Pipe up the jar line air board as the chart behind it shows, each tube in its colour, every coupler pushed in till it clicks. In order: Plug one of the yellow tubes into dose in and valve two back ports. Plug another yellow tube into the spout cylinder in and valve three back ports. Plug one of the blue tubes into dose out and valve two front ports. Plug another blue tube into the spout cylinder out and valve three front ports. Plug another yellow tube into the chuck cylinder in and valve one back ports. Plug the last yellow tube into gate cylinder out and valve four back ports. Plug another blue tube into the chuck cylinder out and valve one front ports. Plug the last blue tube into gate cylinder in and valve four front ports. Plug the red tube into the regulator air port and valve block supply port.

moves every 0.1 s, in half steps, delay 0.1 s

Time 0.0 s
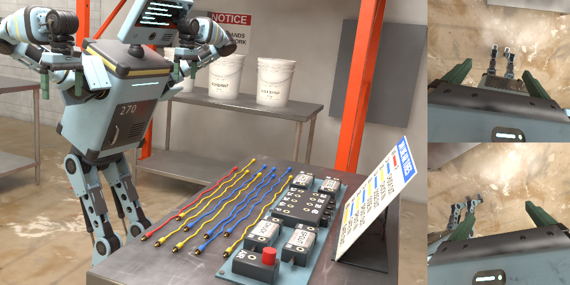C515 R390561582500600500447500415110e328523625 L474558720499600499447499415110e516519783

hold
R498492500e496504494 L498492500e510514486
R498476502498500498500e490504486 L496476502500500498500e522528466
R498458502e486494482 L496458502498500498500e523528454
R498446502498500498500e488482482 L496446502498500498500e513518456
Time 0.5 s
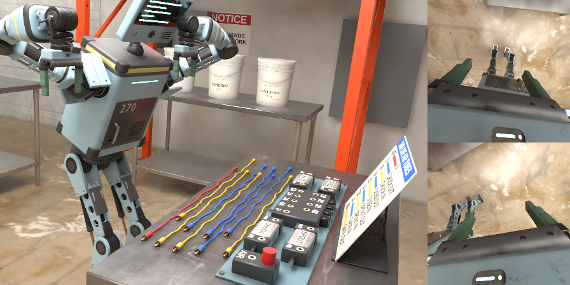C515 R390557583501600499447500415110e327524623 L474554720500600499447499415110e518522780

R498444502500500498500e494476482 L496444502e501508462
R498452502e496476484 L498452500e492504470
R500462500e500474484 L502462498e488496486
R504474496502500502500e502474484 L504476498502500502500e484488506
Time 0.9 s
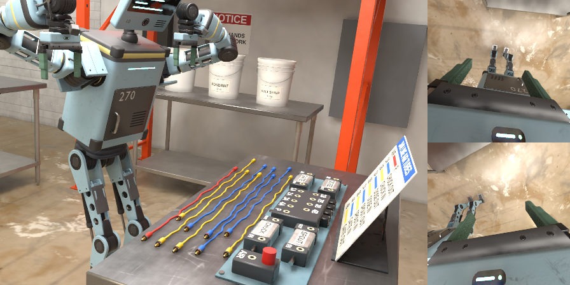C515 R389545583503600498447500415110e325519620 L473542720501600498447499415110e519524772

R508494496502500504500e506482484 L508494496e486490518
R506506496502500504500e506494488 L508506496502500502500
hold
hold
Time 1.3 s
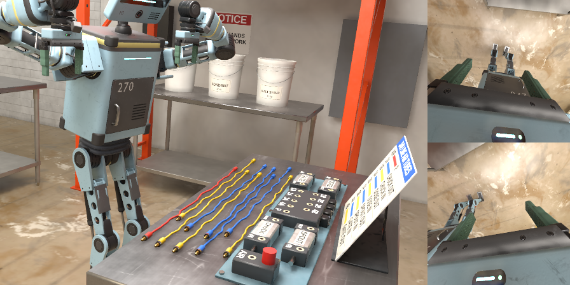C515 R390544582500600500447500415110e326515617 L475541720499600500447499415110e516522774

hold
hold
B501499500
B504496501
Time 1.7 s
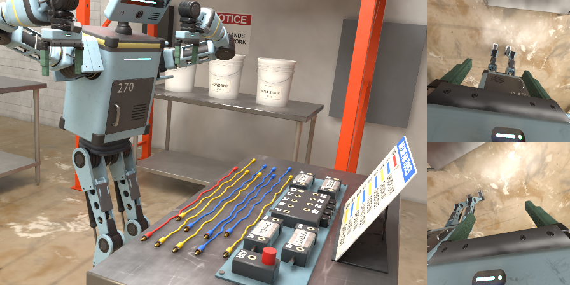C515 R390544582500600500447500415110e327515617 L474541720499600499447499415110e516522773

B509491503
B513486504
B517483505
B521479506
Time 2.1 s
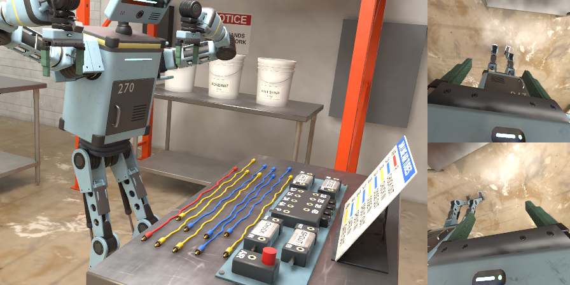C515 R393544577500600500447500415110e328515612 L476541715500600499448499415110e517522770

B525476507
B528473507
B530470508
B532467509
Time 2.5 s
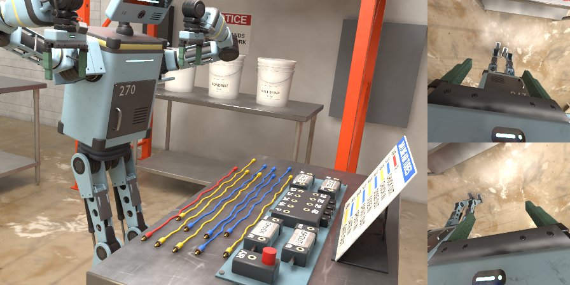C515 R400544562500600500449500414110e334515596 L480541701500600499449499414110e520522758

B534466510
B537464510
B538463511
B538462511
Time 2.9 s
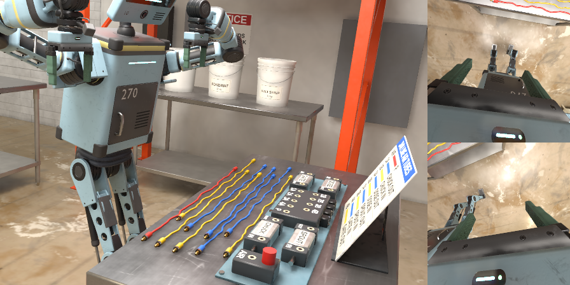C515 R410544541500600500452500412110e343515574 L486541683500600499452499412110e524522741

B539462511
B538462510
B537463510
B537464511
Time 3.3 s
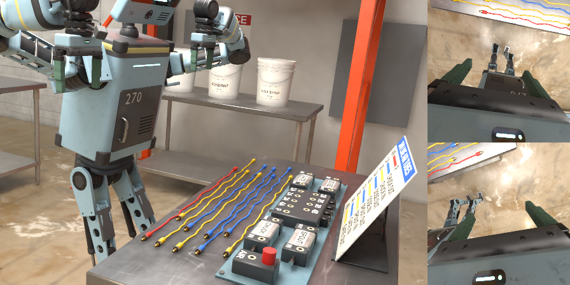C515 R421544518500600500455500411110e354515550 L493541663500600499455499411110e529522722

B535466510
B533467509
B530470508
B527473508
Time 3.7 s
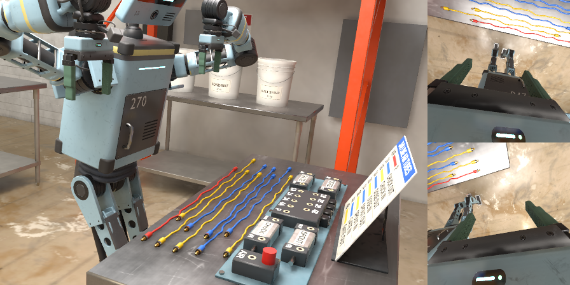C515 R433544498500600500457500410110e364515527 L500541645500600499457499410110e534522705

B524476507
B521479506
B518482505
B513486504
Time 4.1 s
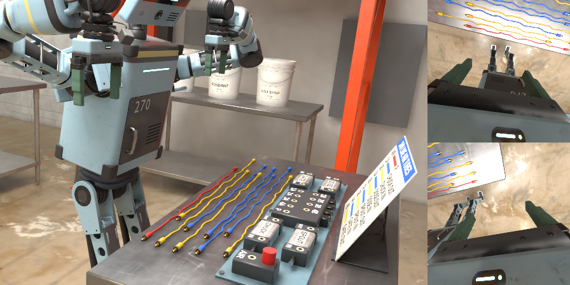C515 R441544485500600500459500409110e372515512 L505541633500600499459499409110e538522693

B509491503
B505495501
hold
hold
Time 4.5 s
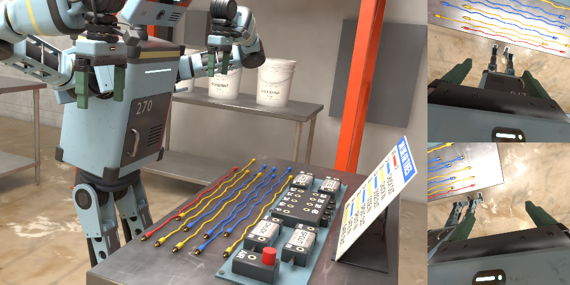C515 R443544480500600500460500408110e375515506 L507541629500600499460499408110e540522688

hold
hold
hold
R504508502504496496500e496506500 L506514500500490514500e500502524
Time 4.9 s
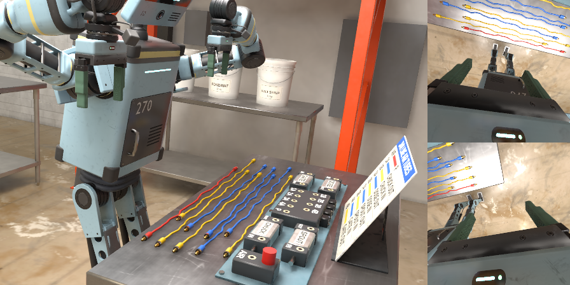C515 R443544481500600500460500408110e375515506 L507541629500600499460499408110e540522688

R506518506508494492500e492510500 L510528500502478530500e501504548
R510524508510490490500e492510500 L514538500501466544500e499506564
R514528510510488490500e492508502 L516542498499460550500e501522566
R518528510512486488500e492506502 L518540494495456552500e505544558
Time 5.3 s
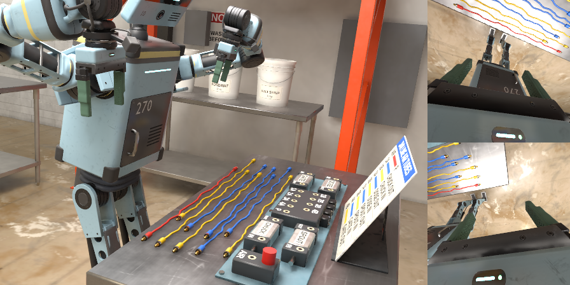C515 R445548482506600506465507407110e374517505 L509547629476597498478493403110e540523696

R520530510512486488500e496516496 L518538490495454552500
R522528510510486488500 L518530486495452550500
R524528512510486488500 L518526482493452548500
R526528512510486488500 L522522480493452548500
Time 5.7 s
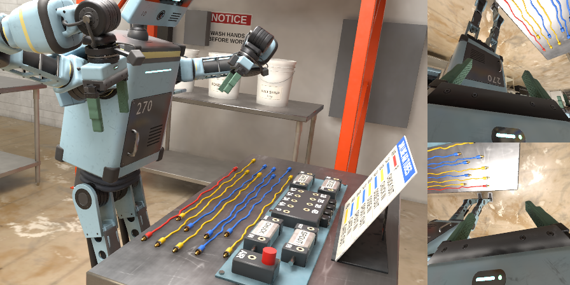C515 R449554484513598515476518404110e373520504 L513554626445581481517488402110e541534708

R528526514508486490500 L526518480493450548500
R532526514508484490500 L532514476491448544500
R534526514508484490500 L538512475491446544500
R538526515506484492500 L542508473491446544500
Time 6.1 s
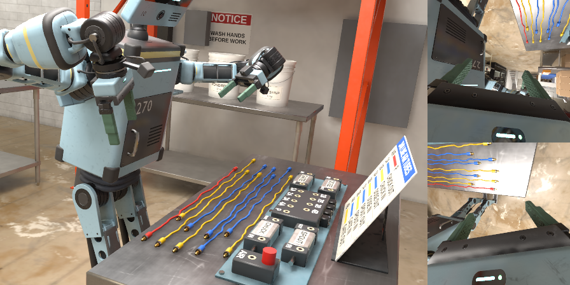C515 R456560487519595523489526404110e376527501 L519558622433557453555496417110e539546718

R538526515504484494500e526520484 L546506473493446542500
R540528515504482494500 L552506473493446542500
R542524515504482494500 L556506475493446540500
R544526517502482496500 L562508475495444540500
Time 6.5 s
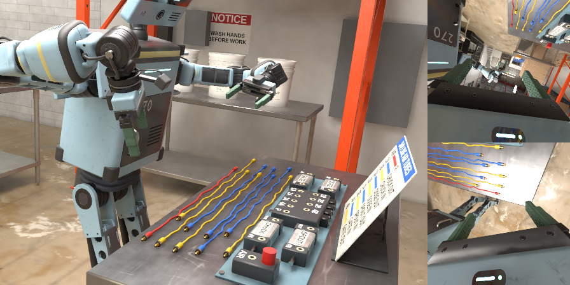C515 R464566490520594529503529404110e381531498 L530559616443534425582515445110e535553727

R548524517500482496500 L566508477495444540500
R550526517500482496500 L570512479497444540500
R548528519498482498500 L572516481499444540500
R550528519496482500500 L572520483501442538500
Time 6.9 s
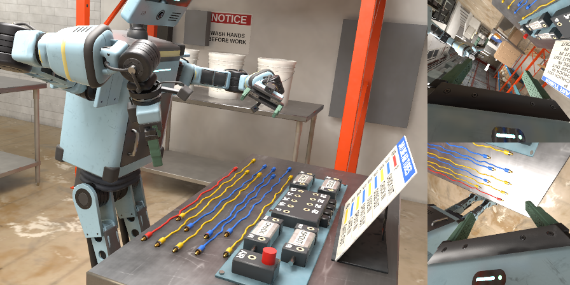C515 R475571494517593532517530406110e390522498 L544561611471519406589541480110e531557733

R548528519496482502500 L570524489504446536500
R540524517496484502500 L558522493506456530500
R530518512496488502500 L542520497506468522500
R516508506 L520510498502482512500
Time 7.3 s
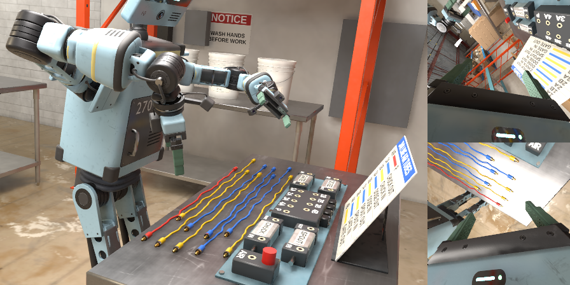C515 R484577498511594531529527408110e402515498 L558566609501518402577563512110e531554735

hold
L500500500
hold
hold
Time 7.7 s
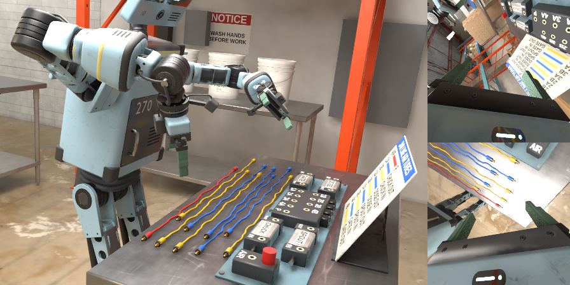C515 R485577499511595531530526408110e405514498 L560567609506518402574565516110e531552735

Re500492504
Re504482508
Re506478510
R486496496504502494500e482490506 L504502502498494506500
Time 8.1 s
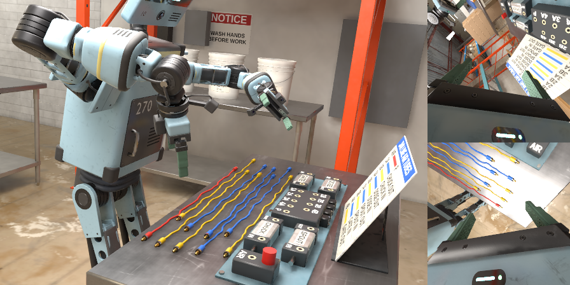C515 R485577499511594531530527408110e406512499 L560567608505518402574565516110e531552735

R462496493512504488500e440528493 L514514504494484520500
R450498495520506480500e414564485 L522520506492476530500
R454506501522506478500e414588485 L528526506492470534500
R466510508520504476500e422620487 L536526506492464536500
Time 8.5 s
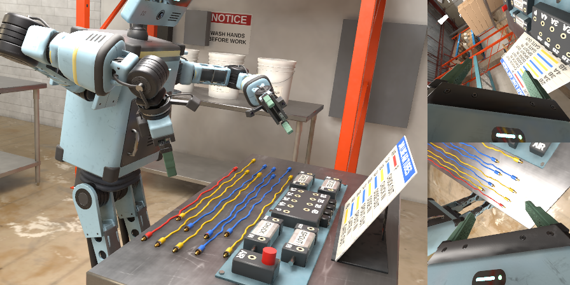C515 R478577498522589540530533410110e395517498 L563570610516516402560577522110e530552735

R486518516520496476500e446630485 L546528509493458538500
R504524520518492476500e474640492 L554534513495454538500
R514524518512492482500e504650498 L550532513502458532500
R524520518506490490500e532632498 L534528510506468524500e512468478
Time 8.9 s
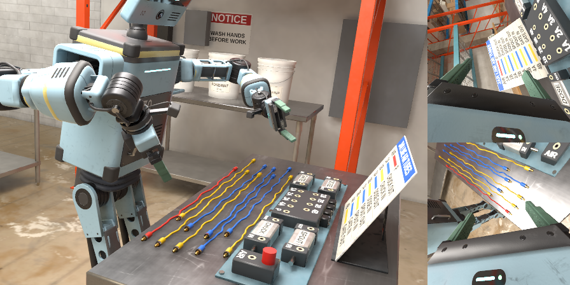C515 R475581501535578552538539416110e383544496 L573577612540519410528591532110e532545733

R536512522502488490500e546596499 L528512510504474516500e506474482
R538520525502488492500 L526526512506476518500
R544520521498486494500 L532528512510470520500
R558530525494482496500 L538540519518460526500
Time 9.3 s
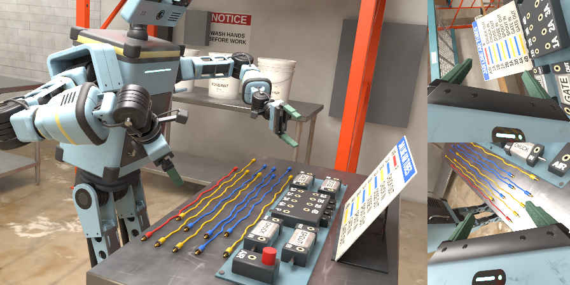C515 R481584504536575556546538420110e390564496 L579582614554530421507592539110e534539728

R576536529486476500500 L542548527524452528500e517458448
R584538531478474508500 L540550537532450528500e515476450
R584540531472474514500 L529552542538452529500e515490450
R578540527464472518500e620498512 L521546546540454527500e515482442
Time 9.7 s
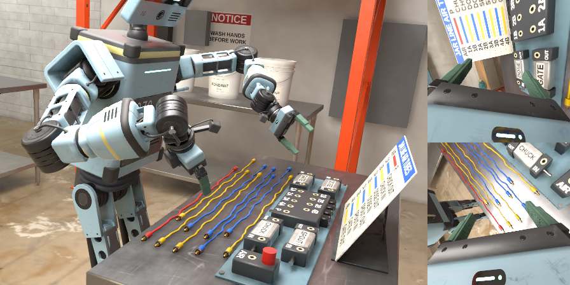C515 R497592510524582552559530425110e411576496 L587592621567555451473580553110e537531718

R566546521458472523500e608470509 L511548550544456527500e513478434
R554544515452472525500e598454509 L507538554546458525500e513494438
R546536509448472527500e592444515 L503524554546458521500e511498440
R538536505446474527500e588444521 L495528556544460521500
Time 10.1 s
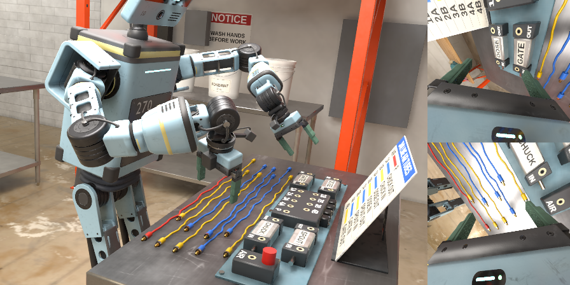C515 R511601515499597525570519431110e435571499 L590601632564577494442553561110e540528706

R532526498444472527500e584440527 L493516554542464519500
R526518496444472525500e578440531 L491510550540466519500
R522514494446474525500e574442537 L487510548538466519500
R522504494444472523500e571440545 L485504544538468517500
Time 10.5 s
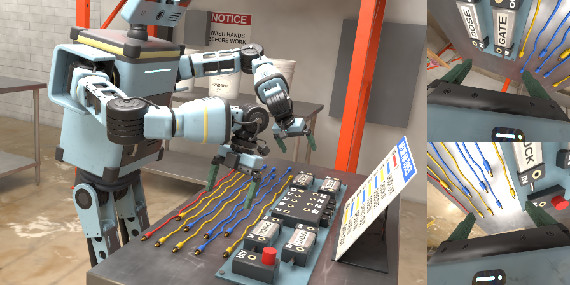C515 R518607515478596483581508441110e453558505 L588605643548581534420525555110e541528693

R522496494446474521500e567442549 L485500538534470514500
R518494498454476519500e559452549 L486502530528474512500
R514494500464480516500e547462545 L488502524522480510500
R512490502472486510500e534466536 L492496516516486506500
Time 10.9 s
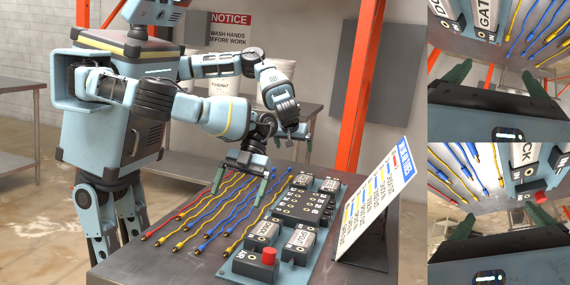C515 R522606514471579445590502456110e468547515 L585605651530574560409504541110e542531683

R508494502482490506500e522476526 L492498508510490504500
L496502504
hold
hold
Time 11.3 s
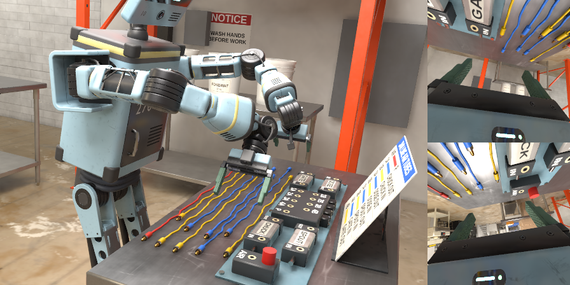C515 R524605514472571435592500461110e473542520 L584605653524571566406499535110e542533679

hold
hold
R502528496500500500460 L500530500500500498460
R502558494498500500460 L500562500500500498460
R502576494498500500460 L500584500502500500460
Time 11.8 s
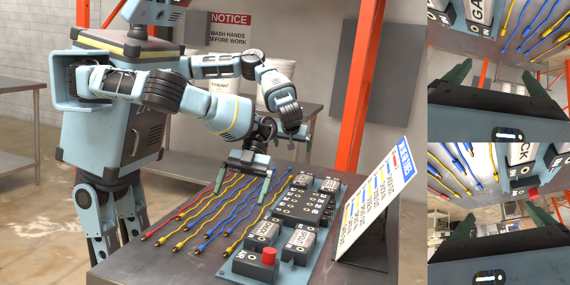C515 R524607514472571435592500461108e473543521 L584607653525571566406500535107e542534679

R504574494500500498460 L502582498500500500460
R502566494500500500460 L500572498500500498460
R500552496500500500463 L500558498500500498464e500548494
R500538500e506516510 L500542500e500538500
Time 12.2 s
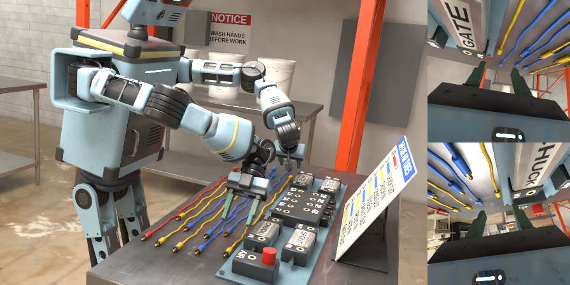C515 R525623513472571435592500460050e475553523 L584624653525570567406500535049e542545675

R500526500 L500530502
R502512500 L502512500
hold
hold
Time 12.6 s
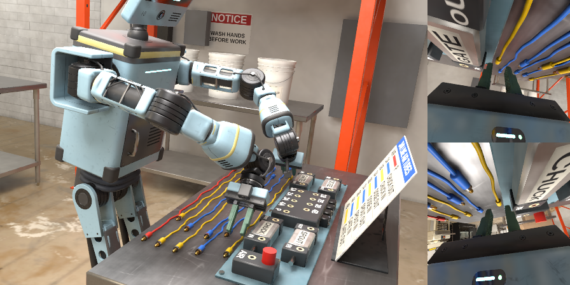C515 R525629512472571435592500460027e476556524 L584631653525570567406500535027e542551675

L500500500
R498500498 L500502504498500500493
R492502488 L504504514498502500500
R486506478 L510508526500504500500
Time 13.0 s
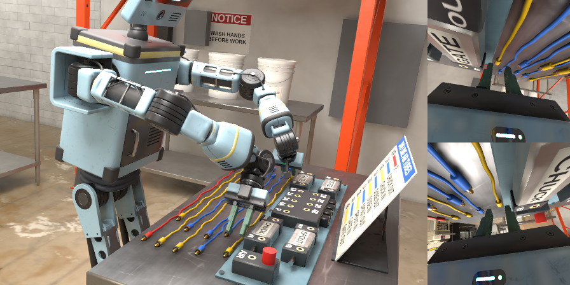C515 R525629512472571435592500460027e476556524 L584631653525570566406500535021e542551675

R480512468 L515512538500506500500
R478518464500502500500 L515518542e503516542
R482524470 L514524534500504500500e502522534
R488526482 L508528524
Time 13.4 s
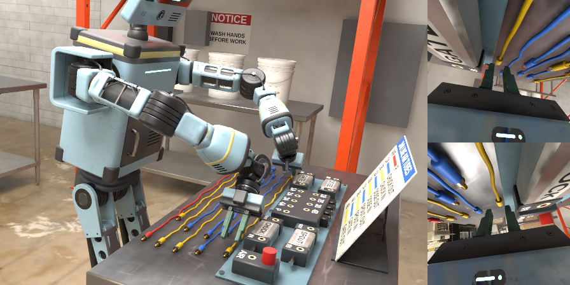C515 R521631506472571435592500460027e472556520 L587633660527571565407501538020e543552682

R484518496 L498518514
R480508504 L488508508
R484508506 L488510506
R494512504 L492516504500500502500
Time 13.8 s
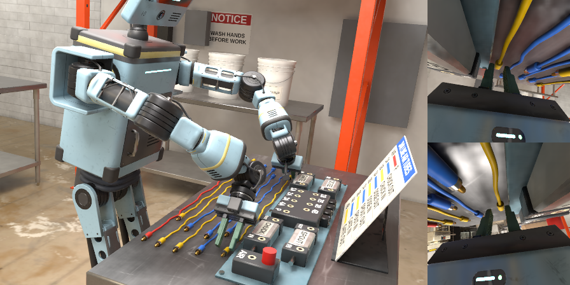C515 R518635504472571435591500459027e470558518 L587637663528571565408501539021e543555685

R500512502 L500514500
R502510500 L500514500
hold
hold
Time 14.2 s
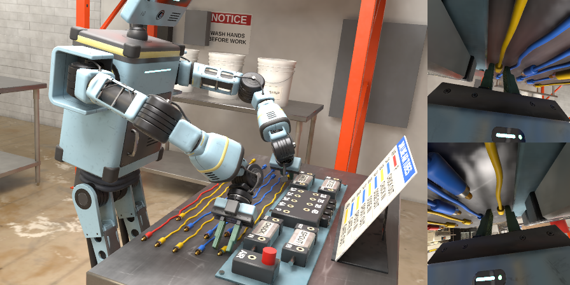C515 R517637505472571435591500459027e470559519 L586639664528570565408500539021e543556684

hold
R504478502
R508458508
R528454524
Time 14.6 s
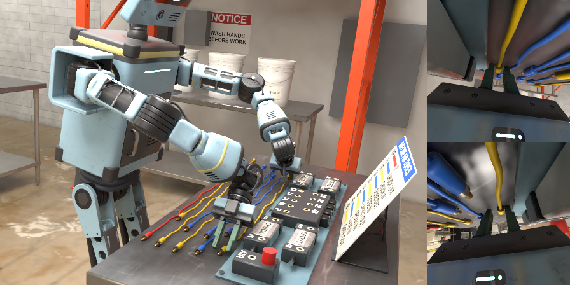C515 R516636505471571435591500460027e470559518 L586639664528570566408500539021e543556684

R541472541
R541484541e533494540
R530490528
R518494514
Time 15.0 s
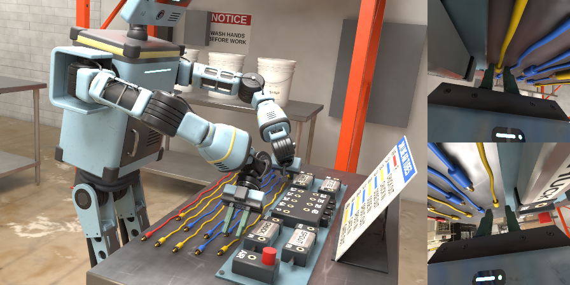C515 R523629512471571435591500459027e475556523 L586639664527570566408500539021e543556684

hold
R502500500
hold
hold
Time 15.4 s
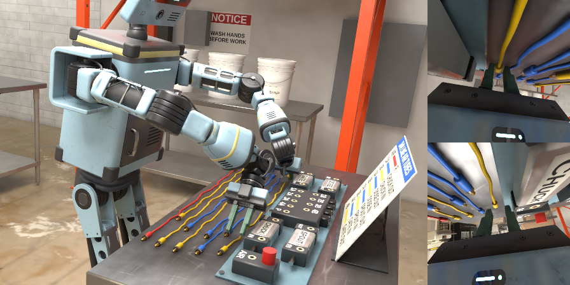C515 R525629513471571435591500459027e476556526 L586639664528570566408500539021e543556684

hold
R504500500
hold
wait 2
R490504490500504500500
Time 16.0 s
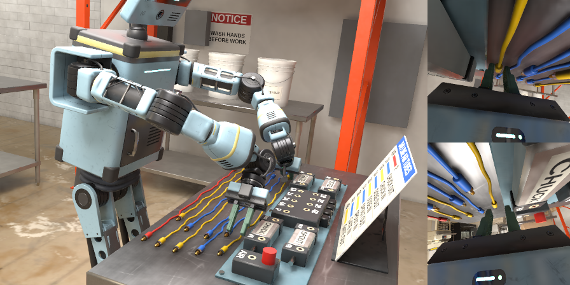C515 R525629513471571435591500459027e476556526 L586639664528570566408500539021e543556684

R478508478500506500500
R468514468500510500500
R466516464500512502500
R474524472500510502500
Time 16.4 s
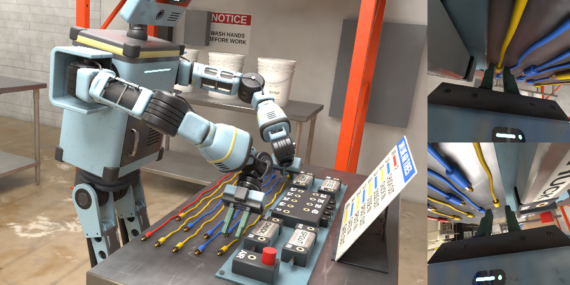C515 R521630509469571437590500455027e474556522 L586639664528570566408500539021e543556684

R484528482
R494526492500502500500
R498520498
R502514502
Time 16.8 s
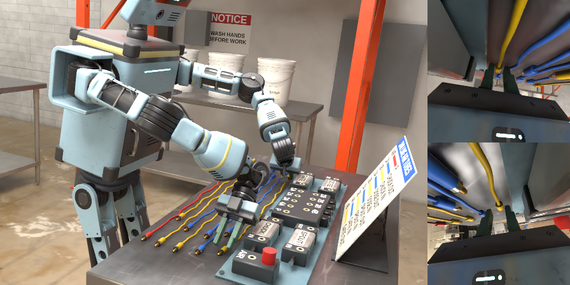C515 R517635505465571438587500451027e471560520 L586639664528570566408500539021e543556684

R502510500
hold
hold
R502504500500500500473 L502510500498500500480
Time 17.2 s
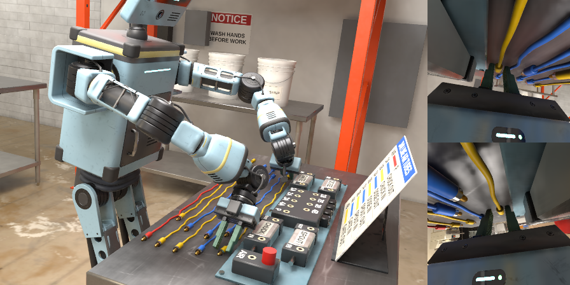C515 R517637505465571438587500451027e472561521 L586639664528570566408500539021e543556684

hold
hold
hold
hold
hold
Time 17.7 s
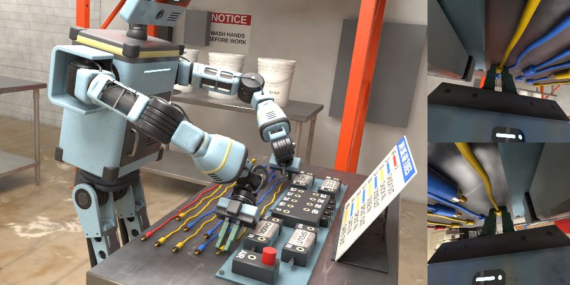C515 R517637505466570438587499451013e472561521 L585639664527570566408499538014e543556684

R498470508504504492500 L502478498486498496500
R498436514508508482500e473446460 L498442498476492494500
R500404516510510474500e461428451 L494406500472488492500
R496400522514512472500e455434455 L486398502470486492500
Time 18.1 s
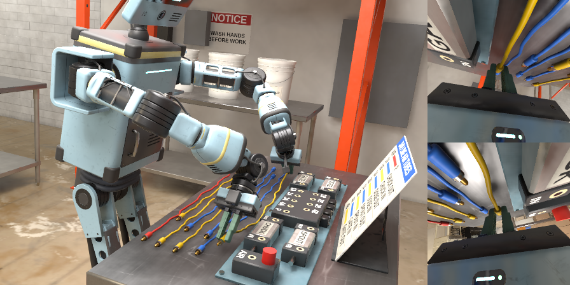C515 R517628507470576442585493448013e469556516 L585630664527576558406507535014e544551690

R496398522514514472500e453440459 L486396502470486492500
R500394520512514470500 L490392500468486492500
R502400524512514470500 L490402498468486492500
R504400530514514470500 L492402498466486492500e477456564
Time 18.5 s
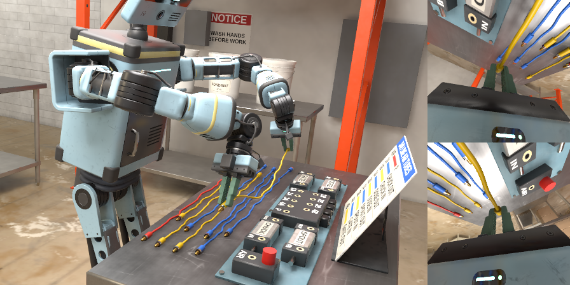C515 R516606511483586451577481439013e459542508 L582608664528586542405521522014e542538707

R507410538516512470500 L492412498466486492500e475462558
R513422544516512468500 L494424498466484492500
R521434552516514468500 L496438498466484494500
R525444558516514468500 L498448496466486494500
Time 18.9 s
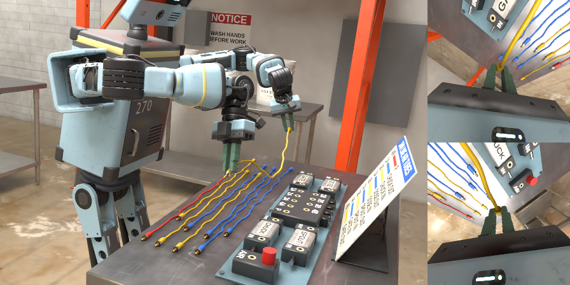C515 R518587520501593463565471430013e451534504 L581589663531592523405531505014e536530720

R529456566516512470500e502482504 L498458496466488494500
R531464574518512468500 L498464496466488494500
R535474580518512468500 L498474496464486494500
R539482583518512470500 L502480494464486494500
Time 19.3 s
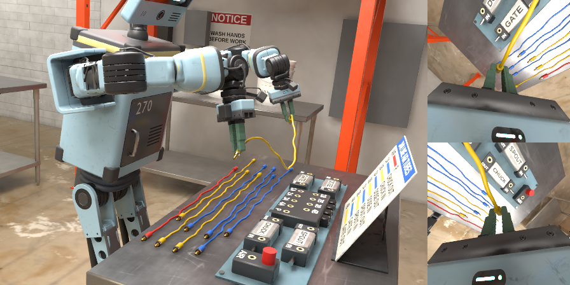C515 R524578535520594473550467420013e451531504 L580580662535594502407534487014e532530730

R543490585518512470500 L504488494466488494500
R547494589518512468500e532504520 L506492494464488494500
R551498587518512468500e536506524 L510496492464486496500
R557502587518512470500e542512529 L516500490464486496500
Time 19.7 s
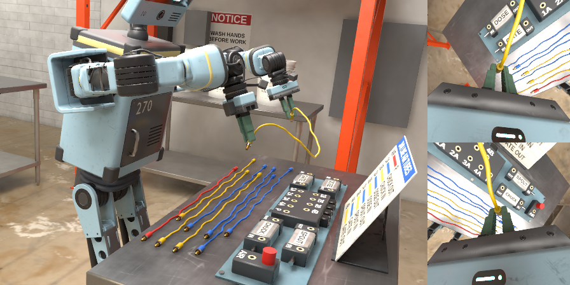C515 R534575553539590483535468412013e457532508 L581577661540590481411533468014e527534739

R567510581520512470500e546522535 L528508486466486496500
R575518577520512472500e549528539 L542516483466486498500
R583526565520512476500e549534541 L558526475466486500500
R589540553520512480500e549542545 L572542469468486502500e520518478
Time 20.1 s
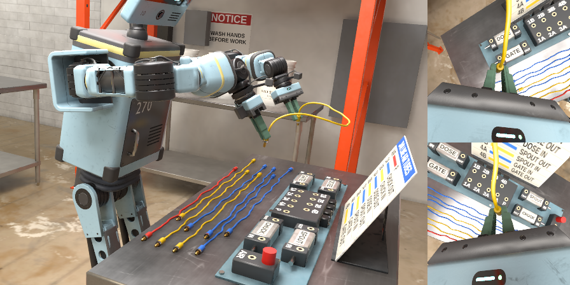C515 R549577571556582491520476405013e467535516 L588579657545582464416524451014e524537743

R593546539518510482500 L584548465474488504500e531516460
R594550527516508486500 L588550465480490504500e537518448
R594560519514508490500 L588560465482490506500e541526439
R590564515512508492500 L584566465484490506500
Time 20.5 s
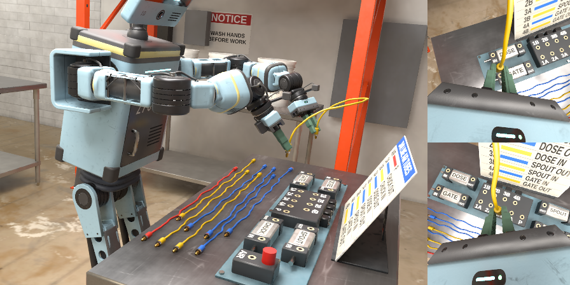C515 R569588579564577497511488401013e477544526 L606590650546576453420512441014e530541735

R580570513512506492500 L574570467486492504500
R568576509510506492500 L562576471488492502500
R552580505506504492500 L546580475490494500500
R538576503504504492500 L532578478492496500500
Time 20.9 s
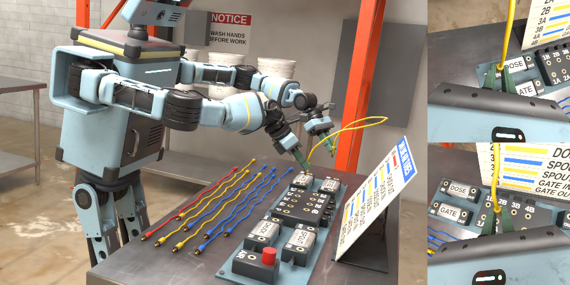C515 R585603582568574501506496400013e484556537 L622605644546572448424502435014e538550722

R524566500e504536528 L518566484
R516556498502502496500e502526522 L510556488496498500500
R510538496 L506538492
R504528498 L502528494
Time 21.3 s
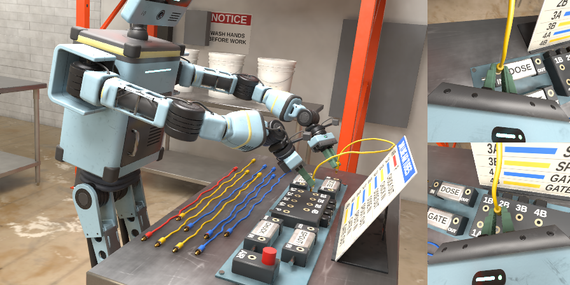C515 R590616582570571501503498400013e485564544 L626618640547570446425499434014e539559714

R502514498 L502512498
R500506498 L500506500500498500500
hold
hold
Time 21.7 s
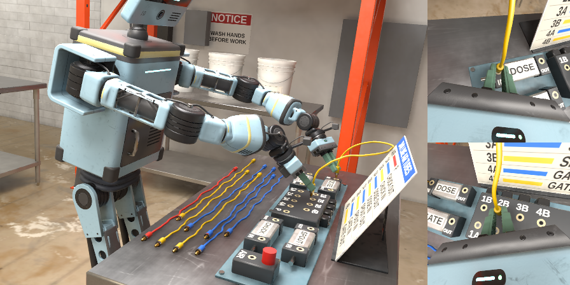C515 R591618582570571501504498400013e485566546 L626621640548570447426499433014e539561712

hold
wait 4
R504500498500500498500 L500498496
R508500496 L500496492498500502500
R506504498 L500500492
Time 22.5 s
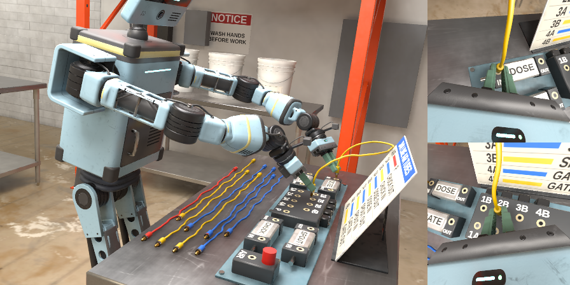C515 R591619582571571501504498400013e485566546 L626620639548570447426499433014e540561712

R504508498 L500506496500500502500
R502512500 L500510500
R500514500 L500512502
R498518502 L500516502
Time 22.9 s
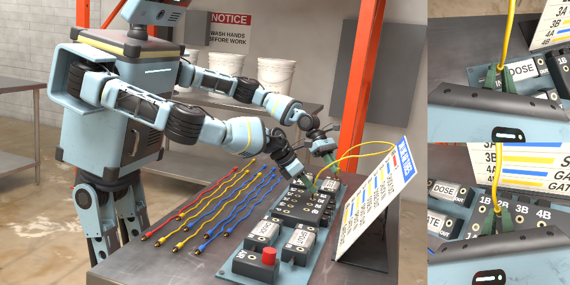C515 R592620582571571501504498400013e485567547 L626622639547570446426498433014e540562710

R500518500 L500518500
R498514500
L500512500
hold
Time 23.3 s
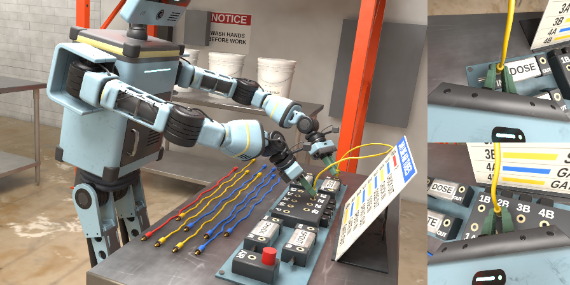C515 R592623582572570501504498400013e485569548 L626624639547570446426498433014e539564710

R498506498
L500508500
R498514498 L500514500e502500494
R498522498 L500524500e502504492
R498530498 L500532500
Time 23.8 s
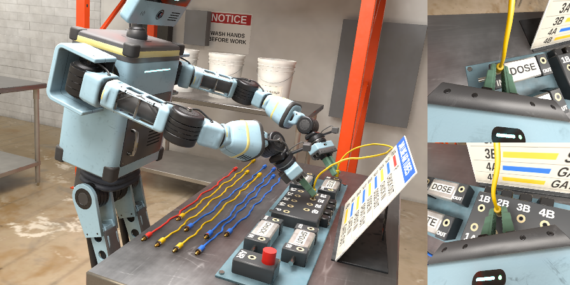C515 R592623582572569501504498400013e485569548 L626624639547569446426498433014e540564710

R498538498 L500538500
R498536498
R498526498
R498514498 L498518500
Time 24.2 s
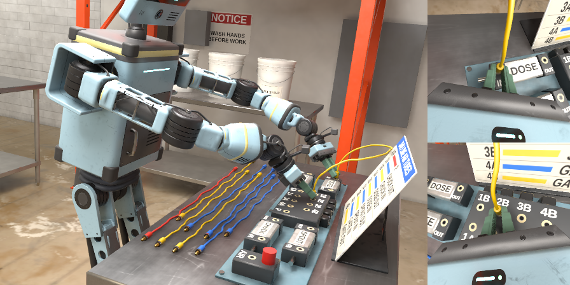C515 R592624582573568502504498400013e485571548 L626625639548568445426498433014e539565709

R498504498 L498508500
R498502498 L498506500
hold
hold
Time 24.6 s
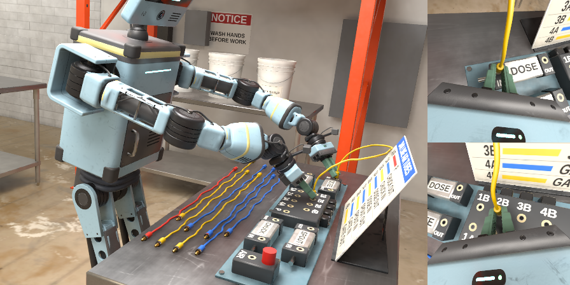C515 R592624582572570501504498400013e485570548 L626625639547569446426498433014e540564710

R500500500500500500500 L500500500500500500500
hold
hold
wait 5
R500500500500500498514 L500500500500500500513
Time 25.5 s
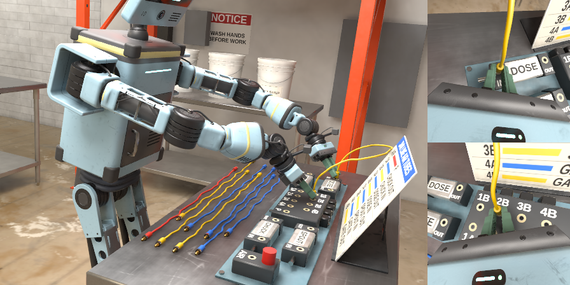C515 R592624582571570502504498400013e485570548 L626625639547570446426498433014e540564710

hold
R498502500500500500500
hold
hold
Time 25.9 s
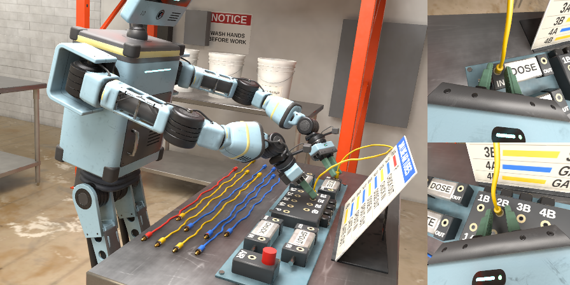C515 R592624582572570502504498400027e485570548 L626625639547569446426498433027e540564710

R482492498498500504500 L488492514504502502500
R452474495496496508500 L468474536510506502500
R426464489492492514500 L447464545518510502500
R412468477486488520500 L433468541526516504500
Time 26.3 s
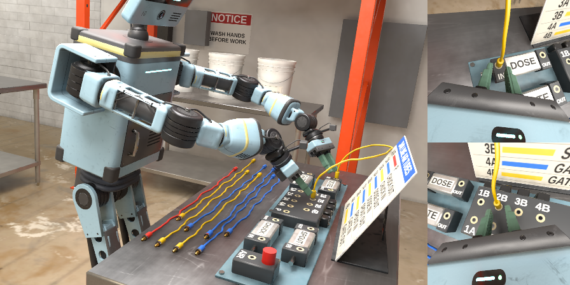C515 R586620581569572501506496400027e484568543 L622621643545572448424501435027e539561715

R412482467482484526500 L432482529532518504500
R423496461482482530500e479460450 L440496517534518506500
R429504457482482530500e483464460 L444502509534518506500e502468502
R429504457482482530500e482468464 L444502507534518506500
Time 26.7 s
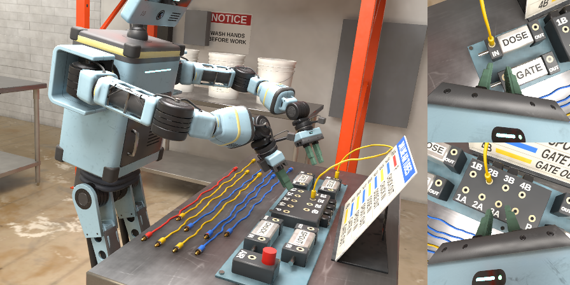C515 R568617574555583498519486403027e478561529 L608618649537584461416512446027e537552724

R427500455482482530500 L442500507534518506500
R427502455482482530500 L442504507534518506500
R427502455480482530500 L444502507534518506500
R425504453480482532500 L442504507534518506500
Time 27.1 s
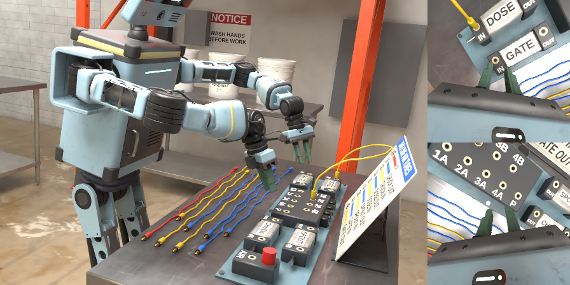C515 R553617565538592492535478409027e474555522 L596618651530593478410520462027e537547723

R421504451482482532500 L440504509534518506500
R421506451482484530500 L440504509534518506500e506480480
R417506449480484530500 L438506509534518506500e508480474
R417506449482482530500 L438506509534518504500e508484472
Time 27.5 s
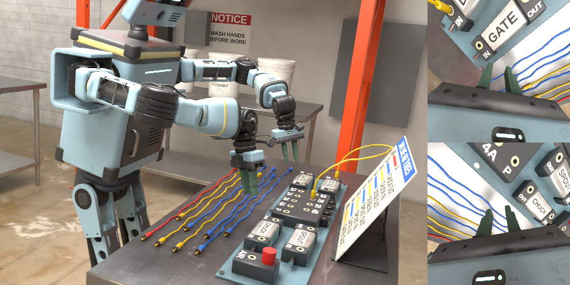C515 R536618555519597482551475418027e469551516 L583619653524597499405523481027e538543720

R417508447482482530500 L436508509534518506500e508488470
R415508445480482530500 L434508509534518506500e510490466
R413510445480482530500 L434510509534518506500e511492462
R411510445482484530500 L434510509534518506500e511494460
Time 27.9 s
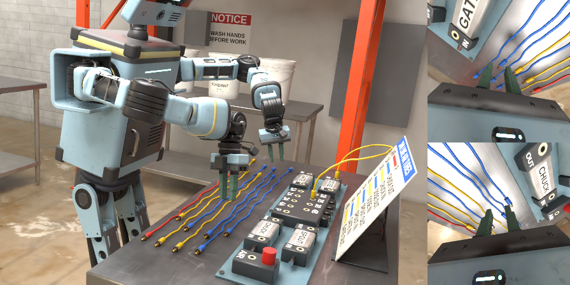C515 R518619543502595470567476430027e463548511 L569620655521596520402522500027e540540714

R413506443482484530500 L434506507532518504500
R411510443482482530500e470490480 L432510509534518504500
R415508445482482530500 L434512509534518506500
R417508445480484528500 L436510507534516506500
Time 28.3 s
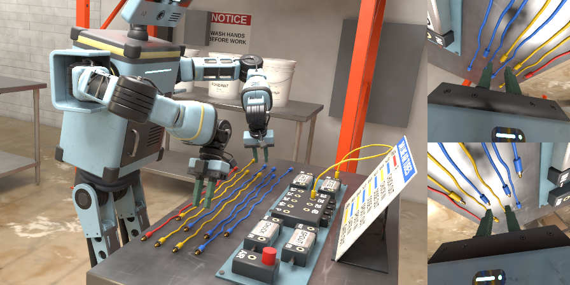C515 R499621531487589456580483442027e456546505 L555622657523589540403516518027e542539705

R423512449480484528500 L442514507534516506500
R433516455482484528500 L450518507532516504500
R448520465484486526500 L462522507528514504500
R466524478488488520500 L474526506524512504500
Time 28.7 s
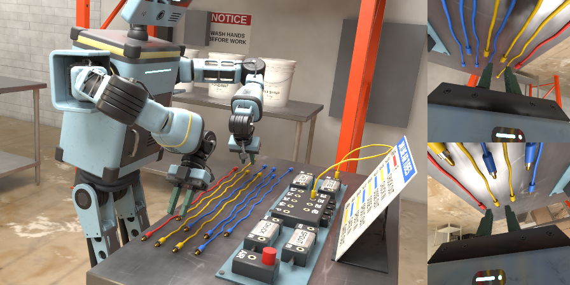C515 R484624521476578442588493454027e451546502 L543625658525578557406507533027e544542693

R482524490490490516500 L486524504518510504500e499516458
R494520496492492512500 L494520502512508502500
R500514498 L500512500508504500500
hold
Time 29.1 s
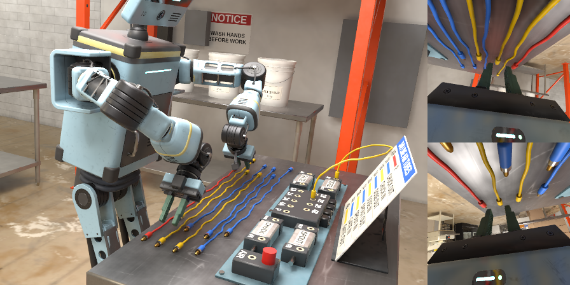C515 R481628519472571436592500460027e453549504 L540630659528571564408500540027e544546684

hold
R498500498 L500500504500500502497
R494504490 L506504514
R492508478 L516508526498500500500
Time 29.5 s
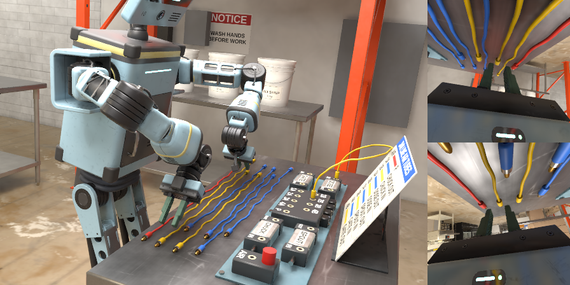C515 R480629518472571436592500460027e453550504 L541630660528571565408499540024e544546683

R488512466498500502500e484496490 L521514538
R487518462e482498490 L523518542
R488524470 L518524534
R494526482 L512526520
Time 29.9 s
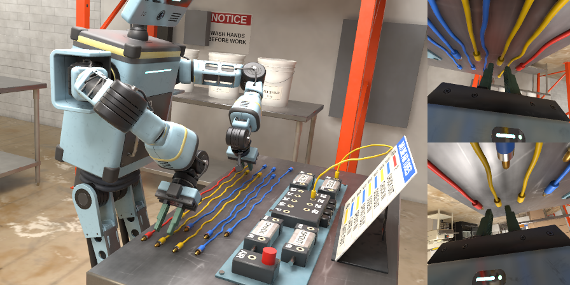C515 R478632511472570435592500460027e450550502 L545633668528571565408500540024e544547690

R496524492 L506526508
R500518498 L502520502
R500512500 L500512500
R500508500 L500508500
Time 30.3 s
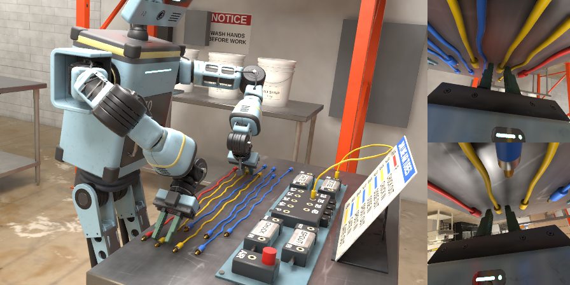C515 R477637509471570435592500460027e449552502 L546638669528571565408500540024e544550691

hold
hold
R502502502500500500473 L500508500498500500477
hold
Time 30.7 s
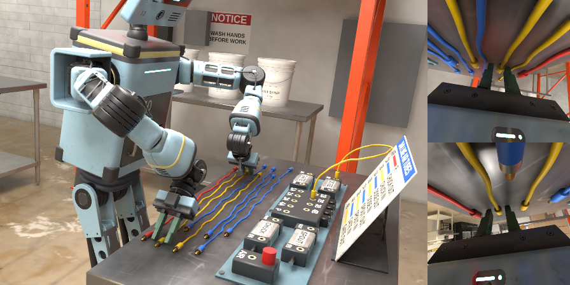C515 R477637509472570435592500460027e450553502 L546638669528571565408500540024e544550691

L502508500498500500500
R498502500
hold
hold
R508470498506506492500 L510476492488496496500
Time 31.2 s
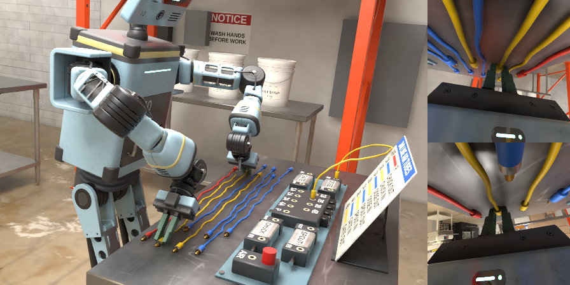C515 R477637510472570435592499460013e450553502 L546638669528571565408499539014e544550691

R516438498512510482500 L514444484476492494500
R524412496514514472500 L516414478470488492500e493434554
R524406498514514470500 L514406478470486492500e489434556
R526402496514514470500 L516402476470486492500e485440558
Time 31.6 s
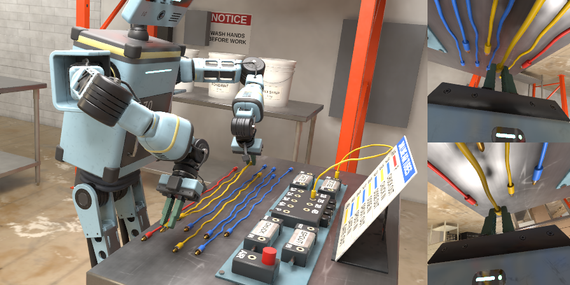C515 R481623509479579443587489453013e442546498 L549625666528580554406510533014e543542698

R528402496514516470500 L518404474468484490500e481448558
R528410496514516470500 L516410472468484490500e481456550
R530418498514514470500 L514416468468486492500e481462542
R530430498516514470500 L515428460468486492500e486472532
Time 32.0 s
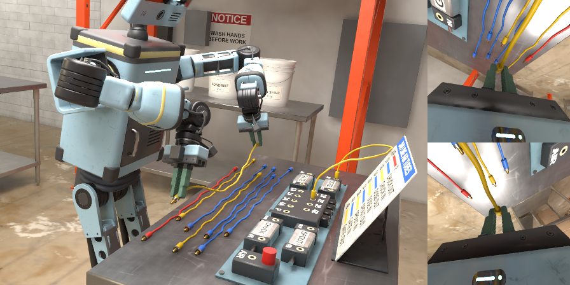C515 R487603509492588454578476442013e429537494 L552605660529588537404524518014e540530710

R532436498516514468500 L515434454466486492500e488478522
R534446500516514470500 L511446450466486494500e492484514
R534452500516514470500 L509452446466486494500
R534460502518514470500 L507460442466488492500
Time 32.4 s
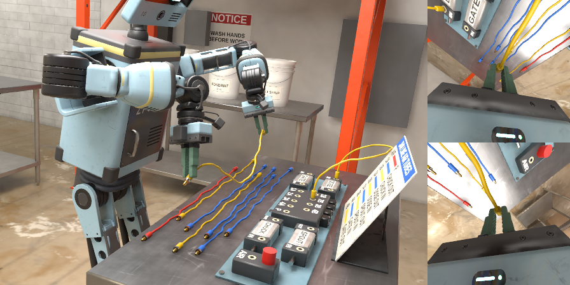C515 R493590509509593465565468431013e421534493 L555592650531593518405531501014e537525715

R534470502518512470500 L507468438466488492500
R536478502518512470500 L505476434466488494500
R538482505518512470500 L505482430466488496500
R538488505518514470500e482504498 L505486428466488496500e506502480
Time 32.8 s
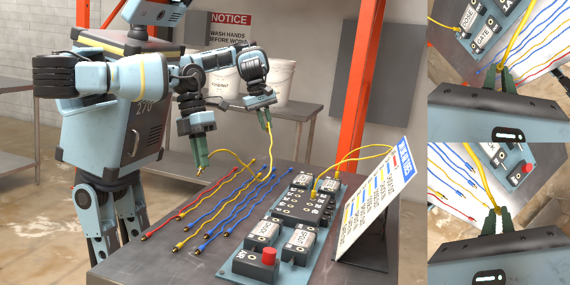C515 R501583509527593476550465421013e416535492 L556585637535593497408535483014e537524715

R540492503520514470500e484504498 L505490426466486494500e506502476
R544496501520512470500 L505494422464486494500e508508472
R550498497520512470500 L509498420464488496500
R560504493520514472500 L515504418466488498500
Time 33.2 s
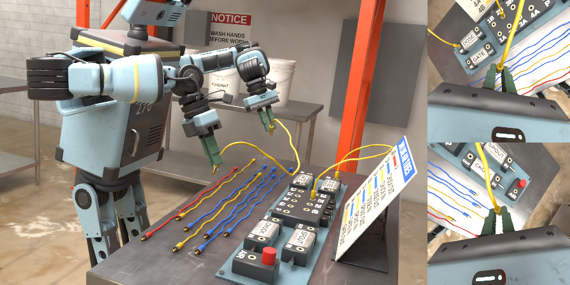C515 R510582510545588486535468412013e413536492 L557583620541589478412532465014e539525709

R570510489522514474500 L523508414466486498500
R582518483522514476500 L533514410466486498500
R592526475522516478500 L541522409468486500500e513534446
R598532469520514482500 L551532413472486504500e511538442
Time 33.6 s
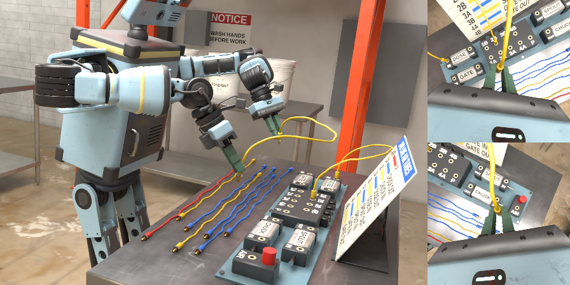C515 R526584507559581494520479404013e417539492 L563585602545581462417522449014e542531700

R598536467518510488500 L557540419476488506500e509544442
R594540467514508490500 L561546425480490506500e505550444
R590548467514510492500 L561554431482490506500e501552442
R582558471512510492500 L555564439484492504500e499556446
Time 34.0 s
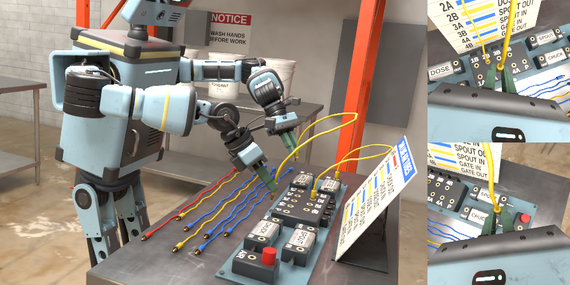C515 R547592500566575500511491401013e432543495 L575594584545576453421509439014e543540687

R570570479510508492500 L545574449486494502500e495558452
R552576487508506492500 L535576462488494500500e493556460
R538568493504504494500 L524568474492494500500
R524562498502502496500 L514564484496498500500
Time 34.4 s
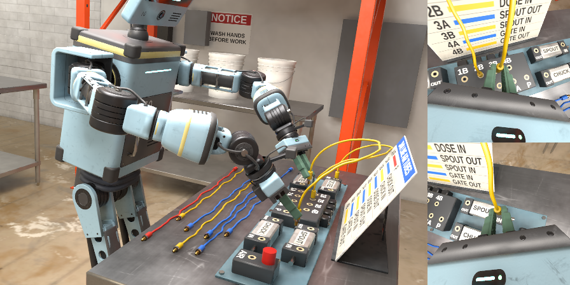C515 R561607495569572502505499400013e446552500 L584609573546572448424501434014e543552676

R516552500502502496500 L510552490496498500500
R510538500 L506538496
R506526500 L502524496
R502512502e506500504 L502512498500500498500
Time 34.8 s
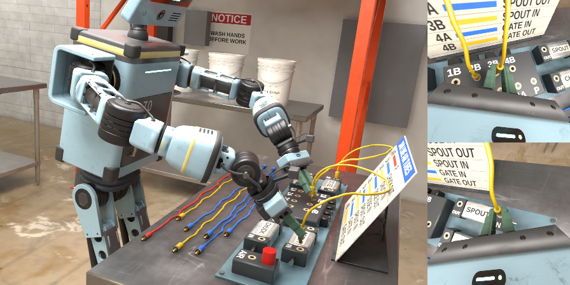C515 R564617495571570502503500400013e451559503 L586619571547571447425499433014e541560672

Re502496500
L500502502
hold
hold
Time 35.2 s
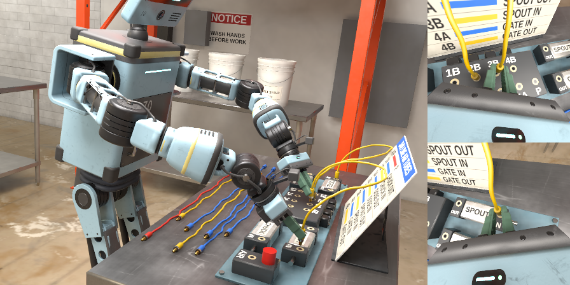C515 R564618495571571502504500400013e451559504 L586620571547570447425500433014e541561672

hold
hold
hold
R502502500
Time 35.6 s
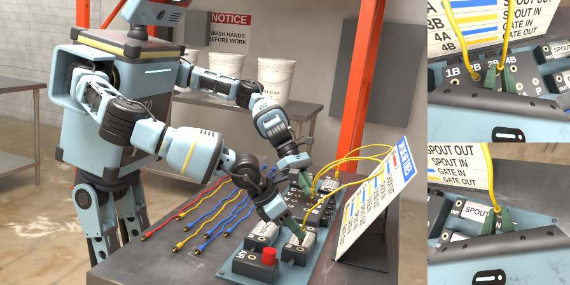C515 R564618495571571502504500400013e451559504 L586620571547570447425500433014e541561672

R502504500502500500500 L498502502
R502508502 L498506502500500502500
R500510502 L500508502
R500512502 L500512500
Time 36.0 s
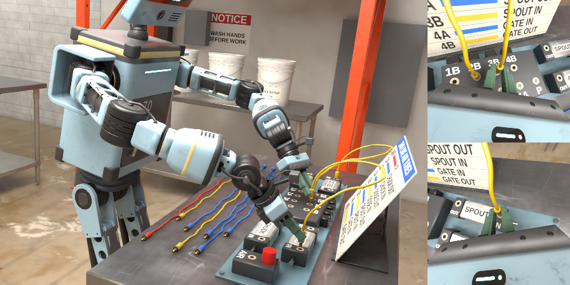C515 R564619495571571503504501400013e452560504 L586621572547571447426499433014e541561672

R500514500 L500516500
R500518500 L500518500
R500516500 L500516500
R500514500
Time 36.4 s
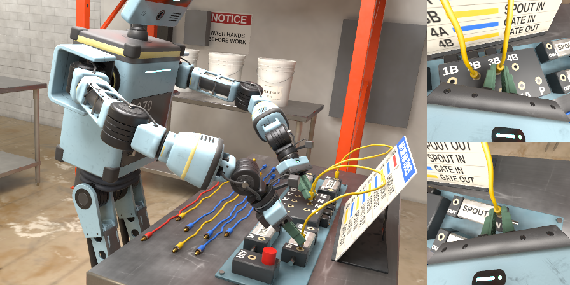C515 R564621495571570503504501400013e452562505 L586623572547570447425499433014e540563672

hold
hold
hold
hold
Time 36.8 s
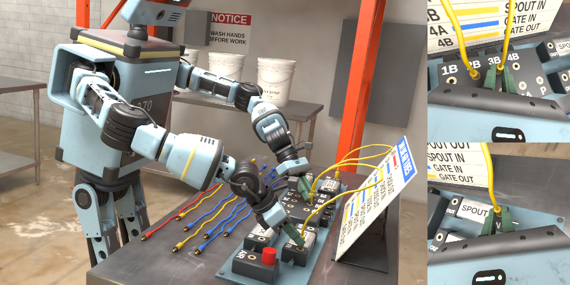C515 R564622495571570503503501400013e452563505 L586624572547570447426499433014e540564671

hold
hold
R500514500 L500514500
R500524500 L500522500
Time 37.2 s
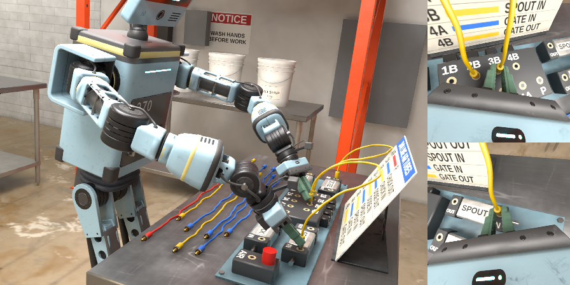C515 R564622495571570503503501400013e452563505 L586624572547570447426499433014e540564671

R500532500 L500530500e498508494
R500538500 L500536500
L500536500
L498526500
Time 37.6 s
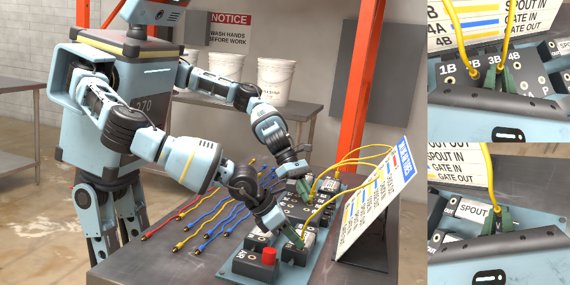C515 R565624495573568503503500400014e453565505 L586626572548569445425499433014e540564671

R500518500 L498516500
R500508500 L498506500
R498506500 L498504500
hold
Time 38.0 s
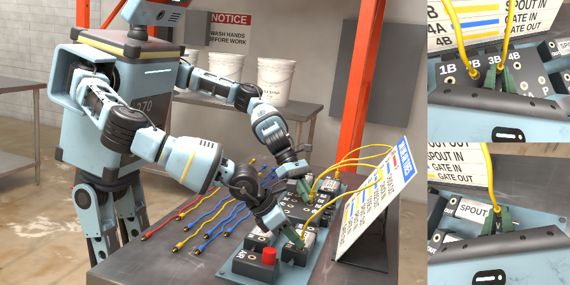C515 R565624495572569503503501400013e452564505 L586626572547570446426499433014e540564671

hold
hold
hold
hold
hold
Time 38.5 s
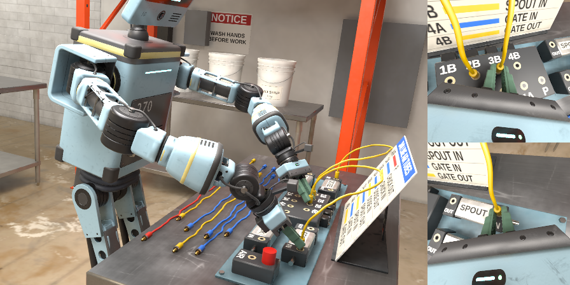C515 R565624495572570503503501400013e452564505 L586626572547570446426499433014e540564671

hold
hold
R498506500500500502514 L498504502500500500514
hold
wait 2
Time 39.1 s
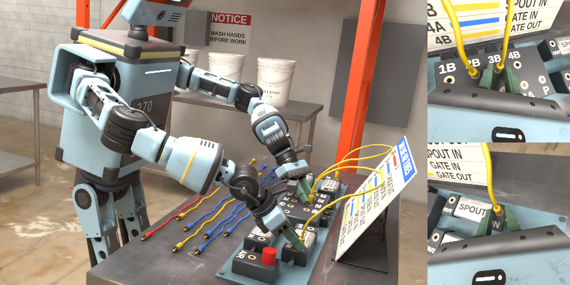C515 R564625495571570503503501400027e452564505 L586626572547570446425499433028e540564672

R496500500500500502500 L498500502502500502500
R474486500498498504500e480474484 L484486520506502502500
R448466501494494508500 L469468544510506502500
R430462513490488516500 L465462568518512502500
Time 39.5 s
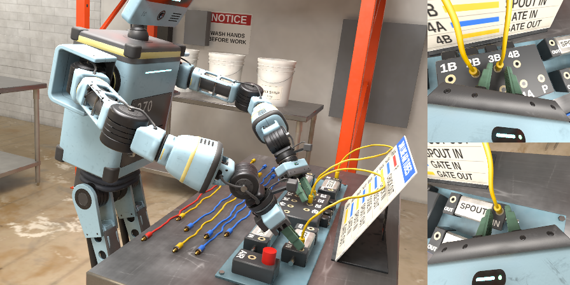C515 R563623495570571503504500400027e451562503 L585625573546571447425500434028e541563673

R428474529486484524500 L467474580528516504500
R441488537482482528500 L479486580532518506500e509448546
R453498539482482528500 L489498576534518506500e506454534
R459504541482482530500 L493504574534518506500e504464528
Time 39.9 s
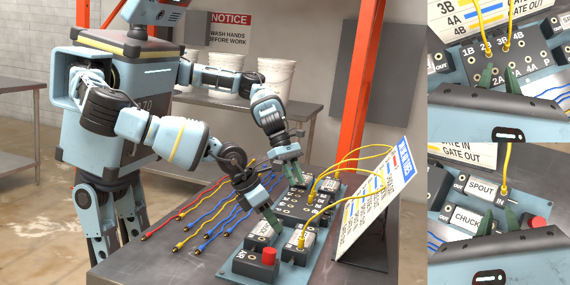C515 R548616500559581501515490402027e442552498 L578618589540581456418509443028e543552685

R461502541482482530500 L493504574534518506500
R463500544482482530500 L495500574536518504500
R463502542482482530500 L497502576536518504500
R467504542482482528500e530476514 L499504576534518506500
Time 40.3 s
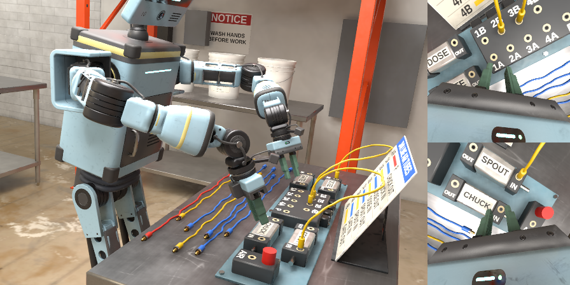C515 R540616509541591496530482407027e444547499 L577618605531591473411518458028e544546691

R471506540482482528500 L501506578534516506500
R473506538482482530500 L505504578534516504500
R475506538482482530500 L507504578534518504500e498482512
R480506536482482528500 L509506578536518506500e498482510
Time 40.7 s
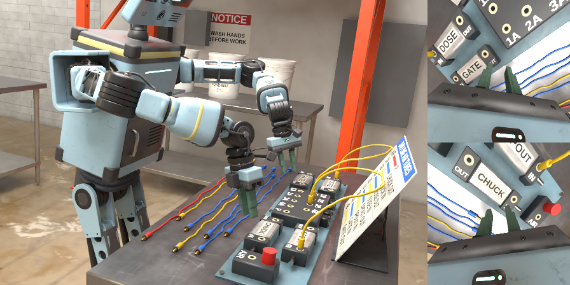C515 R533617517523597487547477415027e451543502 L577619621526596492406523475028e544542696

R484506536482484528500 L511506578534518506500e498488508
R486510534480484528500 L511508580534518504500e498492510
R490506534480482528500 L515506582534516504500
R492510534482482530500 L517508584534516504500
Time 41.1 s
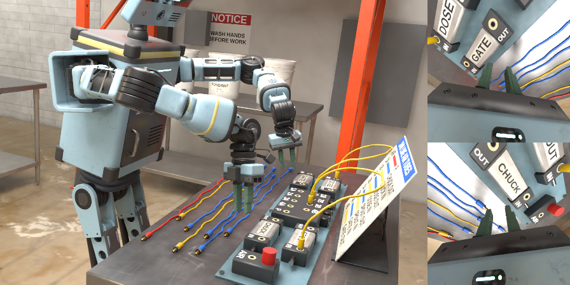C515 R530618525505597475562477425027e461540509 L579620638522597513403523495028e543539698

R494510532482482528500 L519508582534518504500
R496510532482482528500 L519508580534518504500
R496510532482482528500 L519508580534516504500
R496512532482484528500 L519508580534518504500
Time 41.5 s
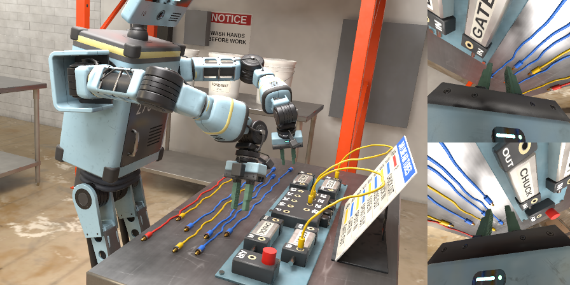C515 R528620532490591461576482437027e472541519 L583621656522592534403518513028e543539701

R496512530482484528500 L519510578534518504500e500516512
R496516528480482528500 L517514570534518504500e500530512
R498520522482482526500 L515520560532516504500e502534506
R500520516484486522500 L511522544528514504500
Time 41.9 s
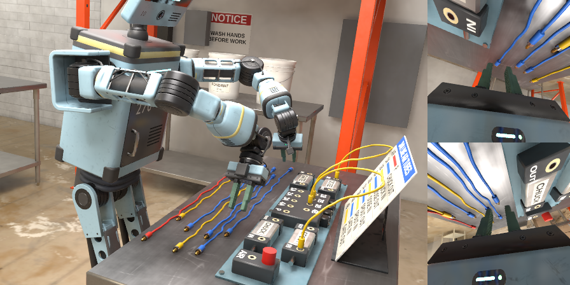C515 R527623539477581447586491450027e481545532 L586624672524582552405510529028e543542704

R498524510488488518500 L508524528524512502500
R498520502490492512500 L504520512516510502500
R498518500494494508500 L500518504510506502500e500520488
R500510500 L500512500506502500500e500518494
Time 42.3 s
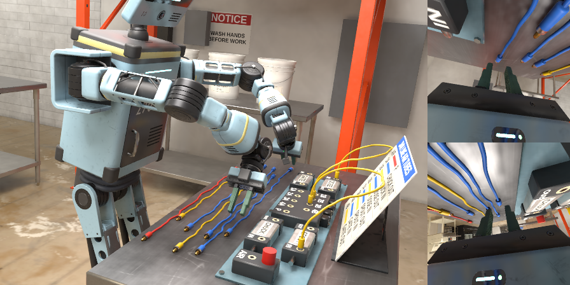C515 R527628541472572437591499458027e486550540 L588628679528573563408501539028e543547702

L500504500
hold
R500500500500500500500
R500502498
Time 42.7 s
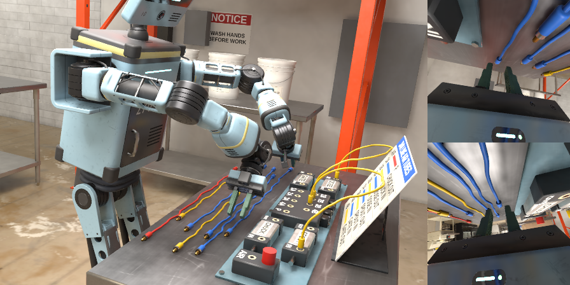C515 R527629541472571436591500459027e486551541 L588630679528571565408500540028e543549701

R496506488 L504504512500504500500
R490508472e494496486 L510508524500506500500
R487512462500502502500e490496480 L516512534500508500500e496508530
R487514456 L517518538500510500500e491518538
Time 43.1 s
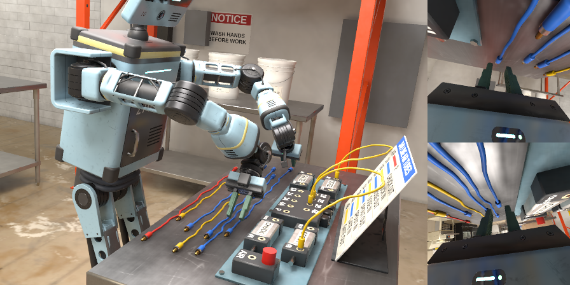C515 R526630538471571435591500459027e485551540 L589630682530571564409500542028e543549703

R488524464 L514524532500510500500e494522530
R492526476 L510524522
R496522488 L504520510
R502510494 L502510502
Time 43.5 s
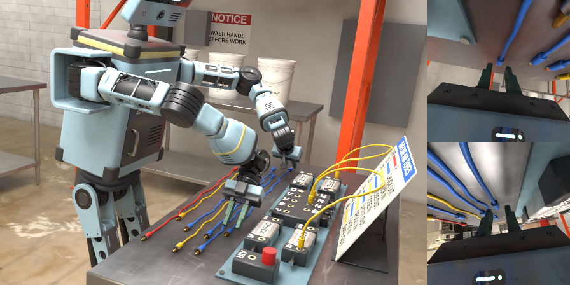C515 R523635531470571436591501459027e484553536 L592635688533571562412500547028e542553709

R502506498 L500508498
R500512502 L498512500
R500512500 L500510500
R500508500 L500508500
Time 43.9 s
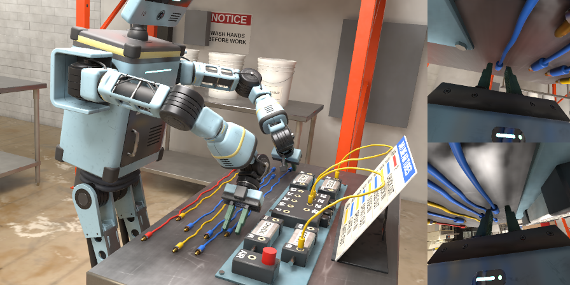C515 R524637530470571436591501459027e484555537 L592637689533571562412500547028e542554708

R500504500
L500502500
R500504500500500500500
hold
hold
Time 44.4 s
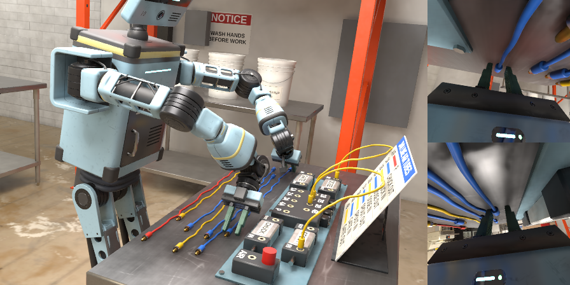C515 R524637530470570435591500458027e484555537 L592638689534571562412500547028e542555708

L500502498
L500504498
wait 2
R500504500502500500473 L500504500500502500472
hold
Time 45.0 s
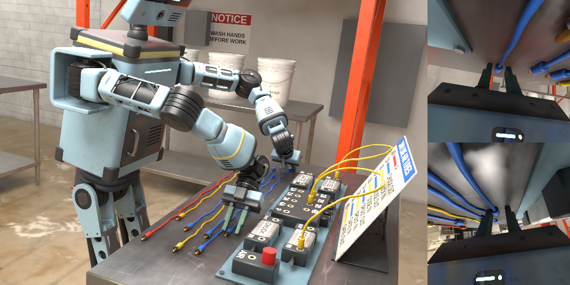C515 R524637530470570435591500458027e484555537 L592638689534571562412500547028e542555708

hold
L504504498498500500500
R498504500500500502500
hold
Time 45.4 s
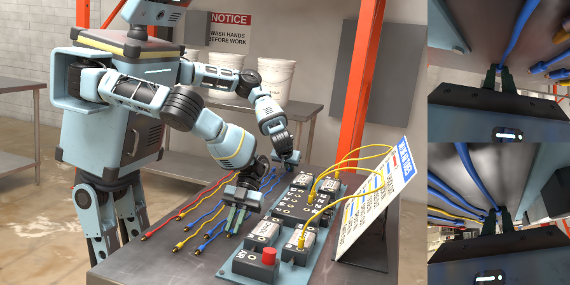C515 R524637530471571436591500458014e484555537 L592638689534570563412500548014e542555708

hold
R498474506506504492500 L500470496488496496500
R498440510510508482500 L496434494478490494500
R500406512512512474500 L492402492470486492500
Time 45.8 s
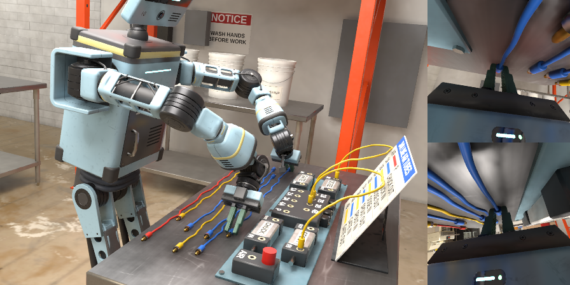C515 R523636531471572437591499458013e483554535 L592637688533572561412502547014e541554710

R496402516512514474500e467422456 L486398492470486494500e479444562
R498400516512514474500e463422459 L486394492468486492500e475446560
R502400516514514472500e459428461 L488394490468484492500
R502404518514514472500 L488400486468484494500
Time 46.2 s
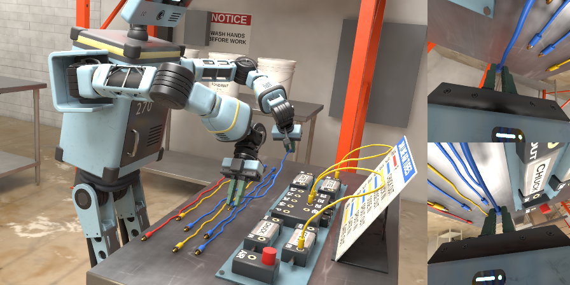C515 R523615534482582445585485449013e476537525 L590615686533582546408517535014e537542724

R504406520514514472500 L488406482466484494500
R508414526516514472500 L488414478466484492500
R512424530516514470500 L486426472466484492500
R516436536516514470500e474466488 L484438464464486494500
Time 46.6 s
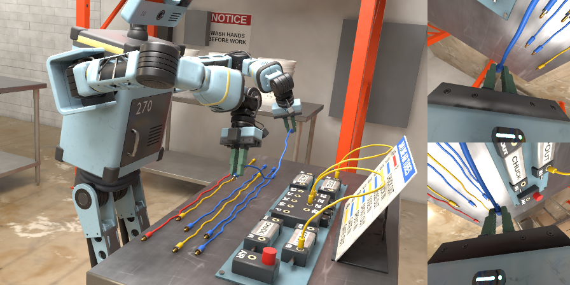C515 R524595538495590456575474439013e467526518 L587594683534589529406530519014e531536733

R517446540516512472500 L485450460464486496500
R521454546516512472500 L485458456464486496500e490490512
R523462548518514470500 L485466454466486494500e490492512
R527470552518514470500 L483474448464486494500e492496510
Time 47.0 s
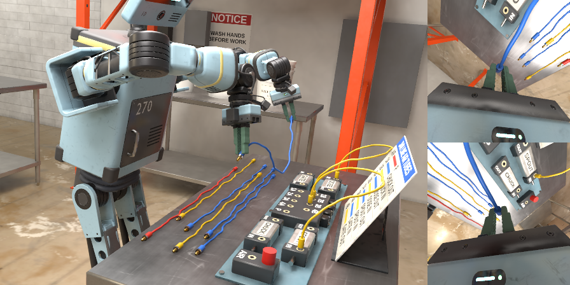C515 R528583547512594467562467429013e463520516 L584582674536593509407537499014e528534737

R529478552518512472500 L481482444464486496500
R531484556518512470500 L485486442464486496500
R533488558518512470500 L487492440464486496500
R535494560518512472500 L491496436464486496500
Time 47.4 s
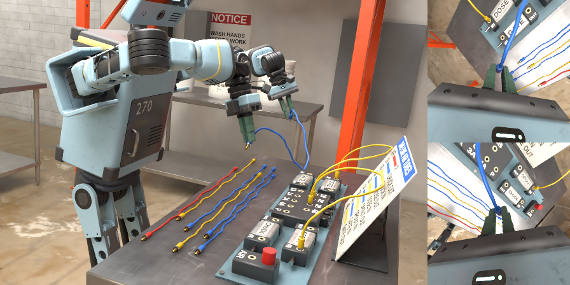C515 R534577558530593478546465418013e463519517 L580578663541591489410538479014e527534739

R539496561520512472500e516506512 L497500432464486498500
R541504559520512472500e520510514 L507508426464486498500
R547508557520512472500e524516516 L519516422466486500500
R555516553522514474500 L537526418466486502500
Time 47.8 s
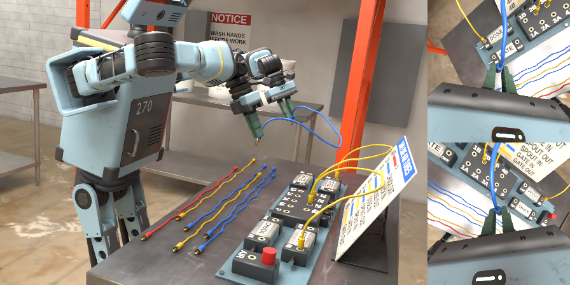C515 R542576571547587487531470410013e467520520 L579578648545584471414532460014e529536736

R563524549522514474500 L551532417468486502500e531518448
R571540543522514478500 L563544421474486504500e533520436
R578554533522514482500 L571548427480488506500e533524430
R580564523520512486500 L573552433484490506500
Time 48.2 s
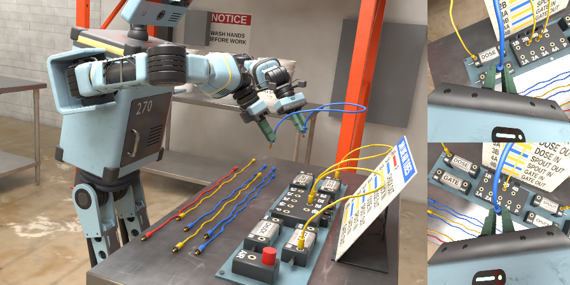C515 R555582582561579495517481403013e474528525 L590584630547577458419519445014e536540725

R574574517518510490500 L573558437486492506500
R564576513516508492500 L567564443486492504500
R554582509512506492500e522562530 L557574451488492502500
R542580505508506492500e516556526 L543578463490494500500
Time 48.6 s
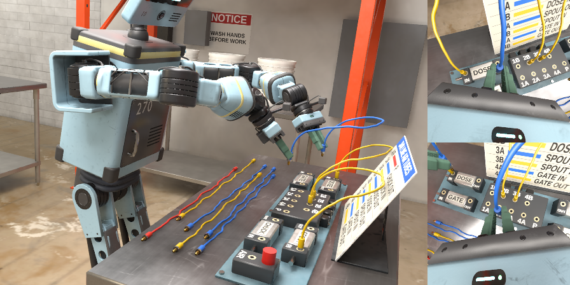C515 R571597586566575501508494400013e481542532 L605597616546575452422508438014e542548709

R530572502504504494500e512552522 L530576472492496500500
R520562500502502496500e506544516 L518566484494496500500
R512550500502502496500e504534514 L512554488496498498500
R508534498 L508538494498498498500
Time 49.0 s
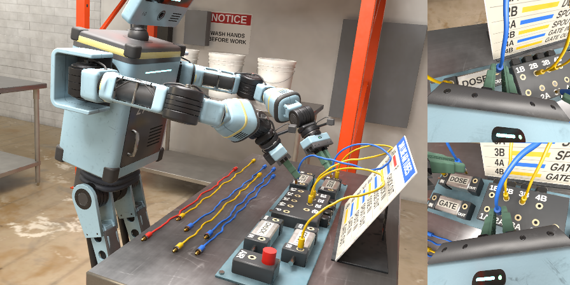C515 R579612587570572502504499400013e484553537 L612613609547572449425503434014e543557699

R504526500 L504528496
L502514500
R500504500 L502504500
R500500500 L500500500498500500500
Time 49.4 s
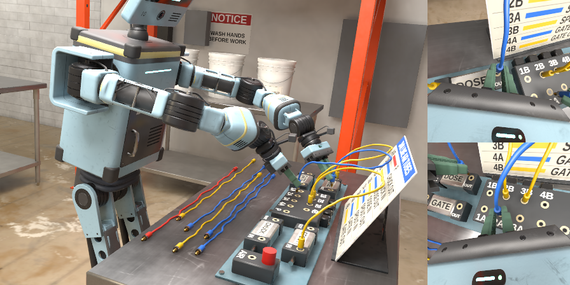C515 R580618587570571502504499400013e485557539 L613619608548571449425503434014e542561697

hold
hold
R502502498502500498500 L498502500
R504502496 L498504500500500502500
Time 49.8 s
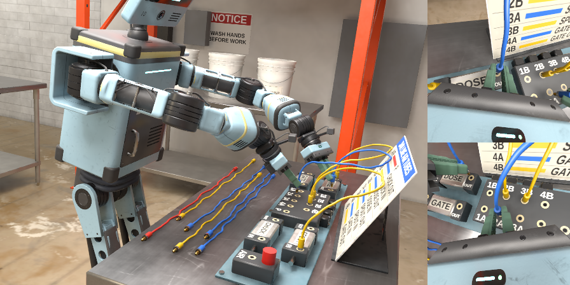C515 R580618587570571502504499400013e485557539 L613619608548571448425502434014e542561697

R504506496 L498510500
R504510500502500500500 L498512498
R502516502 L498514500
R500516500 L500514500
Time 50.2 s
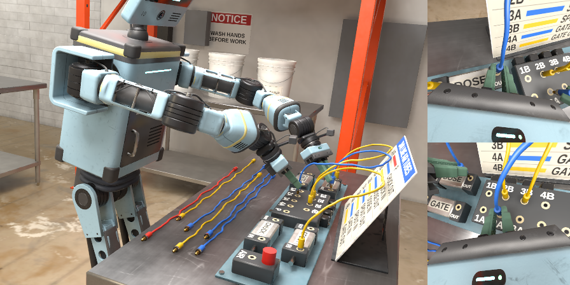C515 R581619587571571503503501400013e484559539 L613620608548571448425501433014e542562697

R498516500 L500516500
R498516500 L500518498
R498514500
L500512500500500502500
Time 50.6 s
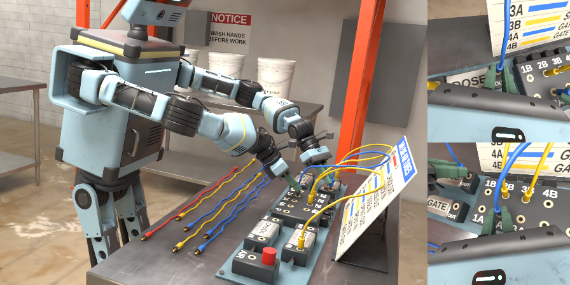C515 R581622587572570503503501400013e484561540 L613623608548571448425502433014e542563696

hold
hold
R500514500 L500516500
R502524500 L500524500
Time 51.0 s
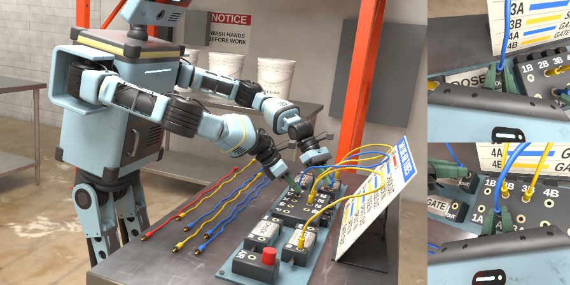C515 R581622587572570503503501400013e484561540 L613623608548571448425501433014e542564696

R502530500 L500532500e500508490
R502536500 L500538498
R502530500 L500536500
R500526500 L498528500
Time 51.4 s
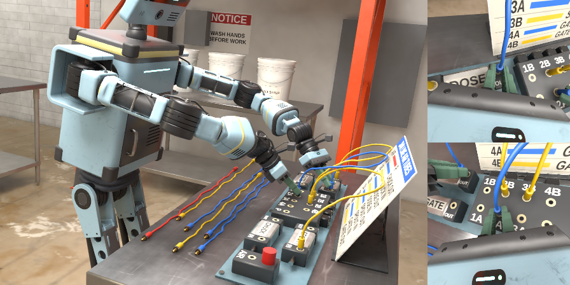C515 R581624587573569503503501400013e484563541 L613625608549569447426501433014e542565695

R500518500 L500518500
R500508500 L500510500
R500506500 L500506500
hold
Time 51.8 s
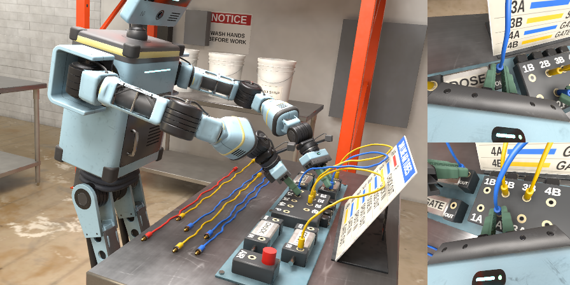C515 R581624587572569503503501400013e484563540 L613625608548570447425501433014e542565696

hold
R502502500500500500500 L502502500500500500500
hold
hold
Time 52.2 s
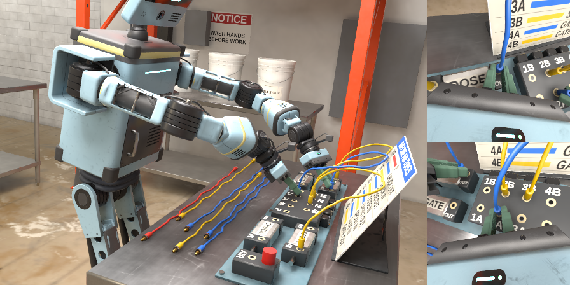C515 R581624587572569503503501400013e484563540 L613625608548570447425501433014e542564696

hold
R500500500 L500500500
hold
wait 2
R500500500500500500514 L500500500500500500513
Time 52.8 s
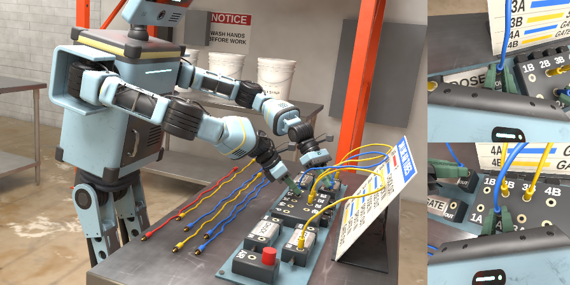C515 R581624587572570503503501400013e484563540 L613625608547570447425500433014e542564696

hold
hold
hold
hold
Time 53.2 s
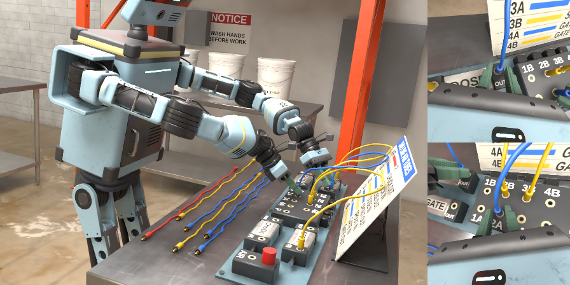C515 R581624587572570503503501400027e484562540 L613625608548570447425500434027e542564696

R482492498498498504500 L488492514504502500500
R454474495496496508500 L468476536510504502500
R432466491490492514500 L453466553518508502500
R422470485486486522500 L447470561526514504500
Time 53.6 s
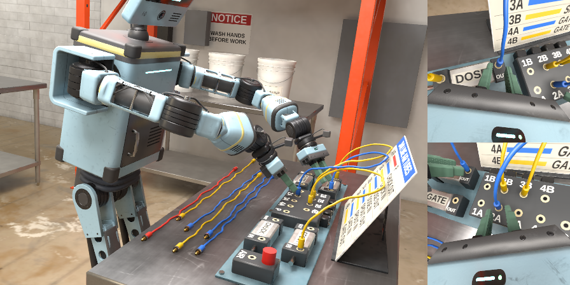C515 R575620586569572503505499400027e483560536 L609621613546573450424503435027e542562700

R428482477482484526500 L449482559532518504500
R440494473482482528500e492452480 L457494551534518506500
R448502473482482530500 L463502548534518506500
R450502473482482530500 L465502548534518506500e500470510
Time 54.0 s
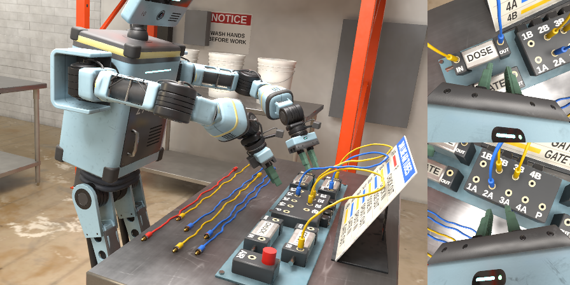C515 R561616581555584500519488403027e479550529 L598617625538584462416514447027e541554711

R450500473482482530500 L463500548534518506500
R448502471480484530500 L463502548534518506500
R446504471480484530500 L463506550534518506500
R446504471482482530500 L465504550534518506500
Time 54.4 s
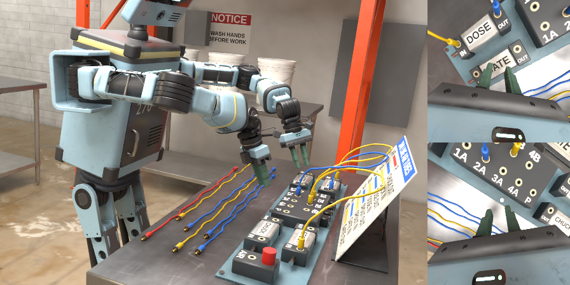C515 R550617576536593493535480408027e478543527 L590618635531593479409522464027e541549713

R448504469482482528500 L465504550534518506500
R446506467482484528500 L465506550534518506500
R444506467482484528500 L465506550534516504500e500482500
R444506467480482530500 L465506552534516504500e500482500
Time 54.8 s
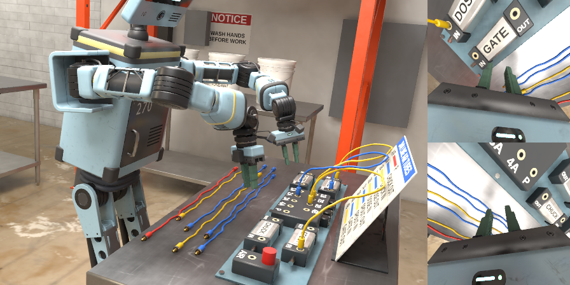C515 R538617569518597484551477417027e477540526 L583619646525597499405525483027e540546715

R442506467480482530500 L465508554534518506500e500486500
R440506467482482528500 L465510556534518506500
R440508465482484528500e498488500 L465508554534516504500
R442510465482484528500e502490504 L465508554534516504500
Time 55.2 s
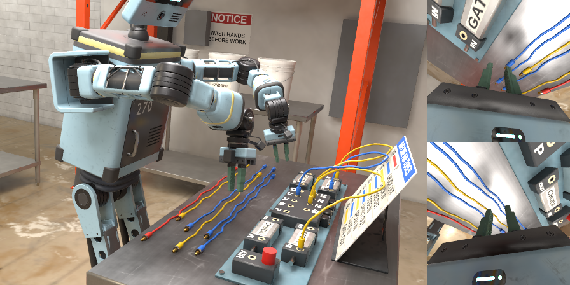C515 R526619562501596471566478428027e477538526 L575620658523595520403523501027e540543715

R440510465480482528500 L465510554534518506500
R440508463480482528500 L465510556534518506500
R442508465482484528500 L469508554534518504500
R442510465482484530500 L469512552534516504500
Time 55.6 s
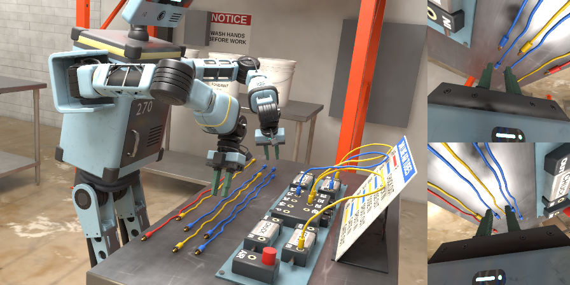C515 R513621554486589457579483441027e477537526 L568622669524588540403517520027e540542716

R446514469482484528500 L471516546532516506500
R454518471482484526500 L473518542532516506500
R466522478484484524500 L482522534528514504500
R476524486486488522500 L488524524524512504500
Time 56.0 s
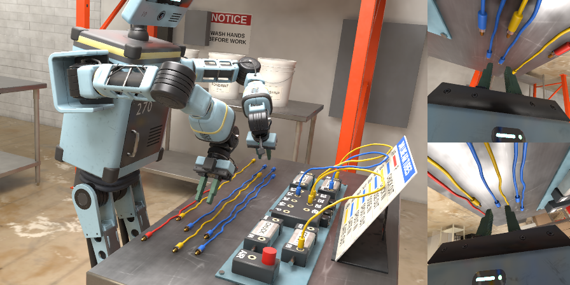C515 R502624548475578443588493453027e478538527 L562625679526578557406507534027e540543714

R488522492490492516500e516514524 L494522514518510502500
R496518496494494510500 L498520504512508502500
R498512498496496506500 L500514500508504500500
R498508500498498502500 L498508500
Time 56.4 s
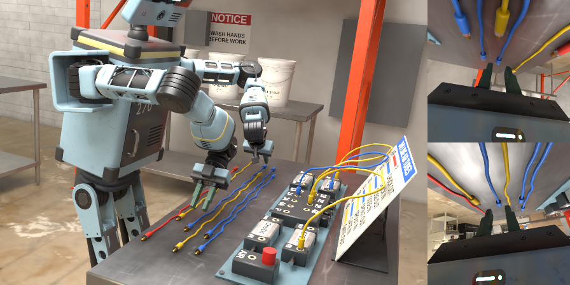C515 R500628546471571436591500458027e481542531 L561630682529571564409500541027e542546710

hold
hold
R498502498 L502500502
R492504486 L508504514
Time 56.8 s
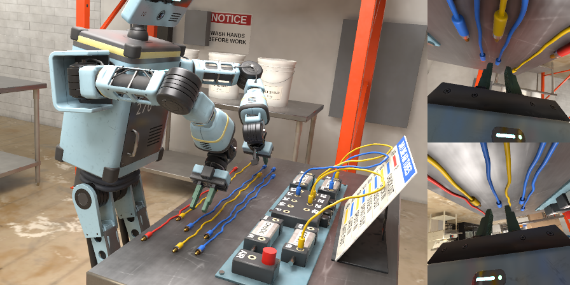C515 R500629546471571436591500459027e481543532 L561630682530571564409500541027e542547709

R486508470 L514508528e496494518
R483512458500502500500 L517512540e494498528
R479516454 L519516544e489510538
R483524462 L515524538500500502500e490526536
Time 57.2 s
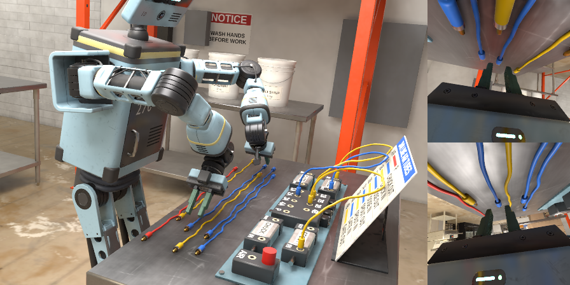C515 R497631539470571436591500458027e479543528 L564632688529571565409500541027e541546712

R488528476e488526482 L512528524e494524520
R494528490e490534486 L506528510
R498520496e494528492 L502518502
R500512500500500500500e498516498 L500512498
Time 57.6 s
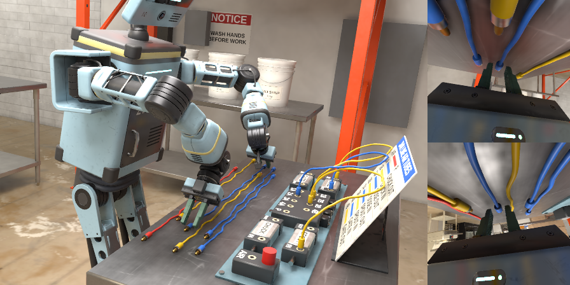C515 R495636535470571436591500458027e476547523 L566637693529571564409499541027e540551717

R498508500 L500510500
R500504500
hold
hold
R500504500500500500473 L500506500498500500473
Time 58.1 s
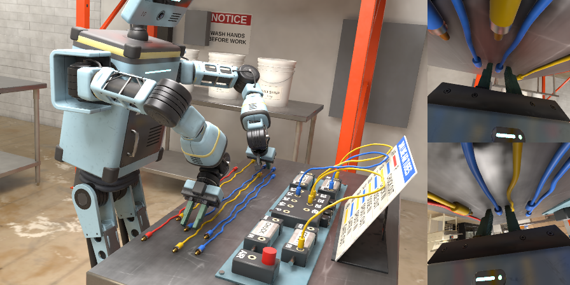C515 R494637534470571436591500458027e475549523 L566638692529571565409500541027e540552716

hold
hold
hold
R500504500502500502500
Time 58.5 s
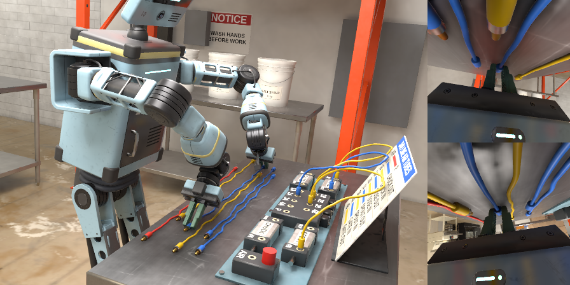C515 R494637535471571436591499458014e476549523 L565638693529571565409500541014e540552716

hold
hold
hold
R506472498506506490500 L506474492488496496500
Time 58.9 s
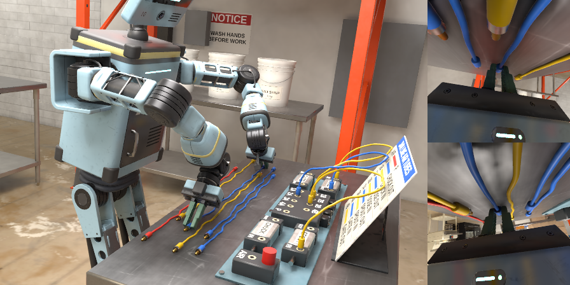C515 R494637535470571436591500458013e476549523 L565638693529571565409500541014e540552716

R514438498510510480500 L508442484478492494500
R520408498512512472500 L508412480472488492500
R518402502514514472500 L504404478470486492500
R522400500514514470500e446430463 L508400476468484492500
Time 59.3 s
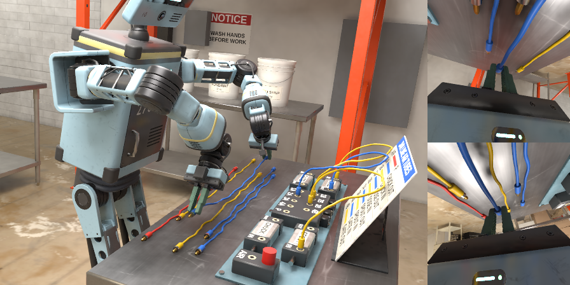C515 R497623534478579443587489451013e470541517 L567625689529579554407510534014e537546724

R524402500514514470500e444436469 L508402474468484492500
R524408500514516470500e444448471 L508408470468486492500
R524414500514516470500e446458473 L506414464468486492500
R526428502516514470500e452470477 L503426458468486494500
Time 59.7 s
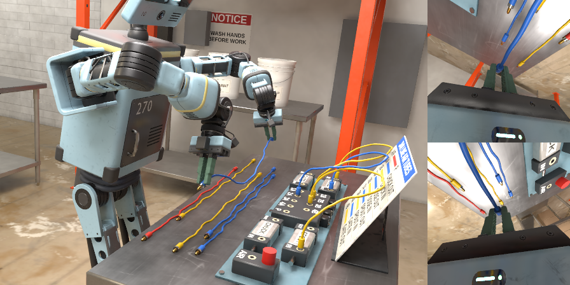C515 R502602534492589454577476440013e458527509 L569604683529588537405523520014e531538733

R530434504516514468500 L501430450466486492500
R530444504516514470500 L499440442466486492500
R530454504516512470500 L497452436468486494500
R532462506518512470500 L495460428468486494500e506482486
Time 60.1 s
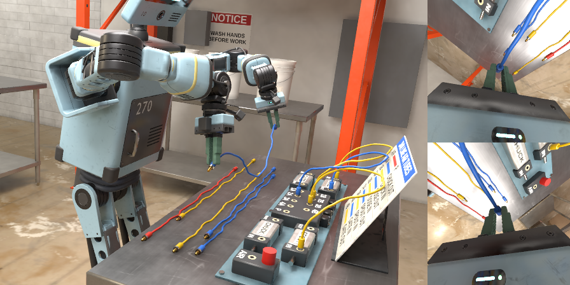C515 R508589535508594466564468430013e448522505 L568590672532593518405532502014e529534736

R532468508518514470500 L491468422466486494500e508484482
R532476508518514470500 L487476416466488496500e512492476
R534482508518512470500 L487482410464488496500e514496472
R536488508518512470500 L487488404464488494500e516498466
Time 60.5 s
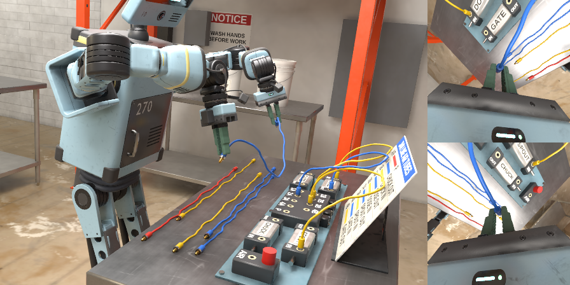C515 R515582537527593477549466420013e442522502 L566583655535594499407534484014e531531731

R538494509520514470500 L487492402466488494500e518498464
R544496507520514470500 L487496402466488496500
R548502503520512472500 L489498400464486498500
R558504497520512472500 L491500398464486498500
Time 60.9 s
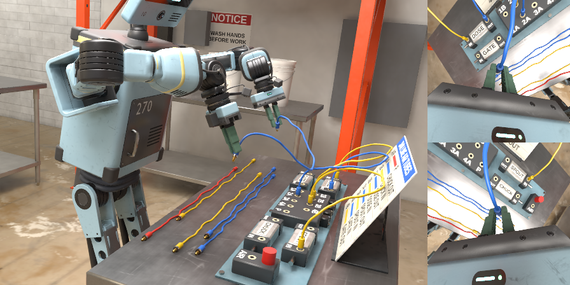C515 R524581539544589486533470411013e439526500 L564582634540589479411532467014e536531723

R570510493520514472500e510524498 L495506396466486498500
R584518485522516474500e524524504 L501514394468486498500
R594526479522514478500 L507520394468486500500
R598536473520512484500 L513532396470488504500e517530430
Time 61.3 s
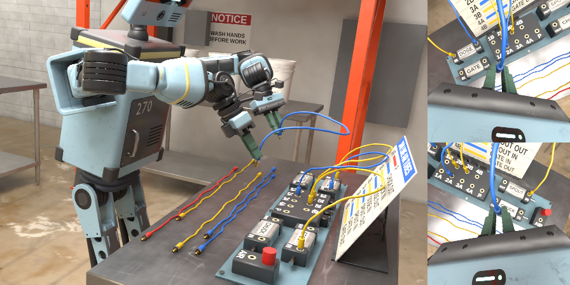C515 R540583536559580494518480404013e441531499 L563583611544582463416523450014e541534710

R596540469516510488500 L521542402474488506500
R594542469514508490500 L527550410478488506500
R592550471514508492500 L529560418480490506500
R582560475512508492500 L529570432484492504500
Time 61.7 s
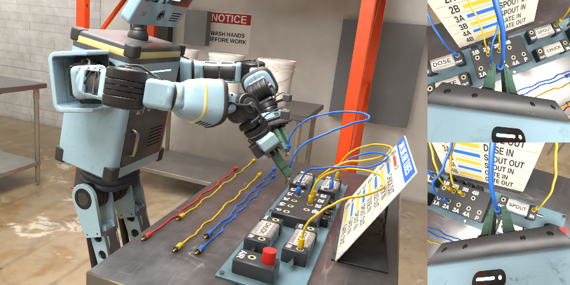C515 R561592530565576500510491401013e452539503 L568593590545576452421509440014e544542694

R570570481510508492500e550546533 L527578444486492504500e499556450
R554574487508506492500e540546531 L521578458488494502500e497552462
R538570493506504494500e530544526 L516570472492496500500
R524562496504502496500 L512562484494496500500
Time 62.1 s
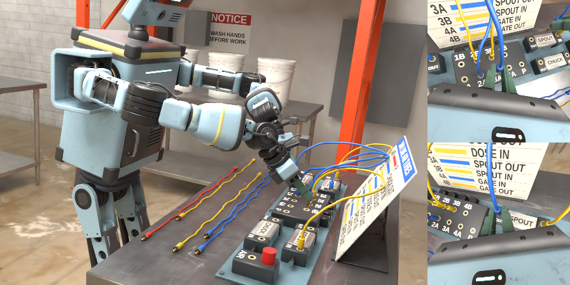C515 R575607526569572502504499400013e462549510 L573609579545572447424500435014e543554684

R514552500502502496500 L510552490
R510538502 L508538496498498498500
R506526500 L504524498
L500512498
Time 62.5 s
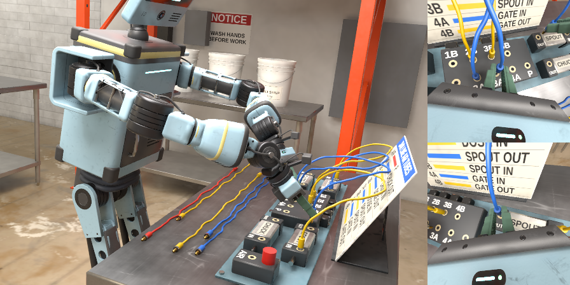C515 R578616526571571503503500400013e466557513 L575618576546570446425499433014e542562680

R500504500 L500504500
hold
hold
hold
hold
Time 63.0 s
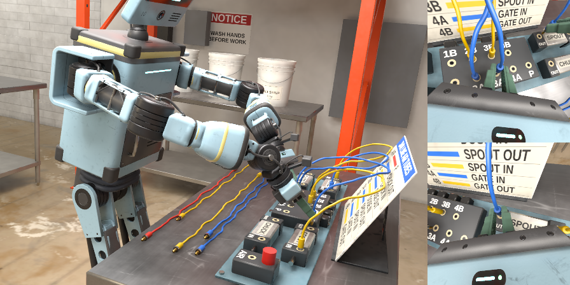C515 R578618526571571503503500400013e466558514 L575619576547570446425499433014e542563680

R500502502 L500502500
R500504502 L498502502
R500510502502500500500 L498506502500500502500
R500512500 L500510502
R500514500 L500514500
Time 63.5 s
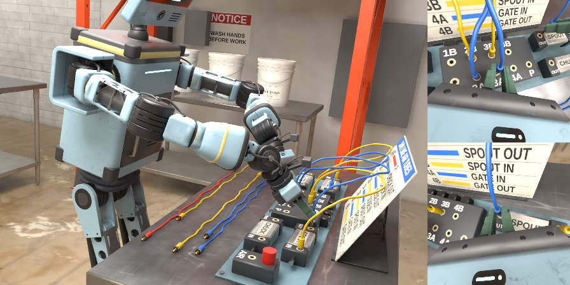C515 R578619526571571503503501400013e466558514 L575620577546571446425498433014e542563680

R500514500 L498516500
R500516500 L500518500
R498518502 L500516500
R498516502500500500500 L500514500
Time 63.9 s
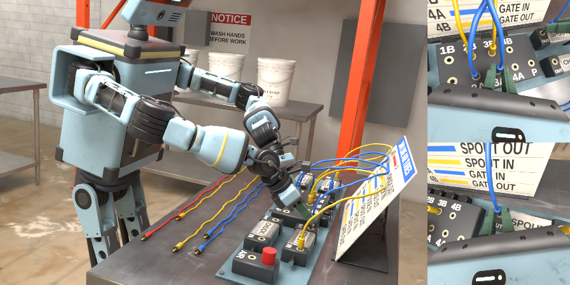C515 R578621526571570503503501400013e466560515 L575623577546571446425498433014e541565680

hold
hold
R500516502 L500514500
R500524502 L500524500
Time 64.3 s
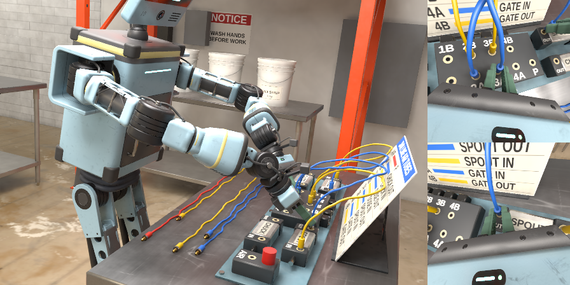C515 R578622526572570503503501400013e466561515 L575624577546570446426498433014e541566680

R500532502 L500532500
R500538502 L500536500e500510496
R500534502 L500532500e500506496
R498528502 Le500504496
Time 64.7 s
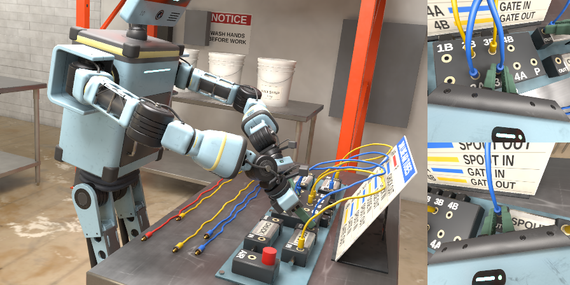C515 R578624526573569502503500400013e466563516 L575625577548569445426498433014e541567680

R500520502 L500518500
R500510502e504490500 L498508502
R500508502 L498506502
hold
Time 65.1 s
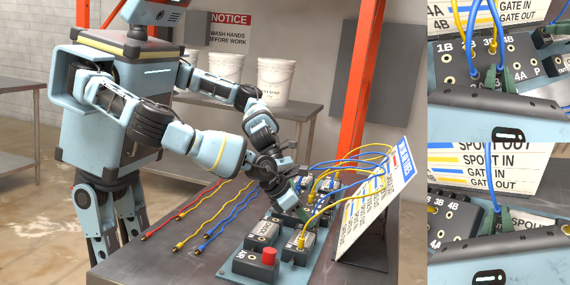C515 R578624526572569503503501400013e466562515 L575625577547569445426498433014e541567680

hold
R502500500500500500500 L502500500500500500500
hold
hold
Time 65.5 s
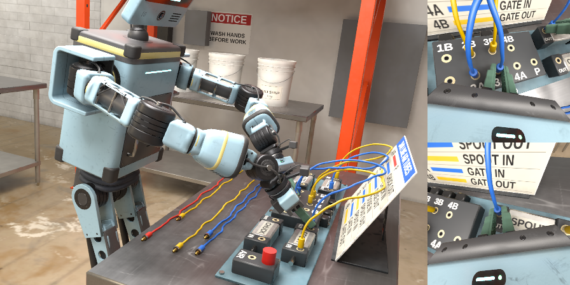C515 R578624526572569503503501400013e467561515 L575625577547570446426498433014e541567680

hold
R500500500 L500500500
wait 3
R500500500500500500514 L500500500500500500514
hold
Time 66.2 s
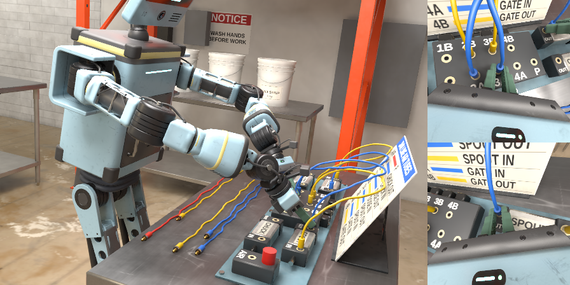C515 R578624526572570503503501400013e467561515 L575625577547570446426498433014e541566680

hold
L498510502500500500500
R492504500500500502500 L496502506502500500500
R466486500498498506500 L478484526506504502500
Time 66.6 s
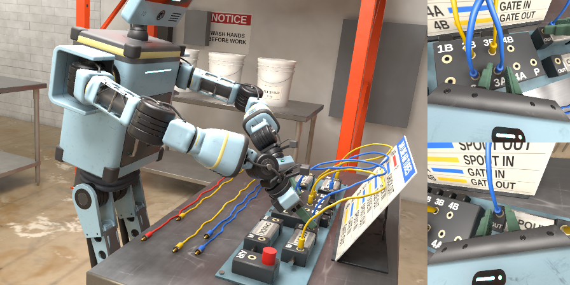C515 R578624526572570503503501400027e467561515 L575625577547570446425498433028e541566680

R440470497494494510500 L461470547512508502500
R422466497488488518500 L459468559522512502500
R416476499482484524500 L465476564530516504500
R426488497482482528500 L475488556534518506500
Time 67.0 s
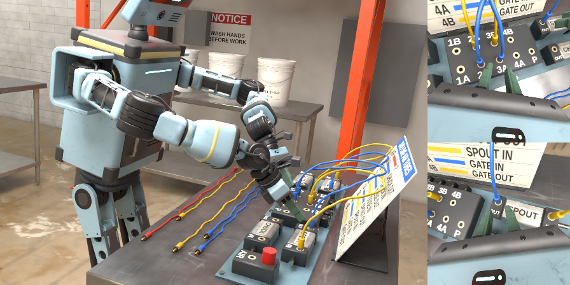C515 R567618525566575502508496400027e459555508 L569620585543575450422503437028e543560687

R434498497482482530500e486464488 L483498550534518506500
R438504497482482530500e492466492 L487502548534518506500
R440502497482482530500 L489502548534518506500e502464498
R440502497482482530500 L487500546534518506500
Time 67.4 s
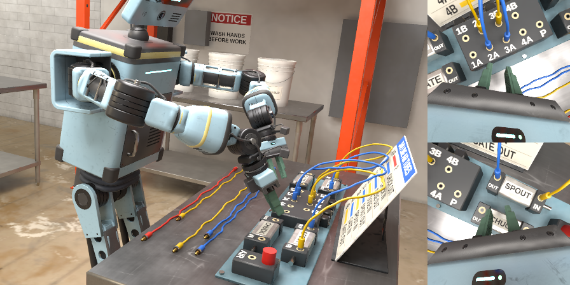C515 R553617525550586498522485404027e455547504 L565618597534587465414514451028e544552690

R440500495480482530500 L487500546534518504500
R440506495482482530500 L487506550536516504500
R440504493482482530500 L489504552534518504500
R442504491482482528500 L489502552534518504500
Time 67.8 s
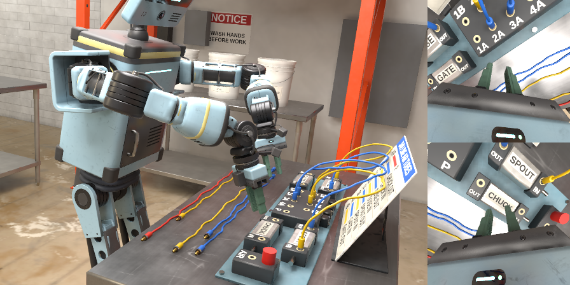C515 R540617524531594491539478411027e454542504 L562618607527595484408521467028e544546690

R442506493482482528500 L487506554534516506500
R440506491480482530500 L487506554534516506500
R442506491480482530500e508482506 L489506554534518504500
R442508489482482528500e508482506 L489508556534518504500e500486492
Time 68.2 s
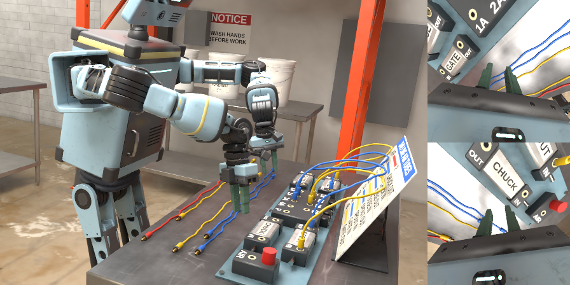C515 R527618522514597480555476420027e453539504 L559619618522597504404523485028e544543689

R442508487482482528500 L487508558534518504500e500486492
R444506487482484528500 L489506558534518504500e498490494
R442508487480484530500 L487510558534518506500e498496492
R444508487480482530500 L489508558534516504500
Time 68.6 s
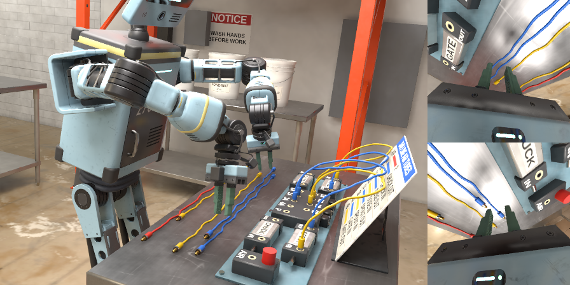C515 R515620520497594467570478432027e454536505 L556621631521594525402521505028e544540688

R446512489482482528500e504514500 L489510558534516504500
R448512487482482528500e502524496 L489510556534518504500
R448514487482482528500 L489512552534518504500
R454516487482484528500 L491514548532518504500
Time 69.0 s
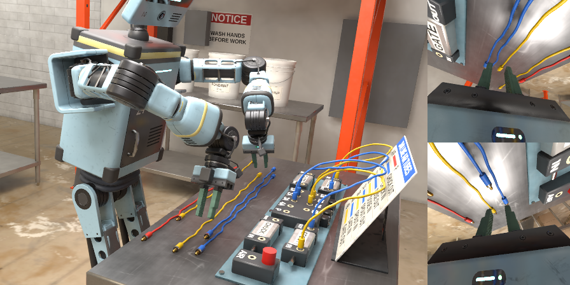C515 R503622517483587453582486445027e456538505 L554623643522586545403514522028e544540687

R462516489482484526500 L493518542530516504500
R472522494486486522500 L496524530526514504500
R482524494488488518500 L498524518522510504500
R492522496492492512500 L498520510516508502500
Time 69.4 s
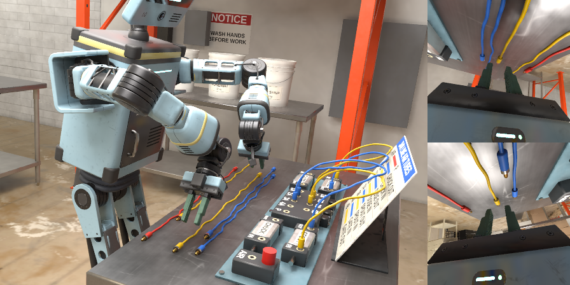C515 R495625515475576440590495456027e459541508 L553626652526576560407504536028e544543683

R496518498494496508500 L500516504510506500500
R500508500496498504500 L500510500
hold
hold
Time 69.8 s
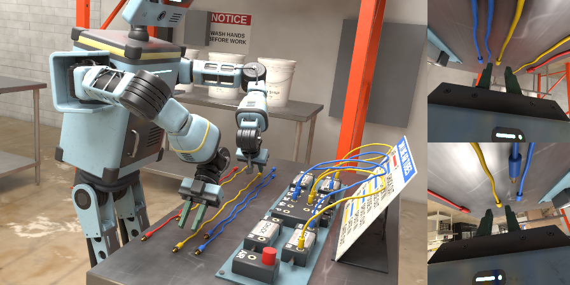C515 R494629514472571435592499460027e463544510 L552630653528571565408500540028e544546679

R498502498 L500500502
R492504488 L506504514
R488508474e478510484 L512508530
R484512464502500500500e466520476 L515512542
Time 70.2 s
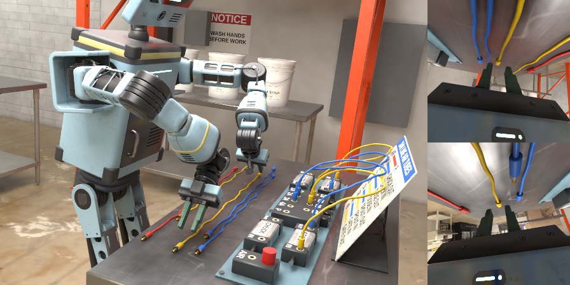C515 R493629513472571435592499460027e462544509 L553630654528571565408500540028e544546680

R481518460502502502500 L515516544
R484524466 L514524536
R492528480e486524492 L510528524502500500500
R496526492e488530494 L506526512
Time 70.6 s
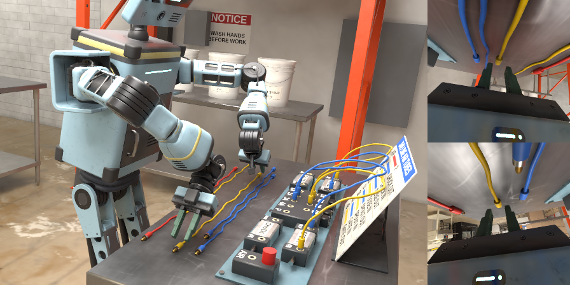C515 R489633506471571436591501459027e456547505 L556634663528571565408500540028e544547687

R498520496e492524496 L502520502
R500514500 L500514500
R500508500 L498508500
hold
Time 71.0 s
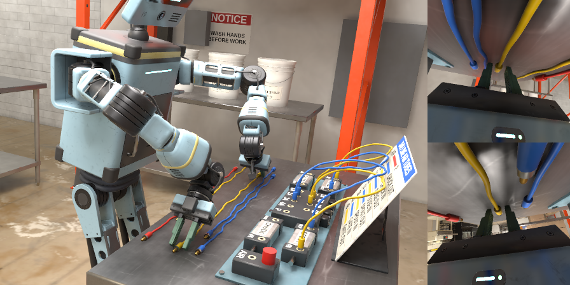C515 R489637504471571436591500459027e455552504 L557638664528570565408500539028e544550687

hold
R500506502502500500473 L500504500500500502473
hold
L502504500498500500500
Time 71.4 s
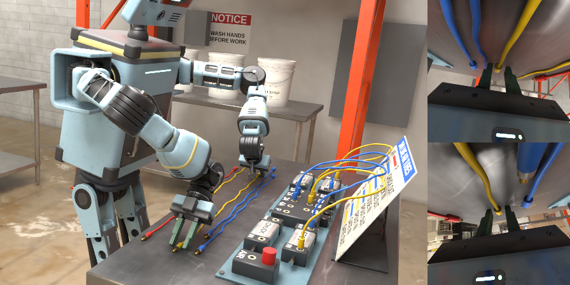C515 R489637504472571435591499459023e455552505 L556638664528570566408499539020e544550686

hold
hold
hold
hold
R500472502506504492500 L502470496488496496500
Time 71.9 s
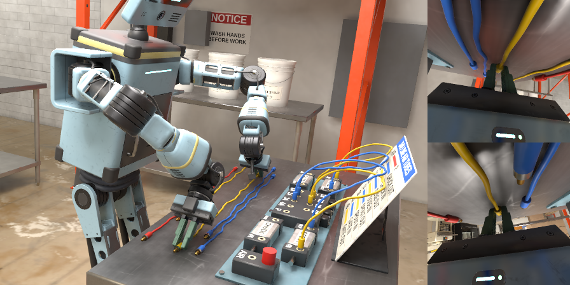C515 R490637504472571435591499459013e455552505 L557638664528570565408499539014e544550687

R504438502510508482500 L506434490476490494500
R512406502512512472500 L508402484468486490500
R512404504514514472500 L506398486468486492500
R516398502514514470500 L508394484468484490500
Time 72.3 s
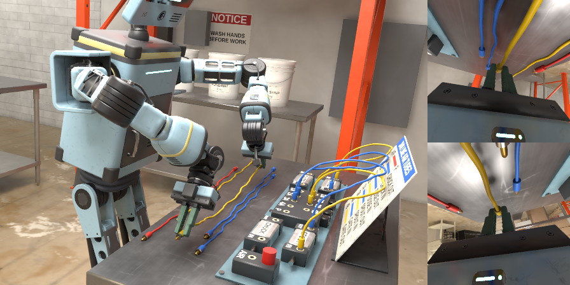C515 R491626505478578441589491455013e447546500 L558626662528578556406509533014e544541696

R518398500514514470500e440452481 L510394482466484492500
R518404502514516470500e444458485 L510402478466484492500
R518412504516516470500e448470489 L508412476466486492500
R518422502516514470500e452480491 L508424472466486490500
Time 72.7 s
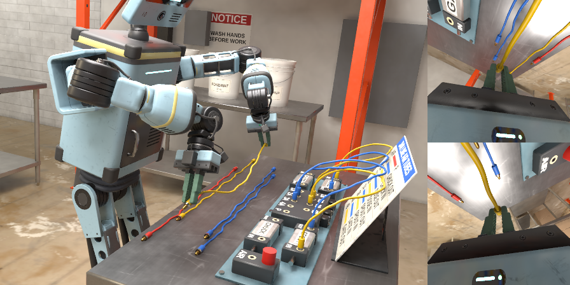C515 R494604505491587452580477444013e434536496 L560604658528588538404523518014e540530710

R520434502516514470500e460486493 L506434468466484492500
R522446506516514470500 L507446462464486494500
R524452506516512470500 L507454460464486494500
R526458506516512470500 L507462458464486492500
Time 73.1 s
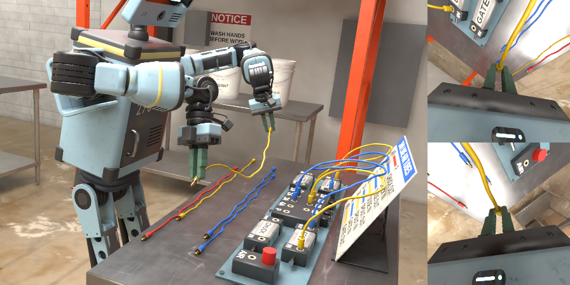C515 R498589506507593463567469433013e425533494 L561589652531593518405531501014e537525717

R526468508518514470500 L507470456464486492500
R526476508518514470500 L505478452464486494500
R526482508518512470500 L505484450464488496500e498502506
R528488508518512470500 L507490448464488494500
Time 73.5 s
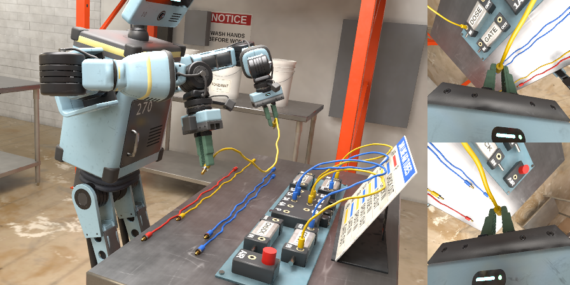C515 R503582508525593474552465422013e419533493 L562582642536593497408535481014e535526720

R530492508520512470500 L509492446464486494500
R532496506520512470500 L513498444464486496500
R534498506520514470500 L519502440464486496500
R536506504520514472500 L529512436464486498500
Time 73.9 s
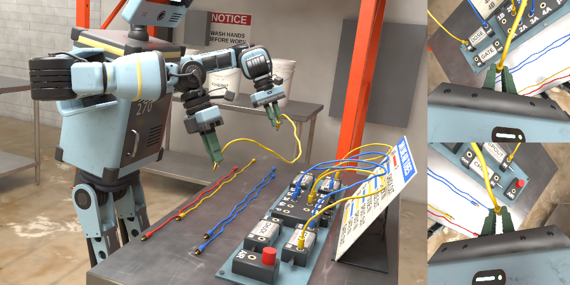C515 R510579509543589484537467413013e414536492 L564580630541588476412531463014e536528720

R542512503520514474500 L539518433464486500500
R550522497522514476500e504512498 L555530431468486502500e516532466
R556534493524516476500e514514500 L565542429470486504500e519534454
R564554487524516480500e528520500 L573552431474486506500
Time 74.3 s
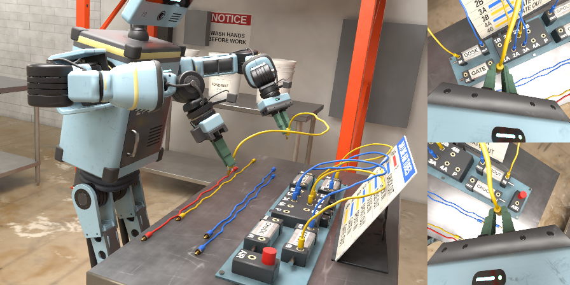C515 R519582510558581492521476405014e414539492 L573584616545580460417520447014e539534714

R566574483524514486500 L573560437478488508500
R562582485520512488500 L569568445482490506500
R552588489516510490500 L559578453484492504500
R538582493510506492500 L542580465488494502500
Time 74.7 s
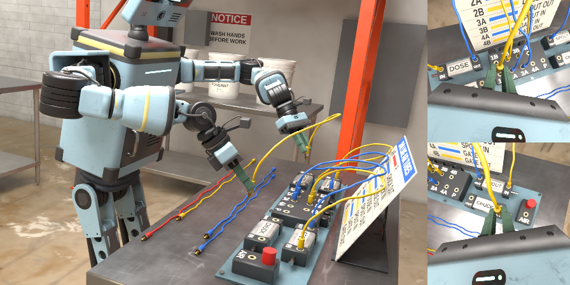C515 R533596507566575499509491401014e422545492 L588597602545575451422506437014e543544702

R528576496508504494500 L530576474490496500500e502548466
R520564500504504496500e526522506 L518566482494496498500e500538474
R512554500502502496500 L512558488496498498500e498534480
R508534500 L508540494
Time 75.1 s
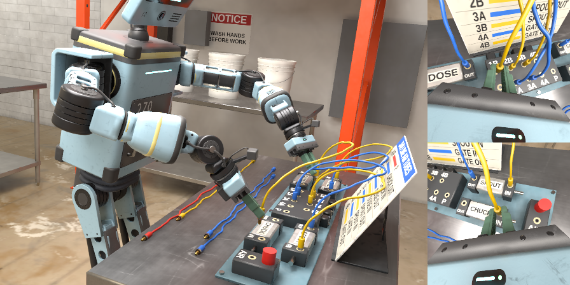C515 R540612506570572501504497400014e428552493 L595613596546571447425500434014e544554694

R504526500 L504528498498498500500
R504512502 L500514498
R500504500500502500500
L500500500
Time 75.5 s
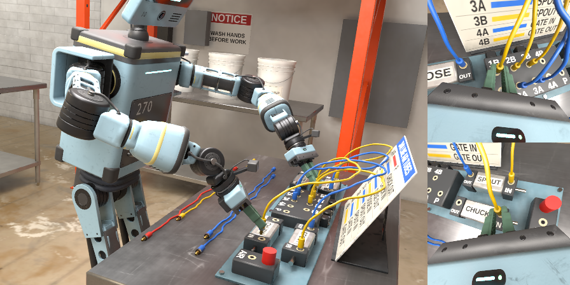C515 R541618506571571501504497400014e431554494 L596619595547570447425499433014e543558692

hold
hold
hold
hold
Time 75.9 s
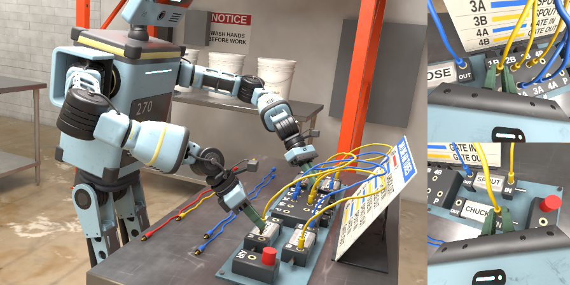C515 R541618506571571501503497400014e430554494 L596619595547570447425499433014e543558692

hold
hold
hold
R502502498502500500500 L500502500502500500500
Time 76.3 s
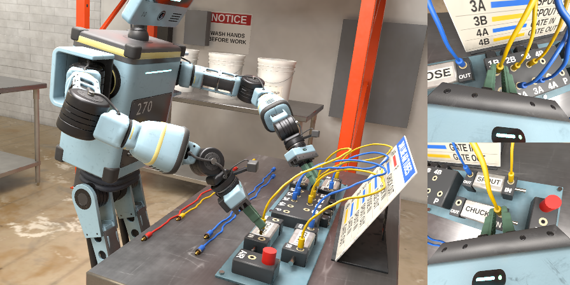C515 R541618506571571501503497400014e430554494 L596619595547570447425499433014e543558692

R504504496504500500500 L502504498502500498500
R504508498504500500500 L502508498502500498500
R502510500 L500514500
R500514500 L500516500
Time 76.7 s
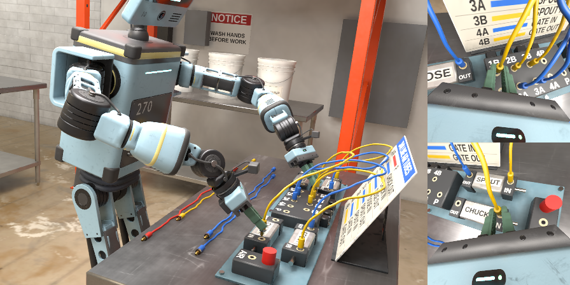C515 R542619505571571502503500400014e431555494 L596620594548571448425501433014e543559691

R500514500 L500516500
R500516500 L500516500
R500516500 L500518502
R500516500 L500516500
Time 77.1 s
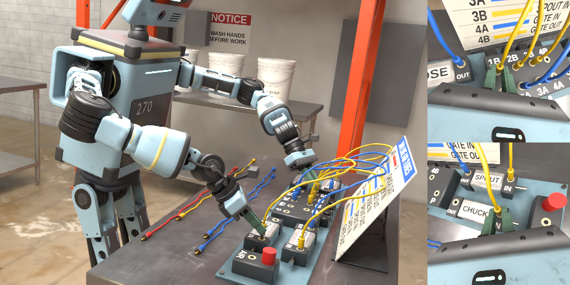C515 R542621505571570502503500400014e432556495 L596623594548570447425501433014e543561691

hold
hold
hold
R500506500
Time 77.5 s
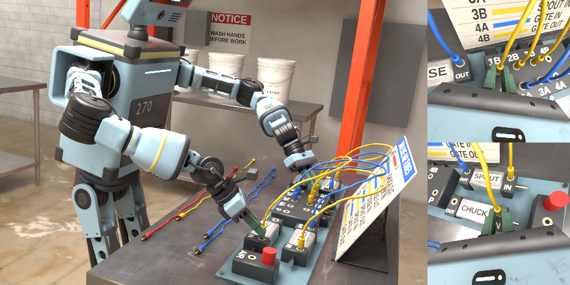C515 R542623505571570502503500400014e432557495 L596624594548570447425501433014e543562691

hold
R500508500 L500508500
R500514500 L500516500
R500522500 L500524500
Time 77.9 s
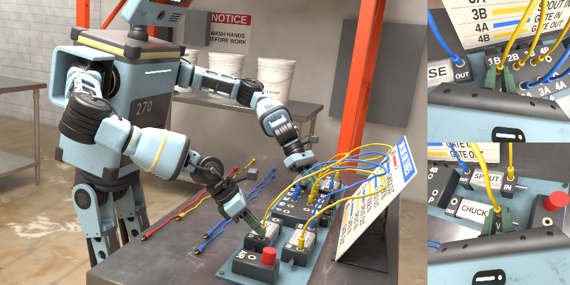C515 R542623505571570502503500400014e432557495 L596624594548570447425501433014e543562691

R500530500 L500532500
R500536500 L500538500
R500534500 L500534500
hold
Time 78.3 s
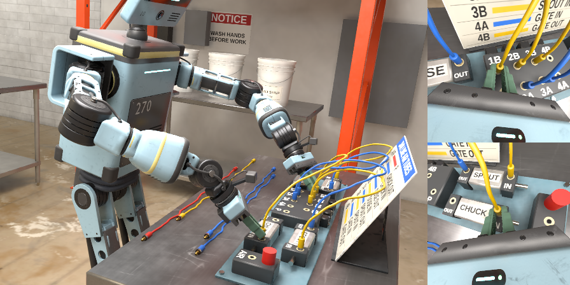C515 R542624505573569502503499400014e432558495 L596625594549569446426501433014e542563691

R500520500 L500520500
R500510500 L500510500
R500506500 L500508500
hold
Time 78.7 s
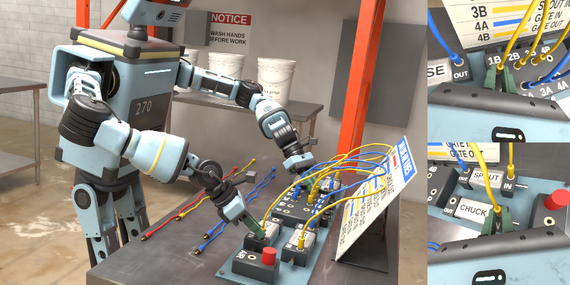C515 R542624505572569502503500400014e432558495 L596625594548569446426500433014e543563691

hold
hold
hold
R502500500500500500500 L502502500500500500500
hold
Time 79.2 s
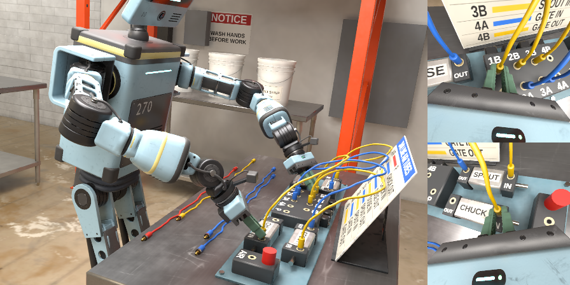C515 R542624505571570502503500400014e432558495 L596625594548570447425501433014e543563691

hold
hold
R500500500 L500500500
hold
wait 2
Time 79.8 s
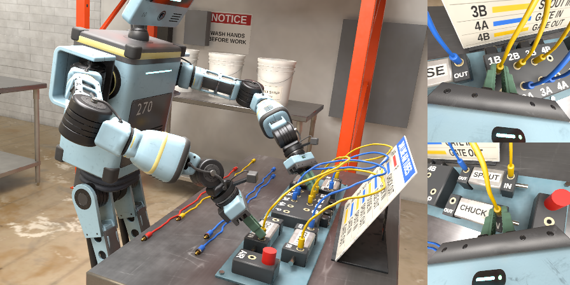C515 R542624505571570502503500400014e432558495 L596625594548570447425500433014e543563691

hold
R500500500500500500513 L500500500500500500514
hold
hold
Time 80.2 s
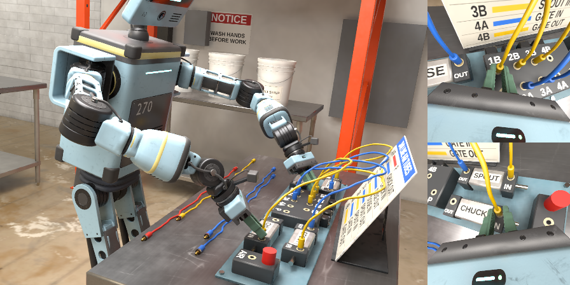C515 R542623505572570502503500400026e432558495 L597625594548570447425501433022e543563691

hold
R484498500500498504500 L488498514504502500500
R456478499496496508500 L472480534510504502500
R436466507490490514500 L457468555516508502500
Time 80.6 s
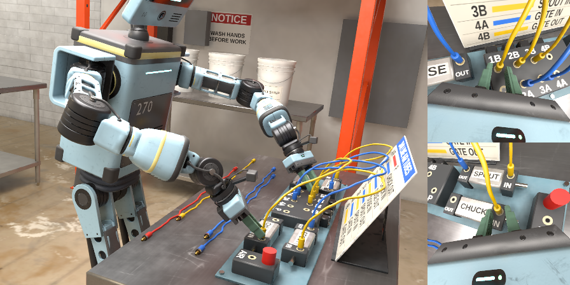C515 R540623505570571503504499400027e431557494 L595624596547571448425502434028e543562692

R432468521486486520500 L451468571524514504500
R444480533484482526500 L455478575530516506500
R461492537482482528500 L465492570534518506500
R469500540480482530500 L469502566534518506500e498460524
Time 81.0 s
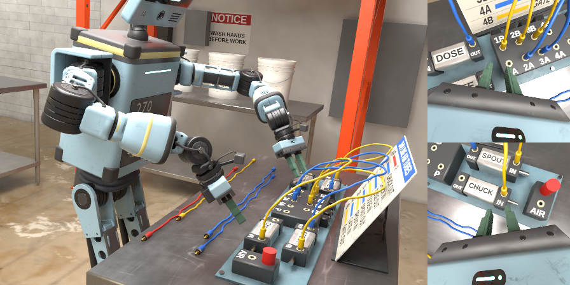C515 R527617510559581501516490402027e423551492 L585618611541581457419511443028e543553704

R471502542480482530500 L471504566534518506500
R471502540482482530500 L471502566534518506500
R471502540482482530500e542478509 L471502568536518506500
R473502542482482528500e544478511 L471502568536518506500
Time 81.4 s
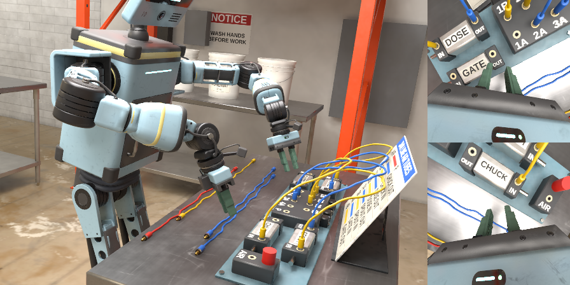C515 R521617518540591495532481407027e428548493 L579618625532591473411519458028e542546709

R471504542482482528500e546482515 L469504570536516506500
R471504542482482528500e548482517 L469502572534516506500
R469504542482484528500 L469506574534518506500
R469506544482484530500 L469510576534518506500
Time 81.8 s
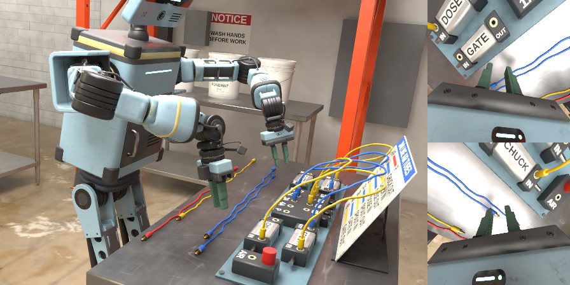C515 R514617527522596486548476416027e438543496 L572618640526596493406524476028e541542713

R469504544482482528500 L469504574534518506500
R469506546482482528500 L467506578536516506500
R467508546482482528500 L467508578534516504500e494486514
R467508548482482528500 L467508580534518504500
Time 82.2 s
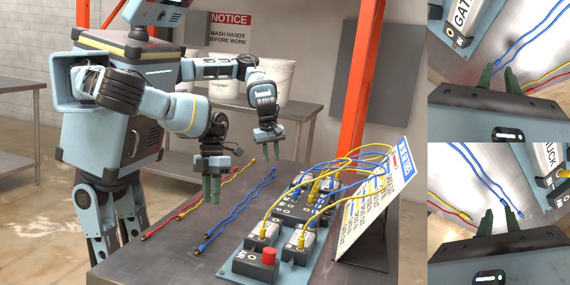C515 R508619537505596474563477426027e450541501 L565620656523596515403523495028e539540718

R467508548482484528500 L469506582534518506500
R467508550480484530500 L467508582534518506500
R469508548480482528500e565500557 L467510582534516506500e492512522
R469510546482482528500e561502557 L469510580534516506500e492520524
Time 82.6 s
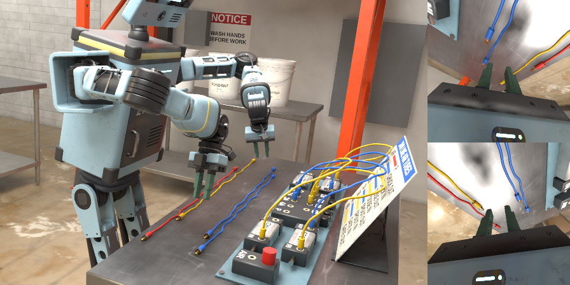C515 R501620548489591460577482438027e463541511 L558621673522591535403518514028e537538722

R469510546482484528500 L469510578534518504500
R471514542482484528500 L469514572534518504500
R476516536484484526500 L475514564532516504500
R480522528486484524500 L479520552530514506500
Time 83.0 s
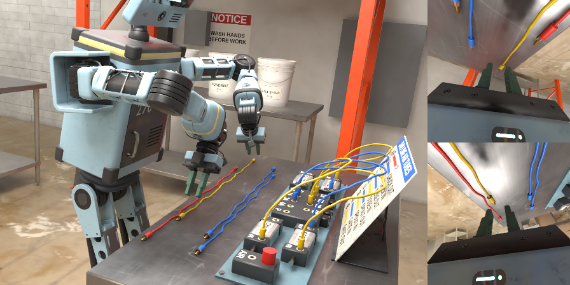C515 R495623557478581446586491451027e476543523 L552624689525581553405510530028e535541727

R486524518488486520500 L488524534526512504500
R494522510490490516500 L494524518520510502500
R498520502492494512500 L498520506514506502500
R498514500496496506500 L500514502508504502500
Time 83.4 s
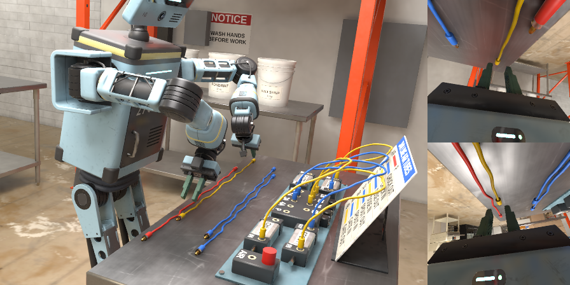C515 R492628560472572437591499459027e483549533 L549628696528572564408501539028e537544724

hold
hold
R500500500
hold
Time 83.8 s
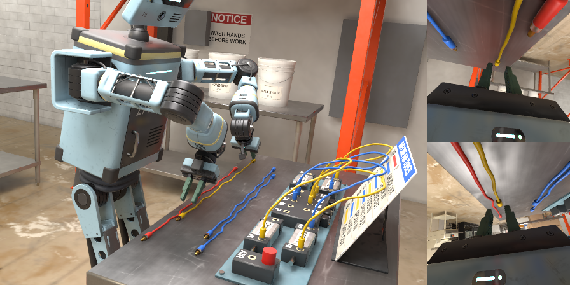C515 R492629560472571435592500460027e483550535 L549630696528571565408499540028e538545722

R498502492 L504504508
R494506480 L512506526e486512532
R490510468498500500500 L519510544e473522556
R489516460498502500500 L523512556e467524564
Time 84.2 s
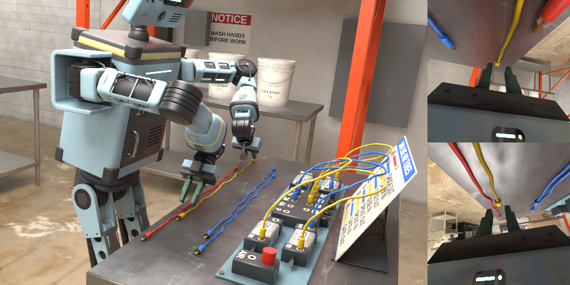C515 R491630557472571435592500460027e483550533 L551631700528571565408499540028e537546725

R489522462 L523520554500500498500e471522552
R492526472 L517528540e478526534
R500522484 L512524522e486522520
R510512490 L504514510
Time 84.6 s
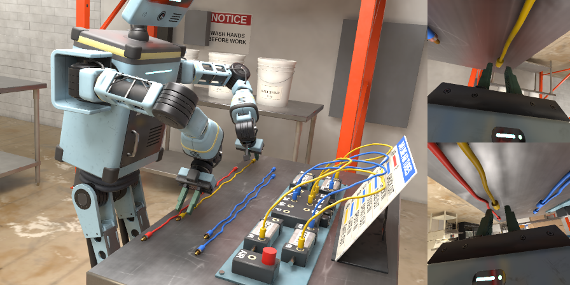C515 R489634550471571435591500459027e480552529 L555635710528571565408500539028e531552735

R510508494 L500510502
R508510498 L500510498
R502514500 L500512498
R500510500 L500510500
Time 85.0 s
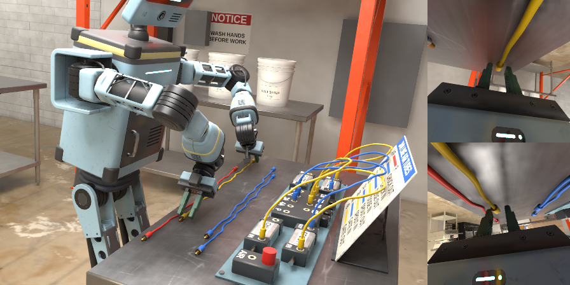C515 R491637549471570435591500459027e480553529 L556638710528570565408500539028e530554736

R500504500
hold
hold
R500502500500500500473 L500506500498500500473
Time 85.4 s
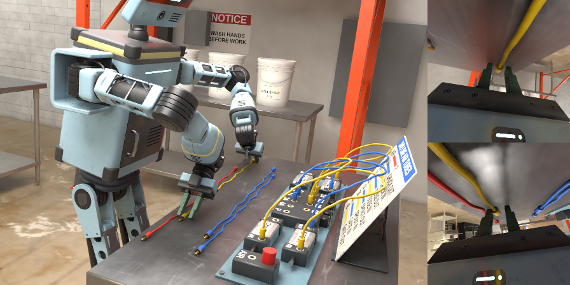C515 R491637549471570435591500459027e480554529 L556638710528570565408500539028e531554735

hold
hold
L506506500498500500500
hold
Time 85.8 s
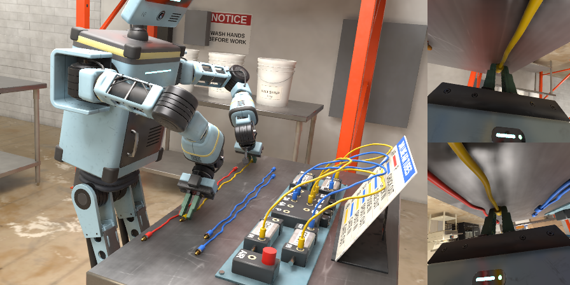C515 R491637549472570435591499459014e480554529 L555638710528570566408500539014e530554735

hold
R510470498506504490500 L514474490488496496500
R520436498510510480500 L522440482476492492500
R530410498514514472500e469424460 L524412476470488490500
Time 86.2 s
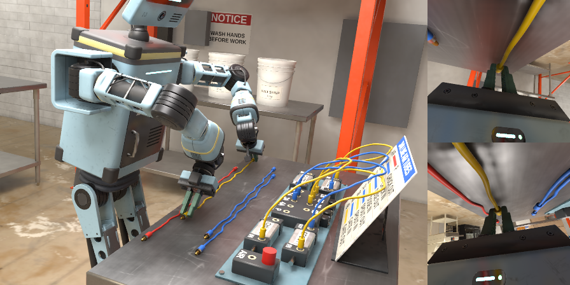C515 R492633549474573437591496458013e479552528 L557635709528573562407504537014e530553737

R530404500514514470500 L520406474468486492500
R532398498514514468500 L524402472468486492500
R532402498514514470500 L526404472468486490500
R536408500516516470500 L524408468468484490500e478472524
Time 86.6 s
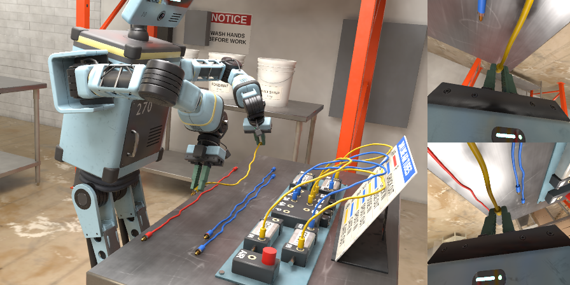C515 R499612549486584448583481447013e471537519 L562614703528584546405518525014e522546746

R536420504516514468500 L522418464468486492500e484474516
R538428507516514468500 L523428458466486492500
R542436511516514468500 L521436454466486492500
R544448513516514470500 L517448448466486492500
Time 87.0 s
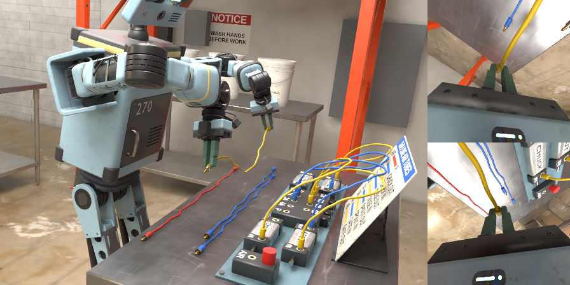C515 R507595550502592460571470436013e462527513 L566597695530591527405529509014e519541750

R546456515516514470500 L517452442466486492500
R546464517518514468500e484488492 L515462438466486494500
R546472521518514468500 L513468436464488494500
R548478521518512468500 L513476432464488492500
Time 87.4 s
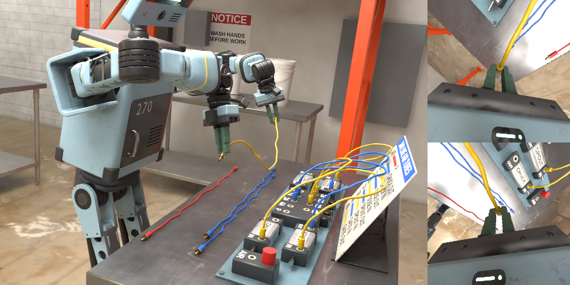C515 R516586554520594471556465425013e458524511 L570588683534594507407534491014e520539749

R550484523518512468500 L511482430466488494500
R552490525520512470500 L511488426466488494500e512492486
R554494525520512470500 L511492424464488494500e512496486
R560496521520514470500 L511496422464486494500e516498482
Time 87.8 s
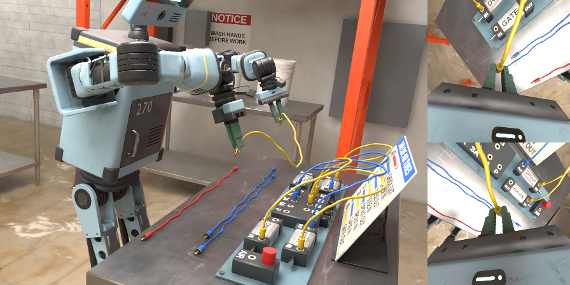C515 R527583559538590481540465415013e458526510 L572584667539591487410535473014e522538746

R564502519520514470500 L511500422464486496500
R574506515522514470500 L515502420464488498500
R584512511522514472500e520530508 L519506418466486498500
R594524503522514478500e526536514 L525520416466486500500
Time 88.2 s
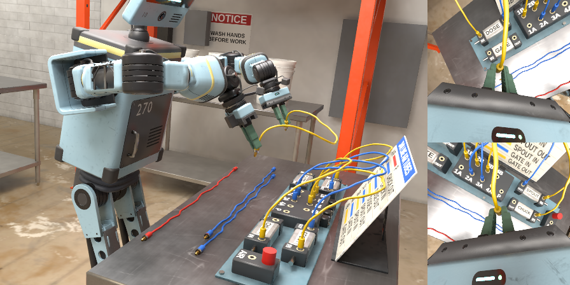C515 R542583562555583490524473407013e460531510 L575584650544584468415527455014e526538741

R602534495522514480500e532546520 L529530412466486502500
R604544489522512484500e534550522 L535546416470486506500
R598552485520510488500 L537562422474486508500
R588562485516510490500 L537574432478488508500
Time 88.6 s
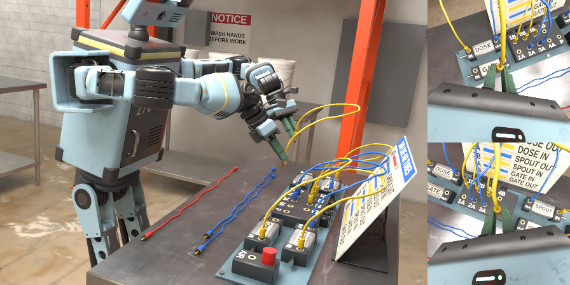C515 R564591561565576497512486402013e467540514 L582592632546577455420513441014e533542731

R576568489512508490500 L533578444482490504500
R556574495510506492500 L525580460486492502500
R540576497508504494500e520548528 L518578472490494500500
R526566498504504494500 L514566484494496500500
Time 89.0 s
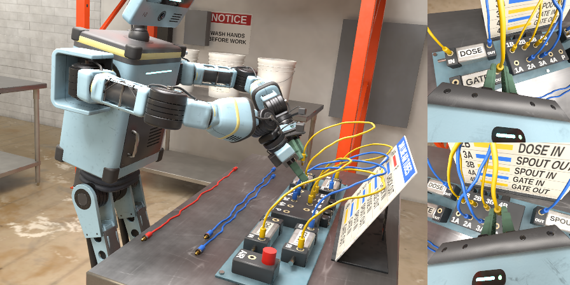C515 R578606559569573500505496400013e474552521 L589608621547572449425502434014e538552721

R516552500502502496500 L508552490496498500500
R508542502 L504540494e502518488
R506528500500500498500 L504526498e502510492
R502514500 L502512498e500504496
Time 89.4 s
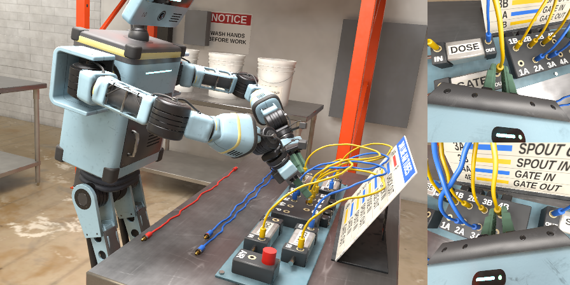C515 R582616559570571501504497400013e476560525 L591618619547571448425500433014e539558717

Le500502500
hold
hold
L502498500498500498500
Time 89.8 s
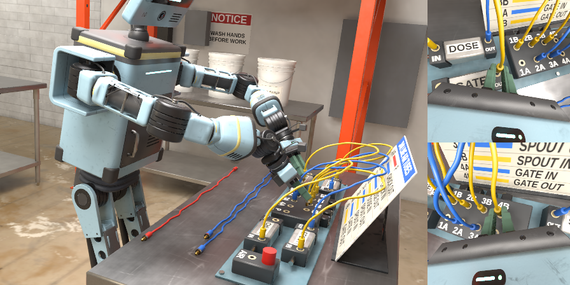C515 R582617559571571501504497400013e476561525 L591619618547571448425500433014e539559716

hold
L500500502500500500500
hold
L500500500
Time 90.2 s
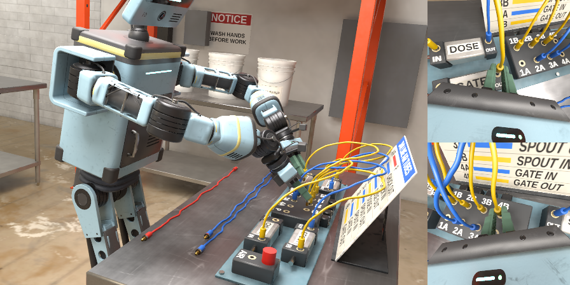C515 R582617559571571501504497400013e476561525 L591619619548570447425500433014e539559717

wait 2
R502502500 L498500500
R502504498502500500500 L494502500498500502500
R502508498 L496506500
R500512500 L498508500
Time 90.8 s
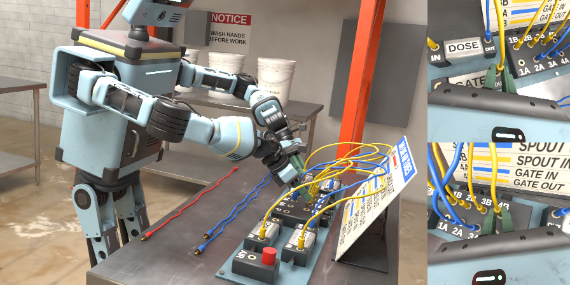C515 R582618559571571501504498400013e476561526 L590620618547570447426499433014e539559717

R500516502 L498512500
R500516500 L500514500
R500516500 L500516500
R500516500 L500516500
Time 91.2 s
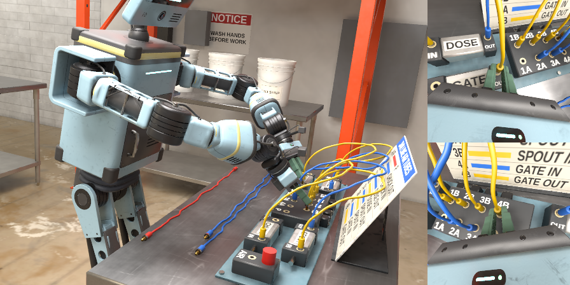C515 R582621559571571501504498400013e476563526 L590622618547570447426499433014e539561717

R500514500 L500514500
hold
R502508500
hold
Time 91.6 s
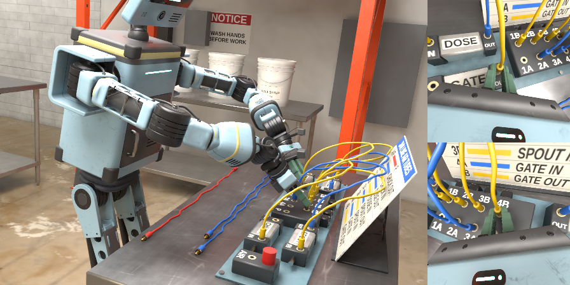C515 R582622559571570501504498400013e476564527 L590624618547570446425499433014e539562716

hold
R500514500 L500514500
R500524500 L500522500
R500532500 L500530500
R502536500 L500536500
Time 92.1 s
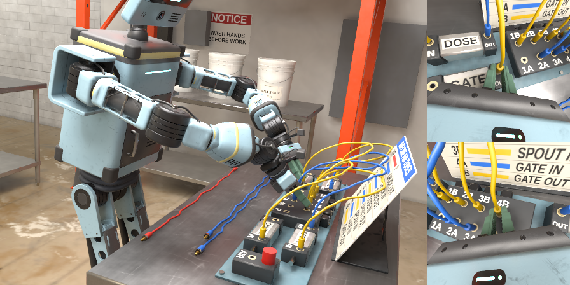C515 R582623559572570501504498400013e476565527 L590624619548569446426499433014e538563716

R502532500 L500534500
L500526500
R502518500 L500516500
R502508500e506490502 L500506500
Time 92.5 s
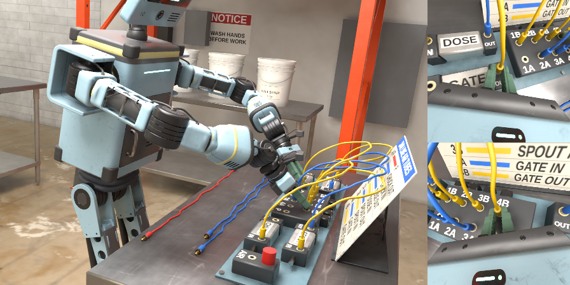C515 R582624559573569501504498400013e476566527 L590625618549568445426500433014e538564716

R500506500 L500504500
hold
hold
R500500500500500500500 L500500500500500500500
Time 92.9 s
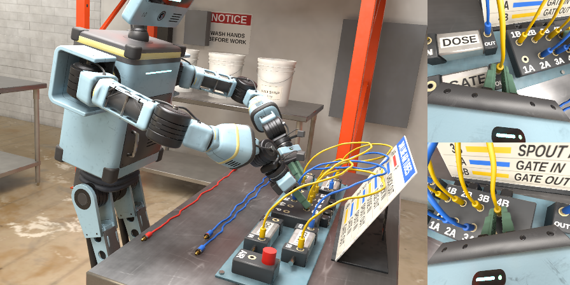C515 R582624559572570501504498400013e476565527 L590625618547570446425499433014e539563716

hold
hold
hold
R500500500500500500514 L500500500500500500514
hold
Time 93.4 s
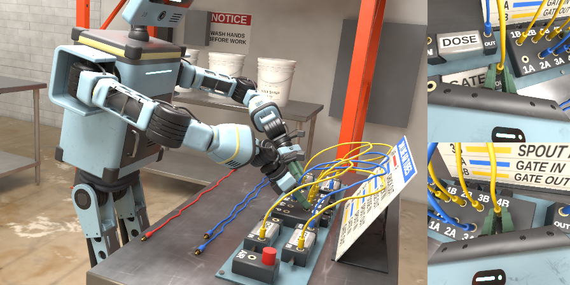C515 R582624559572570501504498400013e476565527 L590625618547569446425499433014e538563716

R500502500 L500502500
hold
R498504500 L498504502
R476490500498498506500 L484488520506502502500
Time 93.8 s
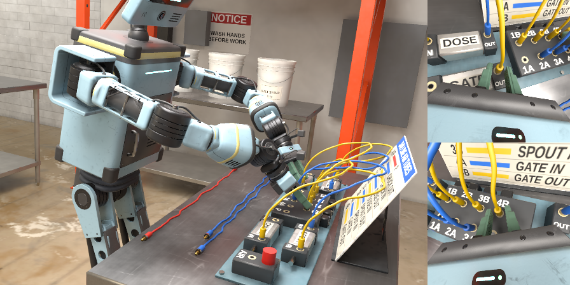C515 R583624559572570501504498400027e476564527 L590625618548569446425499433028e538563716

R448472497494496510500 L467470540512506502500
R428464489490490516500 L459464547520510502500
R420472483486486524500 L461474545528514504500
R428484477482484528500 L472484536532518504500
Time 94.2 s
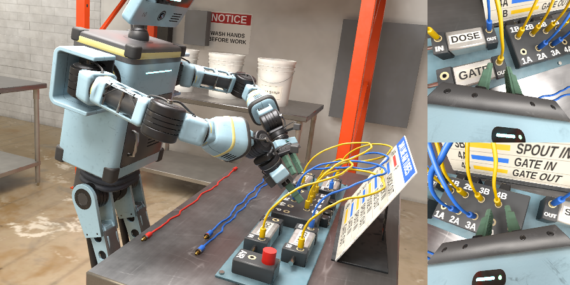C515 R573618558567574501508494400027e472559520 L584620625545574450423504436028e537558723

R442496475482482530500 L482496526534518506500
R448502475482482530500e494464488 L488502520534518506500
R448502473482482530500e496466492 L488502518534518506500
R446502473482482530500e494472494 L488502518534518506500
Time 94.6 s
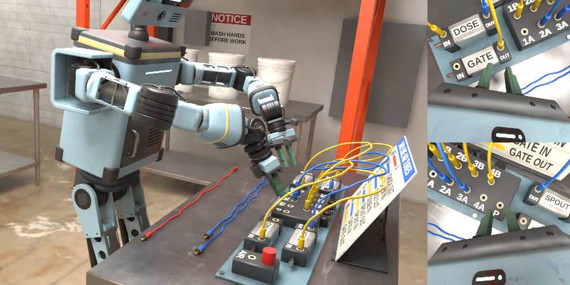C515 R560616553551586497522484404027e468551515 L580617631536586464415515450028e538551722

R448498471480484528500 L488500518534518504500
R448504469480484528500 L488504520534516504500
R448506469482482530500 L488506520534516506500
R450506467482482530500 L490504520534516506500
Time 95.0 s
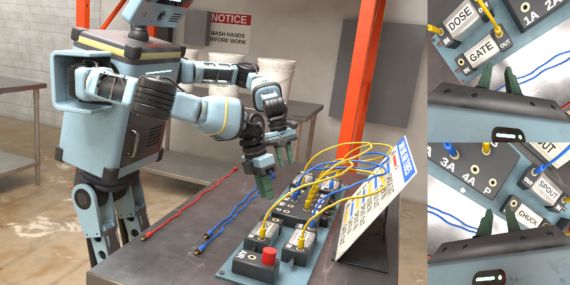C515 R548616547533594490539477411027e467545514 L577618635529594482408522466028e540547716

R450506465482484528500 L488504522534518504500e508480464
R448506465482484528500 L486506522534518504500
R450506465482484528500 L488506522534516504500
R450510463482482530500 L488508522534516506500
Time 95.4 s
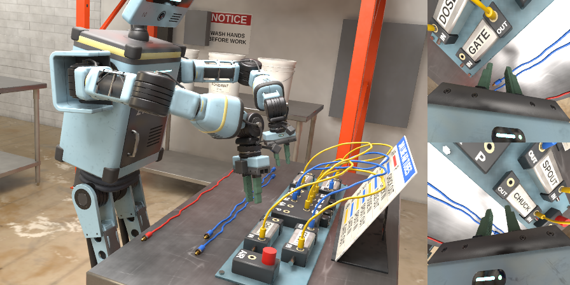C515 R537617540515597480555475420027e466542513 L574619640524597502404524485028e542543709

R453508461480482530500e502488502 L488508522534518506500
R453508459480484528500e502486502 L488508522534518504500
R453508459482484528500 L488508522534518504500
R453508457482482528500 L490508522532516504500
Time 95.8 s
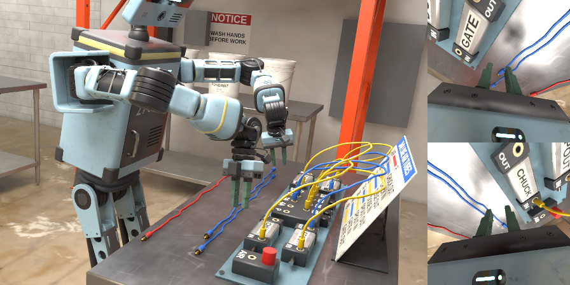C515 R527619532498594467569478432027e466540513 L571620645522595524402521503028e543542702

R453510457482482528500 L488510522532516504500
R455512459482484528500 L488512522534518504500
R457512461480484528500 L490512522534518506500
R460514465482482528500 L492514518532518506500
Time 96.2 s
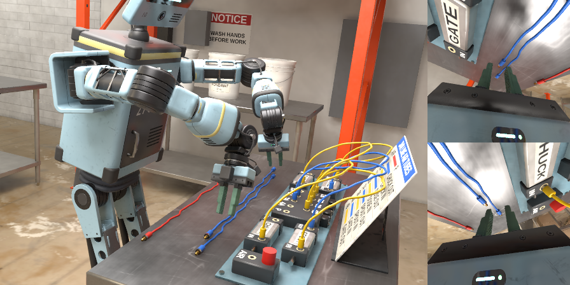C515 R517621523484587453581485444027e466540513 L569622650523587543403515521028e544542695

R466518468482482528500e514506512 L492518516532516504500e501506456
R474522476484486524500e518508516 L494520514528514502500
R484524484488490518500 L496522510522512502500
R490522492490492514500 L498522506516508502500
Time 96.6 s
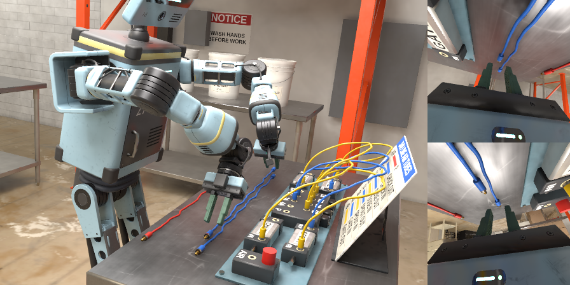C515 R510625516475576440590495456027e469542515 L567626653526577559406505535028e544544686

R496518496494494510500 L498520502512506502500
R500510500498496504500 L500510500
R500504500 L500504500502502500500
hold
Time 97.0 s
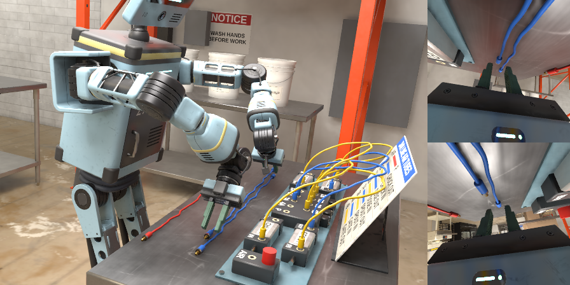C515 R509629515472571435592500460027e471545517 L567629654528571564408500539028e544547681

hold
R492506486 L508504512
R484510470500502502500e480514480 L514508524
R479514456e470522472 L520514534502498500500
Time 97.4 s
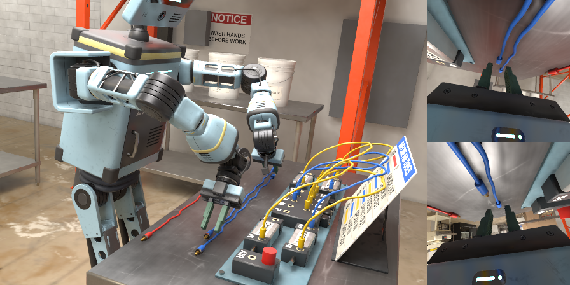C515 R508629514473571435592499461027e470545517 L568630655528571564408501540028e544547682

R479516454e470518474 L520518536
R483524462e480516482 L516524526
R488530476e488526490 L510528516
R494528490e492532494 L504526508
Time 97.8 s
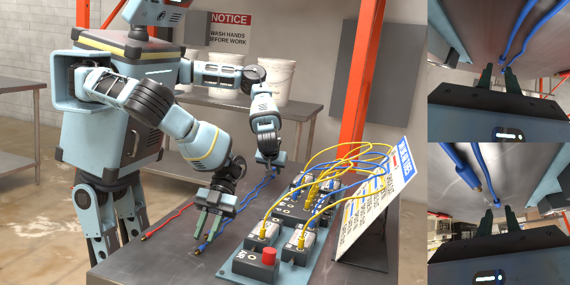C515 R504633505471571435591500460027e465549512 L571634661528571565408500539028e544549686

R498518496498502500500e494524498 L502518502
R500514500e500516500 L500514500
R500508502500500500500 L500508500e500514504
hold
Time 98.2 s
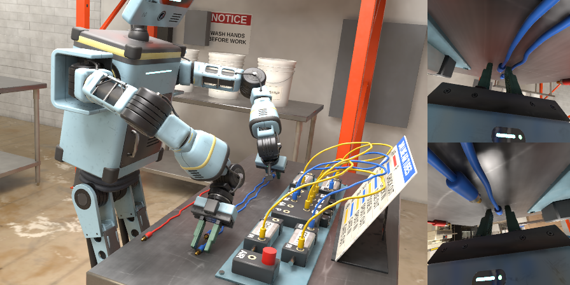C515 R503637503470570435591500459027e464554511 L572638663528571565408500539028e544552686

hold
hold
R502506502502500500473 L500502500500500502473
hold
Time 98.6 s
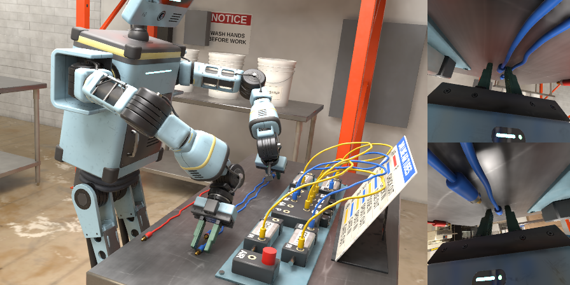C515 R503637503470570435591500459027e464554511 L572638663528571565408500539028e544553686

R498506502
L502502500
hold
hold
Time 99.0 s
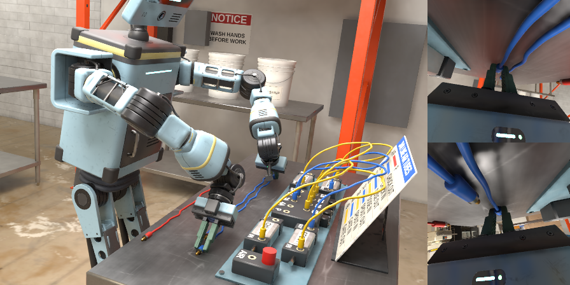C515 R503637503471570435591499459013e464554511 L572638663527571565408499539014e544553686

R498472504506504492500 L500468496490496496500
R500436508512508482500 L498432492478490490500
R506402510512512472500 L498400490470484488500
R502398512514514470500 L494396492468482490500
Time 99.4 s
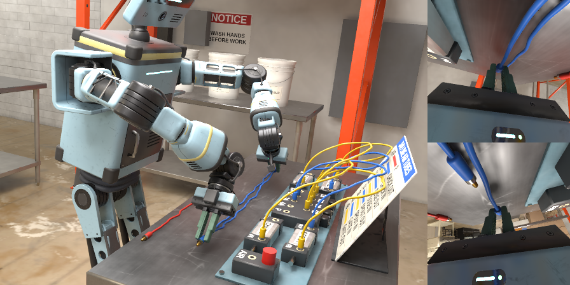C515 R504628504476576440589493455013e460550507 L572629661528576559406508534014e544548691

R504396510514516470500e442442469 L496392490468482490500e487436564
R506396510516516472500e444446475 L496394488468482488500e485440560
R508400512516514470500e446456479 L496400484468482488500e483452554
R510408516516514470500e450466483 L494410484468484490500e481462548
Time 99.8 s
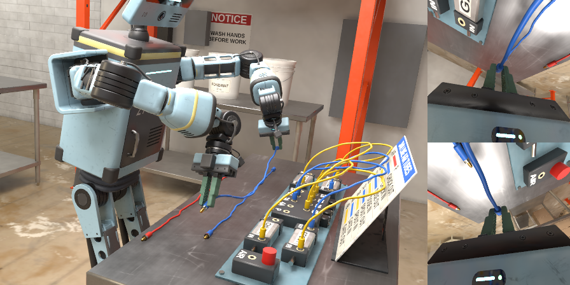C515 R505606507488586451581480444013e447537501 L571606659529586543404523518014e542535705

R514418518516514470500 L494420478466484490500
R516430520516514470500 L496432474466484490500
R520442524518514470500 L496442468466482490500
R522450528518514470500 L494450464466484490500
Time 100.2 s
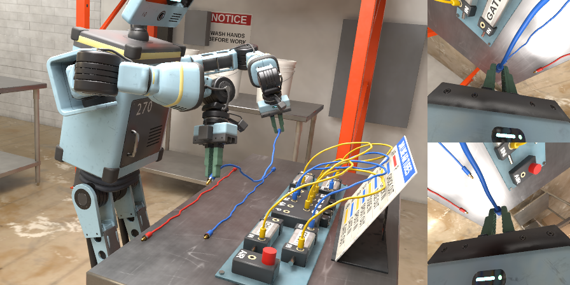C515 R507589511504592462569470434013e437532497 L570589654532592524406533499014e538528714

R524458530518514470500 L493458462466484492500
R524466532518514470500 L493468460466484492500
R526474534518514470500 L495476456466484492500
R528482536518512470500e486500496 L493482454466486492500e498498508
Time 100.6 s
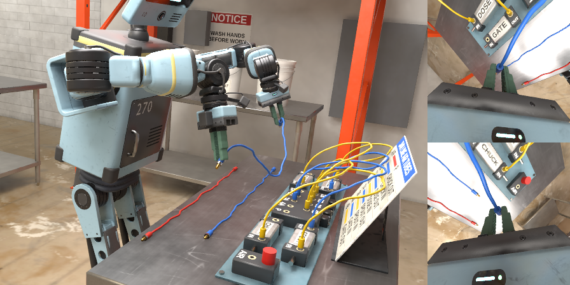C515 R512580518522594474554466423013e433531496 L568581645537593505410537478014e537527718

R532488536520512470500e488502496 L493486452464484492500e498500506
R531492538520512470500 L493490450464484492500e500504504
R534494536520514470500 L497494446464484492500
R538502537522514470500 L499502446466484494500
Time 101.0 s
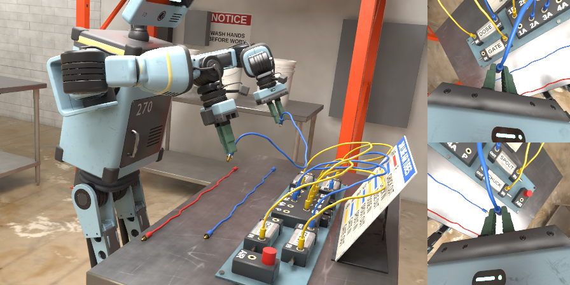C515 R519577526540590484538467413013e431531495 L567578635544589486416535458014e536527719

R544508533522514472500 L505506444466484494500
R548514533522514472500 L509512440464484494500
R556526529522514474500 L517526438466484498500
R566540523524516476500 L527538434466482500500
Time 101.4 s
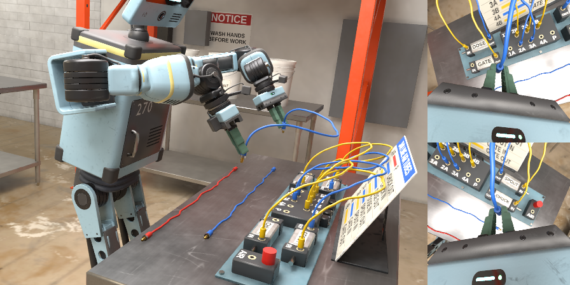C515 R528579533557582493522476405013e432535495 L568580622550581470424525440014e538531716

R574558515526514482500e538536509 L539554433470482502500
R574574507524512486500e544540513 L547570433474484504500
R568586503520512490500 L547584441478486506500e515554452
R558588503516510490500 L541590453482488504500e511556458
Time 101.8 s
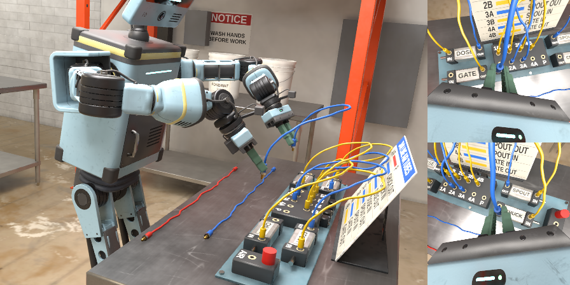C515 R544593536566575501510492401013e440543497 L577593608553575461432509427014e542540707

R544584503510508492500 L532586464484492502500e504558466
R530578500506506494500 L524582474488494500500e500556474
R522564500504502494500 L518568484492496498500e498546480
R514558500502502496500 L512562490e498538484
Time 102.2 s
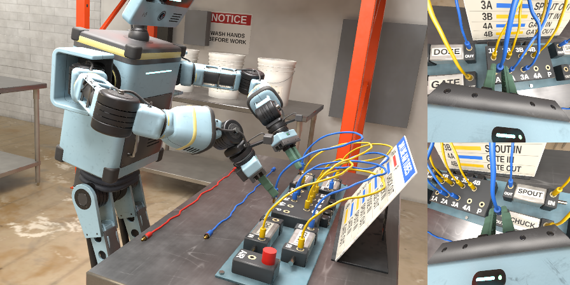C515 R553610536570572503504500400013e447554500 L583610600554572456437500422014e544552699

R508540498 L508542494498498500500e500526490
R506526500 L506528498
R502512500502500498500 L504514500
hold
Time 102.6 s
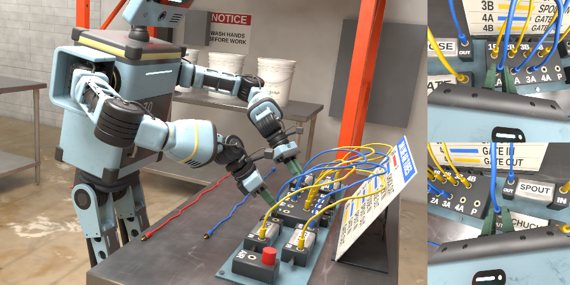C515 R555618536571571503504500400013e449559502 L585619599555571456438499421014e544558697

R500502500500500500500
R500502500
hold
hold
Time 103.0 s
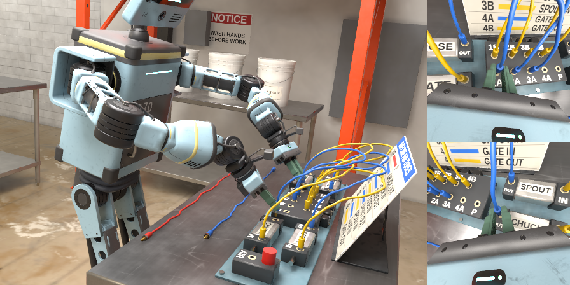C515 R555618536571570503504501400013e449560502 L585619599555571456438499421014e543559696

hold
R500500500498500500500 L498502500500500498500
R502502498498500502500 L498506502
R502508498498500502500 L498510502
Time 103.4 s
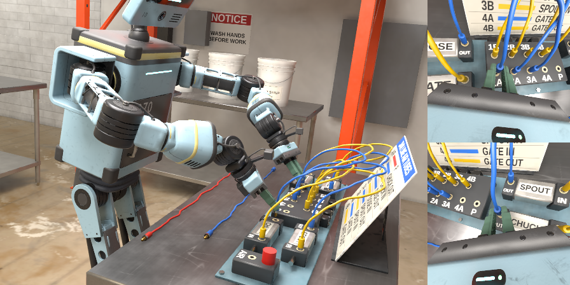C515 R555618536571570503504500400013e449560502 L585619599555571456438500421014e543559696

R502510498 L500514500
R500514500 L500516500
R500516500 L500516500
R500518500 L500516500
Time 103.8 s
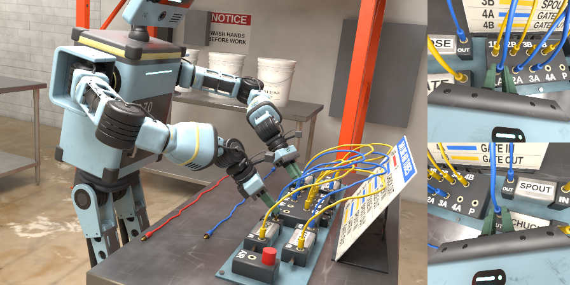C515 R555620536570571502504499400013e450561502 L585622600555571456438500421014e543561696

R500516500 L500516500
L498514500500500500500
R500512500 L500512500
hold
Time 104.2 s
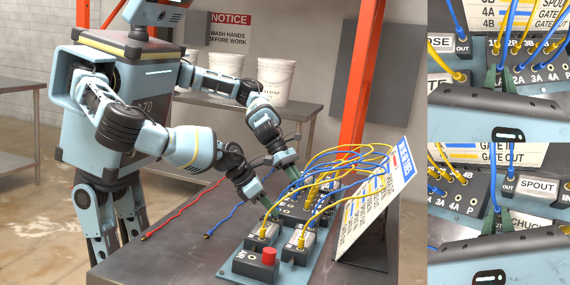C515 R555622536571570502504499400013e450562503 L585624600556570456438500421014e543562696

hold
R500514500 L500516500
R500524500 L500524500
R500530500 L500532500
R500536500 L500538500
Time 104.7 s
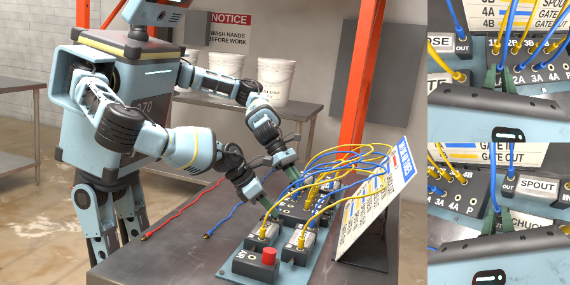C515 R555623536572570502504499400013e450563503 L585624600557569455438500421014e543563696

R500532500
R498526500 L498528500
R498518500 L498518500
R498508500 L498508500e504490496
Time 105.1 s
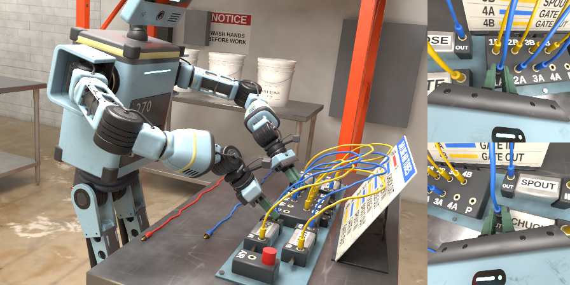C515 R555624536573569502503499400013e449565503 L585625600558568455438500421014e542565696

R498506500 L498506500e502488496
hold
R500504500
hold
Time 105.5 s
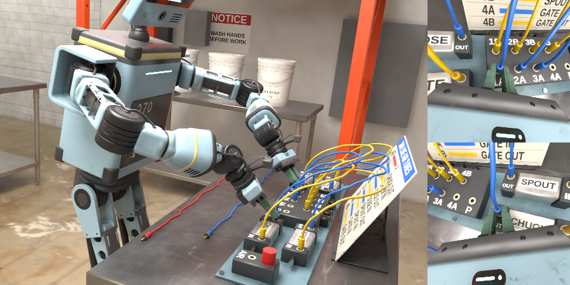C515 R555624536571570502504499400013e450564503 L585625600556570455438500421014e543563696

R500500500500500500500 L500500500500500500500
hold
hold
hold
R500500500500500500514 L500500500500500500513
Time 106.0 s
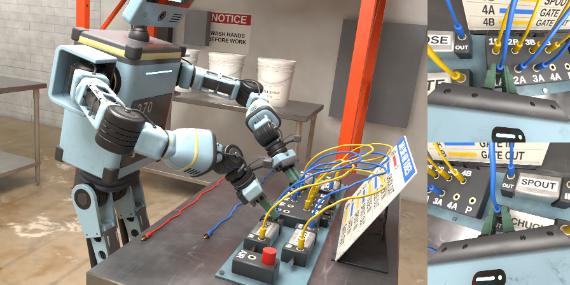C515 R555624536571570502504499400013e450564503 L585625600556570455438499421014e543563696

hold
R500502500
hold
R498504500
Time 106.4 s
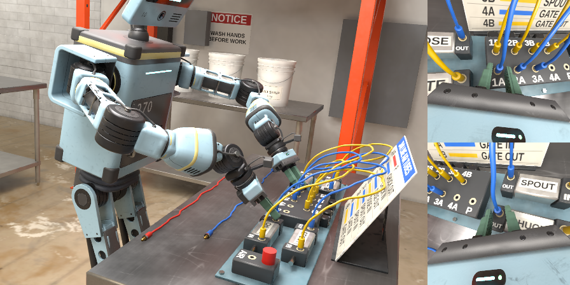C515 R556624536571570502503499400027e450563503 L585625599556569455438500421027e543563696

R478490500498498506500 L482490514506502502500
R452474499494494510500 L460474533510506504500
R438466499488490514500 L453466547518512504500
R440474501486486522500 L459472557526516506500
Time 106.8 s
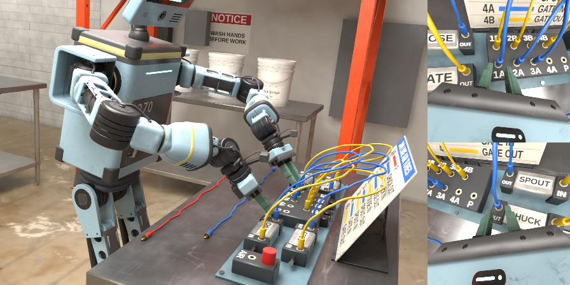C515 R549620535568573502507496400027e447561501 L580621604554572457436502423027e543560699

R456484501484484526500 L475482554530518508500
R470494502482484528500 L487496548532518508500
R476502504482482528500 L493504546532520508500e502460506
R478502504482482528500 L495502546532520508500
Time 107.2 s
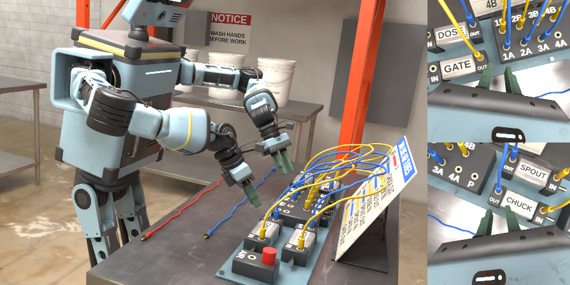C515 R540616536553585499520486403027e445553499 L575618615545583467425515435027e543551706

R478502502482484526500 L495500546532518508500
R480498502484484526500e528472514 L495498544532518508500
R480502500484484526500 L495502546532518508500
R480502502482484526500 L495504548532518508500
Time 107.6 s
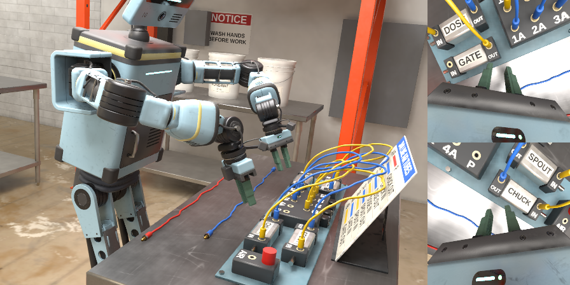C515 R535616536537593493535479409027e451548501 L573618625536592482416523451027e543544707

R478506502482484528500 L497504550532518508500
R478504502482484526500 L497504550530518508500
R476506502482484526500 L495506550530518506500
R476506500482484526500 L495506552532518506500
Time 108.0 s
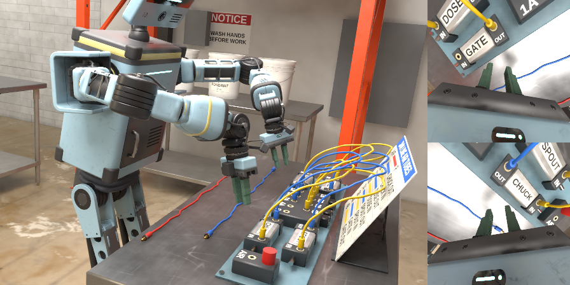C515 R530617537520597484550475417027e457544505 L573618635529596498409527469027e542541707

R478506500482484526500 L495506554532518508500
R478506502484484526500 L497506554532518508500e500486494
R476506502484484526500 L497508556532518508500
R476508500482484526500 L497506554532518506500
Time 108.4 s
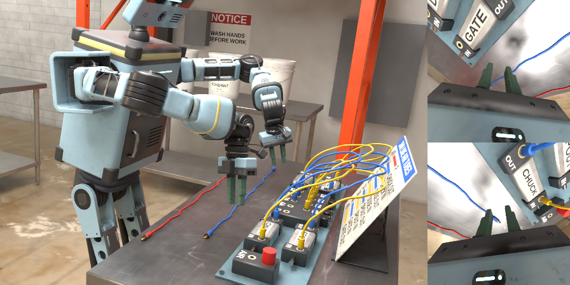C515 R525618537504596473565477427027e463543510 L572620647524595517404526489027e542539707

R476510500482484526500 L495508554532518506500
R476508502482484526500e530494530 L495508554530518508500
R476508502482484526500 L497508556530518508500
R478508502482484526500 L499508556532520506500
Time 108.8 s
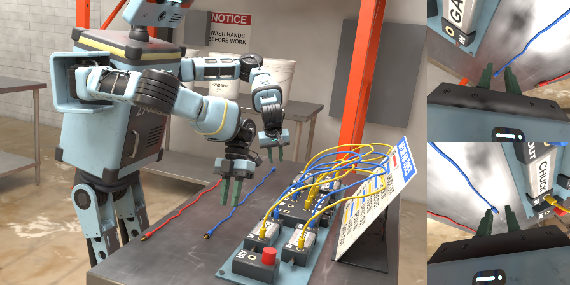C515 R520620537490591459577481439027e469542515 L571621659522591535403521508027e542538707

R478514500484484528500 L497512554532520508500
R480514500484484526500 L497512552532518508500e502518502
R482516500484484524500 L497514546530518506500e502522500
R484518500484484524500 L497520542528516506500
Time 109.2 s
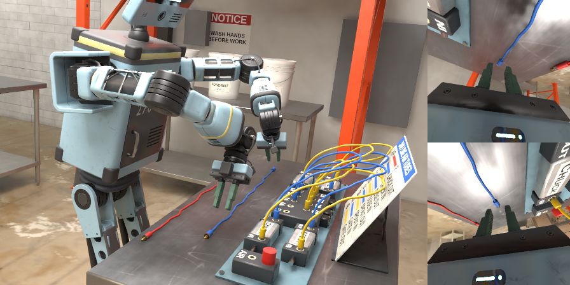C515 R516623537479582446586490451027e475543522 L570624670524582552404511526027e542539706

R488518500486486520500 L500520530526514506500
R490522500488490516500 L500524518522512504500
R496520498492492512500 L500520508516510502500
R498516498494494508500 L502516504510506502500
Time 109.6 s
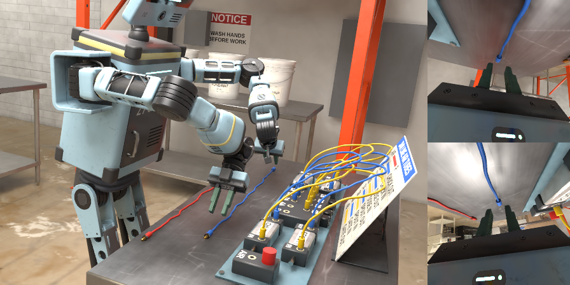C515 R513627537473572436591498459027e479547528 L570628676527573563407502537027e543543703

R500510500 L500510502504504502500
hold
R500500500500500502500 L500500500500500500500
hold
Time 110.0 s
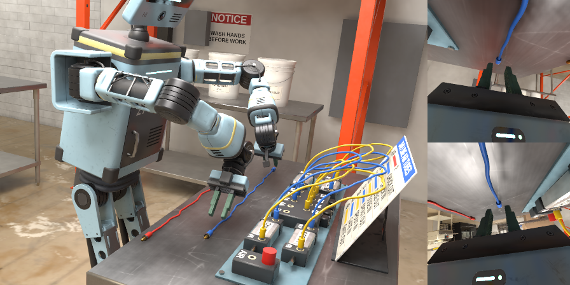C515 R513629537473571435592500461027e480549529 L570630676528571565408500539027e544545701

R500502500500500500500
hold
R500500498
R494502488 L504504510e500508512
R488506472 L510508522e498520526
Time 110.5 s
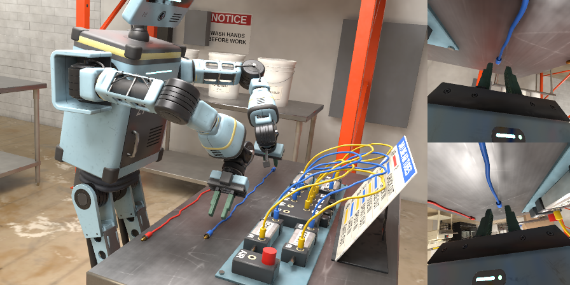C515 R513629537472570435592500461027e480549530 L570630676527571565408500539027e544545701

R483512460 L514514534502498500500e496520532
R481514454500502498500 L517516540
R483522460 L516524534
R486530472e490508490 L510528522
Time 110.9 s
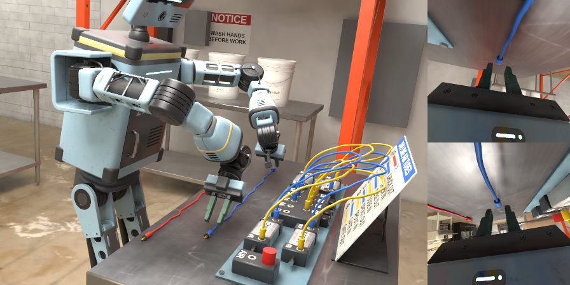C515 R510631529472571435592499461027e477549524 L573632683527571565408500538027e543548707

R494528486 L504526510e498526508
R498520496 L502520504e496528508
R498514500 L500516502e498520504
R502506500 L500506498
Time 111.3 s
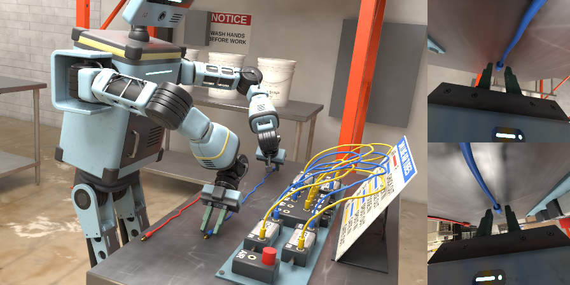C515 R508637525472571435592500460027e476552523 L574638686527571566408499538027e542553709

L498506500
R500504500
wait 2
R500504500502500500473 L500504500498498500474
hold
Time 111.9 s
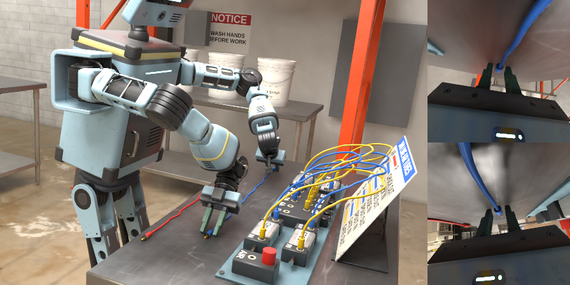C515 R508637525472570435592499460027e476552523 L574638686527570566408500538027e542554709

hold
L504504498
L504504498500500500500
hold
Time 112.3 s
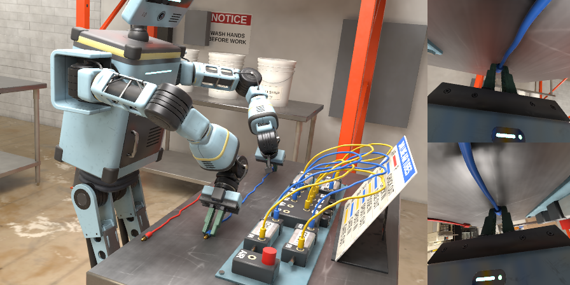C515 R508637525472571435592499460013e476552523 L574638686526571566407500537014e542554709

hold
R502470504506504492500 L504472496488496496500
R506436506510510480500 L506436492478492494500
R510404508512514472500 L506406490470488490500
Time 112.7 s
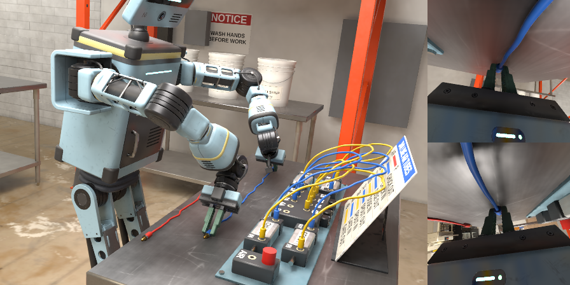C515 R508636526473572436591498459013e475551522 L574637686526572564407501537014e542553710

R506398510514514472500e455430461 L500400492468486490500
R510394510514514470500e450430463 L502396492468486492500
R512396512516514470500e448438467 L504396490468486492500
R514402514516516470500e450450471 L506402488468484492500
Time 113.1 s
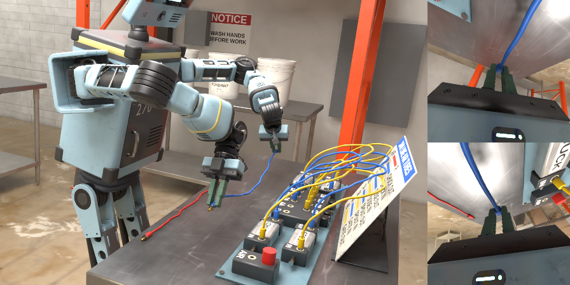C515 R510614528484583446585483450013e465536513 L575615683527583549405516526014e537542724

R516408516516516470500e454456477 L506408488468484492500
R518422520516514470500 L506422486466486492500
R522430524516514470500 L506432484466486492500
R526440528516514470500 L506440482466486492500
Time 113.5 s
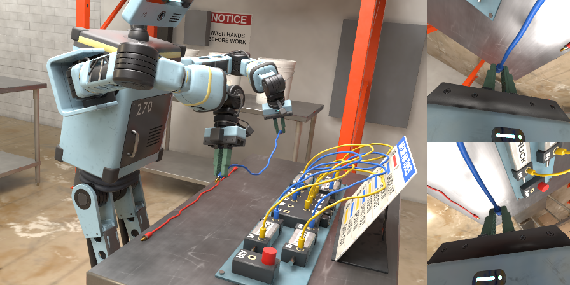C515 R513594531499591458574472438013e456526508 L576596681529591530404527510014e531536734

R528450530518514468500 L508448480466488492500
R530462534518514470500 L508460480466488492500
R531468538518514470500 L508466478464486494500
R533476540518514470500e496496498 L510474478466486494500e484498522
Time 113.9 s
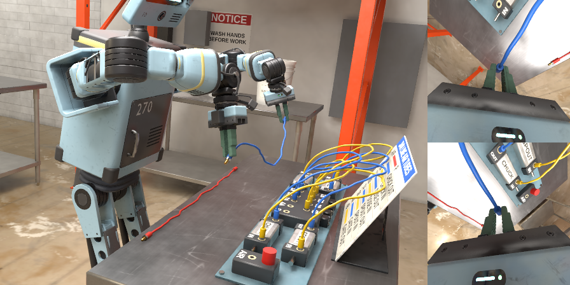C515 R519583538516594469559466427013e451524506 L578584677533594510406533493014e526535740

R535482542520514468500e498496500 L510482476466488494500
R537488545520512470500 L508488474464488494500
R539490545520512470500 L508490476464488494500
R541498547520512470500 L512496476466486494500
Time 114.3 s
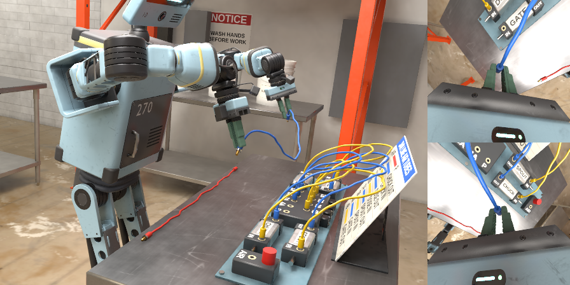C515 R526578547535592480543465417013e451523506 L580580672537592489409534474014e523536745

R545502545520514472500 L516500474466486496500
R551508541522514472500 L520506470464486498500
R560514537524514472500 L524512470464486498500
R570528533524516476500 L532524468466486500500
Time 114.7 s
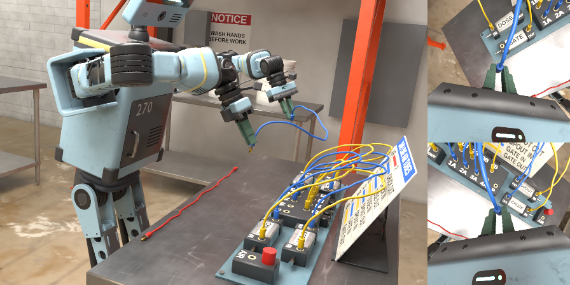C515 R536579557552585489527471408013e455527507 L583580666542586470414528457014e521539748

R578540529524516478500e540542519 L540536467468486502500
R584556519524514482500e540548521 L548556465470486504500
R582568511522512486500 L554574465472486508500
R574578505518510490500 L550586467478488508500e530522464
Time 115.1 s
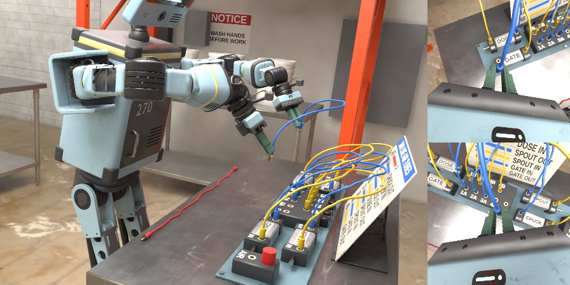C515 R553587563564577497513486402013e463536511 L591587659545577456419514442014e523543746

R562584503514508490500 L542590469482490506500
R548582503510506492500 L532584474486492502500
R532578502508506494500 L520578482490494500500
R522566500504504494500e512544516 L514566486
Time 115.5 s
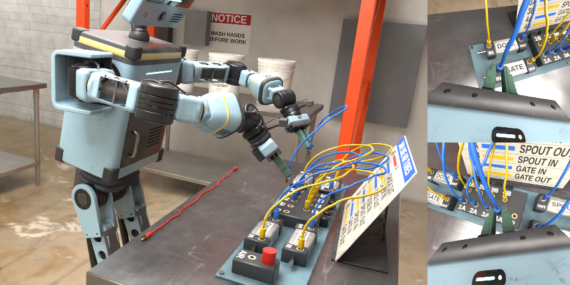C515 R567604564568573502506497400013e470550516 L601606652546573448424501435014e529549739

R514556500502502496500e508532512 L508554490496498500500
R508540500 L506538492
R506528500 L504528496
R504512500500500498500
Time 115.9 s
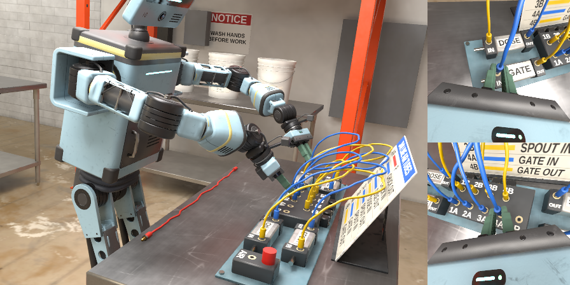C515 R570616564570571502503499400013e472558519 L604617650547571447425499433014e531554735

L500504500
hold
hold
hold
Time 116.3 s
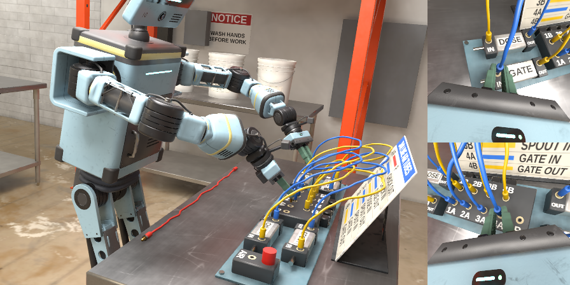C515 R571618564571570502503499400013e472559519 L604619649547571447425499433014e532555734

hold
hold
hold
hold
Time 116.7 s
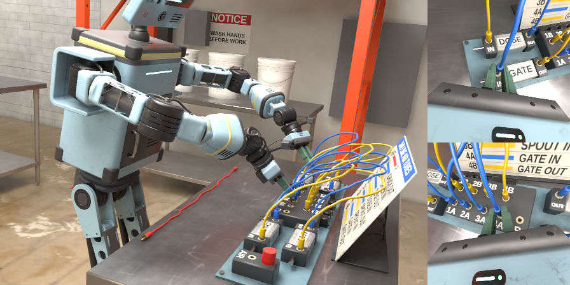C515 R571618564571570502503499400013e472559519 L604619649547571447425499433014e532555734

hold
hold
hold
hold
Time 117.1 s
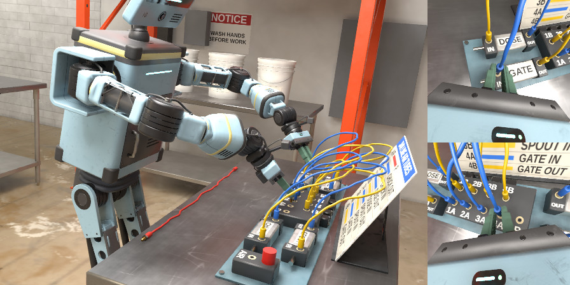C515 R571618564571570502503499400013e472559519 L604619649547571447425499433014e532555734

hold
hold
hold
R500502500 L496502500498500500500
R498504500502500502500 L494504498
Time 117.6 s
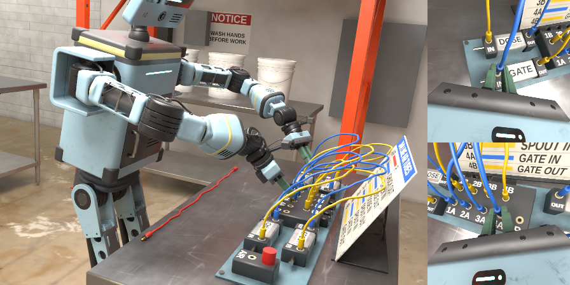C515 R571618564571570502503499400013e472559519 L604619649547571447425499433014e532555734

R498508502 L494508498
R500512500 L498510498
R500516500 L498514498
R500516500 L500516500
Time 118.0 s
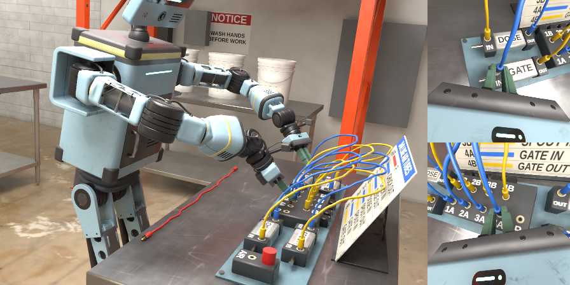C515 R571620564570571502503500400013e472560519 L603621649547570446425499433014e531556734

R500516502 L500518500
R500516500 L500518500
R498514500 L498514500
hold
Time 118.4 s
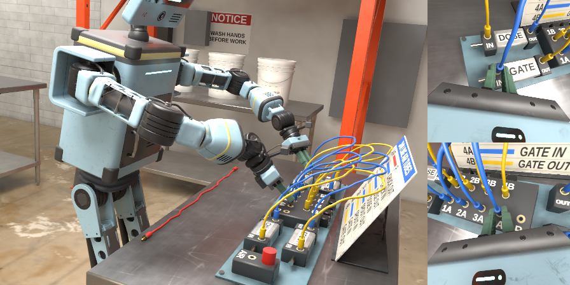C515 R571622564571570502503500400013e472562520 L603623649547570446426499433014e532557734

hold
hold
R500514500 L498516500e504498494
R500524500 L498524500
R498530500 L498532500
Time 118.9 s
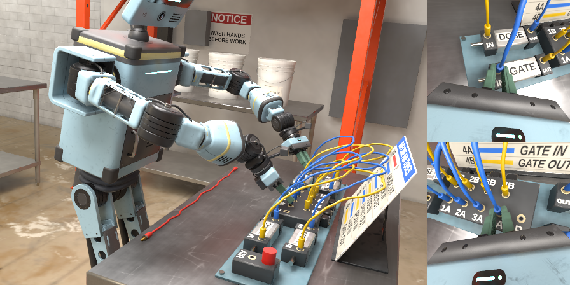C515 R571623564571570502503500400013e472563520 L603624649548569446426499433014e532557733

R500536500 L498538500
R500532500 L498536500
R498526500 L498528500
R498518500 L498518500
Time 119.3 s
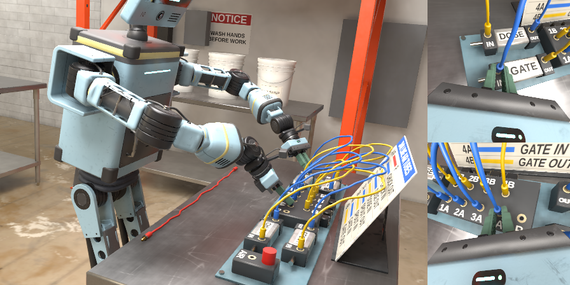C515 R571624564572569502503500400013e471565521 L603625649549568445426499433014e532558733

R498508500 L498508500
R498506500 L498506500
hold
hold
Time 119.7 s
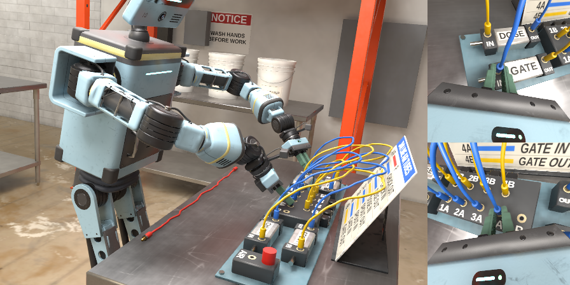C515 R571624564571570503503500400013e471564520 L603625649548569446426499433014e532557733

hold
hold
hold
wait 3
R498504500500500502514 L496506502502500502513
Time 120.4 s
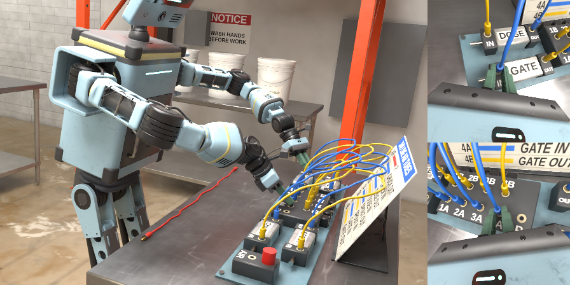C515 R571624564571570502503500400013e472564520 L603625649547569446426499433014e532557733

hold
hold
R500502500
R492500500498500502500e500490498 L496498504
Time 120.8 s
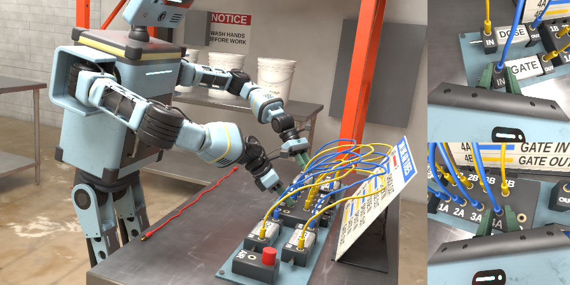C515 R571624564571571502503500400027e472564520 L603626649547570446426499433027e532557733

R468482498496498504500e488474482 L480482522506504500500
R442462493494494508500 L459464539512508500500
R422464489490488518500 L445462543520512502500
R416476483486484526500 L438476535528516504500
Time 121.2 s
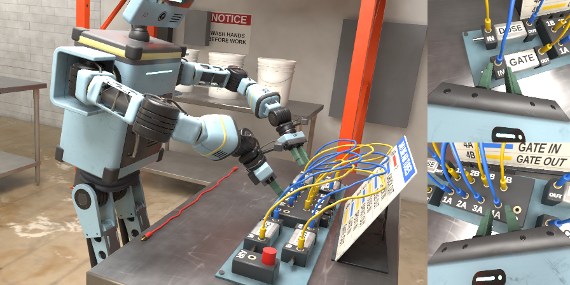C515 R562619563568574502506496400027e469559516 L597620655545573449423503436027e529554738

R424488479482482528500 L444490519534518506500
R434498477482482530500 L450500507536518506500
R438502475482482530500 L452504503534518506500
R436502473480482530500e490462492 L452502503534518506500
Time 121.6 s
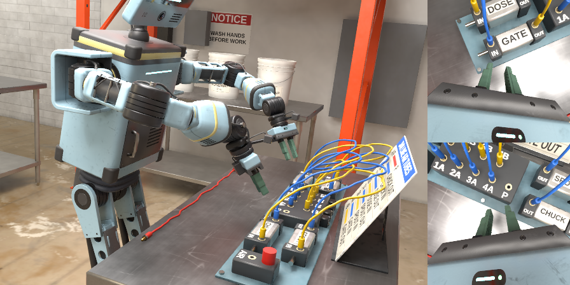C515 R547616559552586499521487403027e464549510 L585618658536585463415514449027e526550742

R436502475480482530500e492464494 L452502505534518506500e514480480
R436502475482482530500e492472496 L452502505534518506500
R434504473482482530500e490476494 L450504505534516506500
R434504473482482528500 L448506503534516506500
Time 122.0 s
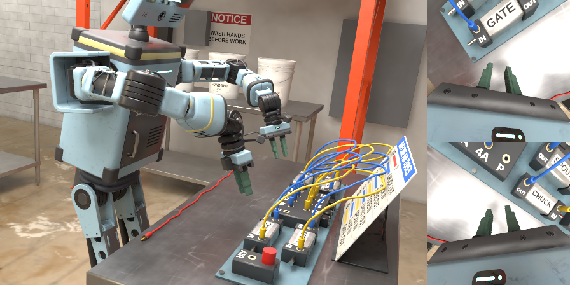C515 R533616553533594492537479410027e461542509 L575618660529594481409521465027e529546739

R432506471480482528500 L448506505534518504500
R430506471480482530500 L448504505534518504500
R428508471482482530500 L446506505534518506500
R428508471482482528500 L446508505534516506500
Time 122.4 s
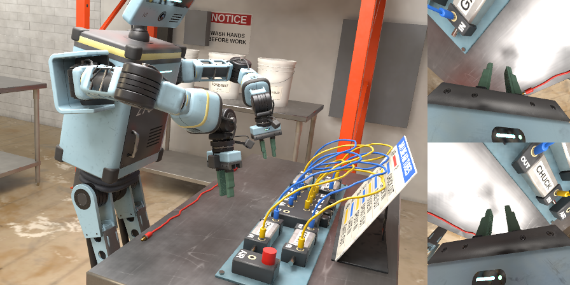C515 R518617547515597481554476419027e459538507 L563619661524597501404524483027e532544733

R426508469480482528500 L444508505534518506500
R428506469482482528500e494486500 L446508505532518506500e523488450
R426508467482482530500e494486500 L444510505534518506500
R424508467480484530500 L442510505534516504500
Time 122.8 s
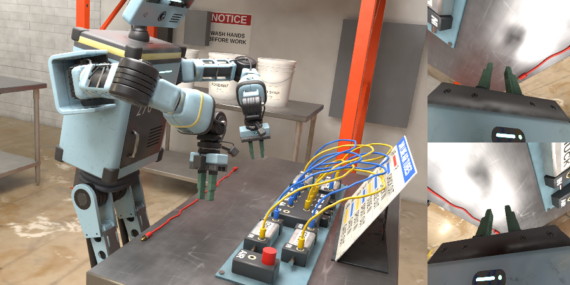C515 R503619541499595469569478431027e456536506 L552620662522595522402522502027e537542724

R422510467480484528500 L442510505534516504500
R424510467482482528500 L442510505534518506500
R428510469482482528500 L444510505534518506500
R430512471482482528500 L448512505534516506500
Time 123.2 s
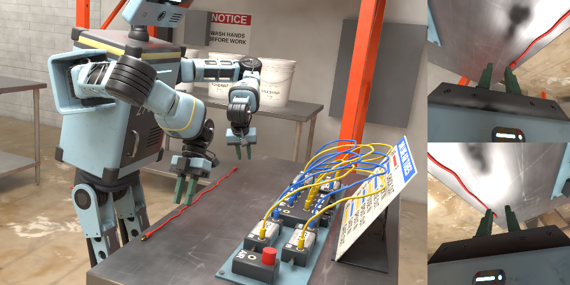C515 R486621533485588454581485443027e455535505 L539622664522588542403515520027e542542711

R438516473482482528500 L454516503532516506500
R448518475482484526500e522510512 L462520503530516504500
R464522484484486522500 L472524504526514504500
R478522490488490518500 L482524504520510504500
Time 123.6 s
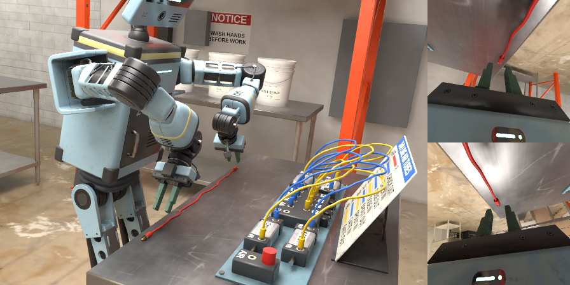C515 R474625528475576440590494456027e457537506 L530626664526577559406506534027e544546695

R488520494492492514500 L492522502514508502500
R496518498494494508500 L498518502510506502500
R500510500
hold
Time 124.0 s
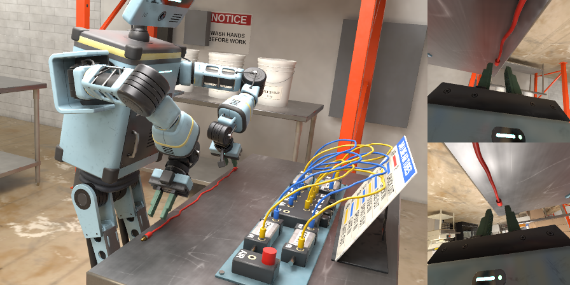C515 R472629527473571435592499461027e462541509 L528630665528571565408500539027e544551688

hold
hold
R494506486 L508504514
R488510472e472510478 L518508532e500492526
R485514462502502502500e456522467 L523512546502498498500
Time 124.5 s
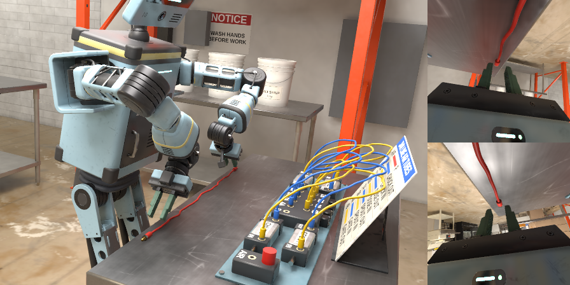C515 R471629526473571435592499461027e461541509 L529630666527571565408500539027e544551689

R483518458e448530465 L523516548
R486524466e458534473 L517524538
R492528478e478528486 L514528526
R496526490e494520498 L508528514
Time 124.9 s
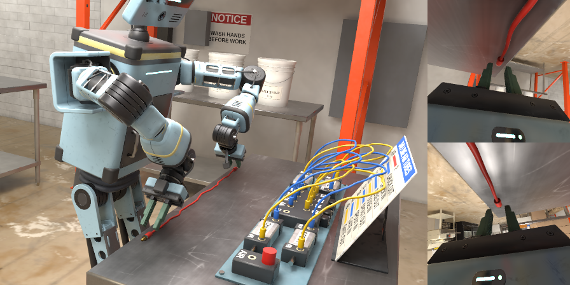C515 R468633518471571436592501460027e452547502 L533634675527571565408500538027e544550696

R498520496 L502520504
R502512500 L500512500
R498510502 L498510500
R500504500
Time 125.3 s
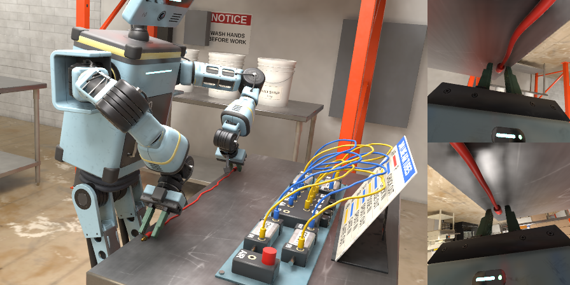C515 R468637516471571435592501460027e451550502 L534638677527570566408500538027e544553697

hold
hold
R500502500500500500473 L500508500498500500474
hold
hold
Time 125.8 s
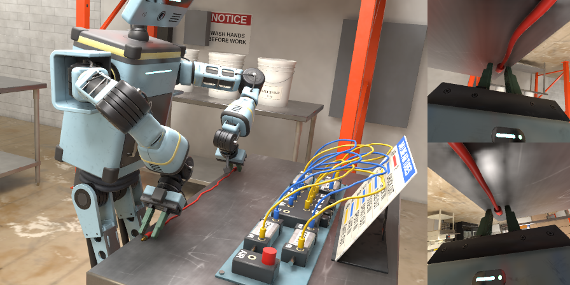C515 R468637516472570435592500460027e452550502 L534638677527570566408500538024e544553696

hold
hold
hold
hold
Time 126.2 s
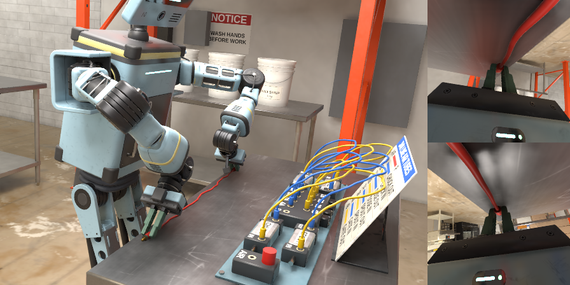C515 R468637516472570435592500460013e452550502 L534638677527570566408500538014e544553696

hold
R510472496506504492500 L512476488486494496500
R520442492512510482500 L522442476476490494500
R530416490514514472500 L526412470470486492500
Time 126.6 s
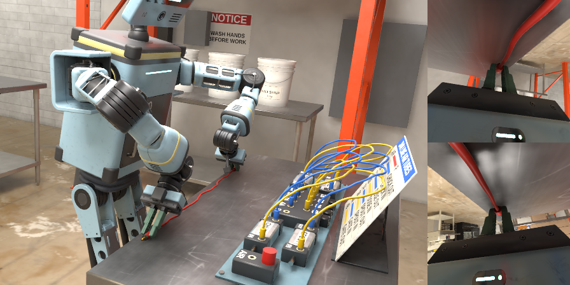C515 R468636516473572436591499459013e450549501 L535637676527572564407502537014e544552698

R532408490514514470500 L526404468466486490500
R534406488514514470500 L528402466466486490500
R536408488514514470500e432456485 L528404464466484492500
R536414486514514470500 L527410458466484492500e481450538
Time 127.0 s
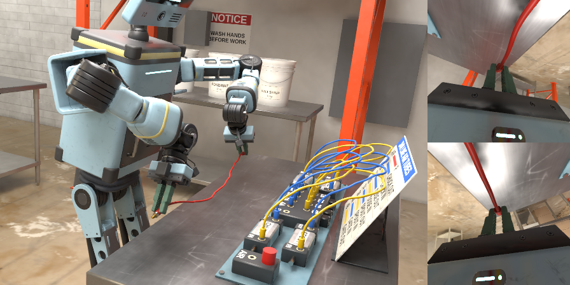C515 R475616514484583447585485449013e434538495 L541617669527584548405517525014e541539711

R536422486514516470500 L525418452468486490500
R536430484514516470500 L523424442466486490500
R534440482516514470500 L519438436466486492500
R536446482516512470500 L515448428464486494500
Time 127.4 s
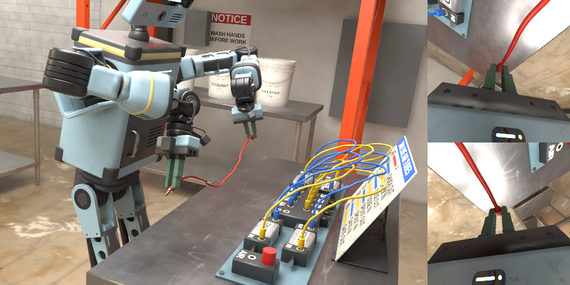C515 R483599511498591458574473438013e421532493 L546598659529591529404528509014e538530717

R536454482516514470500 L513454420464486494500
R534464480516514470500 L509466414464486494500
R534472478518514470500 L507474408464486494500e508492466
R534478478518512470500 L505482400464488494500e509490456
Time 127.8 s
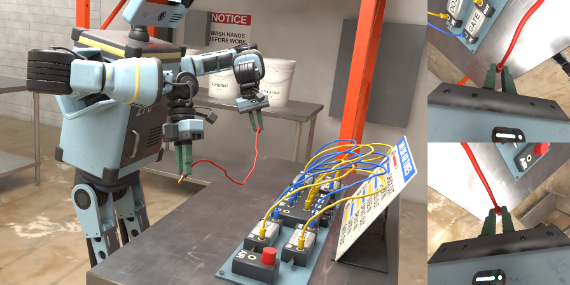C515 R490589507515594469560466427013e412533492 L549588642532594507406533490014e538527714

R534482478518512470500 L503486396464488494500
R534488478518514470500 L501490394464488494500
R534494476520514470500 L501496392462486493500
R536494474520512470500 L504498388462486495500
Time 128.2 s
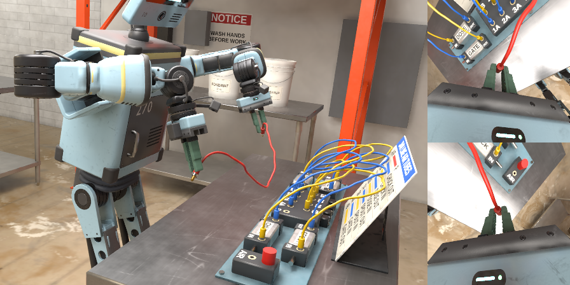C515 R497585503533592480545466417013e406536492 L550585621537592487409532472014e541527703

R538496475518512472500 L506500388464486496500e509518436
R540502471520514472500 L510506386464486498500e507522430
R544506469520516472500 L514512386464486498500e505530430
R549514463522516474500 L520522388468486502500e503542428
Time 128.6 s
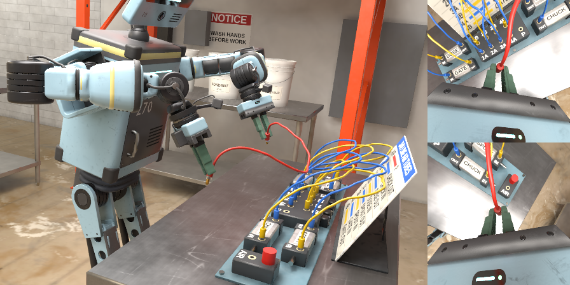C515 R506584497550586489530471409013e402539492 L551585596542585467415525454014e543530689

R555520459524516478500 L523528390470486504500e499546428
R563540455524516482500 L529542396472488506500e495554430
R569556455524514484500 L531552404476488506500e491558434
R563570461522512486500 L533564418480490506500e487562440
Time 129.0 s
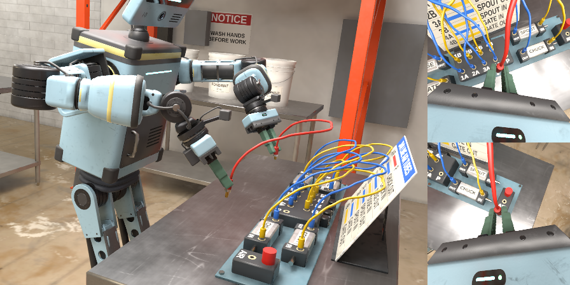C515 R518589488563578497514485402013e407541491 L556591573544577454420511442014e542540673

R554582469518512490500 L531578430482490506500e485568446
R540580481510508492500 L525580448484492502500e485564460
R530574490506506494500 L518578464488494500500e484558470
R520562498504504496500 L514568478e488548480
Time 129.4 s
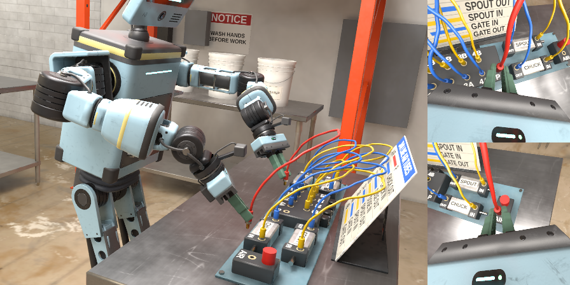C515 R530604481569573502506497400013e418546491 L563606557545572447424499435014e539553662

R514552502504502496500 L510558488496498500500e490538486
R508540502 L506546494
R506524500 L506526496498500498500
hold
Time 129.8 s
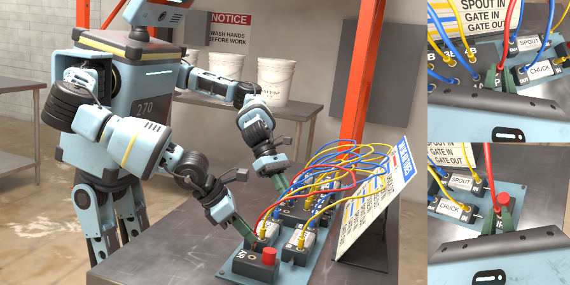C515 R533616481571570503504500400013e423551492 L565618553546570445425497433014e537561658

R500506500 L500506502
hold
hold
hold
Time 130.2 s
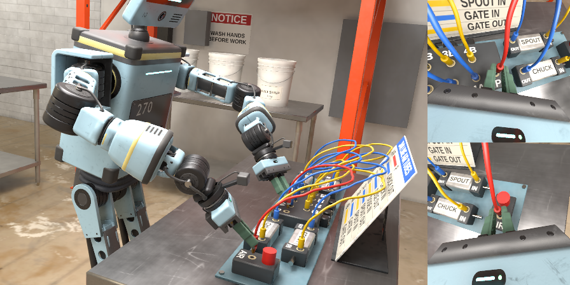C515 R534617481571571503504500400013e424552492 L565619553546570445425497434014e537563658

hold
hold
hold
hold
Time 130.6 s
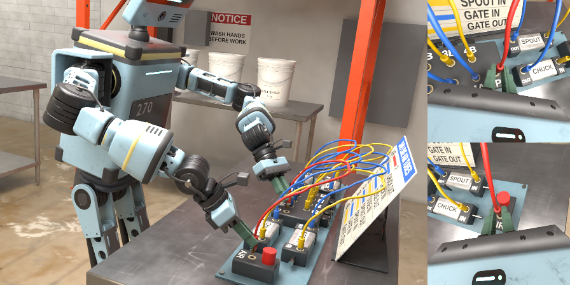C515 R534617481571571503504500400013e424552492 L565620553546570445425497434014e537563658

hold
hold
hold
hold
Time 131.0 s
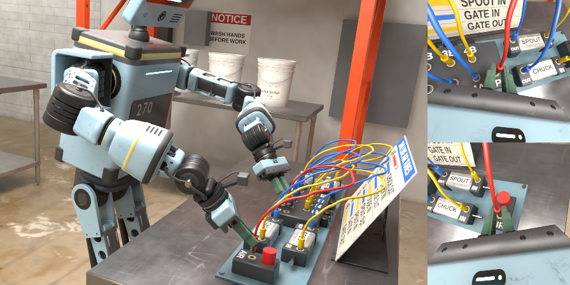C515 R534617481571571503504500400013e424552492 L565620553546570445425497434014e537563658

hold
R498502502 L498502500502500498500
R498504504 L498504502504500498500
R498508504 L498508502
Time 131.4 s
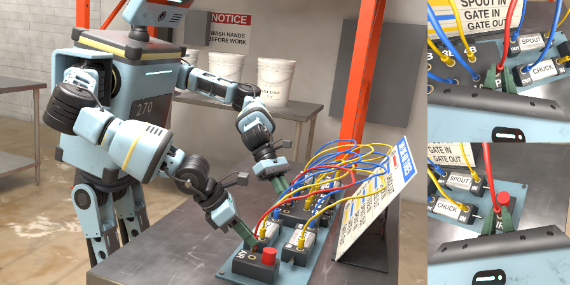C515 R533617481571571503504500400013e424552492 L565620553546570445425498434014e537563658

R498512502 L500510500
R500516502 L500514500
R500516500e508500502 L500516500
R500516500 L500518500
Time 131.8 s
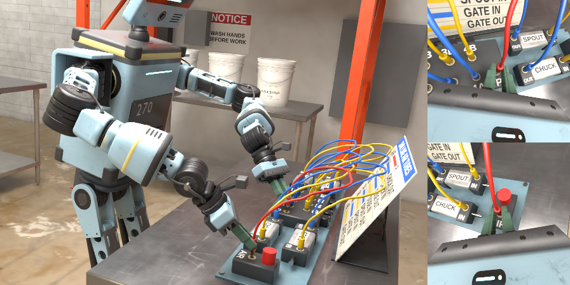C515 R533620481571571503504500400013e424553492 L565622554546570446425499434014e536564657

R500516500 L500516500
R500516500 L500516500
R500512500502500502500
hold
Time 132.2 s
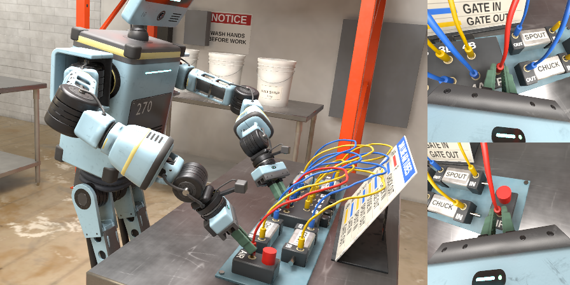C515 R533622481571570502504500400013e425553493 L565624554547570446425499434014e535565657

hold
hold
hold
R500514500 L500516498
R500524500 L500524498
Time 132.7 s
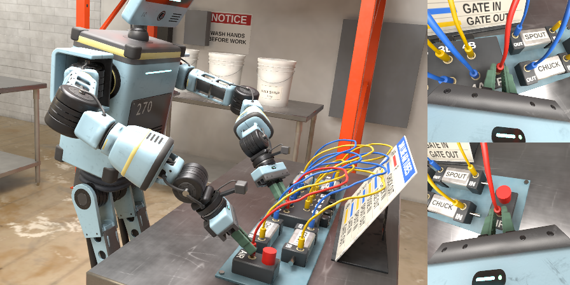C515 R533622481571570503504500400013e425553493 L565624554547570446425499434014e535565657

R500530500500500502500 L500532500
R500536500 L500536498
R500534500 L500530498
R500528500
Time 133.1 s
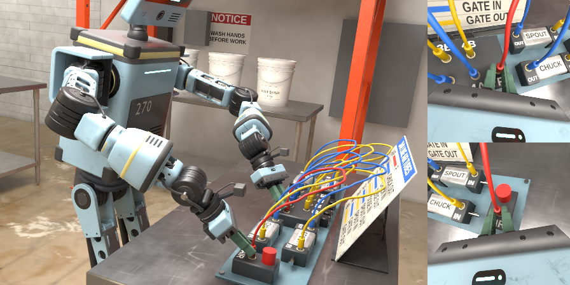C515 R533624481572569502503500400013e425555493 L565626554548569445425499433014e535567657

R500518500 L498518498506500504500
R500508500 L498508500
R498506500 L498506500
hold
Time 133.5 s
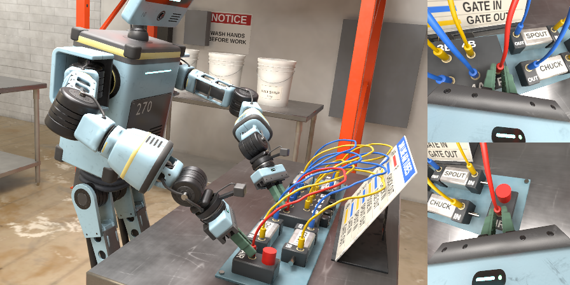C515 R533624481572569503503500400013e425555493 L565626554548569446426499433014e535567657

hold
R500500500500500500500 L500500500500500500500
hold
hold
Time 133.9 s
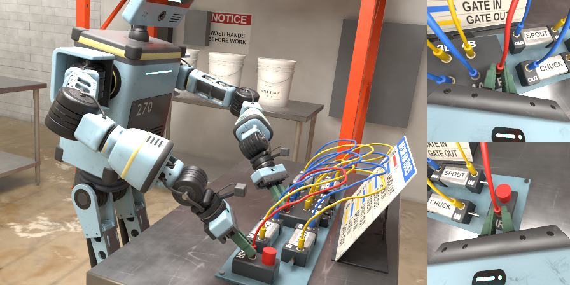C515 R533624481572570503503501400013e425554493 L565626554548569446425499433014e535567657

hold
R500500500500500500514 L500500500500500500513
hold
hold
R498506500
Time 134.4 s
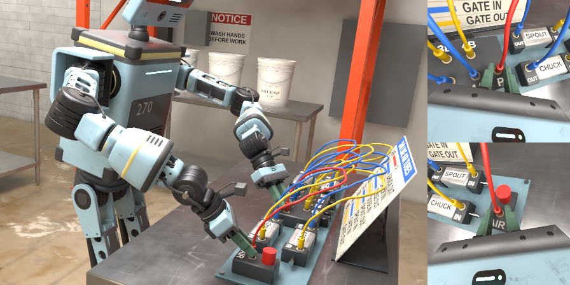C515 R533623481572570503503500400027e425554493 L565625554548569446425499433027e535567657

R490500500500500502500 L494500506502500502500
R468482500 L478484522
R446464501 L461466539
R428454507 L447456549498500500500
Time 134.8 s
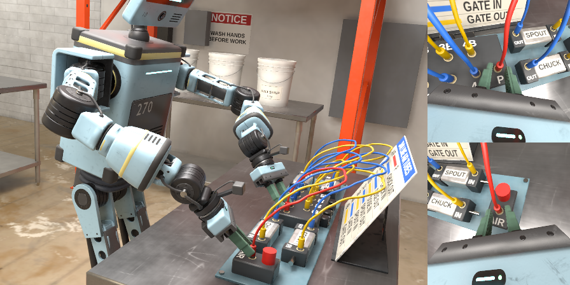C515 R531622481571570503503500400027e422553492 L563624555547570447425499433027e536566659

R422450511 L441452549e521476546
R424452515502500500500 L437452545e518472536
R432458517 L441458539e512476526
R448468515 L454468529
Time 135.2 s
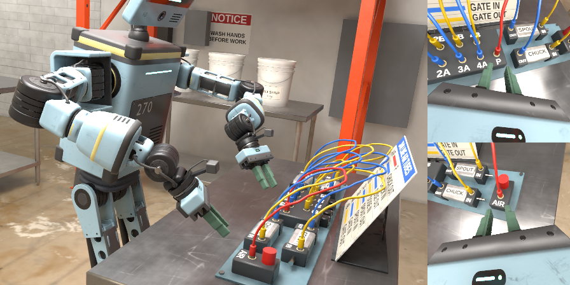C515 R515611483571570502503500400027e403549491 L551613566547569446425499433027e541561669

R466480512 L470482520
R486494506 L486494508
hold
R502502500500500500500
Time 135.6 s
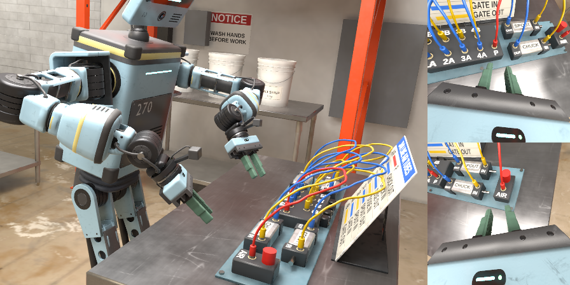C515 R506606485572570503503500400027e393549493 L544608571548569446425499433027e542558672

hold
hold
hold
hold
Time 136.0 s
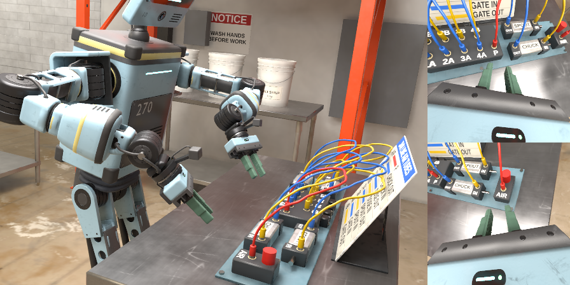C515 R507606485572570502503500400027e393549493 L544608570547569446425499433027e542558672

hold
hold
hold
hold
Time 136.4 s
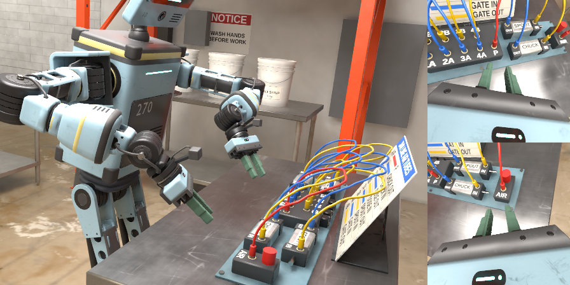C515 R507606485572570502503500400027e393549493 L544608570547570446425499433027e542558672

hold
hold
hold
hold
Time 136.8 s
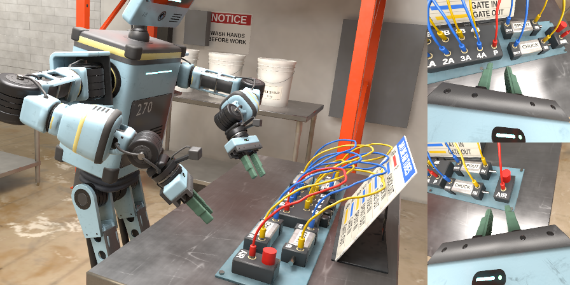C515 R507606485572570502503500400027e393549493 L544608570547570446425499433027e542558672

done
